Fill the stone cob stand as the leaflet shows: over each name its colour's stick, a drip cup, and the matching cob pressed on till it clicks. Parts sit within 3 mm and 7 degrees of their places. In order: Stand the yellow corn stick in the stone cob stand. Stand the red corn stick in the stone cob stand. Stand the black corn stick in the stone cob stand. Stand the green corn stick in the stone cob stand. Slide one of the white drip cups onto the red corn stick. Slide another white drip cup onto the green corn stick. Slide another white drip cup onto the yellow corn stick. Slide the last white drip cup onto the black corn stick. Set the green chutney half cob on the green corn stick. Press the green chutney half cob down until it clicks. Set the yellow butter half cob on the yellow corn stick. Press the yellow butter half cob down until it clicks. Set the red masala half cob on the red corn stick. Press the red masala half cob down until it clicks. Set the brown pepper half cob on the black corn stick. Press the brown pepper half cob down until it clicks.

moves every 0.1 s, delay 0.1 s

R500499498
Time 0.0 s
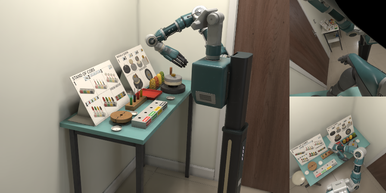C521 R550629747545567558572510432096t515488623i521606624m504606625r487607622l472604602e580562741

Rm500498500
Ri498500500m500481499r500489501l500498501
R501500499i496500500m500456485r500458494l502476507
Ri495500500m502445462r502437467l506446496
Rm502459456r503450448l507439468
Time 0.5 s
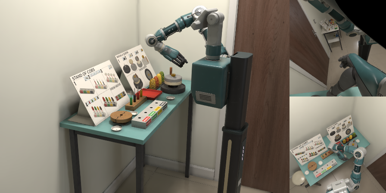C521 R550629747545567558572510432086t515488623i518605624m504572617r487577620l473589608e580562741

Ri498500500m502483469l505462455
Rl501489465
Rm500499494l500500486
Rm500500496r500500495l501500495
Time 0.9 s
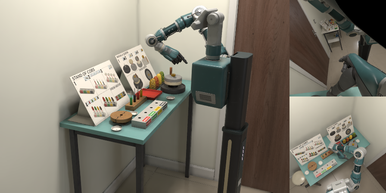C521 R550629747546567558572510432072t515488623i515605624m506544578r490540571l478538564e580563741

R500498498l501501496
R500494498r500501497l500501497e499495501
R500487498e499488501
R500481498e499482501
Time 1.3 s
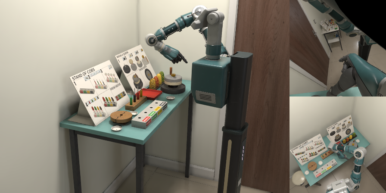C521 R550628747546567558572510432072t515488623i515605624m506544575r490540566l479539560e580562741

R501477498e500479500
R501472498e502477500
R501472498e502477500
R500475499e500478500
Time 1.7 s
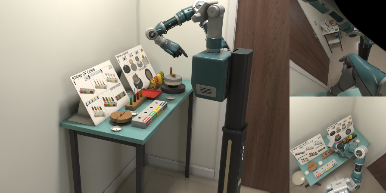C521 R550618747545567558572510432072t515488623i515605624m506544575r490541566l479539559e580553741

R500479499e499479501
R500479498e499479501
R500478498e500479501
R500476498e500479501
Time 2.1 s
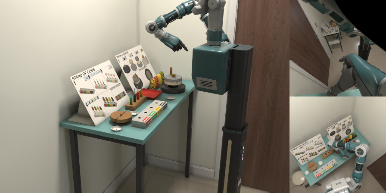C521 R550609747546567558572510432072t515488623i515605624m506544575r490541566l479539559e580544741

R500478498e500479501
R501478498e500479501
R501478498e500479501
R501478498e500479501
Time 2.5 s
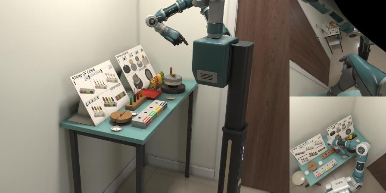C521 R550600747545567558572510432072t515488623i515605624m506544575r490541566l479539559e580535741

R500478498e499479501
R500478498e499479501
R500478498e499479501
R501478498e500479501
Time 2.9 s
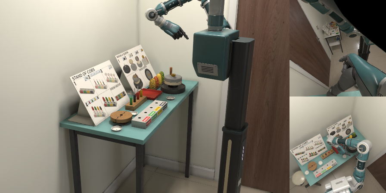C521 R550591747545567558572510432072t515488623i515605624m506544575r490541566l479539559e580526741

R501480499e499480501
R500484499e498482502
R500491498e497489502
R500496498
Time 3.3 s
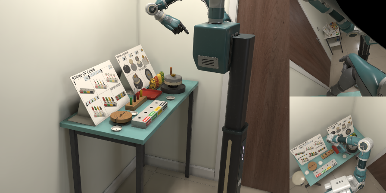C521 R550584747545567558572510432072t515488623i515605624m506544575r490541566l479539559e580518741

hold
hold
hold
hold
B495494508
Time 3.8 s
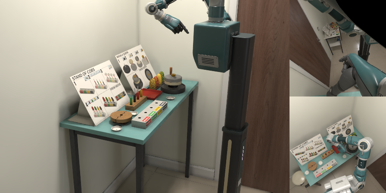C521 R550584747545567558572510432072t515488623i515605624m506544575r490541566l479539559e580517741

B487483522
B478469538
B473461546
B472460547
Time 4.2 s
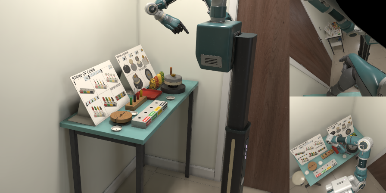C521 R550583746543567561576510436072t515488623i515605624m506544575r490541566l479539559e582516743

B476467539
B485479526
hold
hold
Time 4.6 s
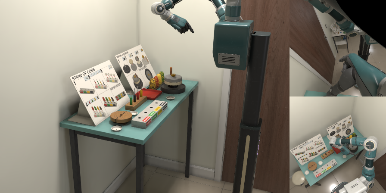C521 R557583749535568565582510444072t515488623i515605624m506544575r490541566l479539559e585517747

hold
hold
hold
hold
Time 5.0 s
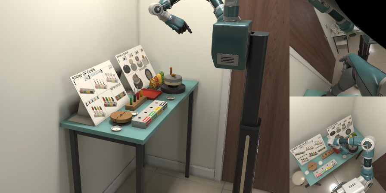C521 R554583747535567565583510445072t515488623i515605624m506544575r490541566l479539559e585517747

hold
hold
hold
hold
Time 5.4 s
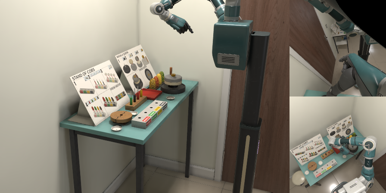C521 R556583748535567565583510445072t515488623i515605624m506544575r490541566l479539559e585517747

hold
R501500498
R500503497498500501500
R497509496496499502500
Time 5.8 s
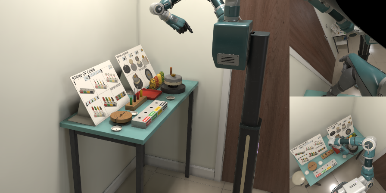C521 R555583748535567565583510445072t515488623i515605624m506544575r490541566l479539559e585517747

R495514494493499503500
R493520492490499505500e496509507
R491524489488499506500e496510508
R489529486485499507500e494513510
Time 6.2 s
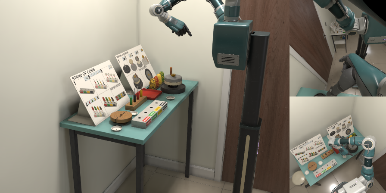C521 R553589746532574559583509445072t515488623i515605624m506544575r490541566l479539559e584519749

R486532483483499509500e494516512
R483536481481499511500e494519514
R481538478479499512500e494521515
R478539474478500514500e495524516
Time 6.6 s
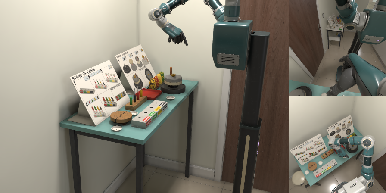C521 R547603739521589541583506444072t515488623i515605624m506544575r490541566l479539559e582525753

R475540471476501516500e496526517
R472539469475502518500e497529518
R469538468475504520500e498531519
R466535468476506521500e499534519
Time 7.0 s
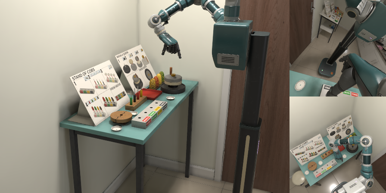C521 R534621726498600505581505441072t515488623i515606624m506544575r490541566l479539559e579538761

R462532470477508523500e501536519
R459529474478510525500e503537518
R456527480479513526500e506538518
R455524487482515527500e508540517
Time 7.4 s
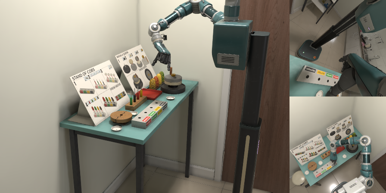C521 R517634714466591477571509430072t515488623i515606624m506544575r490541566l479539559e579552768

R454522496485518527500e510542516
R454520506489522527500e514540515
R456519516492525525500e514542513
R460518522494528522500e515543511
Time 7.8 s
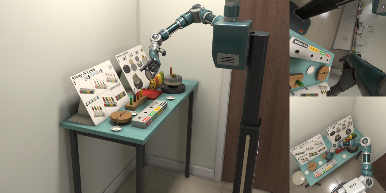C521 R499641713434571474550514414072t515488623i515606624m506544575r490541566l479539559e582563772

R464517526494531518500
R469513525493534514500
R473507518488537509500
R477500507481538504500
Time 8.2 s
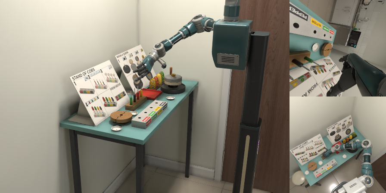C521 R481648726413549506500512401072t515488623i515606624m506544575r490541566l479539559e588583775

R481493496473536501500
R484487490467534499500
R489484490464532498500
R492483493463531498500
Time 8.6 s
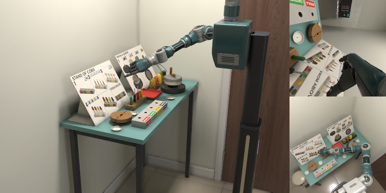C521 R474645726422557527453475416072t515488623i515606624m506544575r490541566l479539559e590600773

R496485498463529498500
R500487503464528498500e509538487
R504489510465528498500e512536487
R508492514466528498500e513534486
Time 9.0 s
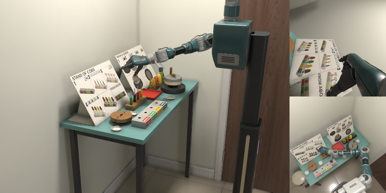C521 R473641726434571524428447456072t515488623i515606624m506544575r490541566l479539559e592611769

R510494518467527498500e513531486
R513497521469526497500e514529486
R516500522471526497500e515527486
R519503524472525497500e516524486
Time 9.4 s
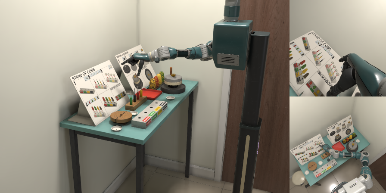C521 R477639734443582510419442513072t515488623i515606624m506544575r490541566l479539559e598623764

R522506524474524498500e517522486
R524508525476524498500e517520487
R525509524478523497500e516518487
R525509522480521497500e515516488
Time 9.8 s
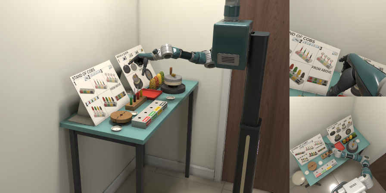C521 R486641744447585497430459558072t515488623i515606624m506544575r490541566l479539559e605633758

R525509520482519497500e515513489
R524509519485518497500e514511490
R523509517487517498500e513510491
R522509514488515498500e512509492
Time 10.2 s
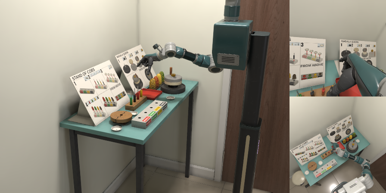C521 R496645753448585488449480584072t515488623i515606624m506544575r490541566l479539559e611638754

R520508512490513498500e511507493
R517506510492511498500e509505494
R514505507494508498500e507504495
R511504505495506499500
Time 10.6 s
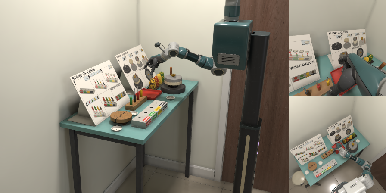C521 R504649758447584485466495594072t515488623i515606624m506544575r490541566l479539559e616641750

R507502503497504499500
R504501501
R501500499500501500500
hold
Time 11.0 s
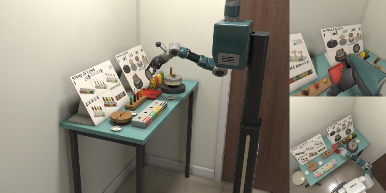C521 R507650760448584484472500596072t515488623i515606624m506544575r490541566l479539559e617642749

hold
hold
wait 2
R501498498
R501498497
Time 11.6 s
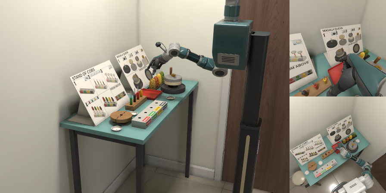C521 R507650760447584485472500596072t515488623i515606624m506544575r490541566l479539559e617643749

hold
hold
hold
R497508497t500503501i500498501
R492518496t500508502i500492502
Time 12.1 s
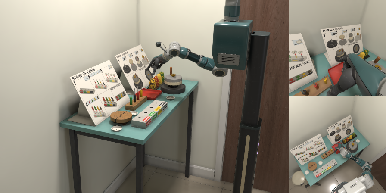C521 R507650760447584485472500596072t515488623i515605624m506544575r490541566l479539559e617643749

R487530494t500511501i500488501
R483537493t500512500i500489500
R481542492t500510500i500493499
R481542492t500511500i500492500e490509487
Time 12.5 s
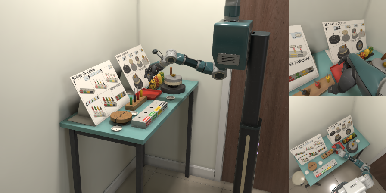C521 R501663758448584484472500596051t515501624i516591626m506544575r490541566l479539559e615646745

R483539492t500513500i500488500
R486535494t500511500i500489500
R489527494t500510500i500490500
R493519496t500509500i500489500
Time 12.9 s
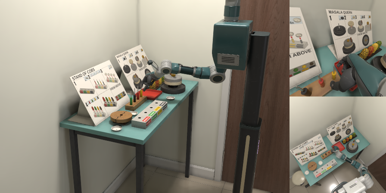C521 R494679756448584484472500596032t515515625i515579626m506544575r490541566l479539559e611649739

R497509498t500508500i500495500
R500503499t500502500i500495500
Ri500499500
Rt500506498i500491498m500500499r500500499
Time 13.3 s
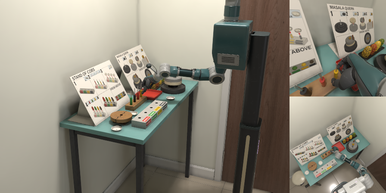C521 R493683756447584485472500596021t515522625i516571626m506544575r490541566l479539559e609651737

Rt500502500i499499500m500500499
Rt500504500i500496500m501500500
R500500500t500502501i500497501m500500501
Rt500504500i500495500
Rt500505500i500495500
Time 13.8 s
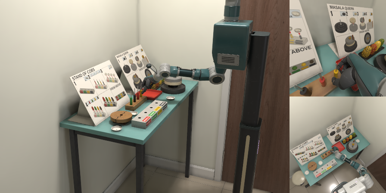C521 R493683756447584485472500596014t515526624i516566626m507544574r490541566l479539559e609651737

R501499500t499505500i500494500
Rt500504500i501494500
Rt500505500i501494500
Rt500502499i500497499
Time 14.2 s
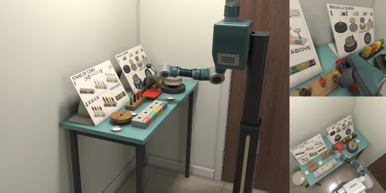C521 R493683756447584485472500596006t515531625i516560626m506544575r490541566l479539559e609650737

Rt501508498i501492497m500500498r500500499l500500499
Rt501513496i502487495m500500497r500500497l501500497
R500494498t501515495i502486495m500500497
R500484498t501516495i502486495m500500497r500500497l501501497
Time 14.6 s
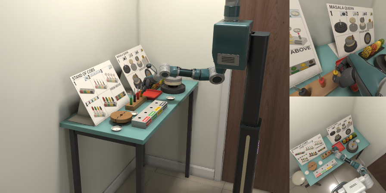C521 R493683756447584485472500596004t515532624i516558625m506544573r490540564l479539558e609650737

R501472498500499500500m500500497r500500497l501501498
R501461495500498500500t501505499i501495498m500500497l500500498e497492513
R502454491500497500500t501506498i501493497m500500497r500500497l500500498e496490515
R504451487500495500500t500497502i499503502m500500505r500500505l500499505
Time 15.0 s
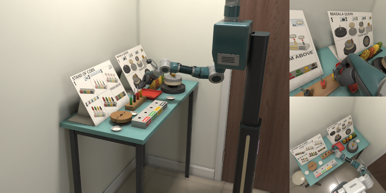C521 R493673755448584484471500596000t515541622i517550623m506544569r490540561l479540555e608649739

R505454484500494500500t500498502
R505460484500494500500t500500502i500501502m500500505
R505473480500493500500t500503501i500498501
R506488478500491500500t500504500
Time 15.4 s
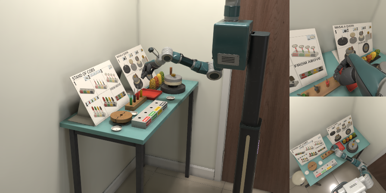C521 R495653749449584480463500593000t515539624i517553626m506544574r490540566l479539560e606645744

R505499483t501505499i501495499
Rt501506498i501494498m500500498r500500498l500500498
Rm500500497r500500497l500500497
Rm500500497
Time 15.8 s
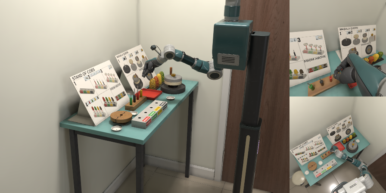C521 R497652744450584477457500590000t515540625i517551626m506544574r490540566l479539559e607646744

R502501501t501504499i501496499
R504505507500501500500t500497500i499504501m500500501r499500501l500500501
R507511514500502500500t500487500i499514500m500500503r499500502
R510516521500503500500t500484500i498520501m500500503r500500502l500500502
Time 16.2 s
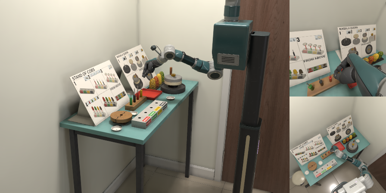C521 R497653745450584477457500591000t515540625i517552626m506544571r490540563l479539557e609646744

R511519525500504500500i499514499r500500502
R511518525501504500500
R510516521501503500500
R508512515500502500500
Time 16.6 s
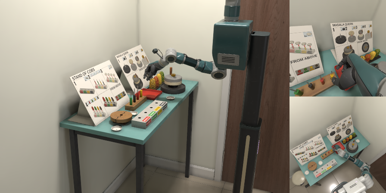C521 R501661756449584479462500593017t515524625i515569626m506544574r490540566l478539559e616645746

R505507509
R502503504
hold
hold
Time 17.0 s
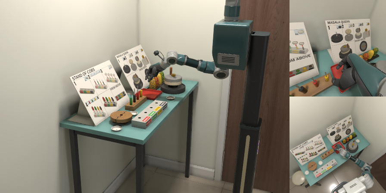C521 R503664760449584480463500593018t515524625i515569626m506544574r490540566l478539559e618645746

hold
R496506496
R491514494
R486523491501501500500e489506491
R483527491
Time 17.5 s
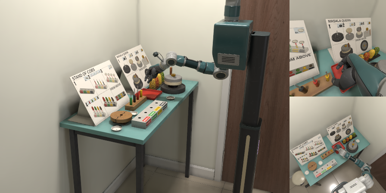C521 R501667759449584480463500593018t515524625i515569626m506544574r490540566l478539559e617646745

R484529491
R486527492
R491522494
R495516496
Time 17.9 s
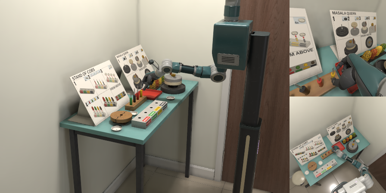C521 R494678756449584481464500593018t515524625i515569626m506544574r490540566l478539559e612649740

R498509497
hold
hold
hold
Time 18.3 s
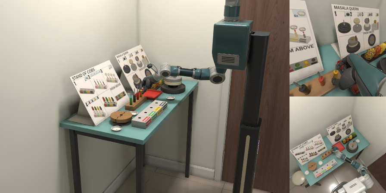C521 R493683756449584481464500593018t515524625i515569626m506544574r490540566l478539559e610650738

R500500499t500506500i500495500
hold
Rt500506500i500494500
Rt500505500i500494500
Rt500504500i500494500
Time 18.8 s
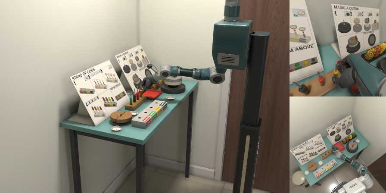C521 R493683756449584481464500593009t515530625i515564626m506544574r490540566l478539559e610650738

Rt500505500i501494500
Rt500501499i500498499
Rt500506498i501493498m500500499r500500499
Rt501512496i502488496m500500497r500500497l501501498
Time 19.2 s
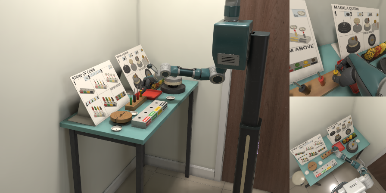C521 R493683756449584481464500593005t515532625i516560626m506544574r490540566l478539559e610650738

Rt501515495i502486495
Rt502515495m500500497r500500497l501501497
Ri502486495m500500497r500500497
Rm500500497l500500498
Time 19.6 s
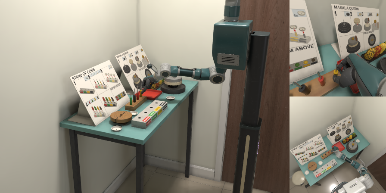C521 R493683756449584481464500593003t515533624i516559625m506544571r490540562l479540556e610650738

Rm500500497r500500497l500500498
hold
R500493498m500500497r500501497l500501498
R500482498
R500467497500499500500m500500497r500501498l500501498
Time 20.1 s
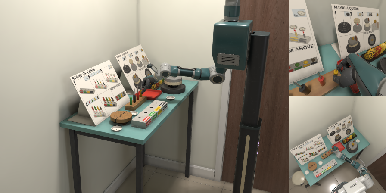C521 R493681756449584481464500593003t515533624i516559625m506544566r490541559l478540553e610650738

R501456494500498500500e496491514
R502448490500497500500m500501497r500501498l500501498e494489516
R504445486500496500500e492489515
R505451482500494500500e493491512
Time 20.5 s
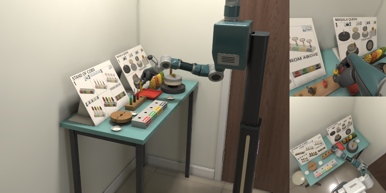C521 R493664753449584479462500592003t515533624i516559625m507545563r490542556l478542551e608646743

R506464479500493500500e495493509
R508481473500491500500
R511499465500488500500
R514511455499484499500
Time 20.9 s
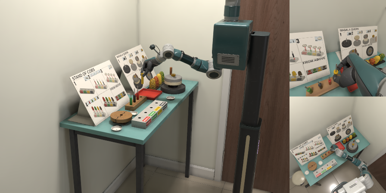C521 R495651746451584475454499589004t515533624i516559625m507545562r490542556l478542551e607645745

R515516449499482500500
R516518446500481500500
R516519445500481500500
R515518447499482500500e513502497
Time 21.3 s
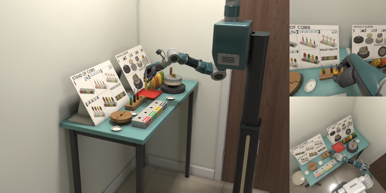C521 R501657726459584465434500575004t515533624i516559625m507545562r490542556l478542551e614647743

R514516451499483500500
R512516461500486500500
R508516475500491500500
R504514487
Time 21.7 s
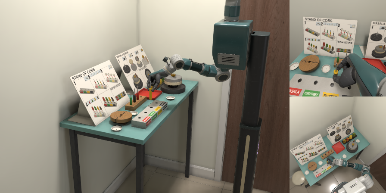C521 R507665705469584455418500557004t515533624i516559625m507545562r490542556l478542551e618649741

R501509495
hold
hold
hold
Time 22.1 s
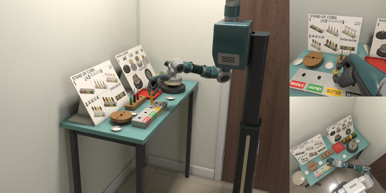C521 R507668704470584455417500556004t515533624i516559625m507545562r490542556l478542551e619649740

R500505499
R500510500
R499514499
R499513499
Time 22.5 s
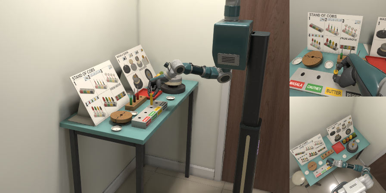C521 R507671704470584455417500556004t515533624i516559625m507545562r490542556l478542551e619649739

R500512499
R501510499
R501509499
R500508499
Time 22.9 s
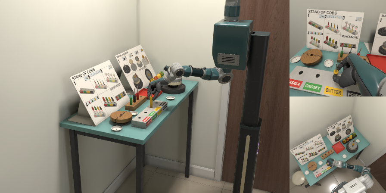C521 R507676704470584455417500556004t515533624i516559625m507545562r490542556l478542551e620650738

hold
hold
hold
R501507499
R501513499
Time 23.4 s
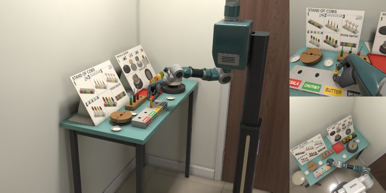C521 R507678704470584455417500556004t515533624i516559625m507545562r490542556l478542551e621650738

R501515498
R501511498
hold
hold
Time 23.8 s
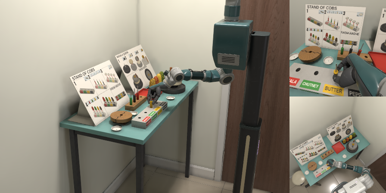C521 R507683704470584455417500556004t515533624i516559625m507545562r490542556l478542551e622651736

R500501499
hold
hold
R501502499t501507498i501493498
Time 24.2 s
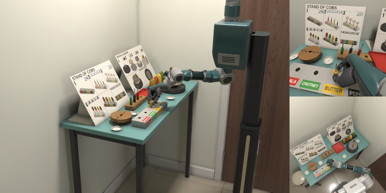C521 R507683704470584455417500556004t515533624i516559625m507545562r490542556l478542551e622651736

Rt499500500i500499500
Rt500499500i500501500
R500502499t500499500i500502500
Rt500499500i500502500
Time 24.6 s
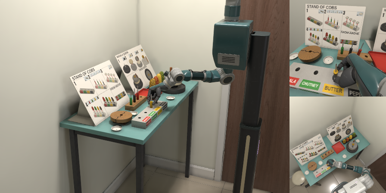C521 R507683704470584455417500556006t515532624i516560626m507545562r490542556l478542551e622651736

Rt500498500i500503500
Rt500492500i499509500m500499504r500500503l500499503
Rt500493500i499508500r500499503
Rt500496500m500499508r500498507l501498506
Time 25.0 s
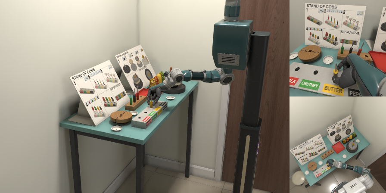C521 R507684704470584455417500556014t515527624i515566626m507545564r490542557l478541552e622651736

Rm500500505r500499505l500499503
R501498499m500501504l500500503
R502491501m500500502r500500502l500500502
R504481504m500500502r500500502
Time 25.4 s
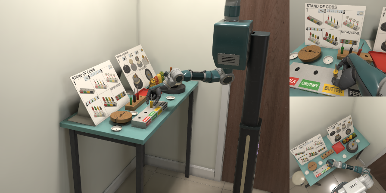C521 R507683704470584455417500556018t515524624i515570626m507544570r490540563l478540556e622651736

R503470507m499500502r500500502e498491516
R502464509500501500500m499500502r500500502l501500501e495491516
R499467509500503500500m500500502e494493512
R497474511500505500500
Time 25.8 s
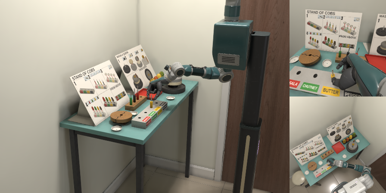C521 R508673707469584455417500556018t515524624i515570626m506544573r490540565l478540558e621648741

R495485519500507500500m500500501l500499501
R493493530500511500500
R491498541500514501500
R489498546499516501500
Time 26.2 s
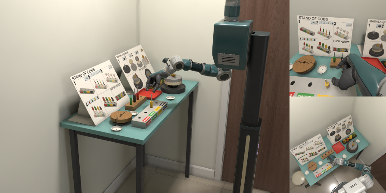C521 R506666715465584458424500564017t515524624i515570626m506544574r490540566l479539559e620647743

R488498548499518501500
R488497547500518501500
R489498543500516501500e491499502
R491498538501514500500
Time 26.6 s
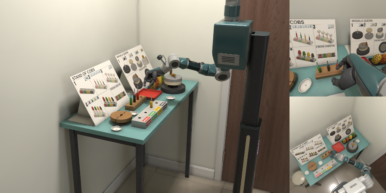C521 R501665735455582466441500581017t515524624i515570626m506544574r490540566l479539560e618647742

R493498529501511500500
R496499519500508500500
R498499509
hold
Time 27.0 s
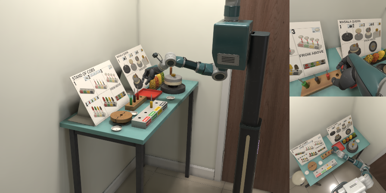C521 R498665749450582474454500589017t515525624i515570626m506544574r490540566l479539560e615647743

hold
hold
R496506496
R491513494501501500500
R485522491
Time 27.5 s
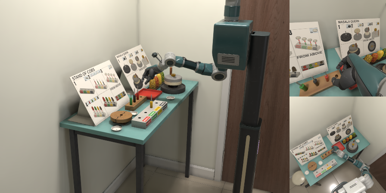C521 R497665749449582474455500589017t515525624i515570626m506544574r490540566l479539560e614647743

R482526490
R483529490
R486526492501500501500
R491521494
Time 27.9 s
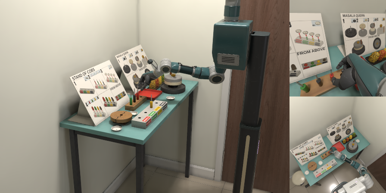C521 R490675746449583475456500590017t515525624i515570626m506544574r490540566l479539560e609650737

R495515496
R498508497e498500500
hold
R501499499
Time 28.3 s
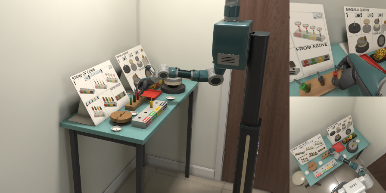C521 R487682745449582475456499590017t515525624i515570626m506544574r490540566l479539560e607652734

hold
hold
R500500498t500505500i501493500
R500502498
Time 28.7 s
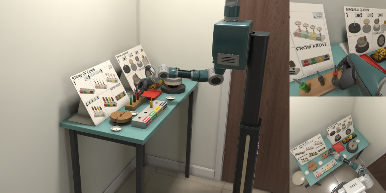C521 R487683745449582476456499590016t515525624i515569626m506544574r490540566l479539560e607652734

Ri500493499
Rt500504500i500493499
Rt500504500i500494500
hold
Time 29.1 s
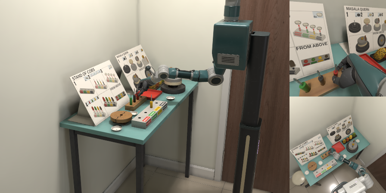C521 R487683745449582476456499590007t515530624i516560625m506544574r490540566l479539560e607652734

Rt500501500i500499500
Rt500506498i501494497m500500499r500500499l500500499
Rt501511497i502489496m500500497r500500497l501500497
R501498499t501514495i502487495
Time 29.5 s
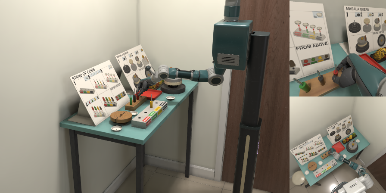C521 R487683745449582476456499590005t515531624i516558625m506544574r490540566l479539559e607652734

R501489498i502488496m500500497r500500497l501501497
R501478498t501514496i502488496m500500497r500500497l501500497
R500464497m500500497l500500498
R500456495i502487495m500500497r500500497l500500498
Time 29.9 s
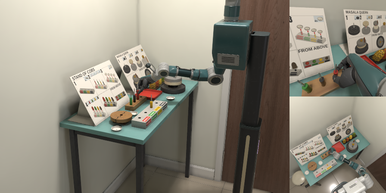C521 R487675744449582476456499590004t515533624i516558625m506544569r491540561l479539555e606651735

R500449490500499500500e488491511
R500448486500498500500m500500497r500500497l500501498e485490511
R500451483500497500500e484491508
R501460480500497499500e484494503
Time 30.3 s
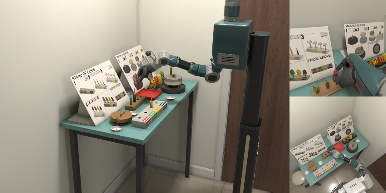C521 R487658741449582475455499589004t515532624i516558625m506544567r491540559l479540553e603648738

R501475473500496499500m500500497r499501499l500501499e487498498
R502491466500496500500e492503492
R502504457500495500500e497507486
R503511451499494500500m500501499r500501499l500501499e500509482
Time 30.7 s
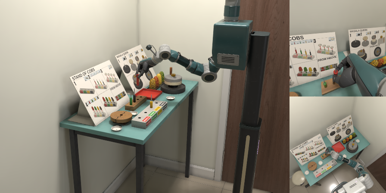C521 R488649730451582473450499587004t515532624i516558625m506544564r490541557l478541552e597648738

R503515447499493500500e500510480
R503516446500493500500e500511479
R503516446500493500500r500502499e499510478
R502516446500492500500e499509478
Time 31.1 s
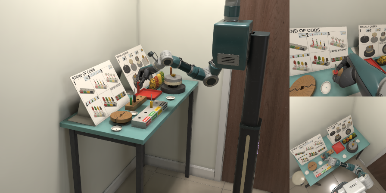C521 R489656706454582467441500581004t515532624i516558625m506545563r490542556l478542551e597653727

R503516446499492500500e498507480
R503516446500493500500e493502490
R503516447500494500500e492500490
R502516448500493500500e493502484
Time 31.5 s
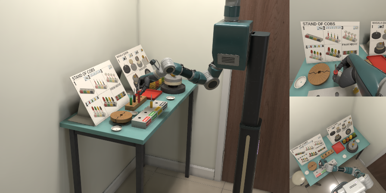C521 R489662687457583463434500576004t515532624i516558625m506545563r490543556l478542551e596654722

R503514451499493500500e495504479
R503513457500494500500e496504481
R502514471e499503487
R501515484500498500500
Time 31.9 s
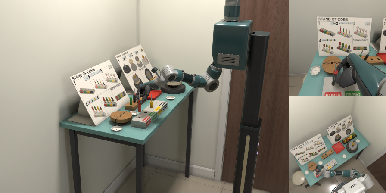C521 R490668668461582459428500570004t515532624i516558625m506545563r490543556l478542551e594656715

R501511494
R501505498
hold
hold
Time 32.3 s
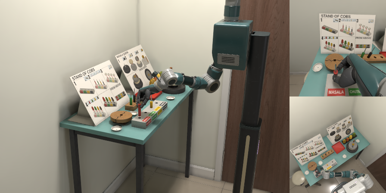C521 R490672666461582459428500569004t515532624i516558625m506545563r490543556l478542551e594656713

hold
R500504500
R500508502
R501510502
R501508500
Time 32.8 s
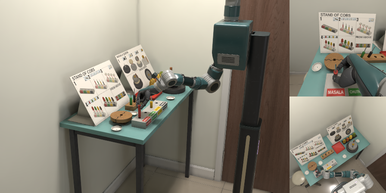C521 R490674667461582459428500569004t515532624i516558625m506545563r490543556l478542551e595656713

R501507498
R501507498
hold
hold
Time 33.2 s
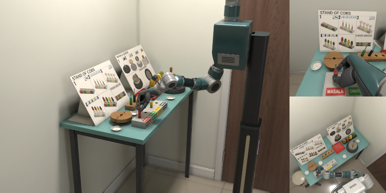C521 R490677667461582459427500569004t515532624i516558625m506545563r490543556l478542551e596657713

R500500499
hold
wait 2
R501506499
R501513499
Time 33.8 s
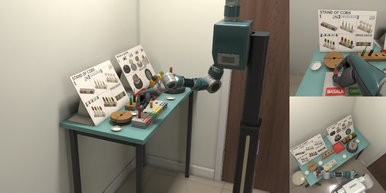C521 R490677667461582459428500569004t515532624i516558625m506545563r490543556l478542551e596657713

R501515499
R501511499
R501506499
hold
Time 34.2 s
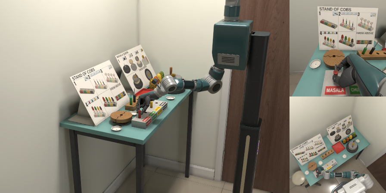C521 R490683667461582459428500569004t515532624i516558625m506545563r490543556l478542551e598657713

hold
hold
R500500499t501507498i501494498
R500501499t499500500i500499500
Rt500499500i500501500
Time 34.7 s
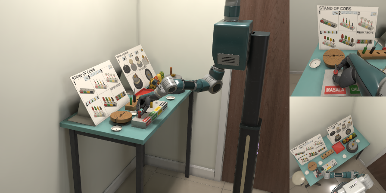C521 R490683667461582459427500569005t516532624i516559625m506545563r490543556l478542551e598657713

Rt500498500i500501500
Rt500498500i500502500
Rt500498500i500503500
Rt500494500i499509500m500498503r500498504l500499503
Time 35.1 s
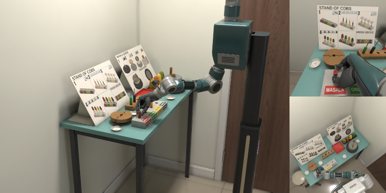C521 R490683667461582459428500569008t515529624i516560625m506545563r490543556l478542551e598657712

Rt500495500m500499504r500499504
Rm500499507r500498507l501498506
Rm500500504l500499503
R502494500i500501500r500500503l500500503e498499504
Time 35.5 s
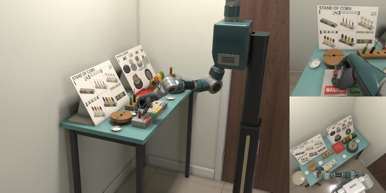C521 R490683667461582459428500569017t515524624i515569625m506544568r490541562l479540556e598657712

R504484503m500500502r500500502l500500502e498498507
R505472507r500500502e497497509
R503462510500501500500m500500502e494496509
R501463517m500500502r500500502l500500501e492495512
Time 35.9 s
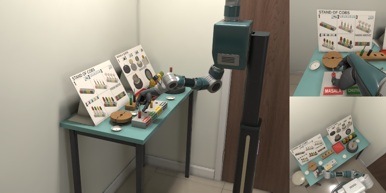C521 R491676669461582459428500569018t515524624i515570625m507544571r490541565l478540558e597657715

R500472526500502500500m500500502e496494517
R500483539501503499500m500500502e502493524
R500490549501504499500m500500502l501499501e507492528
R499494556501504500500e510491532
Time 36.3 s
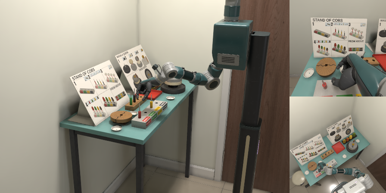C521 R491665682460583460430500571018t515524624i515570625m507543573r490541566l478540559e596655721

R499494557500504500500e511490532
R499494557500504500500e511488531
R499494557501504500500e511487529
R499494557501504499500e510486528
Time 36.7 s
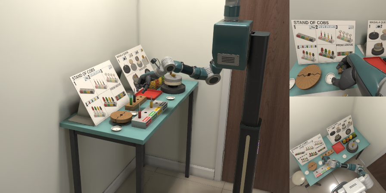C521 R491663706458583463434500575017t515524624i515570625m507543574r490541566l479539560e601650734

R499494557501505499500e509485527
R499496554500505500500
R500501549501504500500
R500506540501503500500
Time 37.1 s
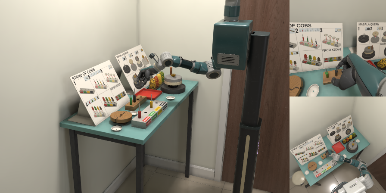C521 R490661729456583466439500579017t515524624i515570625m507543574r490541566l479539560e605645745

R500508529
R500507516500501500500
R501503506500501500500
hold
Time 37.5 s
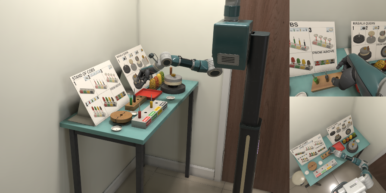C521 R490664740456584467441500580017t515524624i515570625m507543574r490541566l479539560e607642749

hold
hold
R497506495
R493514492
R488523488
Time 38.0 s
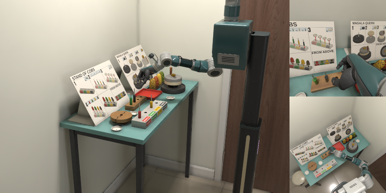C521 R490665740456584468441500581017t515524624i515570625m507543574r490541566l479539560e607643748

R486528486
R486530486e489508486
R489528488e491506489
R493522492
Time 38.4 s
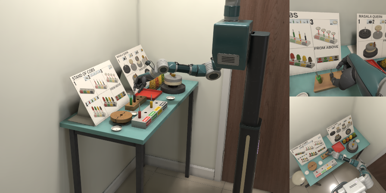C521 R485676735456584467441500581017t515524624i515570625m507543574r490541566l479539560e603646742

R496515494
R499508497501500500500
hold
hold
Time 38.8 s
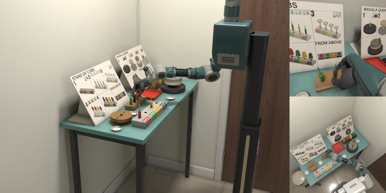C521 R482683733456584468441500581017t515524624i515570625m507543574r490541566l479539560e602648739

R500499498
hold
Rt500505500i500495500
R499501498
Rt500505500i500495500
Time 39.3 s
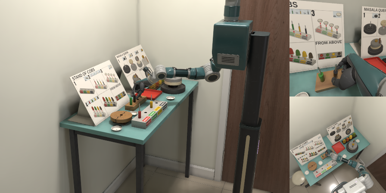C521 R482683733456584468441500581016t515525624i515569625m507543574r490541566l479539560e601648739

Rt500504500i500495500
Rt499504500i500495500
Rt500504500i501495500
Rt500504500i501495500
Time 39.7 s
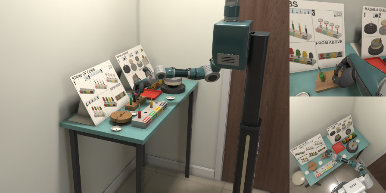C521 R482683733456584468441500581006t515532624i515561626m507543574r490541566l479539560e601648739

Rt500501500i500499500
Rt501506498i501494498m500500499r500500499l500500499
Rt501511496i502489496m500500497r500500497l500500497
R500494499t501514495i502486495l501500497
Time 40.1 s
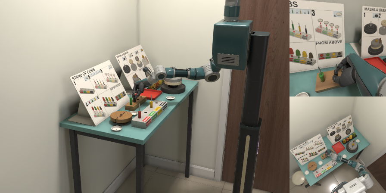C521 R482683733456584468441500581004t515532625i516560626m507543574r490541566l479539560e601648739

R500482499m500500497r500500497
R503472498500499500500t502514496i502486495m500500497r500500497l501501497
R510470496500498500500m500500497
R521474493500495500500m500500497r500500497l500500498
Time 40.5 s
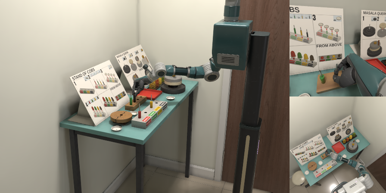C521 R482677733456584468441500581003t515534624i516559625m507544570r490540563l479539556e601647740

R536482489500492500500m500500497r500500497l500500498
R548489486500489500500e542490522
R554493483499488500500m500500497r499501497l500501498e549485524
R553495483499488500500
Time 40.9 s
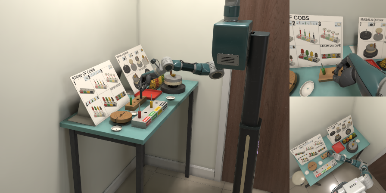C521 R495669729459584464433499574003t515534624i516559625m507544566r491540559l479540553e612645747

R547497484499489500500
R535502488500492500500t502513496m500501498r500501499l500501499
R520509493500495500500
R508512496
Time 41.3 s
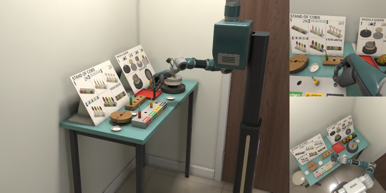C521 R514668723465584458423500564003t515534624i516559625m507544564r490541557l479541552e629638753

R502509498r500501499
hold
hold
hold
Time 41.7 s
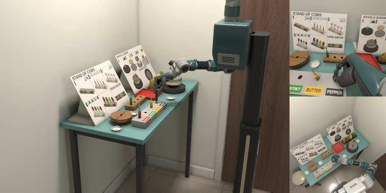C521 R516672722465584457422500563003t515534624i516559625m507545563r490542556l478541551e631638753

R501504499
R501509499
R501510498
R501508498
R501507498
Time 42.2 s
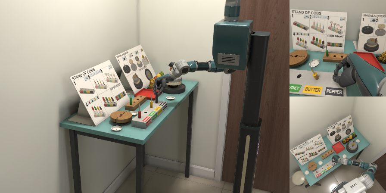C521 R516675722466584457422500563003t515534624i516559625m507545563r490542556l478541551e632639752

R501507499
hold
hold
R500500498
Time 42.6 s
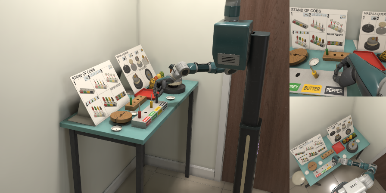C521 R516677722466584457422500563003t515534624i516559625m507545563r490542556l478541551e632640751

hold
hold
hold
R501506499
R501513499
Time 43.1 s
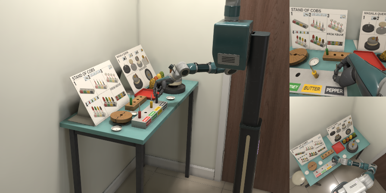C521 R516678722465584457422500563003t515534624i516559625m507545563r490542556l478541551e632640751

R501515498
R501511498
R501506498
hold
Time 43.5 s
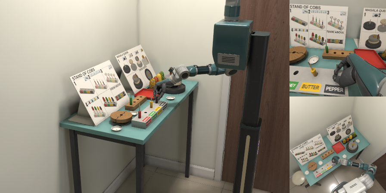C521 R516683722465584457422500562003t515534624i516559625m507545563r490542556l478541551e633641749

hold
R501501499t501510497i501489496
R501502499t500503499i500496499
Rt500499500i500501500
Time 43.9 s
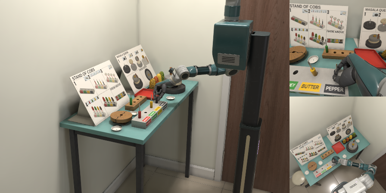C521 R516683722465583457422500563003t516534624i516559625m507545563r490542556l478541551e633641749

Rt500499500i500501500
Rt500498500i500502500
Rt500498500i500502500
Rt500494500i500506500m500500502r500499501l500499501
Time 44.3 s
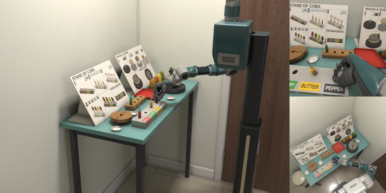C521 R516684722466584457422500563007t516531624i516562626m507545563r490542556l478541551e633641749

Rt500493500i500507500r500497503l501498503
Rm500499507r500498506l500498505
Ri499503500m499500506
R501493500m499500506r500500503
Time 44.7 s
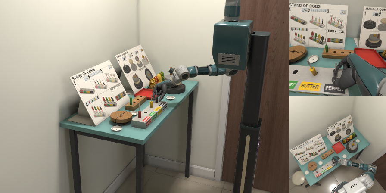C521 R516684722466584457422500563017t515525624i516569626m507544568r490540561l478539555e633641749

R503483503m500500502r500500502l501500502e502489512
R502470505m500500502r500500502
R499459504500501500500m500500502r500500502l501500502
R492456502500503500500r500500502l500500502
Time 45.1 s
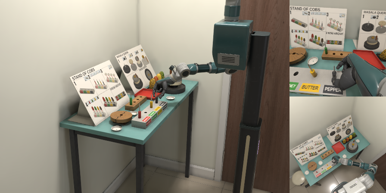C521 R517677724465584457422500563018t515524624i515570626m506544571r490540563l479539557e633638752

R485462500500505500500m500500502r500500502
R474477500500508500500
R461491501499513500500
R452500502499516500500m500500501e452522475
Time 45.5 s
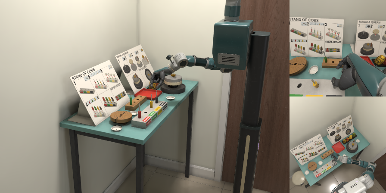C521 R511663725462583460427500568018t515524624i515570626m506544573r490540566l479539559e625639753

R450504502500516500500e451518473
R457504502501514501500e458513476
R469504501500511501500e469508480
R482502500500507501500e481504488
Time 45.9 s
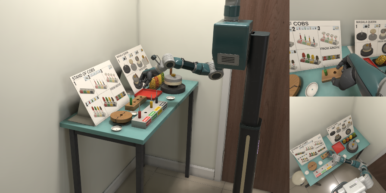C521 R491664727455583467442501582018t515524624i515570626m506544574r490540566l479539559e606646743

hold
R499500499501501500500
hold
hold
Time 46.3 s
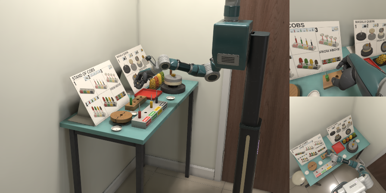C521 R487664727452583470448500585018t515524624i515570626m506544574r490540566l479539559e601647740

R496506496
R492514493
R488523490
R485527488
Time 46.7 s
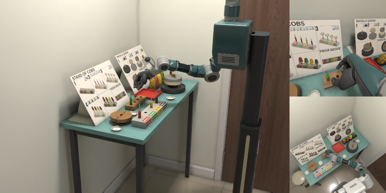C521 R485667726452583470448500585018t515524624i515570626m506544574r490540566l479539559e600648738

R485529488
R487526490
R492521493
R496516495
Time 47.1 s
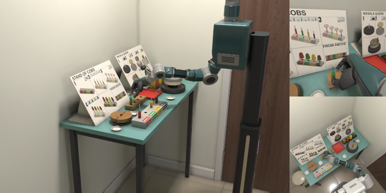C521 R479678722452583470448501585018t515524624i515570626m506544574r490540566l479539559e596650732

R499509497e498500499
Re499499501
hold
hold
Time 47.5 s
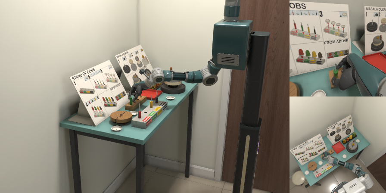C521 R477683721452583470448500585018t515524624i515570626m506544574r490540566l479539559e596651731

hold
R499500499t500504500i500494500
hold
R499500500t499504500i500494500
Rt500504500i501494500
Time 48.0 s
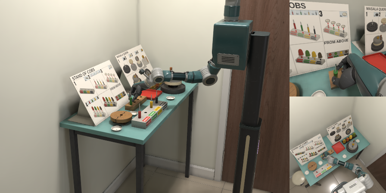C521 R477683722452583470448500585012t515527624i515565626m506544574r490540566l479539559e595651730

R500499499i501494500
Rt500503500i501494500
Rt500504500i501494500
Rt500501500i500497499
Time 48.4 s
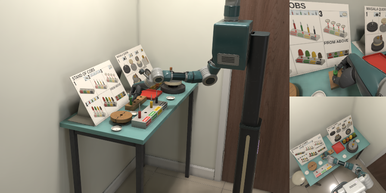C521 R477683722452583470448500585006t515530624i516559626m506544574r490540566l479539559e595651730

Rt501507498i501492497m500500498r500500499l500500499
R501498499t501512496i502488495m500500497r500500497l501500497
R501488499t501515495i502487495m500500497
R501477498t501515496i502486495m500500497r500500497l501501497
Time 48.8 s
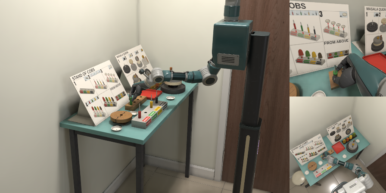C521 R477682722452583470448500585004t515531624i516557625m506544572r490540563l479539557e595651731

R503470493500501501500m500500497r500500497l501500498
R508471485500502500500m500500497l500500498e498500500
R516476472500504500500m500500497r500500497l500500498e501505491
R523480460501505500500e504509482
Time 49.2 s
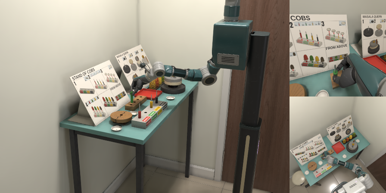C521 R479671718451583471450500586004t515532624i516557626m506544569r490540561l479539555e595650731

R528484451500506500500m500500497r500501497l500501498e506512473
R529484449500507500500e502509478
R529486450500507500500m500500497l500501498e499506483
R527490453501506500500m500500497r499501499e499506480
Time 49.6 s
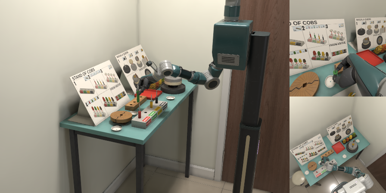C521 R490665700449582476458500591004t515532624i516557626m507544566r490541558l479540552e597654723

R523503460500505500500e504507477
R518516468500504500500
R511522481m500501499r500501499l500501499
R505521490
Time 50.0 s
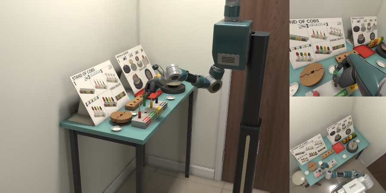C521 R498667686447582480464500593004t515532624i516557626m507544563r490541557l478541551e598657715

R502514497
R501507498
hold
hold
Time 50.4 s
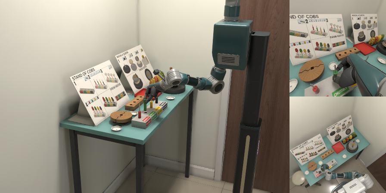C521 R498672685447582480464500593004t515532624i516557626m507545562r490542556l478542550e601658713

hold
R502504499
R503507500
R503509500
R502507500500501500500
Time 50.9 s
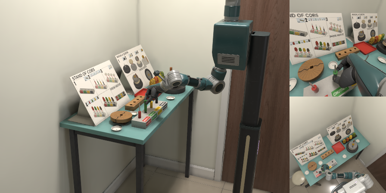C521 R499674685447582480464500593004t515532624i516557626m507545562r490542556l478542550e602658713

R501507499
R500507499
hold
hold
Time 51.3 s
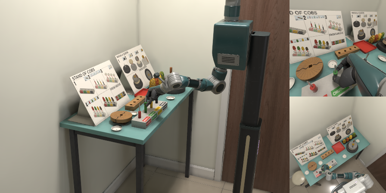C521 R499677685447582480464500593004t515532624i516557626m507545562r490542556l478542550e603658713

hold
R501507499e500499504
R501513498
R501515499
R501511499
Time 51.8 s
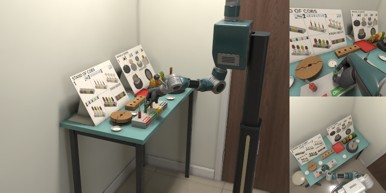C521 R499681685447582480464500593004t515532624i516557626m507545562r490542556l478542550e604658714

R501506499
hold
hold
R500500499t502511497i502489497r500501500
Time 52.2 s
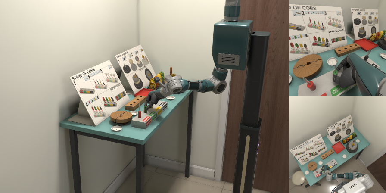C521 R499683685447582480464500593004t515532624i516557626m507545562r490542556l478542550e604658713

R500501499t501504499i501496499
Rt500499500i500501500r500499500
Rt500498500r500499500
Rt500498500i500501500
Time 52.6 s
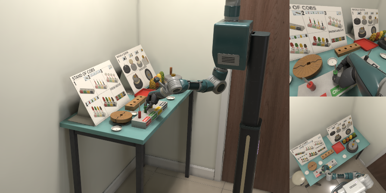C521 R499683685447582480464500593007t515530624i516559626m507545562r490542556l478542550e604658713

Rt500498500i500502500
Rt500495500i499507499m500500502r500500501l500499501
Rt500493500i499510499m500497504r500498503l500499503
Rt500496500m500498507r500499506l501498506
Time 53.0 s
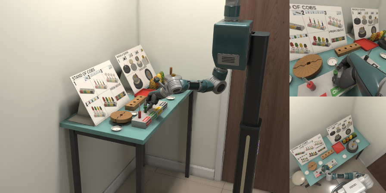C521 R499683685447582480464500593014t515525624i515565625m507544564r490541557l478541552e604658713

Rm500498505r500499504l500499504
R502497499t500499500i500503500m500500506r500500503
R504489500t500493500i500507500m499501505r500500502l500500502
R507478502t500488500i500512500r500500502
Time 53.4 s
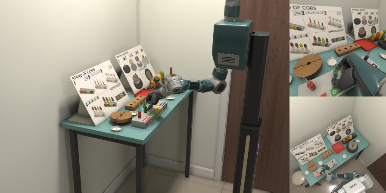C521 R500681685447582480464500593020t515522624i515572625m507543572r490540562l478540556e604658714

R508467506t500484500i500516500r500500502e497498507
R508461510t500485500i500514500m500500501r500500502l500500502e494497509
R509461516501501500500i500509500r500500502e496496512
R512468523r500500502l501500501e501496515
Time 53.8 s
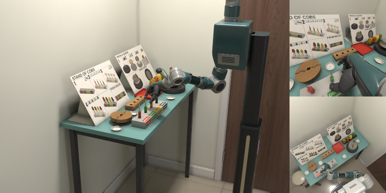C521 R503667689447582480465500594047t515504625i515589625m506544574r490540565l478540559e604658717

R515479530500502499500l501499501e510496520
R517489535500502499500e517495523
R520495541500503499500e525493528
R523499546500503500500e532490531
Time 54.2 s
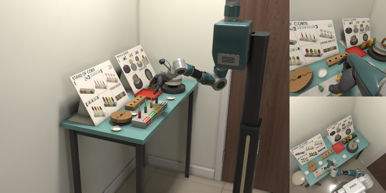C521 R509661701447583482467500594049t515503624i515590625m506543574r490540566l479539559e607656723

R524503549500503500500e536487533
R524508548500503500500e539484532
R525512546501503499500e541481529
R528514545501503499500e543478527
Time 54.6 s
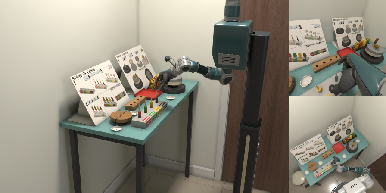C521 R520664724447583484472500596049t515503624i515590625m506543574r490540566l479539560e626649739

R531515543500503499500e546474526
R533515542500503500500e546470525
R534515541500503500500e545466523
R535515541501503500500e542463521
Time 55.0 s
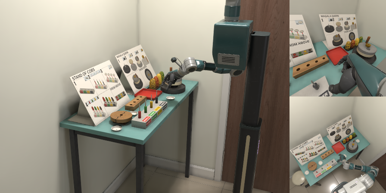C521 R533670742447583486475500597049t515503624i515590625m506543574r490540566l479539560e644638749

R535514540501503499500e538461519
R535514539500503499500e534459517
R532513537500503499500e528462514
R528512533501503500500e522466511
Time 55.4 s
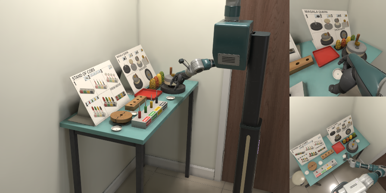C521 R545675756447584488478500598049t515503624i515590625m506543574r490540566l479539560e655626754

R521509525e515475507
R514506516
R507503507500501499500
hold
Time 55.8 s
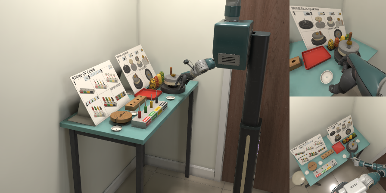C521 R553679766447584490480500598049t515503624i515590625m506543574r490540566l479539560e662615757

R500499499
hold
hold
R497504498
R492510497
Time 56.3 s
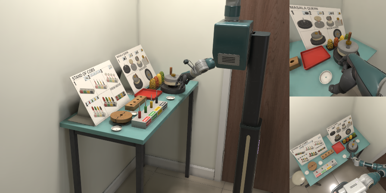C521 R553679766447584490481500598049t515503624i515590625m506543574r490540566l479539560e662616757

R486518495500500501500
R481524494
R480528493
R481527494e483526488
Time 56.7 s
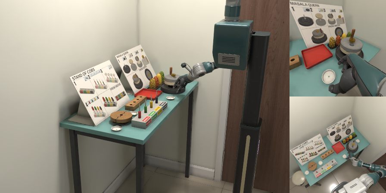C521 R548685765447584490481500598049t515503624i515590625m506543574r490540566l479539560e659624753

R486523495
R491518497
R497511497
R499504498
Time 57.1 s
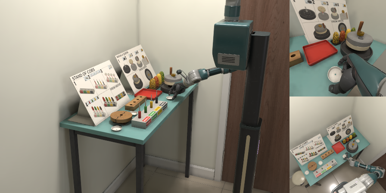C521 R542695763447584490481500598049t515503624i515590625m506543574r490540566l479539560e653633749

hold
hold
Ri500499500
R501500500t500505500i500494500
R502501500
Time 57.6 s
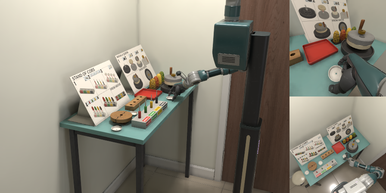C521 R542696763447584490481500598049t515503624i515590625m506543574r490540566l479539560e652634748

Ri500494500
Rt500504500i500495500
R500500499t500504500i500495500
R500500499500499500500t500504500i500495500
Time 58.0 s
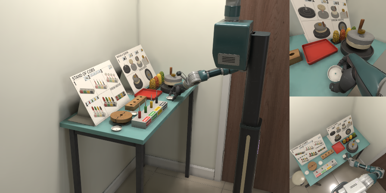C521 R542697764447584490481500598038t515509624i515581625m506543574r490540566l479539560e652634748

Rt500504500i500495500
Rt500504500i500495500
Rt500503500i500497500
Rt500507499i500493499m500500498r500500498l500501498
Rt500511499i501489499m500500497r500500497l501500497
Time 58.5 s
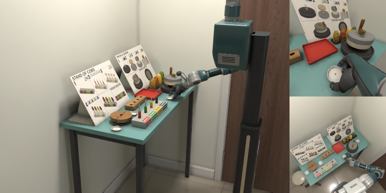C521 R542697764447584489480500598036t515511624i515579625m506543574r490540566l479539559e652634748

R500498498m500500497l501500497
R500490497t500512499i501487498m500500497r500500497l501500497
R498479495500498500500t501512499m500500497r500500497
R492471487501494500500m500500497r500500497l500500498
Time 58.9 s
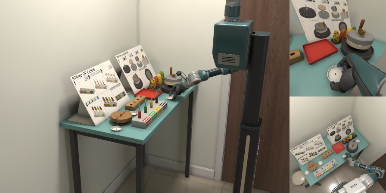C521 R542696763447584489480500598034t515512624i515578625m506544571r490540563l479539556e653633749

R485467477500489500500t501513499m500500497r500500497l500500498e494486517
R480465469500486500500e489487519
R478464465500483500500m500500497r500501497l500501498e485488519
R477464463500482500500e483491516
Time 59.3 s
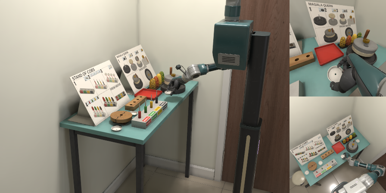C521 R536681753449584481465500594034t515512624i515577625m506544567r491540559l479539553e649628756

R476463463500482500500m501500497e480493515
R476463463500483500500m500501498r499501499l500501499e477495513
R477465463499483500500
R477470463499483500500
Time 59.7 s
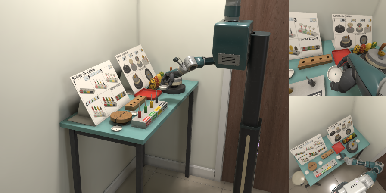C521 R527669740454584471446499584034t515512624i515577625m507544564r490541557l479540552e642627760

R478477464500482500500r500501499l500501499
R477487462500482500500
R475495460499481500500
R474499458499481501500
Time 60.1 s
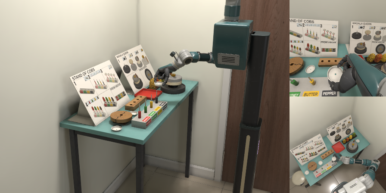C521 R518659726463584461427500569034t515512624i515577625m506545563r490542556l478542551e630629761

R473499458500480501500e463507496
R474499457500480500500e461505496
R474499458500480500500e459503494
R474500458500481500500e459503491
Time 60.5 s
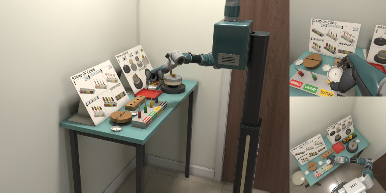C521 R508659709475584452411500546034t515512624i515577625m506545563r490542556l478542551e614633759

R474499458500481500500
R474499457500481500500
R474499458499481500500
R477500462499483500500
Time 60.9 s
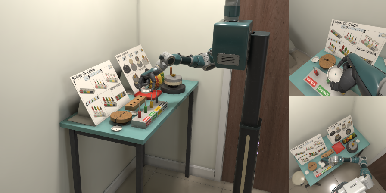C521 R497659692489584447402500520034t515512624i515577625m506545563r490542556l478542551e597634755

R480500468500485501500
R487505477500490501500
R493509486500494501500
R498509494
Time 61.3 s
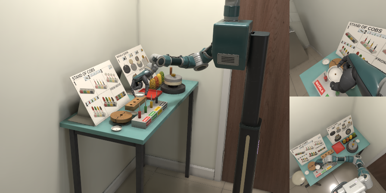C521 R489660679500584446400500499034t515512624i515577625m506545563r490542556l478542551e583633749

R500505498
hold
hold
hold
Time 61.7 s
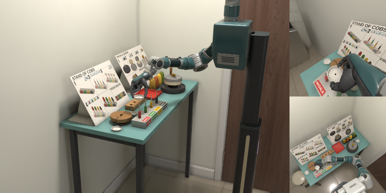C521 R488662678501584446400500497034t515512624i515577625m506545563r490542556l478542551e583634748

R501500489
R502501480
R503502472
R502503473
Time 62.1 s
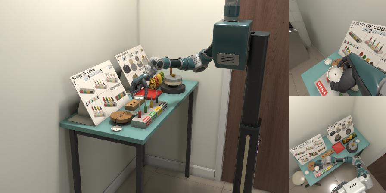C521 R488663673501584446400500497034t515512624i515577625m506545563r490542556l478542551e581636744

R502507481
R501510491
R501511498
R501509499
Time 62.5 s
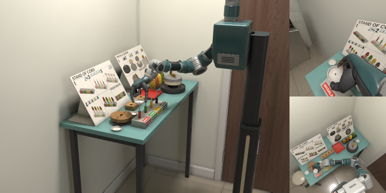C521 R489665667501584446400500497034t515512624i515577625m506545563r490542556l478542551e580638741

hold
hold
hold
R501508499e499499501
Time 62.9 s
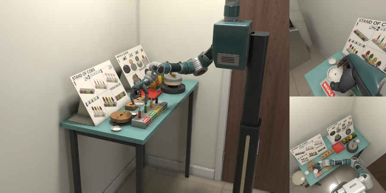C521 R489668667501584446400500497034t515512624i515577625m506545563r490542556l478542551e581639741

R501515499
R501521499
R501520498
R501517498
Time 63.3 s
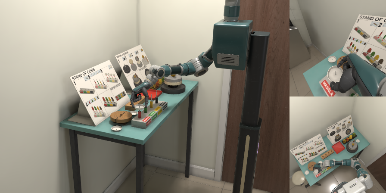C521 R489674667501584446400500497034t515512624i515577625m506545563r490542556l478542551e582639740

R500512499
R500506499
hold
hold
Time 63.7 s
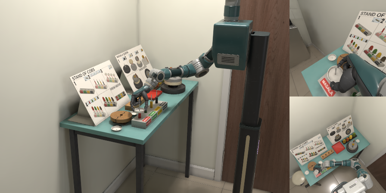C521 R489678667501584446400500497034t515512624i515577625m506545563r490542556l478542551e583641739

hold
hold
R501501498
hold
hold
R501501499
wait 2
R501502499t500506500i501494500
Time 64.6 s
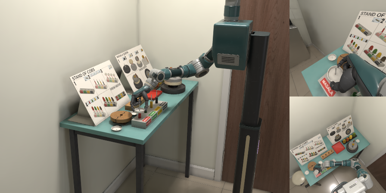C521 R489678667501584446400499497033t515512624i515577625m506545563r490542556l478542551e583641739

Rt499500500i500500501
Rt500499500i500501500
R500500498t500498500i500502500
Rt500497500i500502499
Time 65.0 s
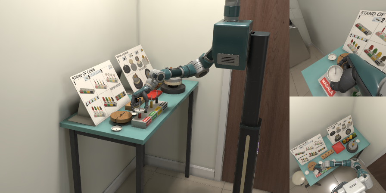C521 R489679667501584446400500497035t515512624i515578626m506545563r490542556l478542551e583641739

Rt500497500i500503500
Rt500492500i500510500m500499504r500500503l500499503
Ri500511500m500500506r500499504
Ri500508500m500500506r500498507l501498506
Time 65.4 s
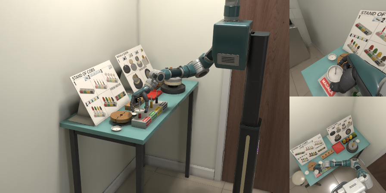C521 R489679667501584446400500497044t515506624i515585625m506544565r490542558l478541552e583641739

R501499499m500500506l500499503
Rm500499505r500500504l500500503
R500499499r500500502l500500502
Rm500500502r500500502
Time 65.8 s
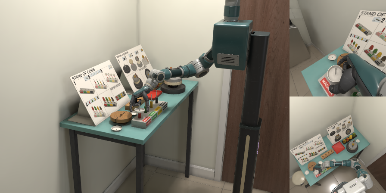C521 R489679667501584446400500497050t515502624i515591625m506544572r490540564l478540556e583641739

Rr500500502
Rl500500501
R501495501
R501486504
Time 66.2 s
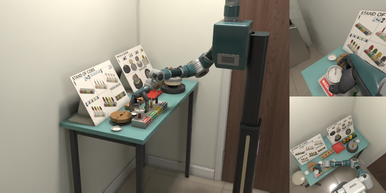C521 R489678667501584446400500497050t515502624i515591625m506544574r490540566l478540558e583641739

R498475511502498500500l501499501
R494467520504496500500
R491464526506495500500
R491466527506494500500
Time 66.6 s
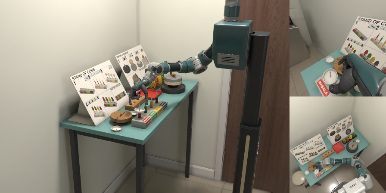C521 R487666675503586450400500493050t515502624i515591625m506544574r490540566l479539560e580634745

R491476528507494500500
R490490530508493501500
R490507533509492501500
R490522534509492501500
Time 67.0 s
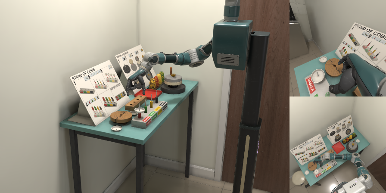C521 R484661686506591458401500485050t515502624i515591625m506544574r490540566l479539560e577628750

R490530534508493501500
R491531531507493502500
R492526526506494502500
R494519518505496502500
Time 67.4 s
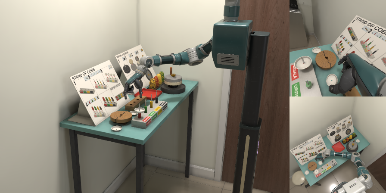C521 R479674701509595470403500474050t515502624i515591625m506544574r490540566l479539560e576626751

R497511510504498501500
R499504503502499501500
hold
hold
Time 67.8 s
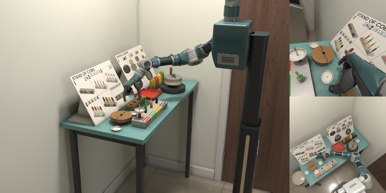C521 R478677704508596473404500472050t515502624i515591625m506544574r490540566l479539560e575626751

R501500499
R501501499
R501507497
R502515494
R503524491e498507492
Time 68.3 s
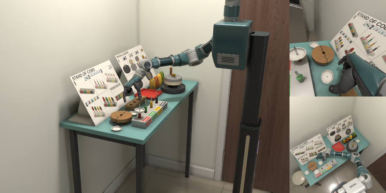C521 R478678704508596473404500472050t515502624i515591625m506544574r490540566l479539560e576626750

R503530489e498508490
R502531490
R502529492
R502522494
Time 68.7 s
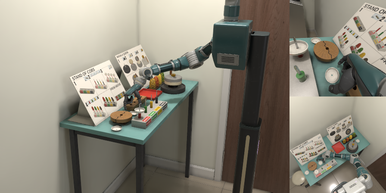C521 R479690701508596473404500472050t515502624i515591625m506544574r490540566l479539560e575630747

R502515496
R501508497
R501503498
hold
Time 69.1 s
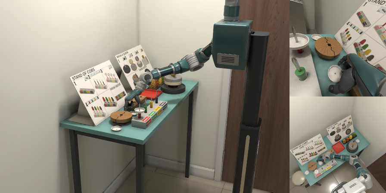C521 R479696699508596473404500472050t515502624i515591625m506544574r490540566l479539560e575632744

hold
R501500499t500503500i500497500
R501501499t500506500i500495500
Ri500495500
Rt500505500i500495500
Rt500505500i500495500
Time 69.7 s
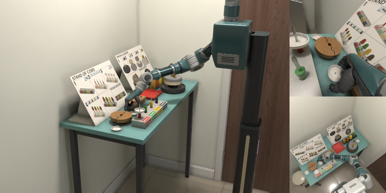C521 R479697700508596473404500472042t515508624i515586625m506544574r490540566l479539560e575633744

Ri500495500
Rt500504500i500495500
Rt500503500i500495500
Ri500497500
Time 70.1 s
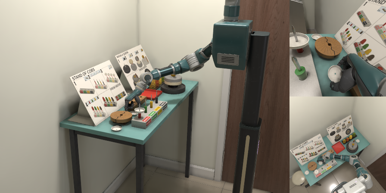C521 R479697699508596473404500472036t515511624i515580625m506544574r490540566l479539560e575633743

Rt501507500i501493500m500500498r500500498l500500498
Rt501511499i501489499m500500497r500500497
R500498499m500500497l501500497
R501489499t500513499i501488499m500500497r500500497
R503477498500501500500m500500497r500500497l501501497
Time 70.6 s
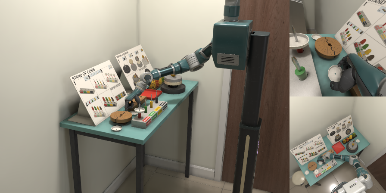C521 R479696699508596473404500472034t515513624i515579625m506544571r490540563l479539557e575632744

R509463497500505500500m500500497r500500497
R515455495501510500500i501487498m500500497r500500497l500500498
R520449493501513500500m500500497r500500497l500500498
R522448492500514500500
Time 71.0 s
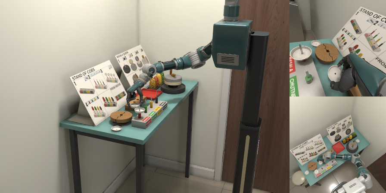C521 R483681699505596473402500481034t515513624i515579625m506544567r490540560l479540554e579630749

R522451492500514500500m500500497r500501498l500501498
R522457492500514499500
R522470492500514499500
R522483493500514499500m500501499r499501499l500501499
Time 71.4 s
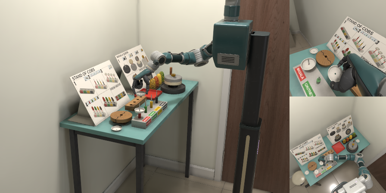C521 R492662696499596472400500501034t515513624i515579625m506544564r491541558l479541552e585628755

R517497494500511500500
R511505495500507500500
R505508497r500501499
R501505498
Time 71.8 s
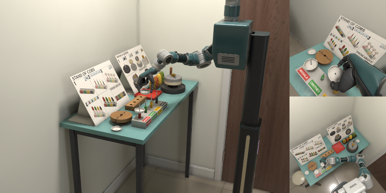C521 R498661694495596473401499515034t515513624i515579625m506545563r490542557l478541551e589631754

hold
R501501498
hold
hold
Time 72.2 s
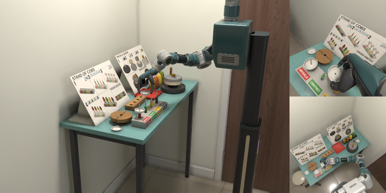C521 R498662694496596473401500515034t515513624i515579625m506545563r490542556l478541551e589631754

hold
R501500490e495500498
R501501482
R501501475
R501502476
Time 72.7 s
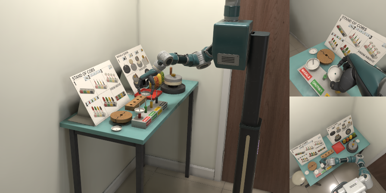C521 R498662691496596472401500515034t515513624i515579625m506545563r490542556l478541551e588632753

R501506483
R501510492
R501510498
R501508499
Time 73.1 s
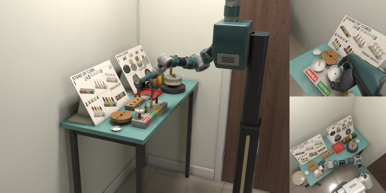C521 R498665684496596473401500515034t515513624i515579625m506545563r490542556l478541551e586635749

R501505499
hold
hold
hold
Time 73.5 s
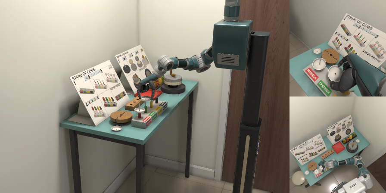C521 R498667685496596472401500515034t515513624i515579625m506545563r490542556l478541551e587636749

R500507499
R501515499
R501521498
R501520498
R501516499
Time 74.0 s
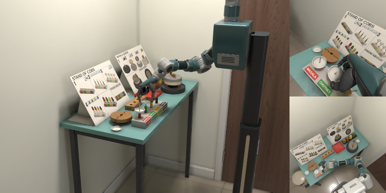C521 R498672685496596472401500515034t515513624i515579625m506545563r490542556l478541551e588637748

R501512499
hold
R500502498
hold
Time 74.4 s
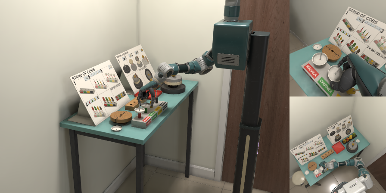C521 R498677685496596472401500515034t515513624i515579625m506545563r490542556l478541551e590639747

hold
R501500499
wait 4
R501501499t500506500i501494500
R501502499t500499500i500499500
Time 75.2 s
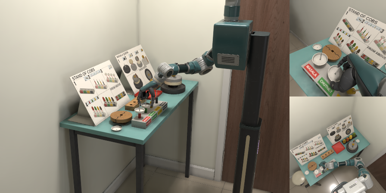C521 R498677685496596472401500515034t515513624i515579625m506545563r490542556l478541551e590639747

Ri500501500
Rt500498500i500502500
Rt500498500i500503500
Rt500497500i500503500
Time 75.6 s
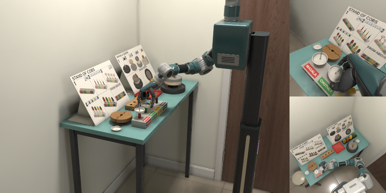C521 R498678685496596473401500515036t515511625i515580625m506545563r490542556l478541551e590639747

Rt500492500i500509500m500499504r500500503l500500502
Ri500509500m500499507r500499504l500499503
R500499499m500498507r500497505l501498506
Rm500500506r500499505
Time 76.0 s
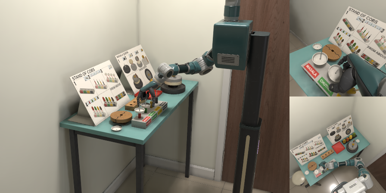C521 R498678685496596473401500515047t515504625i515588626m506544567r490542559l478541553e590639746

R500499498m500500504r500500504l500500503
Rm500501503r500501503l500500502
Rr500500502l500500502
Rr500500502
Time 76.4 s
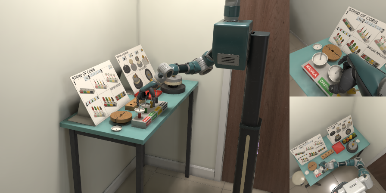C521 R498678684496596473401500515050t515502625i515591625m506544574r490540565l479540559e590639746

hold
R500494501e497495505
R500484504
R497474502501498500500
R490469494501496499500l500499500
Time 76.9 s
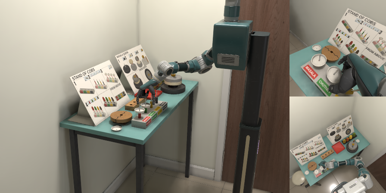C521 R498674686496596473401500514050t515502625i515591625m506544574r490541566l479540559e589637748

R482467484502494500500
R477472478503492500500
R472480472503489500500
R464487467503487500500
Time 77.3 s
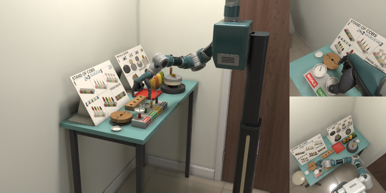C521 R491662680498597475400500505050t515502625i515591625m506544574r490541566l478539559e579633746

R460494463504486500500e455482471
R460499462504485500500
R463508464504486501500
R466520466503487501500
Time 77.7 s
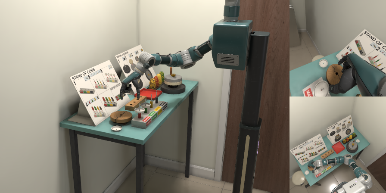C521 R473661664504598481402501482050t515502625i515591625m506544574r490541566l478539559e558625731

R468529469503488502500
R471532471503489502500e477489461
R476528476503491502500e478483468
R482520482502493502500e482482476
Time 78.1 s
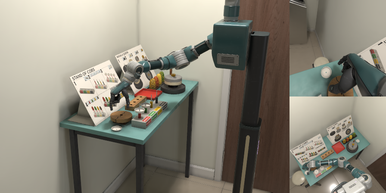C521 R462671654506599486405501468050t515502625i515591625m506544574r490541566l478539559e550623719

R489512490e489488485
R496505496500499501500
hold
hold
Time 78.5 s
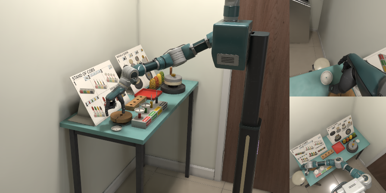C521 R457676650505599487407500464050t515502625i515591625m506544574r490541566l478539559e545617712

hold
R501500500
hold
R501500500
R501500501
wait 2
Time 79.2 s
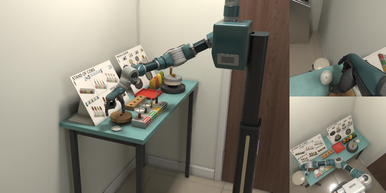C521 R457676651505599487407500464050t515502625i515591625m506544574r490541566l478539559e545617713

hold
R502507498500498500500e499499497
R503516498500497500500e498498495
R504526497500496500500e500503490
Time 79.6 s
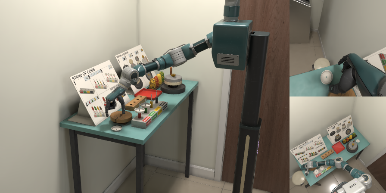C521 R458679650506599487408500462050t515502625i515591625m506544574r490541566l478539559e545617712

R504531497500495500500e502508485
R504533496500495500500
R503529496500496500500
R503522497
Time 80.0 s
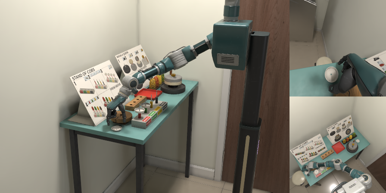C521 R459692649507599487410501456050t515502625i515591625m506544574r490541566l478539559e546621705

R503516498
R502508499
hold
R501499500
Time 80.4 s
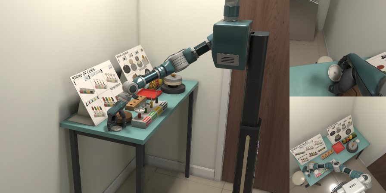C521 R459696649507599487410501456050t515502625i515591625m506544574r490541566l478539559e546622702

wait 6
R501499498t500504500i500495500
hold
R501500498t500504500i500495500
Rt500504500i500495500
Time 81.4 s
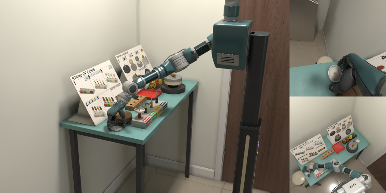C521 R459696648507599487410500456044t515506625i515586625m506544574r490541566l478539559e546622702

Rt500504500i500495500
Ri500495500
Rt500503500i500495500
Rt500503500i500495500
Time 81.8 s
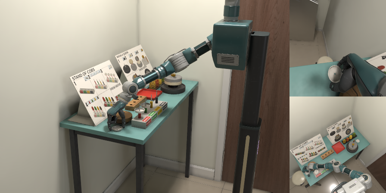C521 R459696648507599487410500456037t515510625i515580625m506544574r490541566l478539559e546622701

Rt500499500i500499500
Rt501504500i501496500m500500499r500500499
Rt501509499i501491499m500500497r500500497l501501498
R502497500t501512499i501489499
R502488500t500511499m500500497r500500497l501501497
R503476501t500513499i501487498m500500497r500500497
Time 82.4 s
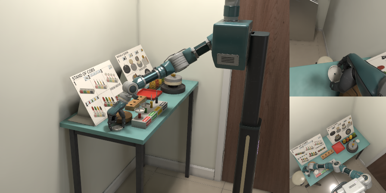C521 R459695648507599488410501456035t515511624i515578625m506544571r490541563l479540557e546622703

R506463506500502501500m500500497l500500498
R512456514500505500500m500500497r500500497l500500498
R519455524500508500500m500500497l500500498e506487552
R525458530500511500500
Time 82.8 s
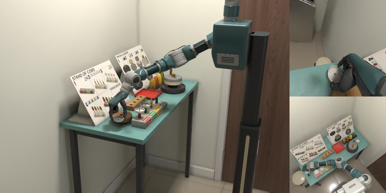C521 R462681652505599487408500460035t515511624i515578625m506544567r490541560l479540555e547619714

R529462535500512499500m500500497r500501497l500501498
R530464537500513499500
R531472539500514499500
R533479540500514499500m500501498r499501499l500501499
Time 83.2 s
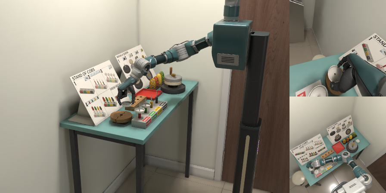C521 R473665666502599487403499476035t515511624i515578625m506544564r490541557l478541552e553616735

R535485542500515499500e531498539
R535487544500516499500e533497538
R536491545500516499500r500501499l500500499e536498535
R537495546500516499500e539499532
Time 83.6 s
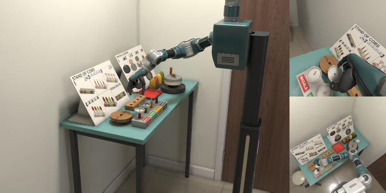C521 R488659686499599486400499501035t515511624i515578625m506545563r490542556l478542551e570615755

R537498546500517499500e542498530
R536499545501517499500e542496527
R533500541501515499500e540495523
R528501535501513499500e536496519
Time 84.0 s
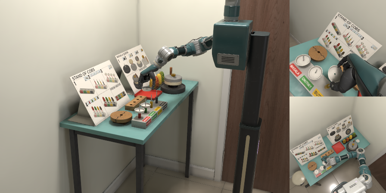C521 R501658703496599486402499521035t515511624i515578625m506545563r490543556l478542551e583614764

R520507524500509499500e526498512
R512511513500505500500
R505510504
R502505500
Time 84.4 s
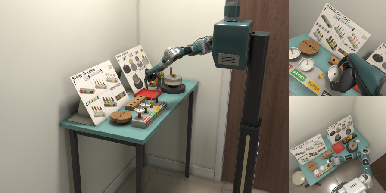C521 R508661712495599486405499532035t515511624i515578625m506545563r490543556l478542551e595614769

hold
R501501499
hold
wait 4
R500500498
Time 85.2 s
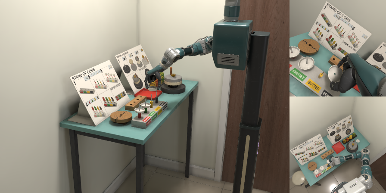C521 R508662712495599486405499532035t515511624i515578625m506545563r490543556l478542551e595614769

hold
R500500498
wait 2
R499500490
R497501481
R495502475
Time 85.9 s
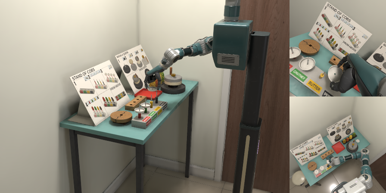C521 R508662710495599486405499532035t515511624i515578625m506545563r490543556l478542551e594614768

R495503476
R498506484
R500509493
R501510499
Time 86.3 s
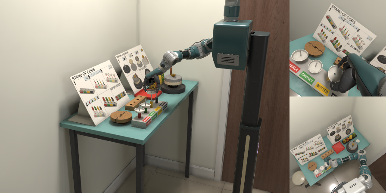C521 R506664703495599487405500532035t515511624i515578625m506545563r490543556l478542551e588619763

R501508499
R500505498
hold
hold
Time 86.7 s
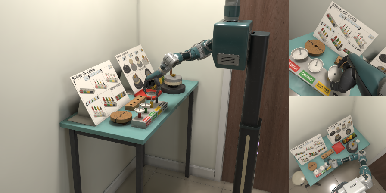C521 R506667703495599486405499532035t515511624i515578625m506545563r490543556l478542551e589620763

R501499499
hold
hold
R501507499
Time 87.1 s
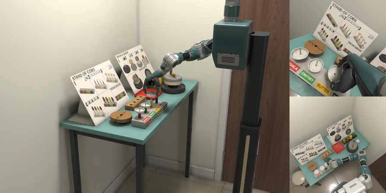C521 R506667703495599486405499532035t515511624i515578625m506545563r490543556l478542551e589620763

R501515499e502502499
R501521498
R500520498
R501517498
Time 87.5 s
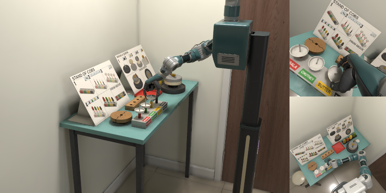C521 R506673703495599487405500532035t515511624i515578625m506545563r490543556l478542551e589621762

R501512499
R501506499
hold
hold
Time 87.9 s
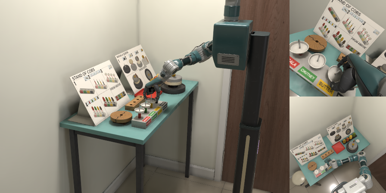C521 R506677703495599486405500532035t515511624i515577625m506545563r490543556l478542551e590623761

R500500498t500510499i501491499
R500501498t500503500i500497500
Rt500499500i500501500
Rt500499500i500501500
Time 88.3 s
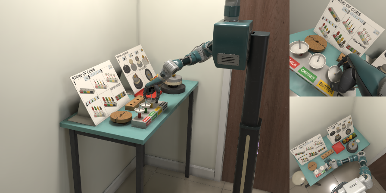C521 R506677703495599486405500532036t515511624i515578625m506545563r490543556l478542551e590623761

Rt500498500i500502500
Rt500497500i500502500
Rt500495500i500507500m500499502r500499501l500499501
Rt500492500i500511500m500499506r500497503
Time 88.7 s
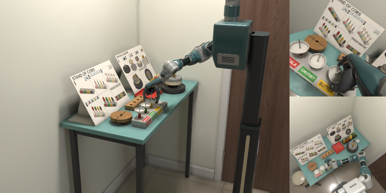C521 R506678702495599486405500532040t515508624i515580625m506545563r490543556l478542551e590624761

Rt500495500m500498507r500498506l501498505
Rm500499507l501499504
R501495501m500500506r500500503
R503486505t500501500r500500502l501499503
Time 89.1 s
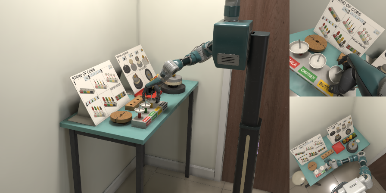C521 R506677703495599486405500532050t515502624i515591625m506543572r490540562l478540555e590623761

R506477514500502500500r500500502
R512475525499506500500r500500502l501499503
R516477537497510501500r500500502e529479522
R521481545496513502500r500500502e538476524
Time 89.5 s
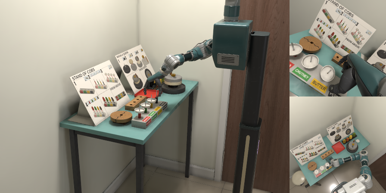C521 R509669710494599486407500537049t515503624i515591625m506543574r490540564l479538558e594619765

R523484550496514502500l500501501
R524488551496514502500r500500501
R524489552496514502500
R524489552496515502500
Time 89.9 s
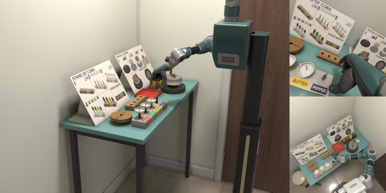C521 R518663731488597481416499554049t515503624i515591625m506543574r490540566l479539559e611610774

R524489552496515503500
R524489551497514503500
R524489552497514503500
R524489552497514503500
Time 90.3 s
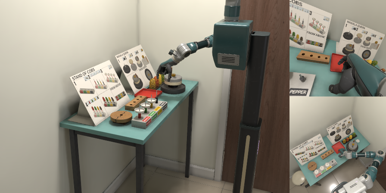C521 R529658755479596480430500571049t515503624i515591625m506543574r490540566l479539560e633595778

R524489552497515504500
R525489551498515504500
R525488551498515504500
R524489551498514504500
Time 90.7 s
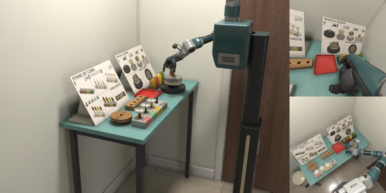C521 R538654774471594481444499583049t515503624i515591625m506543574r490540566l479539560e642586777

R524489551498514504500
R524489551498515504500
R524489551498515504500
R524491550499514504500
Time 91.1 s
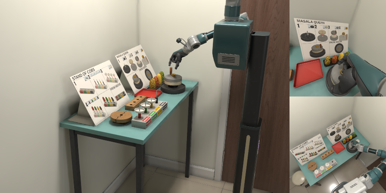C521 R547650795462591484462500592049t515503624i515591625m506543574r490540566l479539560e651575774

R524499548499514504500
R522511544499513504500
R521522542500512504500
R520529541500512504500
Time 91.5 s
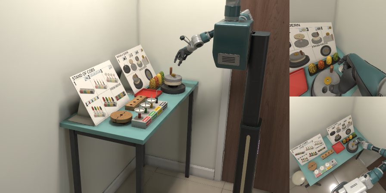C521 R556651815454588490480500598049t515503624i515591625m506543574r490540566l479539560e654571773

R520533541500512504500
R519536539500512504500
R518537536501511503500
R516537532501510503500
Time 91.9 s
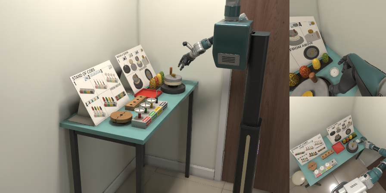C521 R564667834448585499497500600049t515503624i515591625m506543574r490540566l479539560e649579775

R513533526501508502500
R510525517501506502500
R506514510501504501500
R503506503
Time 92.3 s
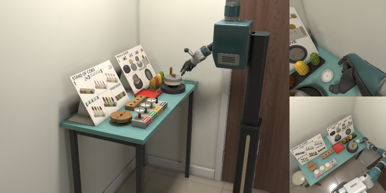C521 R568678842446584503506500600049t515503624i515591625m506543574r490540566l479539560e645586776

hold
R501499498
hold
R500499499
R496505499
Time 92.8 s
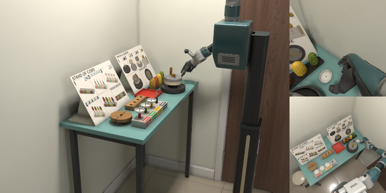C521 R568679843446584504507500600049t515503624i515591625m506543574r490540566l479539560e644588776

R490512499e488512501
R482520500e479521502
R477524501500500501500
R478528500
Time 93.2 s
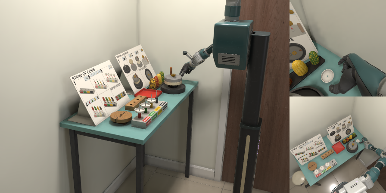C521 R565683844446584504507499600049t515503624i515591625m506543574r490540566l479539560e640592777

R482526500
R488521499500500500500
R493516498
R498508499
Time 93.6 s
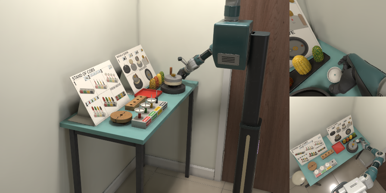C521 R557694844445584503506500600049t515503624i515591625m506543574r490540566l479539560e631603776

R500503498
hold
hold
hold
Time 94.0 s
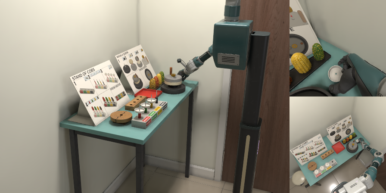C521 R556696844445584503506500600049t515503624i515591625m506543574r490540566l479539560e630605775

R501500498t500505500i500495500
R502500499
R502500499t500505500i500495500
Rt500505500i500495500
Ri500495500
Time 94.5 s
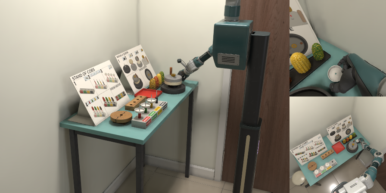C521 R556697845445584503506500600041t515508624i515585625m506543574r490540566l479539560e630605775

Rt500504500i500495500
Rt500504500i500495500
Ri500495500
Rt500502500i500497500
Rt500506500i501494500m500500499r500500498l500500499
Rt500511499i501490499m500500497r500500497l500500497
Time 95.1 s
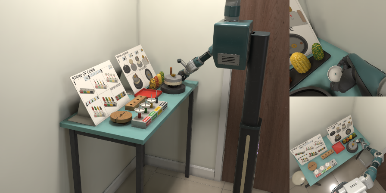C521 R556697845445584503506500600035t515511624i515580625m506543574r490540566l479539559e630605775

R501497498t501511499i501489499l501500497
R501488498t501513499i501488499m500500497r500500497
R500476497m500500497r500500497l501501498
R499462492500498500500m500500497l500500498
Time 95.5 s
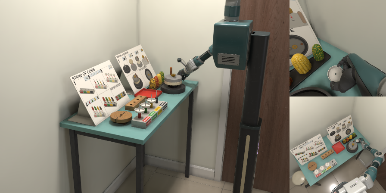C521 R556694845445584503507500600033t515513624i515579626m506544570r490540562l479539556e630604775

R497453487500497500500i501487498m500500497r500500497l500500498
R496447484500496500500m500500497l500500498
R495445482500495500500
R495444481500495500500m500500497r500501498l500501498
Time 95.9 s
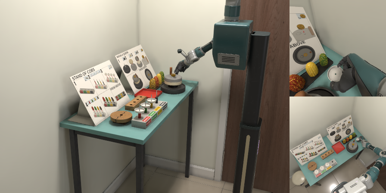C521 R555672839445584501502500600033t515513624i515578625m506544566r490540559l479540553e641588777

R495445481500495500500
R494449479499494500500
R492455475499493500500m500501499r500501499l500501499
R490469466500491500500
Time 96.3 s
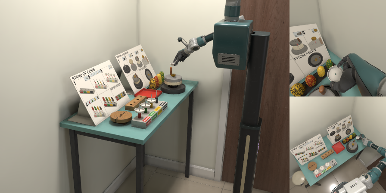C521 R553654832446584497495500600033t515513625i515578625m506544564r490541558l479541552e647580776

R487483458500489501500
R485495451500487501500t500512499m500501499r499501499
R483499447499485500500
R483503444499485500500
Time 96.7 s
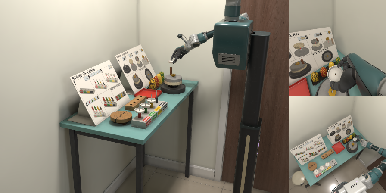C521 R547648815446584489480499598034t515513625i515578625m506545563r490542557l478541551e651576774

R483505444500485500500
R483508444500485500500
R483507445500485500500
R483507444499485500500
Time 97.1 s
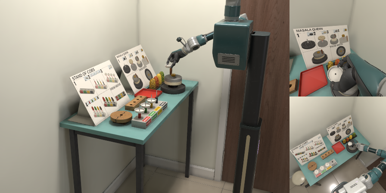C521 R540650793450584478460500592034t515512625i515578625m506545562r490542556l478541551e650577775

R483507444500485500500
R483507444500485500500
R483507444500485500500
R483507444499485500500e481514505
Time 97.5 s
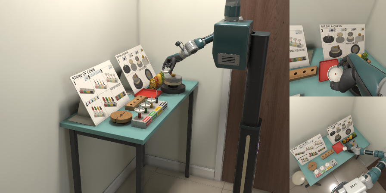C521 R532653768457584467440500580034t515512625i515578625m506545562r490542556l478541551e644584777

R483507445499485500500e479513505
R482506445500485501500
R483507445500485500500
R484506449500487500500
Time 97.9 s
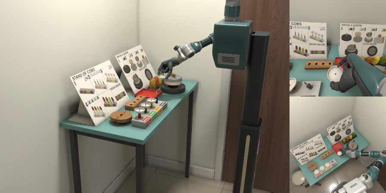C521 R525656748463584460426500567034t515512625i515578625m506545562r490542556l478541551e636588778

R487506456500489500500
R491509469500492500500
R496512482500495500500
R499510493
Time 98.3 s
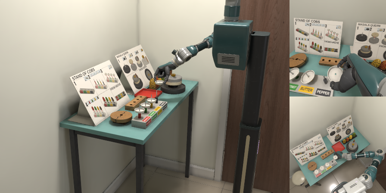C521 R520660733469584455417500556034t515512625i515578625m506545562r490542556l478541551e627596778

R501506497
hold
hold
hold
R496500490
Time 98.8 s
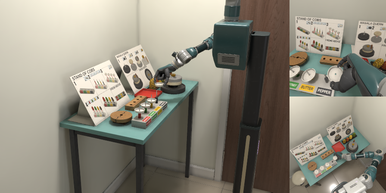C521 R520662732470584455417500556034t515512625i515578625m506545562r490542556l478541551e625598778

R492501482
R490502475
R490503475e482512497
R493506482
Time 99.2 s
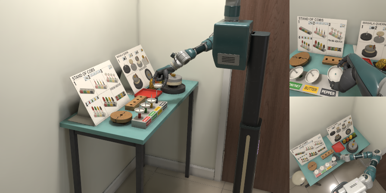C521 R518662726470584455417500556034t515512625i515578625m506545562r490542556l478541551e621602777

R497509492
R501510498
R501508498
R500505499
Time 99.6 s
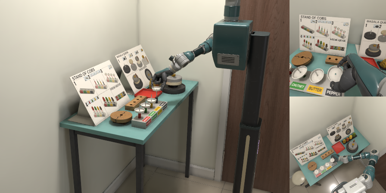C521 R516666722470584454417500556034t515512625i515578625m506545562r490542556l478541551e617605776

hold
hold
hold
R501507498
R501515498
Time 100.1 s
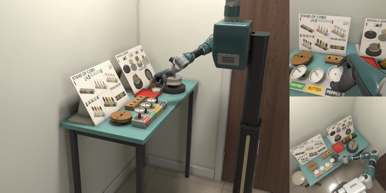C521 R516667722470584455417500556034t515512625i515578625m506545562r490542556l478541551e617606776

R501520498
R500520499t499513499i502488499r500501499
R500517499
R500512499
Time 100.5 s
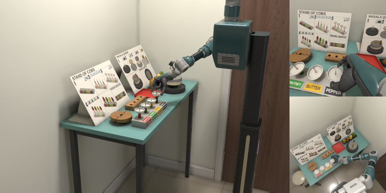C521 R516674722470584454417500555034t515512625i515578625m506545562r490542556l478541551e617610774

hold
R501502498
hold
Rt502512499
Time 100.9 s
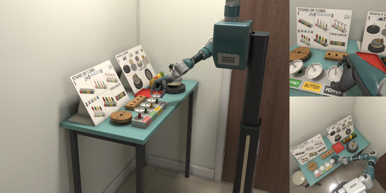C521 R516677722470584454417500556034t513513624i516578626m506545562r490543556l478541551e617612773

hold
Rt501506499i500494499
R500501499t499500500i500500501
Rt499499500i500501500
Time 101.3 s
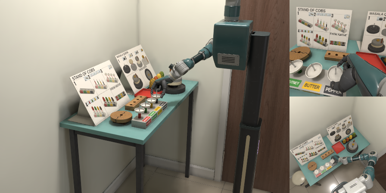C521 R516678722470584455417500556034t515513624i516578626m506545562r490543556l478541551e617612773

Rt499498500i500502500
Ri500502499
Rt499497500i500503500
Rt500492500i500508500m500499504r500499504l500499502
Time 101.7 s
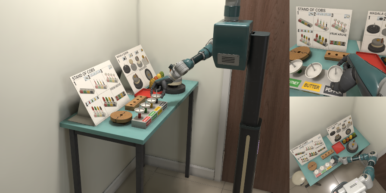C521 R515678722470584455417500556038t514511624i516581626m506545562r490543556l478541551e616612773

Rt501492500i500509500m500498507l501498505
Rm500499508r500498507l500499504
Rt501498500m500499507
R502494500m500500505r500501503l500500502
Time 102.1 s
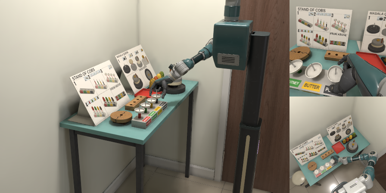C521 R515678722470584455417500556049t514503624i516590626m506544570r490541562l478540555e617612773

R504485503r500500502
R503472509r500500502e507478509
R501461516501500500500r500499502l500500502e508469512
R499454521502500499500
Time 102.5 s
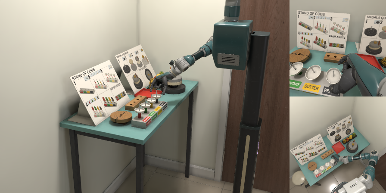C521 R516670725470584455417500556049t515502624i516590626m506543574r490541565l478540557e618608775

R498451523502500498500l501500501
R498451523502500498500l501500501
R498454522502500499500
R498461517l500499501
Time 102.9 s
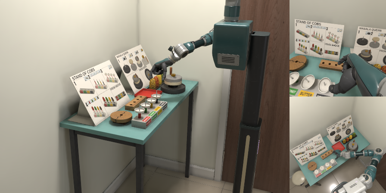C521 R516651735471586457417500556049t515503624i516590626m506544574r490540566l479540559e622595779

R499471512501499499500
R500483507
hold
hold
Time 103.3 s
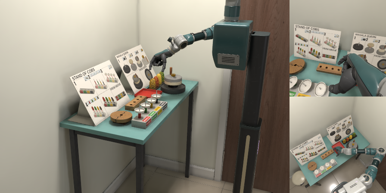C521 R516641740472587458417500555049t515503624i516590626m506544574r490540566l478539560e625589780

hold
hold
B500494500
B499483500
B499471499
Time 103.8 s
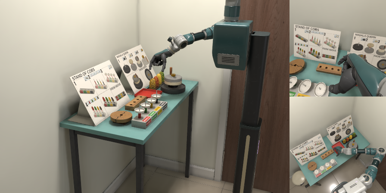C521 R516641740473587458417500555049t515503624i516590626m506544574r490540566l478539560e625589780

B498463499
B498460498
R500499499 B498462499
B499469499
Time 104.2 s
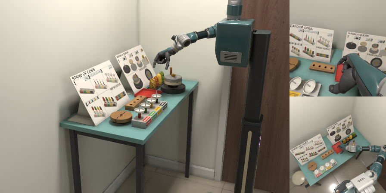C521 R523641755472586458417500556049t515503624i516590626m506544574r490540566l478539560e632589792

B500480500
hold
hold
hold
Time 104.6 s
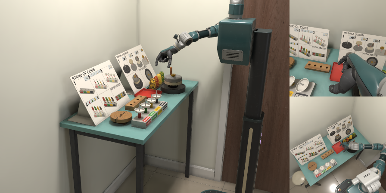C521 R526641762472586458417500556049t515503624i516590626m506544574r490540566l478539560e635589801

hold
hold
hold
hold
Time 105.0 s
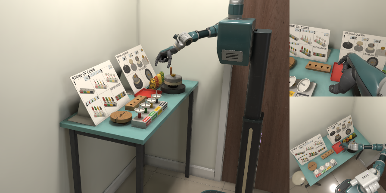C521 R526641761472586458417500556049t515503624i516590626m506544574r490540566l478539560e635589800

hold
hold
hold
R499499500
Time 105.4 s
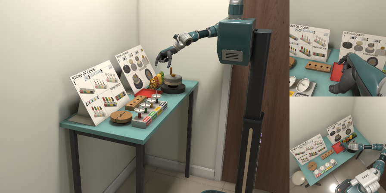C521 R526641761472587458417500556049t515503624i516590626m506544574r490540566l478539560e635589800

R496497503501500501500
R491495506502501503500
R485493509503501504500e496509499
R481491512503501504500e493513498
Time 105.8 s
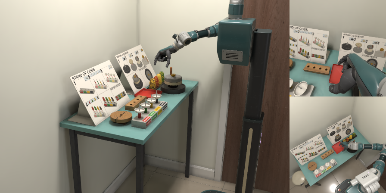C521 R523640763470586460417497556049t515503624i516590626m506544574r490540566l478539560e635589800

R478490517503502505500e493513498
R476488522504503506500e493513498
R475487527504504507500e493519496
R476486531503506507500e493521495
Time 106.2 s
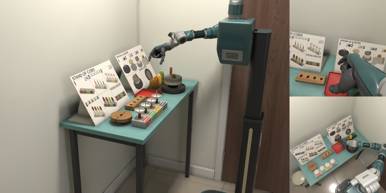C521 R514635771463586465419489558049t515503624i516590626m506544574r490540566l478539560e631594799

R478488536503507507500e494522494
R481490542502509506500e494525492
R485494547501510506500e495528490
R492499552500512505500e497529489
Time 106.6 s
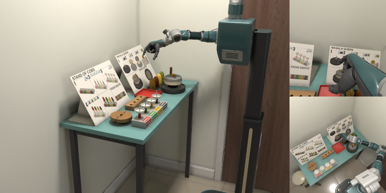C521 R504631791451583472429480567049t515503624i516590626m506544574r490540566l478539560e628606796

R500506557500513504500e500531487
R509513560499515502500e502531486
R518521561497516500500e504530484
R526528560496516499500e506529483
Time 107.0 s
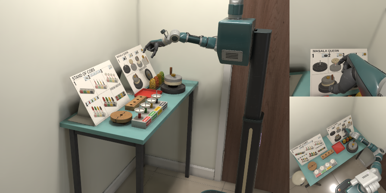C521 R505634812444581480441479578049t515503624i516590626m506544574r490540566l478539560e628615792

R534535557496516498500e508528482
R541540553495515497500e509526482
R546543547495515496500e510524482
R548543540495514495500e510521483
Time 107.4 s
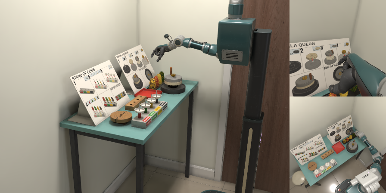C521 R520649836443581486459487590049t515503624i516590626m506544574r490540566l478539560e631626785

R548542532495513495500e510518485
R545538526495511496500e509515487
R540533519496509496500e507512488
R533526513497507496500e505508491
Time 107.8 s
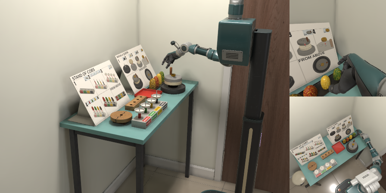C521 R539666850446583489474496597049t515503624i516590626m506544574r490540566l478539560e636634779

R524519508498505497500e503505494
R514511504e502503497
R506503501499502500500
R502499499500501500500
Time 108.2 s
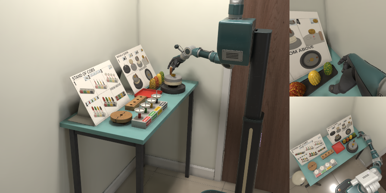C521 R547673853448585489480500598049t515503624i516590626m506544574r490540566l478539560e638637776

hold
R500499498
hold
R500499498i500501500m500500501
Rt500497500i501505500m500501512r500500503l501500501
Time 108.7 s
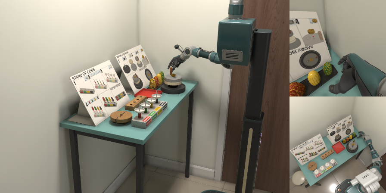C521 R548673853448585490481500598049t515503624i516590626m506544574r490540566l478539560e638637775

Rt500491500i503510500m499512533r499501525l502497513
Rt500487499i505510500m498541547r497526551l499509537
Rt501489498i504509498m498554537r497556550l495542546
Rm499544516r499557529l491566527
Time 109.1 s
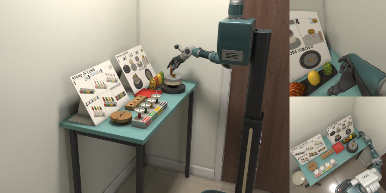C521 R547673853448585490480500598085t515490624i520602625m504579623r488564617l477549599e638637775

Ri501504499m500524501r500537506l492553505
Rt500499500m500512500r500518498l499522495
Rm500507500r500510498l501508496
hold
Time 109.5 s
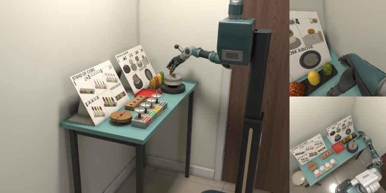C521 R547673853448585490480500598096t515487623i521607624m504604625r487603622l471600605e638637775

Rl500504498
R499500499t500503501i500497501m500497500r500497500l500499501
R492505502500501500500t500509501i500491501m500491500r500491500l500494503
R483510506500503499500t500511501i500489501m500488500r500488500l500492504
R473516511500505499500t500512500i500487500m500488500r500488500l500493503
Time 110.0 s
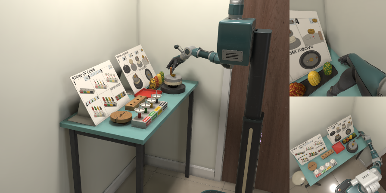C521 R547674854448585490481500598096t515491624i521602625m504602625r488603622l472602604e637637776

R468521513501506500500t500512500i500488500m500488500r500488500l500495503
R472526511501505500500t500504500i500498500m500499500r500494500l501494503
R480527506t500509500i500496500m500497500r500495500l501493502
R489523502t500503500i500497500m500496500
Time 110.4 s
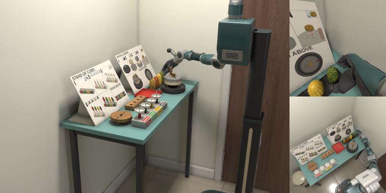C521 R535683859448585493487500599068t515505624i521588625m504589625r488588622l472594608e620637776

R494517499t500504500i500497500m500497500
R498509498t500499500i500499500m500498500l499502499
Rm500499500
R501499498500501500500i500499500
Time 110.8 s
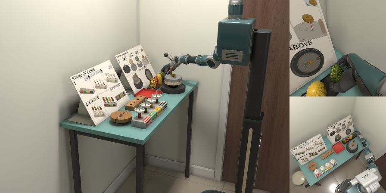C521 R531691860448585494488500599062t515509624i521586625m504586625r488586622l474584610e614636775

hold
hold
R500498498t500501500
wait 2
R500497498
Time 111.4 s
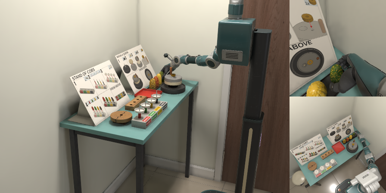C521 R531691860448585494489500599062t515509624i521585625m504585625r488586622l473584610e613636775

hold
hold
hold
R502500498t500503500i500497500m500497500r500497500l499503499
R502501498t500509500i500491500m500491500r500491500l499498499
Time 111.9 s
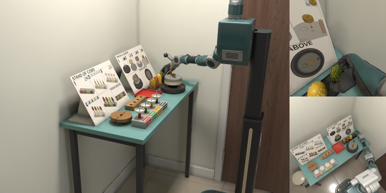C521 R531690860448585494489500599061t515509624i521585625m504585625r488586622l473584610e613636775

Rt500512500i500488500m500488500r500488500l499495499
Rt500511500i500488500m500488500r500488500
Rt500501500i500499500m500499500r500495500l500493499
Rt500510498i500496499m500499499r500497500l500493499
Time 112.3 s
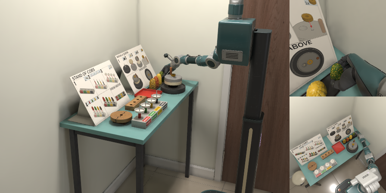C521 R531691860448585494489500599041t515518625i521574626m504574626r488572622l473578610e613636775

Rt501521495i500491498m500496498
R501497498t502527493i500486497m500493498l500498500
R501487498m500492498
R501475497t503526493i499483496m500489497r500497500l500497500
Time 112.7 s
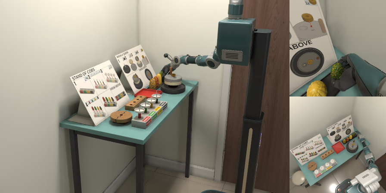C521 R531689860448585494489500599038t515522624i521574625m504575625r488571622l473573609e614636775

R500460494500499500500i499482496r500496500
R500451490500498500500l500497500
R498447484500497500500
R497454477500495500500
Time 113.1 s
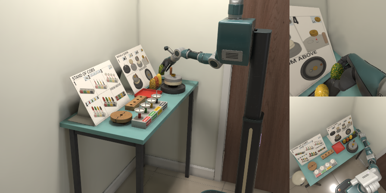C521 R531674857448585493488500599037t515521624i521573625m503574625r488567622l472570609e618636776

R494467466500493500500
R493481456500490500500e516505496
R491490447500489501500e517508493
R490493443500488501500
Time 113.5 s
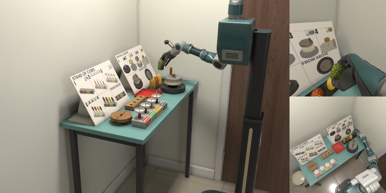C521 R529663843449585489477500597037t515521624i521573625m503574625r488567622l472569609e624638775

R490495440499487500500
R489495440499487500500
R490495441499487500500
R490495441500487500500
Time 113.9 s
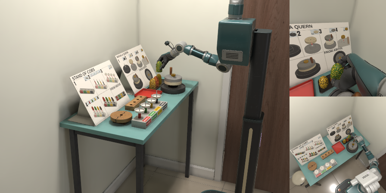C521 R524661820451585480462500592037t515521624i521573625m503574625r488567622l472569609e630642771

R490495441500487500500
R490495441500488500500
R490495441499488500500
R490495441499488500500
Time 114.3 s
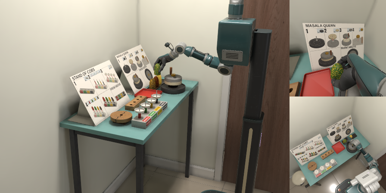C521 R520659793456585471445500583037t515521624i521573625m503574625r488567622l472569609e631646766

R490494441500487501500
R490494441500487501500
R490494441500488500500
R489494442499488500500
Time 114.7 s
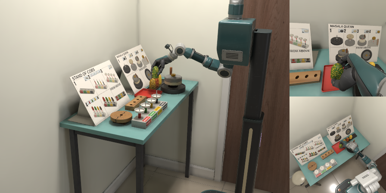C521 R516657772461585465433499574037t515521624i521573625m503574625r488567622l472569609e629648763

R489494442499488500500e486504493
R490495441500487500500
R490495441500487500500
R490495441500488500500
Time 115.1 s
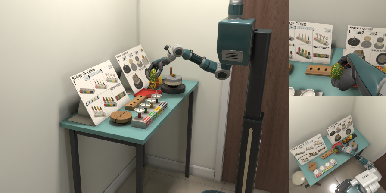C521 R511656749468585459421500561037t515521624i521573625m503574625r488567622l472569609e623650759

R490494441500488500500
R490494441500488500500
R490494441500488500500
R490495442500488500500
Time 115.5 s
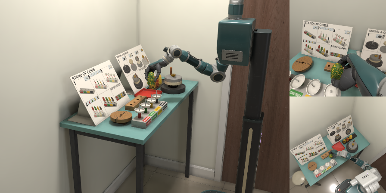C521 R507654725475585454412500547037t515521624i521573625m503574625r488567622l472569609e614652752

R490495441499488500500
R490495442499488501500e474499483
R491495447500489501500e474493494
R493497455500490500500e474488506
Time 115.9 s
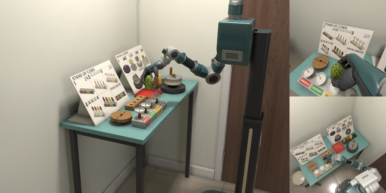C521 R503652701483585450405500532037t515521624i521573625m503574625r488567622l472569609e604653744

R495503469500493500500e482488511
R498509482500496500500e492494507
R500508492
R501505496
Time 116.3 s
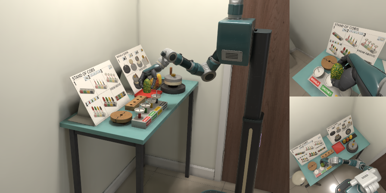C521 R501654690488585449403500523037t515521624i521573625m503574625r488567622l472569609e596649747

hold
hold
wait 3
R501500499
R501501499
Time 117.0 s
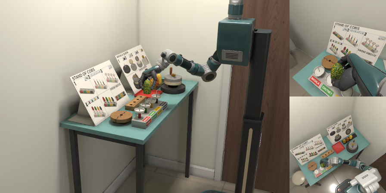C521 R501655690487585449403500523037t515521624i521573625m503574625r488567622l472569609e597650747

hold
hold
hold
R498502492
R496506485e493498498
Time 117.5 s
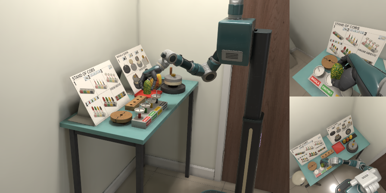C521 R501655690487585449403500524037t515521624i521573625m503574625r488567622l472569609e597650747

R495509483500500501500e492495503
R496511489e496496504
R499510494
R501509497
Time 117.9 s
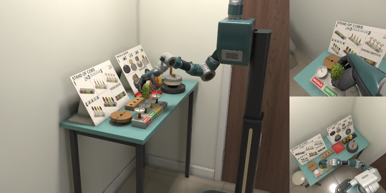C521 R499659685487585449403499523037t515521624i521573625m503574625r488567622l472569609e595649747

R501508498
R501508499
hold
R501502499
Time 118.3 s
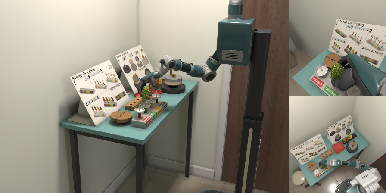C521 R499663685487585449403499523037t515521624i521573625m503574625r488567622l472569609e596650746

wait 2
R500506498
R501512499
R501517499t503527492i499483496m501490498
R501516499
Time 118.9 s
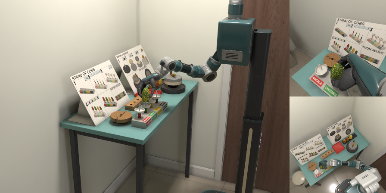C521 R499666685487585449403499523037t515521624i521573625m503574625r488567622l472569609e598650746

R501513499
R501509499
hold
hold
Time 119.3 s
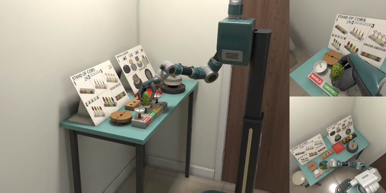C521 R499671685487585449403499523037t515522624i521573625m504574626r488567622l472569609e599651745

R500500499
hold
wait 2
R501500498t501514497i499491498m501495499
Rt501500500i500499500m500499500
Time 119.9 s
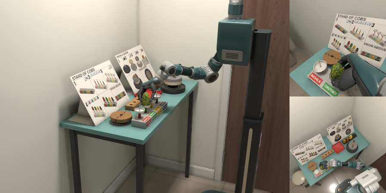C521 R499671685487585449403499524038t515521624i521574625m504574626r488567622l472569609e599651745

Rt500499500i500501500m500501500r500501500l500501500
R500500499501500500500t500499500i500502500m500502500r500502500l500502500
R499501497504500501500t500499500i500502500m500503500r500503500l500503500
R498502494507500503500t500498500i500502500m500503500r500504500l500504500
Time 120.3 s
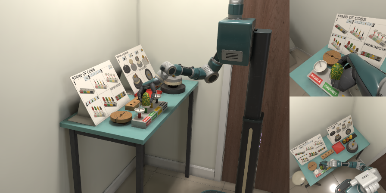C521 R499671685487585449403499524042t515519624i521576626m504576626r488568622l472570609e599651745

R498503491511500505500t500491500i500508500m500507500r500512500l500512500
R497504489514501506500t500487500i500513500m500512500r500514500l500518500
R496504487516502507500t500484500i500516500m500515500r500516501l501516499
R495504487517502507500t500483500i500516500m500517499r500519500l501513497
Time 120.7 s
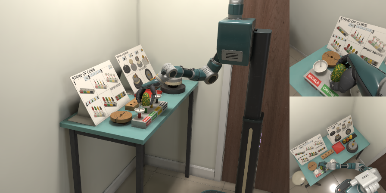C521 R497673682480591464403488523063t515509624i521586626m504586626r488582622l472587610e598652741

R495504487517503507500t500487500i500511500r500516499l500511496
R495505488516503507500r500511499
R497506489513503507500m500501500
R498508491511502505500e496501489
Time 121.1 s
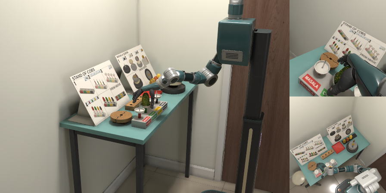C521 R494675678470594486406474523092t515493624i521600626m504600625r488600622l472599605e595653733

R499511494506501503500e497500494
R500514498503501501500
R501515500
R502517499
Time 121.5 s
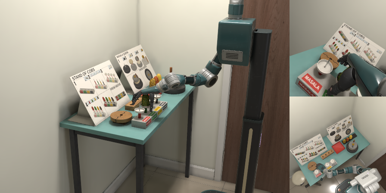C521 R493678677466594494408468522092t515493625i521600626m504600625r488601622l472600604e594653730

R502517499
hold
hold
R501516500
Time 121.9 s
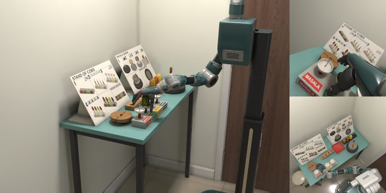C521 R494678677466594496408468522092t515493625i521600626m504600625r488601622l472600604e594653729

hold
R502510500t500505500i500495500m500494500r500495500
R502500500t500511500i500490500m500489500r500489500l500496502
R501493502495500499500t500511500i500490500m500488500r500488500
R502489504492498498500t500510499i500491499m500489500r500488500l500495502
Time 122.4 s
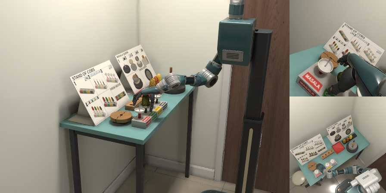C521 R494678677467594496407469522081t515499625i521594626m504594625r488595622l472599605e594653729

R504489507488497496500t500503500i500492500m500495500r500495500l500494503
R506491509485497494500t500504500i500497500m500496500r500496500l500490503e504497521
R507494511483497493500t500503500i500499500m500499500
R506494512482497493500t500513500i500496500m500497500
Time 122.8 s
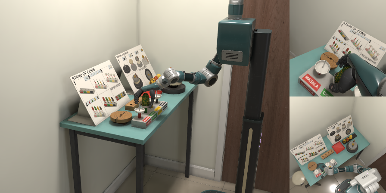C521 R495675679473594481405477523062t515507625i521584626m504584625r488585622l472591608e595653734

R506495512483498493500t500502500i500498500m500499500
R506495510484499493500t500507500i500495500m500497500
R505496508486499494500t500496500i500501500m500501500
R503497506490499496500m500501500
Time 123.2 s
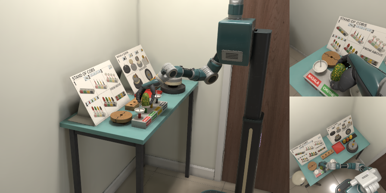C521 R498672683483589458403492524053t515514625i521582626m504582625r488584622l472586609e598652742

R502498503494500497500
hold
hold
hold
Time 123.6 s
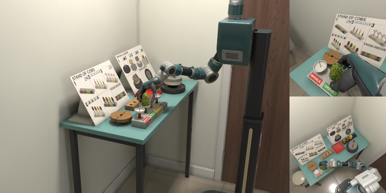C521 R499671685487585449403499524056t515511625i521583626m504583625r488584622l472586609e599651745

hold
hold
R500501499
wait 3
Rt500505500i500495500m500494500r500494500l500495500
R501501499t500511500i500489500m500489500r500489500l500489500
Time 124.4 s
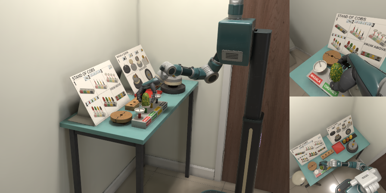C521 R499671685487585449403499524057t515511625i521583626m504583625r488584622l472586609e599651745

Rt500512500i500488500m500488500r500488500l500489500
Rt500503500i500498500m500499500r500494500l500494500
Rt500511498i500495499m500498499r500497500l500497500
Rt501522494i500490497m500496498
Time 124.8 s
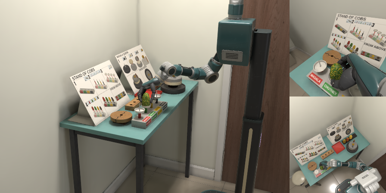C521 R499672685487585449403499524042t515518625i521575626m504575626r488572622l472574610e600651745

R500497498t502527492i500485497m500492498
R500493498i499485497
R500490498t501518496i499486497m501490498r500497500l501497500
R501491499t501516496
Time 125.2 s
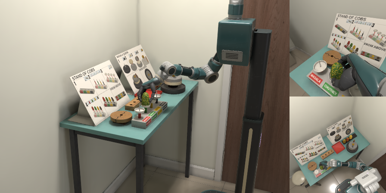C521 R499671685487585449403499524038t515523624i521576626m504576625r488571622l472573609e599651745

R501494499t501518496
Rt502522494i500485497
Rt503526493i500484497
Rt503527492m500490497
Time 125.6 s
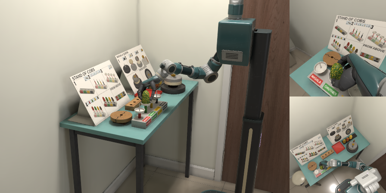C521 R499668685487585449403499524038t515521624i521574625m504574625r488568622l473570610e599651745

hold
hold
R500506499
R500511499
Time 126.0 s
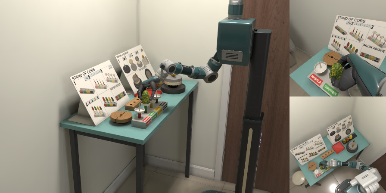C521 R499669685487585449403499524038t515522624i522574626m504574625r488568622l473570610e599651745

R501510498
hold
hold
hold
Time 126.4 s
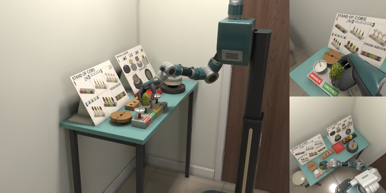C521 R499672685487585449403499524038t515522624i522574626m504575625r488568622l473570610e600652745

R500499499t501513497i499491498m500495498
R500498499t501500500i500499500m500499500
Rt500499500i500501500m500501500r500501500l500501500
Rt500499500i500502500m500502500r500502500l500502500
Rt500499500i500502500m500503500r500503500l500503500
Rt500498500i500503500m500503500r500504500l500504500
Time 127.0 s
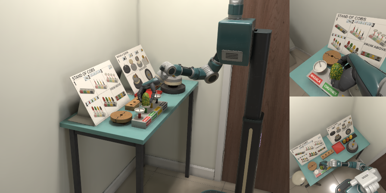C521 R499671685487585449403499524042t515519624i522576626m504576625r488569622l473571610e599652745

Rt500491500i500507500m500507500r500512500l501509500
R501500499t500490500i500508500m500508500r500513500l500514500
Rm500505500r500511500
Ri499502500
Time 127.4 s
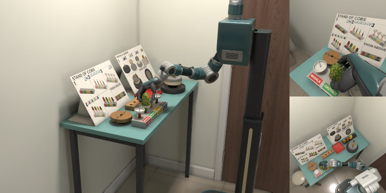C521 R499671685487585449403499524058t515511624i522584626m504584625r488582622l473585610e599652745

R501499499
R502490503
R503481508
R505479519500502500500
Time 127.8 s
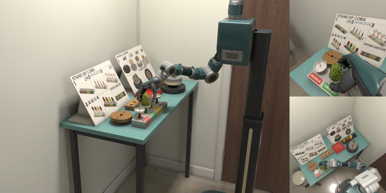C521 R499670685487585449403499524061t515509624i521585626m504585625r488585622l473587610e599651745

R508484528500504500500e508494521
R511487540500507500500
R513488548500508500500
R514491553500509500500
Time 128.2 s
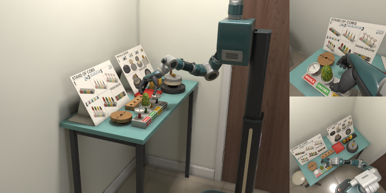C521 R502663697484585450404499529061t515509624i521585626m504585625r488585622l473587610e603649753

R514493553500509500500
R514495553500509499500
R513495553500509499500
R513496554500510500500e528486525
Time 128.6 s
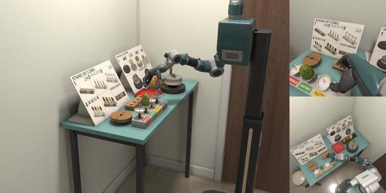C521 R507660719478585452409499541061t515509624i521585626m504585625r488585622l473587610e614646763

R514496553500510500500
R515495554500509500500
R514495553500509500500
R514495554501510500500
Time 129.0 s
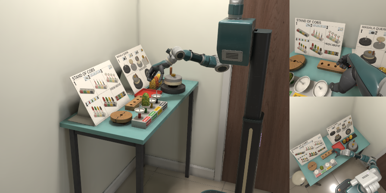C521 R514658744471585455416499554061t515509624i521585626m504585625r488585622l473587610e628639774

R514496553500510500500
R514496553500509500500
R514495553500509500500
R514495553501510499500
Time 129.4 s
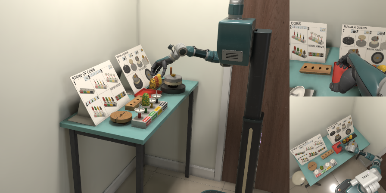C521 R519656766465585460424499565061t515509624i521585626m504585625r488585622l473587610e637632780

R514495554500510499500e518479514
R514495553500510500500
R514495554500509500500
R514495553501509500500
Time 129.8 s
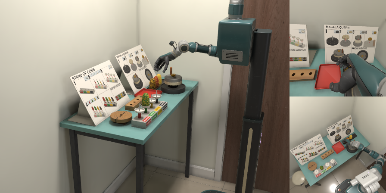C521 R525654789460585465433500575061t515509624i521585626m504585625r488585622l473587610e644624785

R514495553501510500500
R514495553500510500500
R514495553500510500500
R514495553500509500500
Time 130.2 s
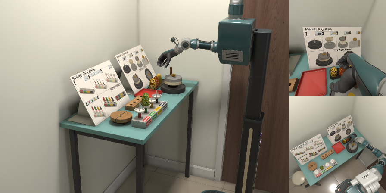C521 R529653809457585469442500582061t515509624i521585626m504585625r488585622l473587610e647620787

R514496552501509500500
R513500548501509500500
R511507542501508500500
R510521534500507500500
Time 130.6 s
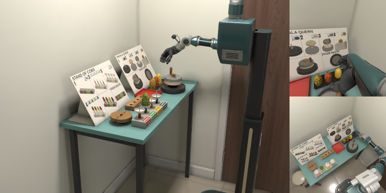C521 R535651831453585475453500588061t515509624i521585626m504585625r488585622l473587610e647617789

R508533528500506500500
R507539524500505500500
R506538521501504500500
R505530516501503500500
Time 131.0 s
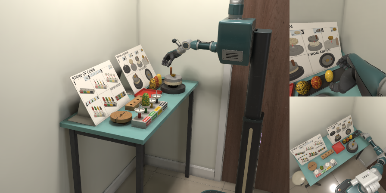C521 R538663844451584478460501592061t515509624i521585626m504585625r488585622l473587610e643620788

R504520511501503500500
R503510505
hold
hold
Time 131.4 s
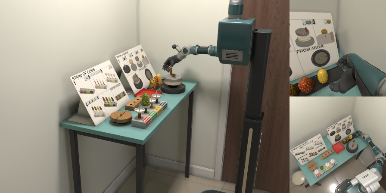C521 R540673850450585481464500593061t515509624i521585626m504585625r488585622l473587610e640624786

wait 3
R500498498
R500497498
hold
hold
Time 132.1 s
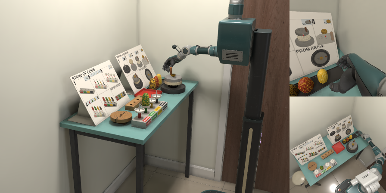C521 R539673850450585481464500593061t515509624i521585626m504585625r488585622l473587610e639624786

hold
R494504495
R487511492
R478519487
R474523486
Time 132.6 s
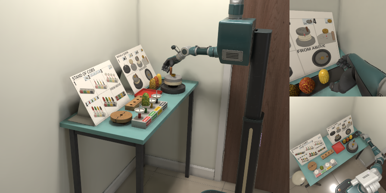C521 R536676848450585481464500593061t515509624i521585626m504585625r488585622l473587610e635627784

R475526486
R479525489
R486521492
R493516495500500500500
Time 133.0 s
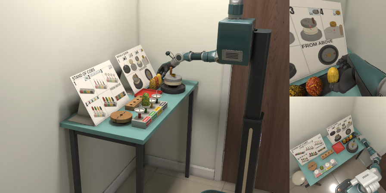C521 R527685844450585481464500593061t515509624i521585626m504585625r488585622l473587610e627631781

R498508497
hold
hold
hold
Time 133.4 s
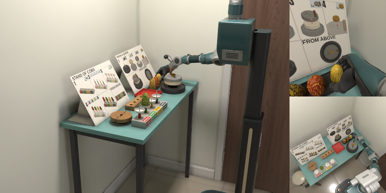C521 R525689843450585480464500593061t515509624i521585626m504585625r488585622l473587610e623633780

hold
R501500499t500507500i500495500m500494500r500495500l500496500
R502501500t500513500i500490500m500489500r500489500l500490500
Rt500513500i500489500m500488500r500488500l500490499
Rt500511500i500488500m500489500r500489500l500491499
Rt500504499i500497499m500499499r500495500
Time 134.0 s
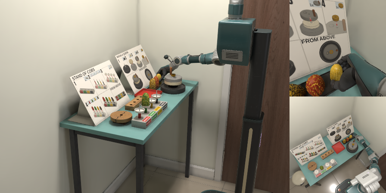C521 R525690844450585480464500593041t515519625i521575626m504574626r488574622l473577609e623633780

Rt501515497i500494498m501497498
Rt502526493i500489497m501495498
R500497498t502526493i500487497m501493498
R501487498t502527493i499483497m500490498r500499500l500498500
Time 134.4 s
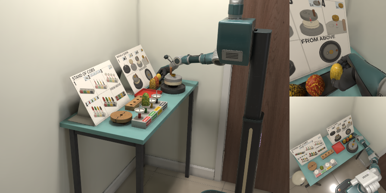C521 R525690844450585480464500593038t515521624i521575625m504575625r488571622l473573609e623633780

R501475497t502526492m500489497r500497500l500496500e508491508
R500460494500499500500
R499452489500498500500i499482496
R498449482500497500500
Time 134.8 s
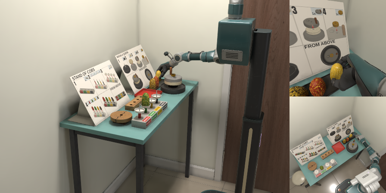C521 R525682843451585480463500593037t515523624i521575626m503574625r488568622l473570609e627630782

R498454475500495500500
R497468465500493500500
R495482456500492500500
R494491447499490500500
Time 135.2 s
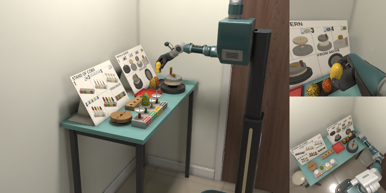C521 R524664834452585478458500591037t515523624i521575626m503574625r488568622l473569609e633626785

R493493443499489500500
R494494441500489500500
R494494441500489500500
R494494440499489500500e502504497
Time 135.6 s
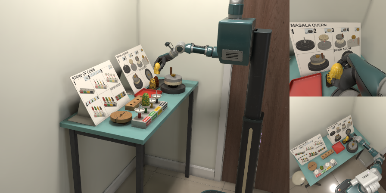C521 R521661812456585471446500584037t515523624i521575626m503574625r488568622l473569609e637628783

R493494440499489500500e499505497
R493494441500489500500e496506496
R493494441500488500500
R493494441500488500500
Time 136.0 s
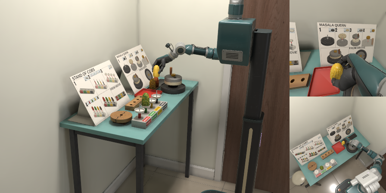C521 R518659788460585465434500575037t515523624i521575626m503574625r488568622l473569609e637631781

R493494440499489500500
R493494441500489501500
R493494441500489501500
R494494441500489500500
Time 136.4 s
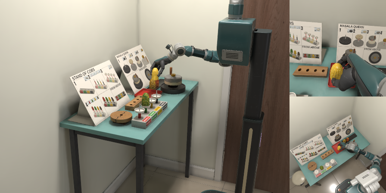C521 R515657764466585459423500564037t515523624i521575626m503574625r488568622l473569609e632635778

R493493440499489500500
R493493440500489500500
R493494441500489500500
R493495441500489500500
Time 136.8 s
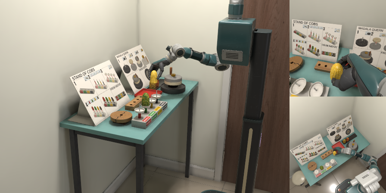C521 R512655740473585454414500551037t515523624i521575626m503574625r488568622l473569609e623640772

R494497442500489500500e474508484
R494498446500490500500
R495500453500491500500
R497506467499494500500
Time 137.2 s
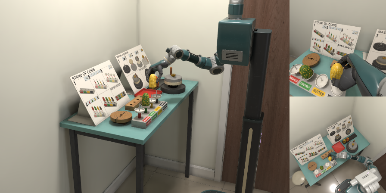C521 R510654717480585451407500538037t515523624i521575626m503574625r488568622l473569609e612644765

R499510481499496500500
R501509492
R501504497
hold
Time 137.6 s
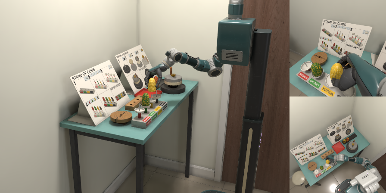C521 R509657708484585449405501532037t515523624i521575626m503574625r488568622l473569609e609646761

R500500499
R500500499
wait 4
R501500499
hold
hold
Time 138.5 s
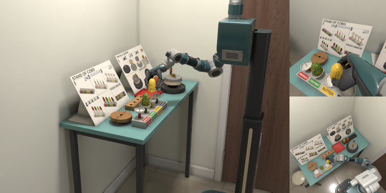C521 R509658708483584449405501532037t515523624i521575626m503574625r488568622l473569609e610647761

hold
R498499490502500501500
R497499482503500502500
R498504483
R500510492501500501500
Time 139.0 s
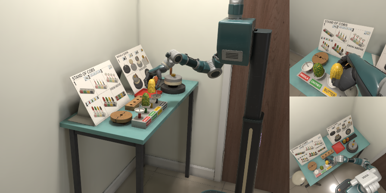C521 R508658704482585451405498532037t515523624i521575626m503574625r488568622l473569609e608648759

R501512498
R501510500
R500506499
hold
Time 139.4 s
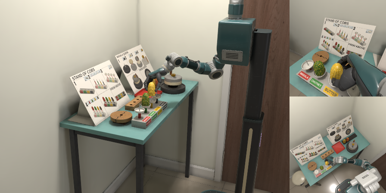C521 R508662704482585451405498532037t515523624i521575626m503574625r488568622l473569609e610649757

hold
hold
R501499499
R501503499
R501509499
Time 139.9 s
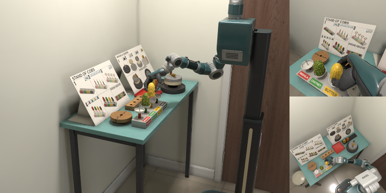C521 R507663704482585451405498532037t515523624i521575626m503574625r488568622l473569609e610649757

R501514499
R501516499
R500515498
R500512498
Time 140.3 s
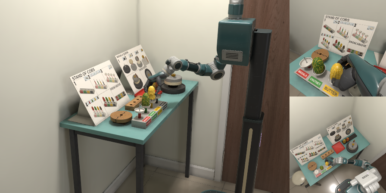C521 R508668704482585451405498532037t515523624i521575626m503574625r488568622l473569609e612650756

R500507498
hold
hold
R501501499t502519495i500486497m501492498
Rt501507499i500495499m500497499
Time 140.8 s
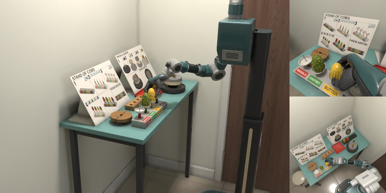C521 R507671704482585451405498532037t515523624i521575626m503574625r488568622l473569609e613650755

R500501499t500499500i500501500m500501500r500501500l500501500
R500501499501500500500i499502500m500502500r500502500l500502500
R499502497504500501500t499499500i500502500m500502500r500503500l500503500
R498502494507501502500t499498500i500502500m500503500r500503500l500503500
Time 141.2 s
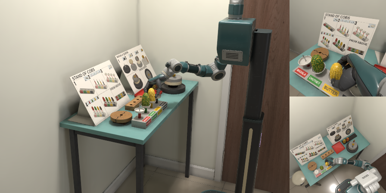C521 R507671704482586452405497532041t516520624i521577626m503576625r488569622l473571609e612651755

R497502490511501504500t500493500i500505500m500505500r500507500l500507500
R496503488514501505500t500488500i500509500m500510500r500515500l500515500e492504489
R494503487516501505500t500485500i500513500m500514500r500518500l500518499
R493504488517502505500t500483500i500515499m501517500r500520499l500517497
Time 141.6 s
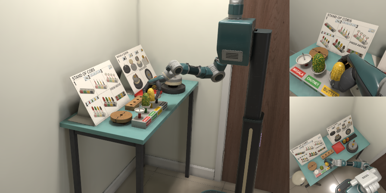C521 R506673701477591464406489532053t515514624i521583626m503581625r488577622l472579609e611652751

R494504487517503506500t500484500i500512500m501515500r500516499l500513496
R495505487517503506500t500490500i500508500m500508500
R496506489514503505500m500503500r500505500l500504498
R497508492511502504500
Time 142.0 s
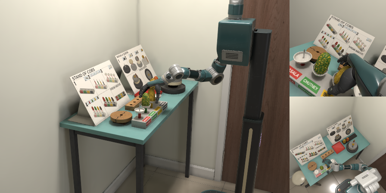C521 R503675698470594487408475531090t515494624i521599626m504600625r488599621l472599605e607654744

R499511495
R500513497
R500514499
R501517499
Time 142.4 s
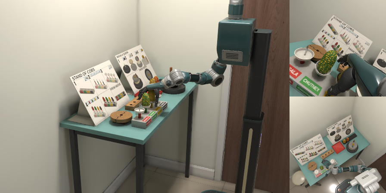C521 R501678696466594497410468530092t515494624i521600626m504600625r487601622l473597606e606655740

R502517499500501499500
hold
hold
hold
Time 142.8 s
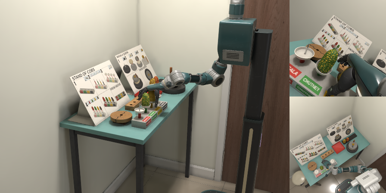C521 R502678696466594499410467530092t515494624i521600626m504600625r487601622l473597606e606655739

hold
hold
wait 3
R501504499t500502500i500499500m500499500r500498500l499497501
R501495500496500499500t500507500i500494500m500493500r500493500l500493503
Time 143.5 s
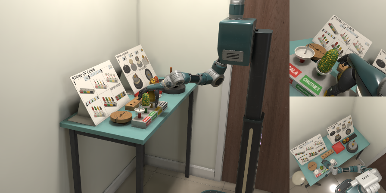C521 R502679696466594500410468529091t515494624i521600626m504600625r487601622l473597606e606656739

R501490502493499499500t500512500i500489500m500488500r500488500l500489503e501497510
R503488505491498499500t500511500i500490500m500488500r500488500l500494501
R506489508487497497500t500510500i500490500m500489500r500490500l500496500
R508492510484497495500t500504500i500497500m500495500r500495500
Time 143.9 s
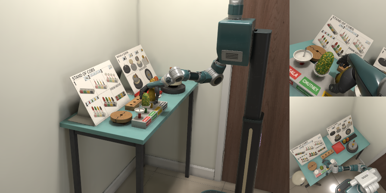C521 R503675698470594487408475531065t515507625i521587626m504586625r488587622l473586609e607654744

R507494511482497494500t500504500i500497500m500497500r500497500
R507495511482497494500t500501500i500501500
R506495510483498495500t500510499i500495499m500497499
R506495509484499495500t500501500i500498500m500499500
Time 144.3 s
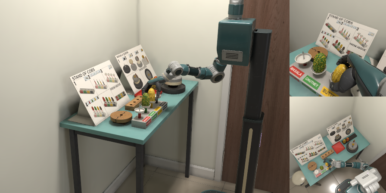C521 R506672702478590464406490532057t515512624i521584626m504583625r488584622l473585609e611652752

R505496506488500496500t500509500i500496500m500497500
R504497504492500497500t500496500i500501500m500501500
R502499501496500499500m500501500
R501500500i500501500
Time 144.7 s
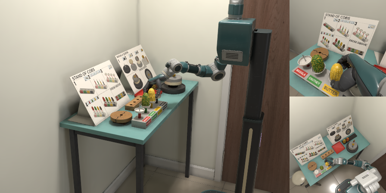C521 R507671704481586452405498532054t515513624i521583625m504582625r488584622l473585609e613651755

hold
hold
Rt500503500i500498500m500497500r500497500l500497500
R501501499t500509500i500492500m500492500r500492500l500492500
Rt500512500i500488500m500488500r500488500l500488500
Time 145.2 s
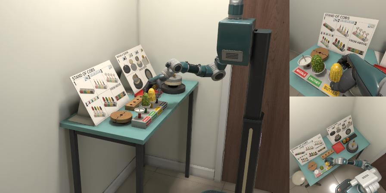C521 R507671704481586452405497532054t515513624i521582626m504581625r488582622l473583609e613651755

R500501498t500503500i500495500m500496500r500494500l500495500
Rt500507499i500497499m500499499r500495500l500496500
Rt501517496i500493498m500498499
R501497499t502527493i500487497m500494498
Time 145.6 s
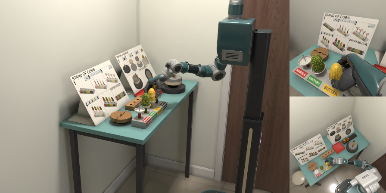C521 R507671704481586452405497532040t515520624i521575625m504575625r488573622l473574609e613651755

R501493499i500485497m500493498
R500490499t502525493i499483496m500491498r500498500l500498500
R500491499t503525493i499482496m500490498
Rr500498500l500498500
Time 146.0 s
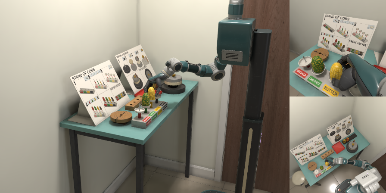C521 R507669704481586452405497532037t515523624i521575625m503574625r488570622l473572609e612651755

R501497498m501491498
hold
hold
hold
R501506499
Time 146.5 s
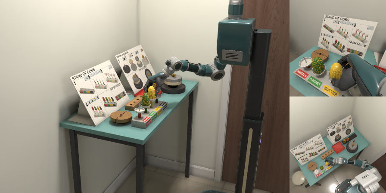C521 R507668704481586452405497532037t515522624i521575625m504573625r488569622l473571609e612650755

R501511499
R501510499
hold
R500500499
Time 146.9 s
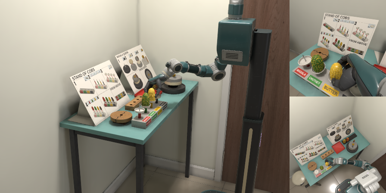C521 R508671704481586452405497532037t515522624i521575625m504573625r488569622l473571609e613651755

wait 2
Rt501514497i499492499m500496499
R500498499t499500500i500499500m500499500
Rt500499500i500501500m500501500r500501500l500501500
Rt500499500i500501500m500502500r500502500l500502500
Rt501499500i500502500m500503500r500503500l500503500
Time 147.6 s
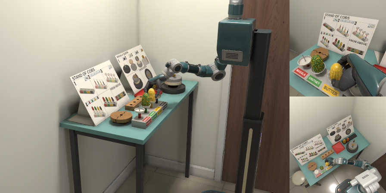C521 R507671704481586452405497532040t514520624i521576625m504574625r488569622l473571609e613651755

R501500498t500498500i500503500m500503500r500504500l500504500
Rt500489500i500508500m500508500r500513500l501509500e498498504
Rt500489500i500509500m500508500r500513500l500513500
Ri500505500r500510500l500511500
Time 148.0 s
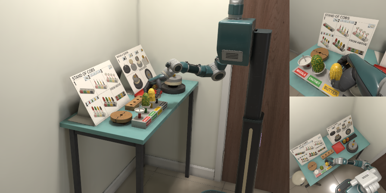C521 R507671704481586452405497532053t515514624i521582626m504581625r488579622l473579609e612650756

Ri500501500
Rt500499500
R501495501
R502485505
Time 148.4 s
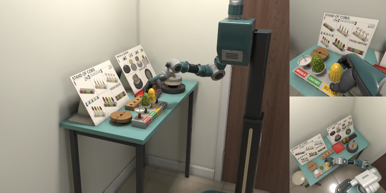C521 R507671704481586452405497532062t515508624i521585626m504585625r488585622l473588609e612650756

R504478514501501499500
R505478524502504499500
R506482536503506499500
R506484545504508498500
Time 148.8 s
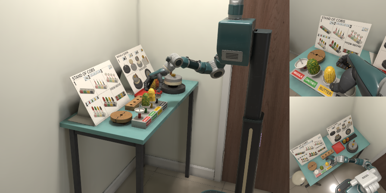C521 R509663711480586454407498536062t515508624i521585626m504585625r488585622l473588609e613648760

R507488551505510497500
R507494553505510497500
R508500553505510497500
R508502554506510497500
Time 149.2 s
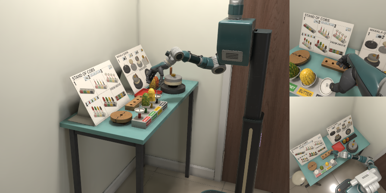C521 R512660735478590463413498549062t515508624i521585626m504585625r488585622l473588609e619642770

R507503554506511497500e515485518
R507503555505511497500
R507503555505511496500
R507503555505511496500
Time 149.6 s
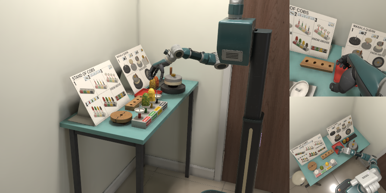C521 R515661756477593472420498560062t515508624i521585626m504585625r488585622l473588609e624638775

R507503555505510496500
R507503554505510496500
R507503554505511496500
R507503554504511496500
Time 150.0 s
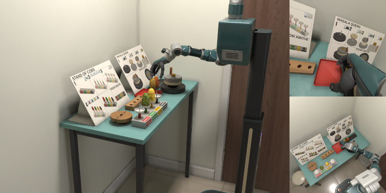C521 R518663779479596481429499571062t515508624i521585626m504585625r488585622l473588609e627633780

R507503555504510496500e500487511
R507503555504510495500
R507502555504511495500
R507503554504511495500
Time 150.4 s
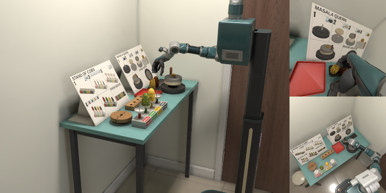C521 R521664802483598488440500580062t515508624i521585626m504585625r488585622l473588609e627629784

R507503552504510496500
R506503549503509496500
R505503540503508496500
R504502529502506497500
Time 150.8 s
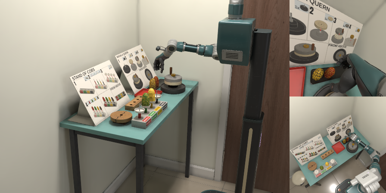C521 R523666824488599494452500588062t515508624i521585626m504585625r488585622l473588609e624626785

R503501516502504498500
hold
R500499499
hold
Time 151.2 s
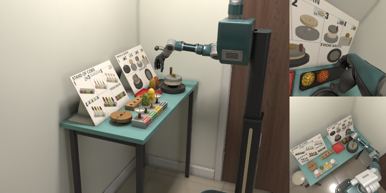C521 R524666830490599496456499590062t515508624i521585626m504585625r488585622l473588609e621625786

hold
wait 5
R498507497
R496517496
R493529494499499500500
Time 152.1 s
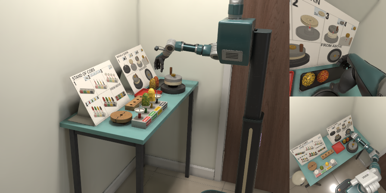C521 R524667830490599496456499590062t515508624i521585626m504585625r488585622l473588609e620625786

R492536494
R491538493e488510490
R492535494
R494526496
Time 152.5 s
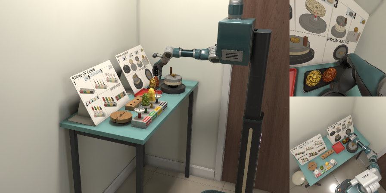C521 R520681828490599495455501589062t515508624i521585626m504585625r488585622l473588609e616630782

R497518496
R499508497
R500503498
hold
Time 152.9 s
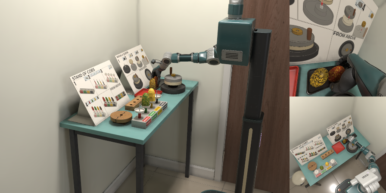C521 R518690827490599495455500589062t515508624i521585626m504585625r488585622l473588609e613632779

hold
hold
R501499499t500506500i500495500m500495500r500495500l500495500
R502500500t500512500i500489500m500489500r500489500l500490500
Rt500512500i500488500m500488500r500488500l500489500
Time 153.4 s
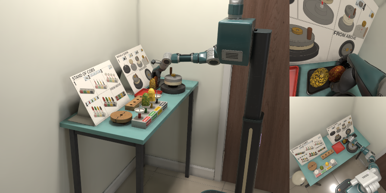C521 R518690827490599495455500590056t515511624i521582626m504582625r488583622l473584610e613632779

Rt500511500i500488500m500489500r500489500l500490500
Rt500502500i500498500m501500500r500495500l500495500
Rt501512497i499494498m501500499l500497500
Rt502523494i499489497m500497498
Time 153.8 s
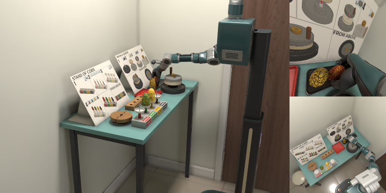C521 R519690827490599495456500590041t515518625i521574626m504573625r488571622l473573610e613632779

R501497498t503526493i499486497m500494498
R501487498t503526493i500482496m500491498r500499500
R500475498i499481496m501490498r500497500l500497500
R499460495500499500500
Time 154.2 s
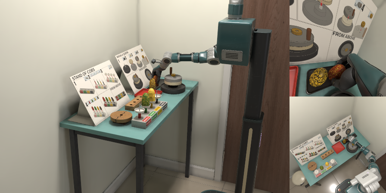C521 R519686827490599495456500590037t515522624i522575625m504573625r488569622l473572610e614631780

R499450490500498500500i499481496
R497448482500496500500
R496455473500494500500
R493468460500491500500e502494505
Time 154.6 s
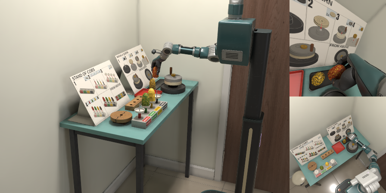C521 R518669822490599495452500588037t515522624i521574626m504573625r488568622l473570610e616628783

R491479449500489500500
R490487442499487500500
R489489440499487500500
R489490440500487500500
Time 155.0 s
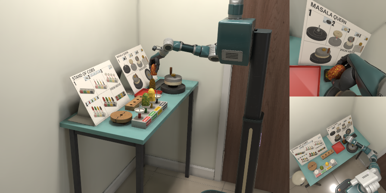C521 R513660800491599493438500578037t515521624i522574626m504573625r488568622l473570610e616628783

R489491440500486500500
R490490440500486500500
R490490440499487499500e484504492
R489490440499487500500e481504491
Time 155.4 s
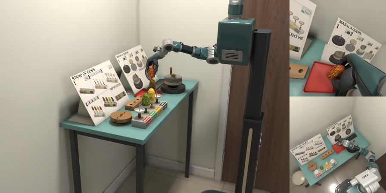C521 R509657779492599492425499567037t515521624i522574626m504573625r488568622l473570610e612631780

R489490441500487500500e479504489
R490490440500487500500
R489489440500487500500
R489491440500486500500
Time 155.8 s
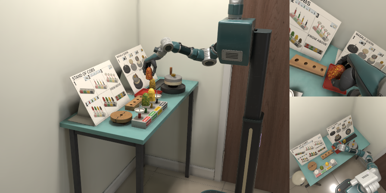C521 R505653755494599491415500552037t515521624i522574626m504573625r488568622l473570610e604632776

R489490441500486500500
R490490441500487500500
R490490441499487500500e471500480
R490491440499487500500e471498479
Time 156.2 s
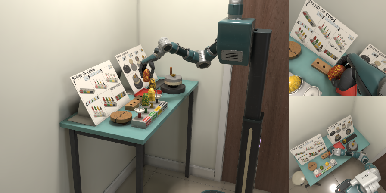C521 R500650731496599490406500535037t515521624i522574626m504573625r488568622l473570610e593634768

R490490440500487500500
R490490440500487500500
R490491440500487500500
R489492440500487500500
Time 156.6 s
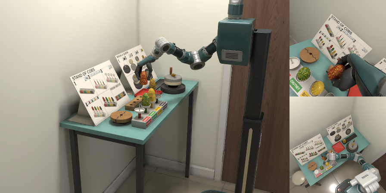C521 R495646707498599490402500518037t515521624i522574626m504573625r488568622l473570610e581634758

R490493441500487501500
R490497442500487501500
R491503446500488500500
R492515454499490500500e488498476
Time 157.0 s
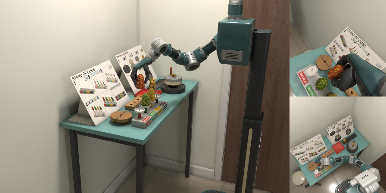C521 R491645684500599490400500499037t515521624i522574626m504573625r488568622l473570610e570632745

R494525464499492501500
R497528479499495501500
R500523490
R501514497
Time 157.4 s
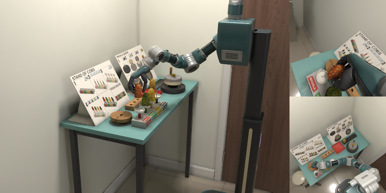C521 R488654671501599489401500489037t515521624i522574626m504573625r488568622l473570610e567632736

R501507499500500500500
hold
hold
hold
hold
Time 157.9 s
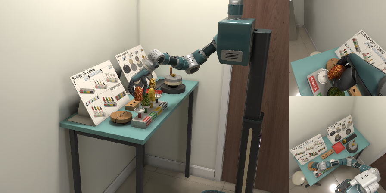C521 R488657671501599489401500489037t515521624i522574626m504573625r488568622l473570610e568634736

hold
R502500500
hold
R501500500
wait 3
R503499492e495495501
R505500486e492490502
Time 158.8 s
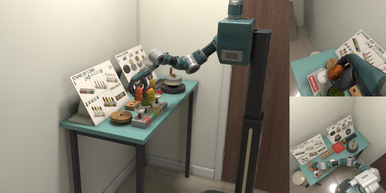C521 R488657671501599489401500489037t515521624i522574626m504573625r488568622l473570610e568633736

R506503485e492491501
R505506489e495494501
R503508494e497496502
R501508498e498496504
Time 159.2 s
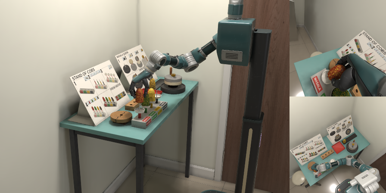C521 R490659666501599489401500489037t515521624i522574626m504573625r488568622l473570610e566630737

R501508500e499498503
R501507500
R501504499
hold
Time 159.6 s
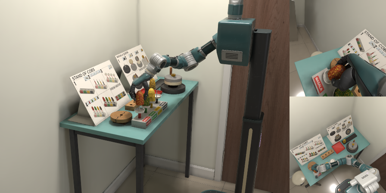C521 R490662666501599489401500489037t515521624i522574626m504573625r488568622l473570610e566630738

Rt504526493
hold
hold
R501506500
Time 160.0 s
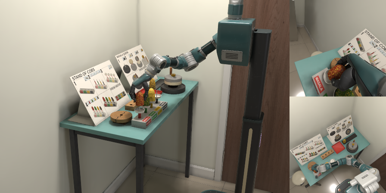C521 R490662666501599489401500489037t516521624i522574626m504572625r488568622l473570610e566630738

R501512500
R501517500
R501516499
R501514499
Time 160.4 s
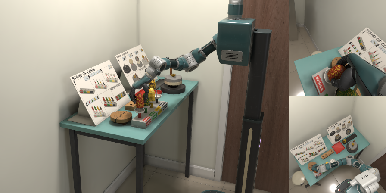C521 R490666666501599489401500489037t516521624i522574626m504572625r488568622l473570610e567632737

R501509499
R501505499
hold
hold
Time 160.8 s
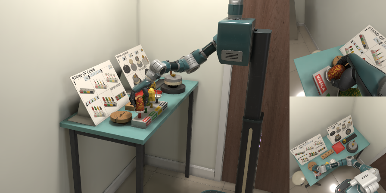C521 R490671666501599489401500489037t516521624i522574626m504572625r488568622l473570610e568633737

hold
R501500499t501514497i499491498m500496499
R501501499t500501500i500499500m500499500
Rt500499500i500501500m500501500r500501500l500501500
R501501499500500501500t500499500i500502500m500502500r500502500l500502500
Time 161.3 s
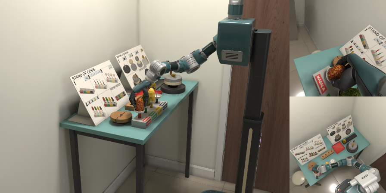C521 R490671666501599489401500489040t516519624i522575626m504573625r488568622l473570610e568634737

R501502496500500504500t500499500i500502500m500503500r500503500l500503500
R500504492499500508500t500498500i500502500m500503500r500504500l500504500
R499507486497500513500t500491500i500507500m500508500r500512500l500513500
R499508483496500516500t500487500i500512500m500512500r500514500l500517499
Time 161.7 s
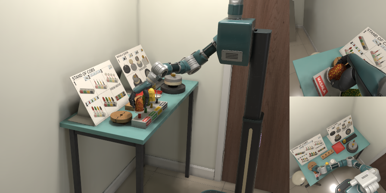C521 R489672664494599488401492489045t516518624i522578626m504577625r488572622l472574610e570635737

R500509483496500516500t500484500i500516500m500516500r500516500l501515498
R499509485497499515500t500483500i500516500m500517500r500518500l500513497
R500513490498499510500t500487500i499511500m500512500r500515500l500509497
R500516495m500507500r500510499l500507497
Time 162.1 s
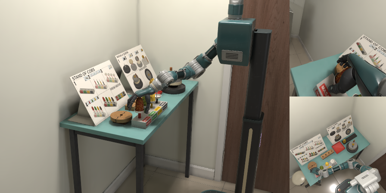C521 R488676658473595484405471489084t515498625i522598626m504596626r488594622l473594607e576641734

R500516499l500504498e503503497
R501517500e502502498
R502517500r500501500e503503499
R502516500e504504499
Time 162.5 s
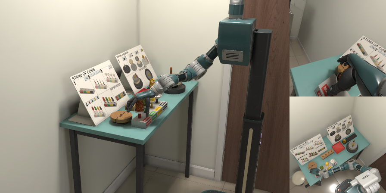C521 R487678657470594483406468489092t515493625i521600626m504600626r487600621l473597606e577643733

Re504504500
hold
Rl499503499
R502511502t500505500i500496500m500495500r500494500l500494503
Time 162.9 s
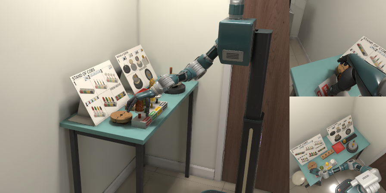C521 R487678657470594485406468488092t515493625i521600626m504600626r487601621l473598606e577642732

R502502502t500510500i500491500m500489500r500488500l500489504
R501494503498501497500t499511500i500491500m500489500r500487500l500491503
R501489505499501495500t499510499i500492499m500488499r500489500l500493501
R502486508500501492500t500508500i500492500m500495500r500495500
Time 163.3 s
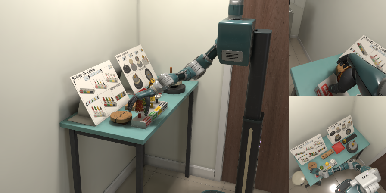C521 R488677658473595484405471489071t515504625i521591626m504589626r487588621l473588609e576642733

R503487512502501488500t500503500i500498500m500495500r500497500
R503490514503500485500t500503500i500497500
R502492513503500485500t500503500i500500499m500499500e484482506
R502493511503500488500t501512499i500494499m500497499
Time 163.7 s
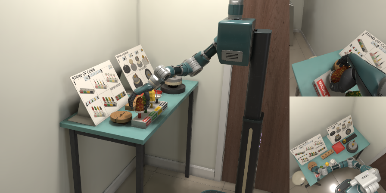C521 R489673663492599487401491489059t515510625i521585626m504583625r488584621l473585609e571636736

R502494508502500491500t500501500i500498500m500499500
R503497504501499494500t500498500m500501500
Rm500501500
R501500500t500497500
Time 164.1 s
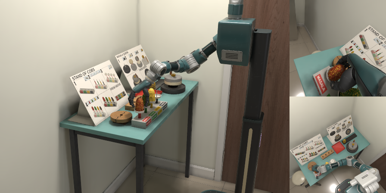C521 R490671666501599489401500489055t515513624i521583626m504583625r488584621l473585609e568633737

hold
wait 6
R500501499t500506500i500495500m500495500r500494500l500494500
R500502499t500511500i500489500m500489500r500489500l500488500
Rt500512500i500488500m500488500r500488500l500488500
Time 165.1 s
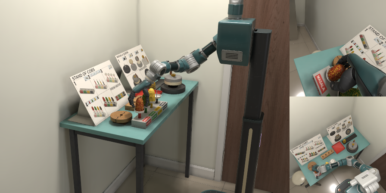C521 R490671666501599489401500489052t515514624i520580626m504580625r488581621l473581609e568633737

Rt500503499i500499499m500499500r500494500l500496500
Rt501511498i500495499m500500499r500497500l500499500
R501499500t502522495i500489498m500497499
R501496500t502527493i500484497m500494499l500499500
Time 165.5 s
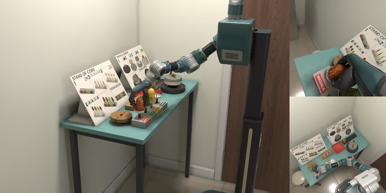C521 R490672666501599489401500489039t515521624i521576625m504574625r488572621l473574609e568633737

R501493500t502524493
R501491499t502525493i499480496m500490498r500497500l500497500
R501491499
Rt503525493
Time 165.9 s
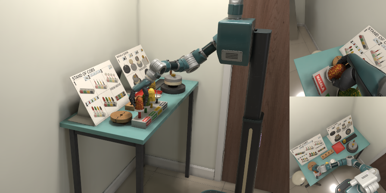C521 R490669666501599489401500489037t515523624i521576626m504574625r488570621l472572609e568633737

R501497499
hold
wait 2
R501505499
R501510499
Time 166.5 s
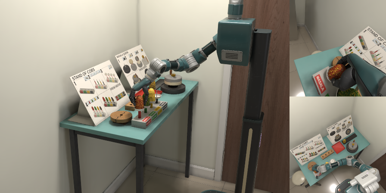C521 R490668666501599489401500489037t515522624i521575626m504573625r488568621l472571609e568632737

R501510499
hold
hold
hold
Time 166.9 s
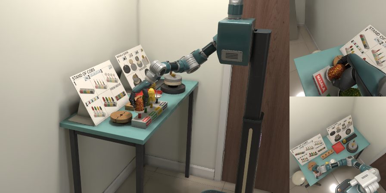C521 R490672666501599489401500489037t515522624i521575626m504573625r488568621l472571609e568633737

Rt502513497i500490498m500496499
R501498499t501500500i500499500m500499500
Rt500499500i500501500m500501500r500501500l500501500
Rt500499500i500502500m500502500r500502500l500502500
Rt500499500i500502500m500503500r500503500l500503500
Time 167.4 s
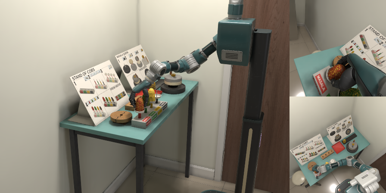C521 R490671666501599489401500489041t515520624i521577626m503575625r488569621l472571609e568633737

Rt500498500i500503500m500503500r500504500l500504500
Rt500491500i500507500m500508500r500512500l501509500
Rt500489500i500508500m500509500r500514500l500514500
Ri500505500
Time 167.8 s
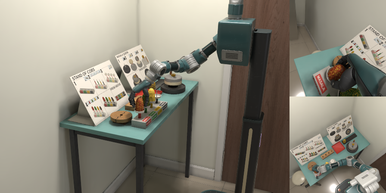C521 R490671666501599489401500489052t515515624i521582626m503580626r488578622l473579609e568633737

Rt500496500m501503500
R501498500
R500490504i500499500
R500479509500501500500
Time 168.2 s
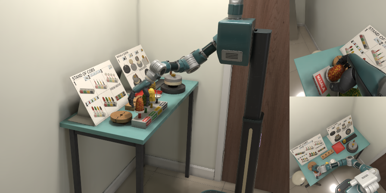C521 R490671666501599489401500489062t515508624i521586626m504585625r488585621l472588609e568633737

R502469518500503500500
R505463527499505500500e499488523
R507463537499507500500
R509467542498508499500
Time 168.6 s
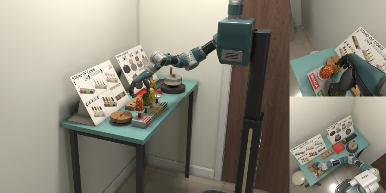C521 R491658675500599488400499493061t515508624i521585626m504585625r488585621l472588609e568630743

R511478547498509499500
R512489552497510500500
R512497555498511500500
R512499556498511500500e529499535
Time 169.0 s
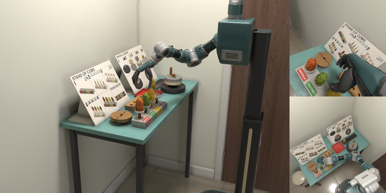C521 R495650695498599485400499507061t515508624i521585626m504585625r488585621l472588609e574629756

R512502555497511500500e530498533
R512506555497511500500
R512508554498511500500
R512509554498511500500
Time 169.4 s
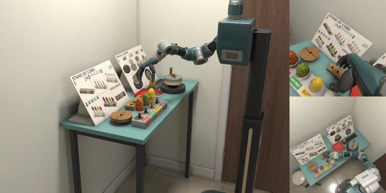C521 R500651718495598481403500522061t515508624i521585626m504585625r488585621l472588609e587629769

R511509554498511501500
R512509555498511501500
R512509555498511501500e534492521
R512509555498511501500e533490519
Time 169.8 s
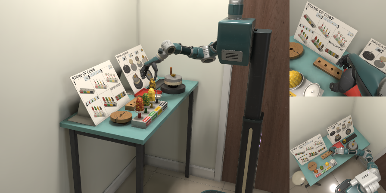C521 R505655740491597479407500537061t515508624i521585626m504585625r488585621l472588609e602628778

R512509555498511501500e532490517
R512509554498511501500e530490514
R512509554498511501500
R512508554498511501500
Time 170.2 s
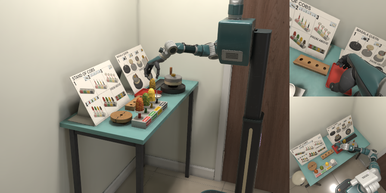C521 R509659763486596477414500551061t515508624i521585626m504585625r488585621l472588609e615624785

R512509554498511502500
R512508555498512502500
R512509555498512502500
R512509554498511502500
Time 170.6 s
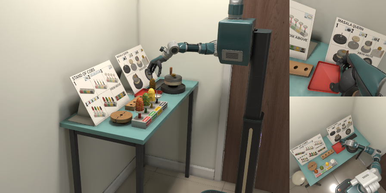C521 R514662786481595477423500564061t515508624i521585626m504585625r488585621l472588609e625621789

R512509554499511502500
R512508554499511502500
R512508550499510502500e506492504
R511508544499509502500
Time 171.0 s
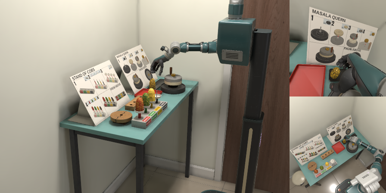C521 R519667811474594477435500576061t515508624i521585626m504585625r488585621l472588609e631617791

R508508533499507501500
R505507522500505501500
R502504510
hold
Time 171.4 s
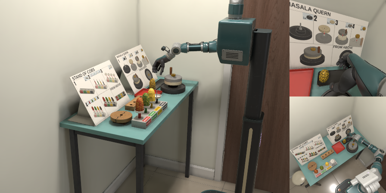C521 R521670822471593479440500580061t515508624i521585626m504585625r488585621l472588609e631617791

R501499498500501500500
hold
hold
hold
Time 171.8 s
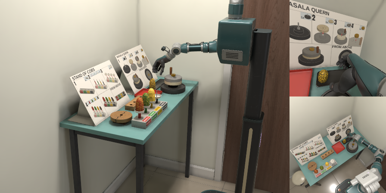C521 R521670821471593479441500581061t515508624i521585626m504585625r488585621l472588609e631617791

hold
hold
R501498497
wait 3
R496507496
R492515492
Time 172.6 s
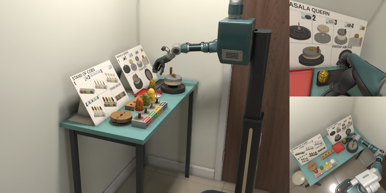C521 R521670821471593479441500581061t515508624i521585626m504585625r488585621l472588609e631617791

R487525487
R484530485
R484533485
R486530487
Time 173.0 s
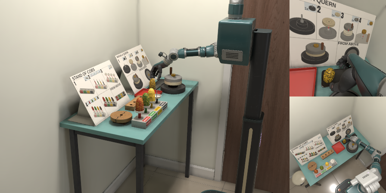C521 R515682816471593478441500581061t515508624i521585626m504585625r488585621l472588609e624625786

R491524491
R495517494
R498509497
hold
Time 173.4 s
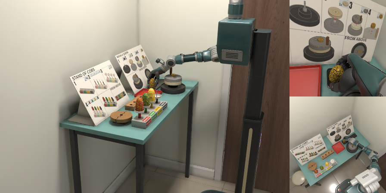C521 R512690814471593479441500581061t515508624i521585626m504585625r488585621l472588609e620628783

hold
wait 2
R502499499t500503500i500499500m500497500r500497500l500497500
R502500500t500508500i500494500m500492500r500491500l500491500
Rt500512500i500489500m500488500r500488500l500488500
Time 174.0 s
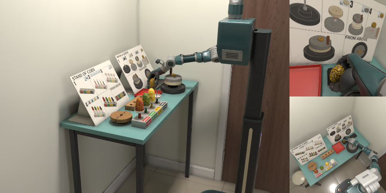C521 R512690814471593479441500581061t515509624i521585626m504585625r488585621l472587609e620629783

Rt500511500i500489500m500488500r500488500l500489500
Rt500510500i500492500m500495500r500495500l500495500
Rt500499500i500498500m500499500r500495500l500495500
Rt501509498i500494498m500497498r500496500l500496500
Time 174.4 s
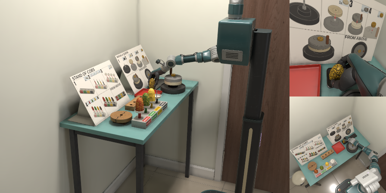C521 R512690814471593479441500581040t515519625i521574626m504573626r488571622l472574609e620629783

R501498498t502520495i500488497m500494498
R501489498t502529492i500485496m500492498
R501479497500499500500
R501474488500498500500t502528492i499482496m500490497r500498500l500498500
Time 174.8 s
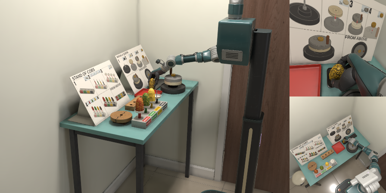C521 R512689814471593479441500581038t515520624i521573625m504573625r488568621l472570609e620628783

R502476477500496500500t503527492
R503479462500494500500e511494506
R504480453500492500500
R505482447500491500500
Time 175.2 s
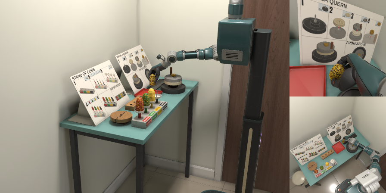C521 R513679804472593477436500577037t515521624i521574626m504573625r488566621l472568609e626625786

R504481446500490500500
R504481446500490500500
R504482446499491500500
R504482446499491500500
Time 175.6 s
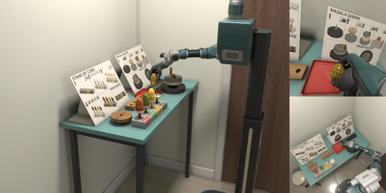C521 R514672785475593475428499569037t515521624i521574626m504573625r488566621l472568609e628626786

R503481446500490500500
R503481446500490499500
R504481446500491500500e490503497
R504481446499491500500e488504496
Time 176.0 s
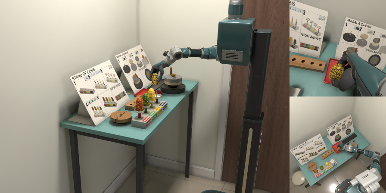C521 R515665763479593471419500559037t515521624i521574626m504573625r488566621l472568609e626628784

R504482446499491500500e485506494
R504482446500490500500e482508492
R504483448500491500500e480508491
R503485454500492500500e481507491
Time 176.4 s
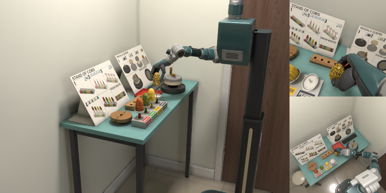C521 R517658742482593469413500549037t515521624i521574626m504573625r488566621l472568609e620630782

R502489463500494500500t501526492
R502499476500496500500
R502508487
R502509495499499500500
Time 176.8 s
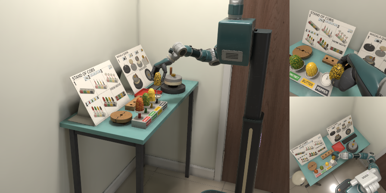C521 R518654727485593468409499541037t515521624i521574626m504573625r488566621l472568609e614633778

R501505498
hold
hold
hold
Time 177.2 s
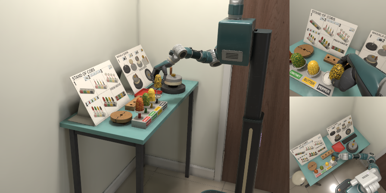C521 R518657726485593467408500540037t515521624i521574626m504573625r488566621l472568609e615634777

R497500490501500500500
R494502484
R494506485501500500500
R498510493
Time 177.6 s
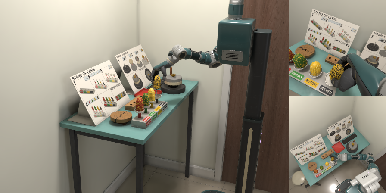C521 R516658722485593467408500540037t514521624i521574626m504573625r488566621l472568609e612636775

R501512498
R502510500
R501505499
hold
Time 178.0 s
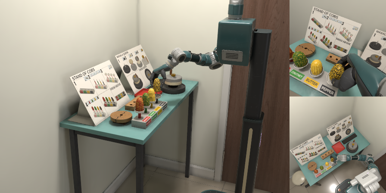C521 R516662722485593467408500540037t514521624i521574626m504573625r488566621l472568609e613637774

R500500498
hold
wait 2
R501505499
R501512499
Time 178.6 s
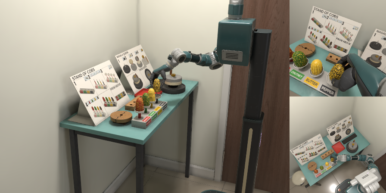C521 R516663722485593467408500540037t514521624i521574626m504573625r488566621l472568609e613638774

R501517498
R500516498
R500513498
R501509499
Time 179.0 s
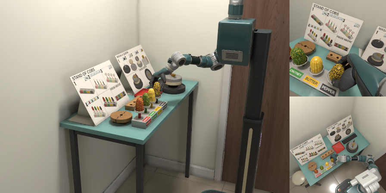C521 R516668722485593467408500540037t514521624i521574626m504573625r488566621l472568609e615639772

R501504498
R501501499
hold
hold
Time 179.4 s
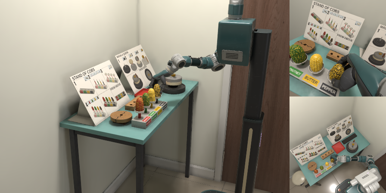C521 R516671722485593467408500540037t514521624i521574626m504573625r488566621l472568609e615640772

hold
R500500499t502520495i499486497m501492498
Rt501507499i500495499m500497499
Rt500499500i500501500m500501500r500501500l500501500
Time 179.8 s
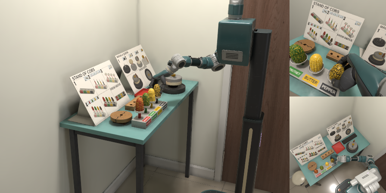C521 R516671722485593467408500540038t515521624i521574626m504573625r488566621l472568609e616640772

R500501498501500501500t500499500r500502500l500502500
R499502496503500502500t500499500i500502500m500502500r500503500l500503500
R498503493506500503500t500499500i500502500m500503500r500503500l500503500
R495504489510500506500t500494500i500506500m500506500r500507500l500507500
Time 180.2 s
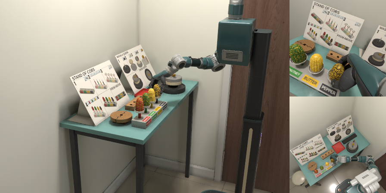C521 R515672721483594471408496540043t515518624i521576626m504576625r488569621l472571609e615641770

R493505487513501508500t500489500i500510500m500510500r500516500l500517500e493509486
R492507486515501509500t500486500i500514500m500514500r500517501l500519499
R492506486515502509500t500484500i500516500m500516500r500518501l501518497
R494507487513502508500t500485500i500512500m500515500r500518500l501513495
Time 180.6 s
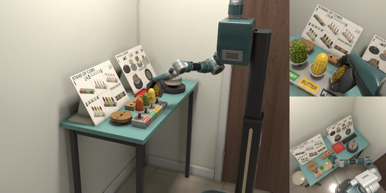C521 R511674717472595490410478539073t515504624i521592626m504591626r487588623l472592608e612645764

R495509490510502506500i500508500r500513499l500508496
R498512494506501503500
R500514497
R500514499
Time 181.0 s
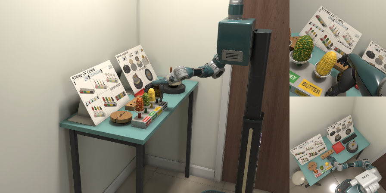C521 R510678715467594500413469538092t515493624i521600626m503600626r487600622l473597606e612648759

R501517499
R502517498
R502516498
hold
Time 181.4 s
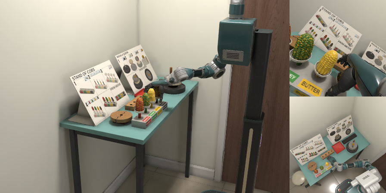C521 R510678715466594502413468537092t515493624i521600626m503600625r487600622l473597606e611649758

hold
hold
R502505499t500506500i500496500m501495500r500495500l500494502
R502495500t500512500i500490499m501489500r500489500l500489503e501497506
R502490503494500499500t500512500i500490499m500488500r500488500l500494502
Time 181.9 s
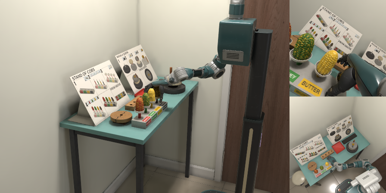C521 R510678715467595502412469537089t515495624i521599626m504599625r487599622l473595607e611649758

R504487506491499497500t500511500i500491500m500488500r500488500l499497500
R508488509487498494500t500504500i500495500m500495500r500495500l499501499
R510490511485498492500t500504500i500495500m500496500r500496500l499502499
R510492512484498491500t500501500i500500499m500499500l499503498
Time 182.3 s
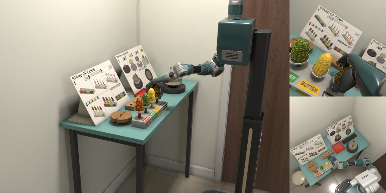C521 R512674717473596488410480539062t515508625i521586626m504585626r488585622l473582611e613644765

R508493511485499491500t501511499i500496500m500496499l499503498
R506495508489499493500t500502500i500498500m500499500l499504498
R505496505493500495500t501511499i500492500m500496499l499503498
R503498502496500498500t500496500i500501500m500501500l499503498
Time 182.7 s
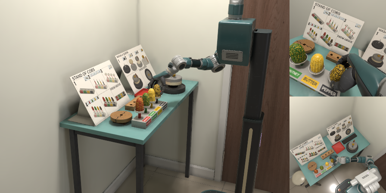C521 R515672721483594471408496540052t515515624i521583625m504582625r488583622l473582611e615641770

Ri500502500l499503498
Rl499504498
Rl499504498
Rl499504498
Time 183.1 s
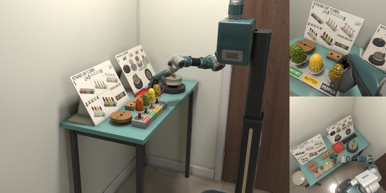C521 R516671722485593468408499540057t515511624i521583625m504583625r488583622l473582611e616640772

Rl499503498
Rl499503498
R501501499l499503498
Rl499504498
Rl499504498
Rl499504498
hold
Rl499503498
Rt500506500i500494500m500495500r500494500l499503498
Rt500512500i500489500m500489500r500489500l499498498
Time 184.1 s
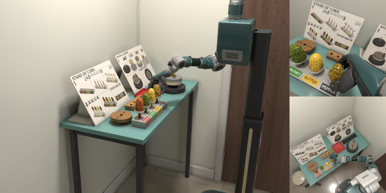C521 R516671722485593468408499540057t515511624i521583625m504583625r488583622l473582611e616640772

R501501498t500512500i500488500m500488500r500488500l499497498
Rt500503500i500499500m499500500r500495500l499494498
Rt501511498i500495499m500501499r500498500l500495499
Rt502522495i499490498m500498499
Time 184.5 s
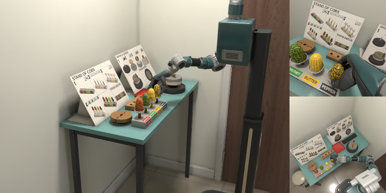C521 R516672722485593468408499540041t515519624i521576626m504575625r488572622l472577609e616640771

R500498499t502526493i499485497m501494499
R500495499i499484497m500494499
R500492499t502525493i500481496m500491498r500497500l500497500
R500490499i500480496l500496500
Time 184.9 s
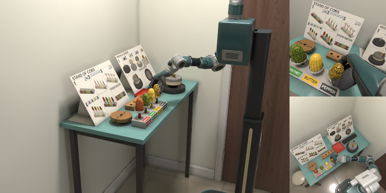C521 R516671722485593468408499540037t515523624i521576625m504575625r488572622l473574609e616640772

R500492499l500497500
Rt503526492i499481496
R501498498
hold
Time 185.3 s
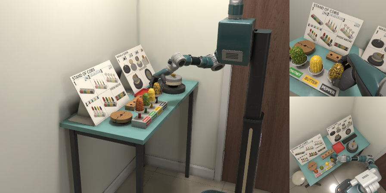C521 R516669722485593468408499540037t515523624i522575626m504574625r488569622l473571609e615640772

hold
hold
R500506499e500498502
R500511499
R501509499
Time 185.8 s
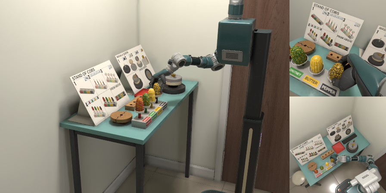C521 R516670722485593468408499540037t515523624i522575626m504574625r488569622l473571609e615639772

R501503499
hold
hold
hold
Rt502520495i499486497m501494499
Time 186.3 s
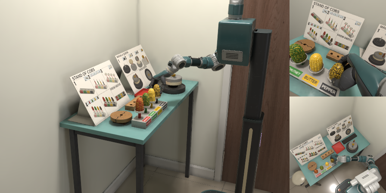C521 R516672722485593468408499540037t515523624i522575626m504574625r488569622l473571609e616640772

R500499498t501507499i500495500m500498500
Rt500499500i500501500m500501500r500501500l500501500
Rt500499500i500501500r500502500l500502500
R501499499t500499500i500502500m500502500r500503500l500503500
Rt500498500i500502500m500502500r500503500l500503500
Rt500493500i500505500m500506500r500507500l500507500
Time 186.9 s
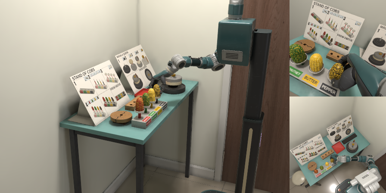C521 R516671722485593468408499540042t515520624i522578626m504576625r488571622l473573609e616640772

Rt500488500i500509500m500510500r500513500l500513500
Rt500490500i500506500m500507500r500512500
hold
Rl500502500
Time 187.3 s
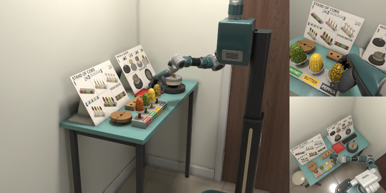C521 R516671722485593468408499540060t515510624i522585626m504585625r487583622l472585609e616640772

hold
R501494500t500495500i499505499m500505500r500506500l500504499
R502485504t500490500i499509499m500510500r500510500l500507498
R504472509499500500500
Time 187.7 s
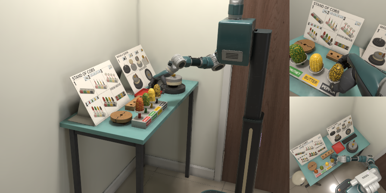C521 R516670722485593468408499540067t515506624i521588625m504588625r487589622l472589609e616639773

R507462514498500500500t500495500i500505500
R509454519496500501500l500503499
R510450521495500502500
R510449522495500502500e510471525
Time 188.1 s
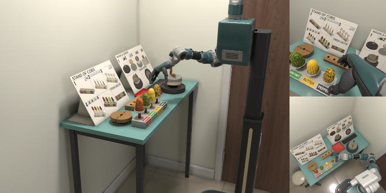C521 R519654729484592464408499540081t515499624i521595625m504595625r487595622l472596607e618631781

R510449522495500502500
R509451521495500501500
R509455519495500501500
R507462516496499501500
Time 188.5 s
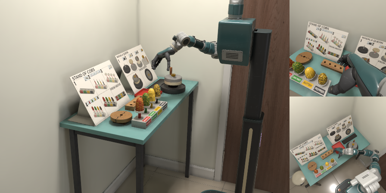C521 R522636737482589459409500540081t515499624i521595625m504595625r487595622l472596607e621622788

R506472511497499501500
R503483506498500501500
R502492501
hold
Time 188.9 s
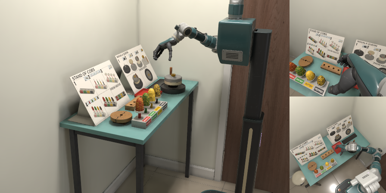C521 R525624742480587454408500540081t515499624i521595625m504595625r487595622l472596607e624616792

R500500498
hold
hold
hold
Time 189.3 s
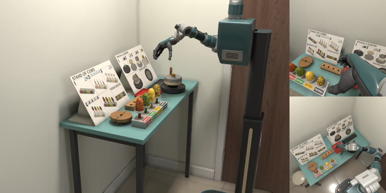C521 R525624742480587454408500540081t515499624i521595625m504595625r487595622l472596607e624616792

hold
hold
hold
hold
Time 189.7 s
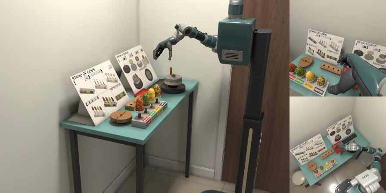C521 R525624742480587454408500540081t515499624i521595625m504595625r487595622l472596607e624616792

hold
hold
hold
hold
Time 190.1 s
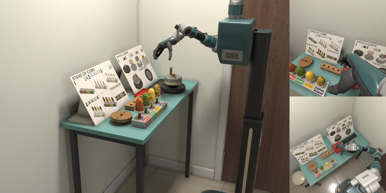C521 R525624742480587454408500540081t515499624i521595625m504595625r487595622l472596607e624616792

done
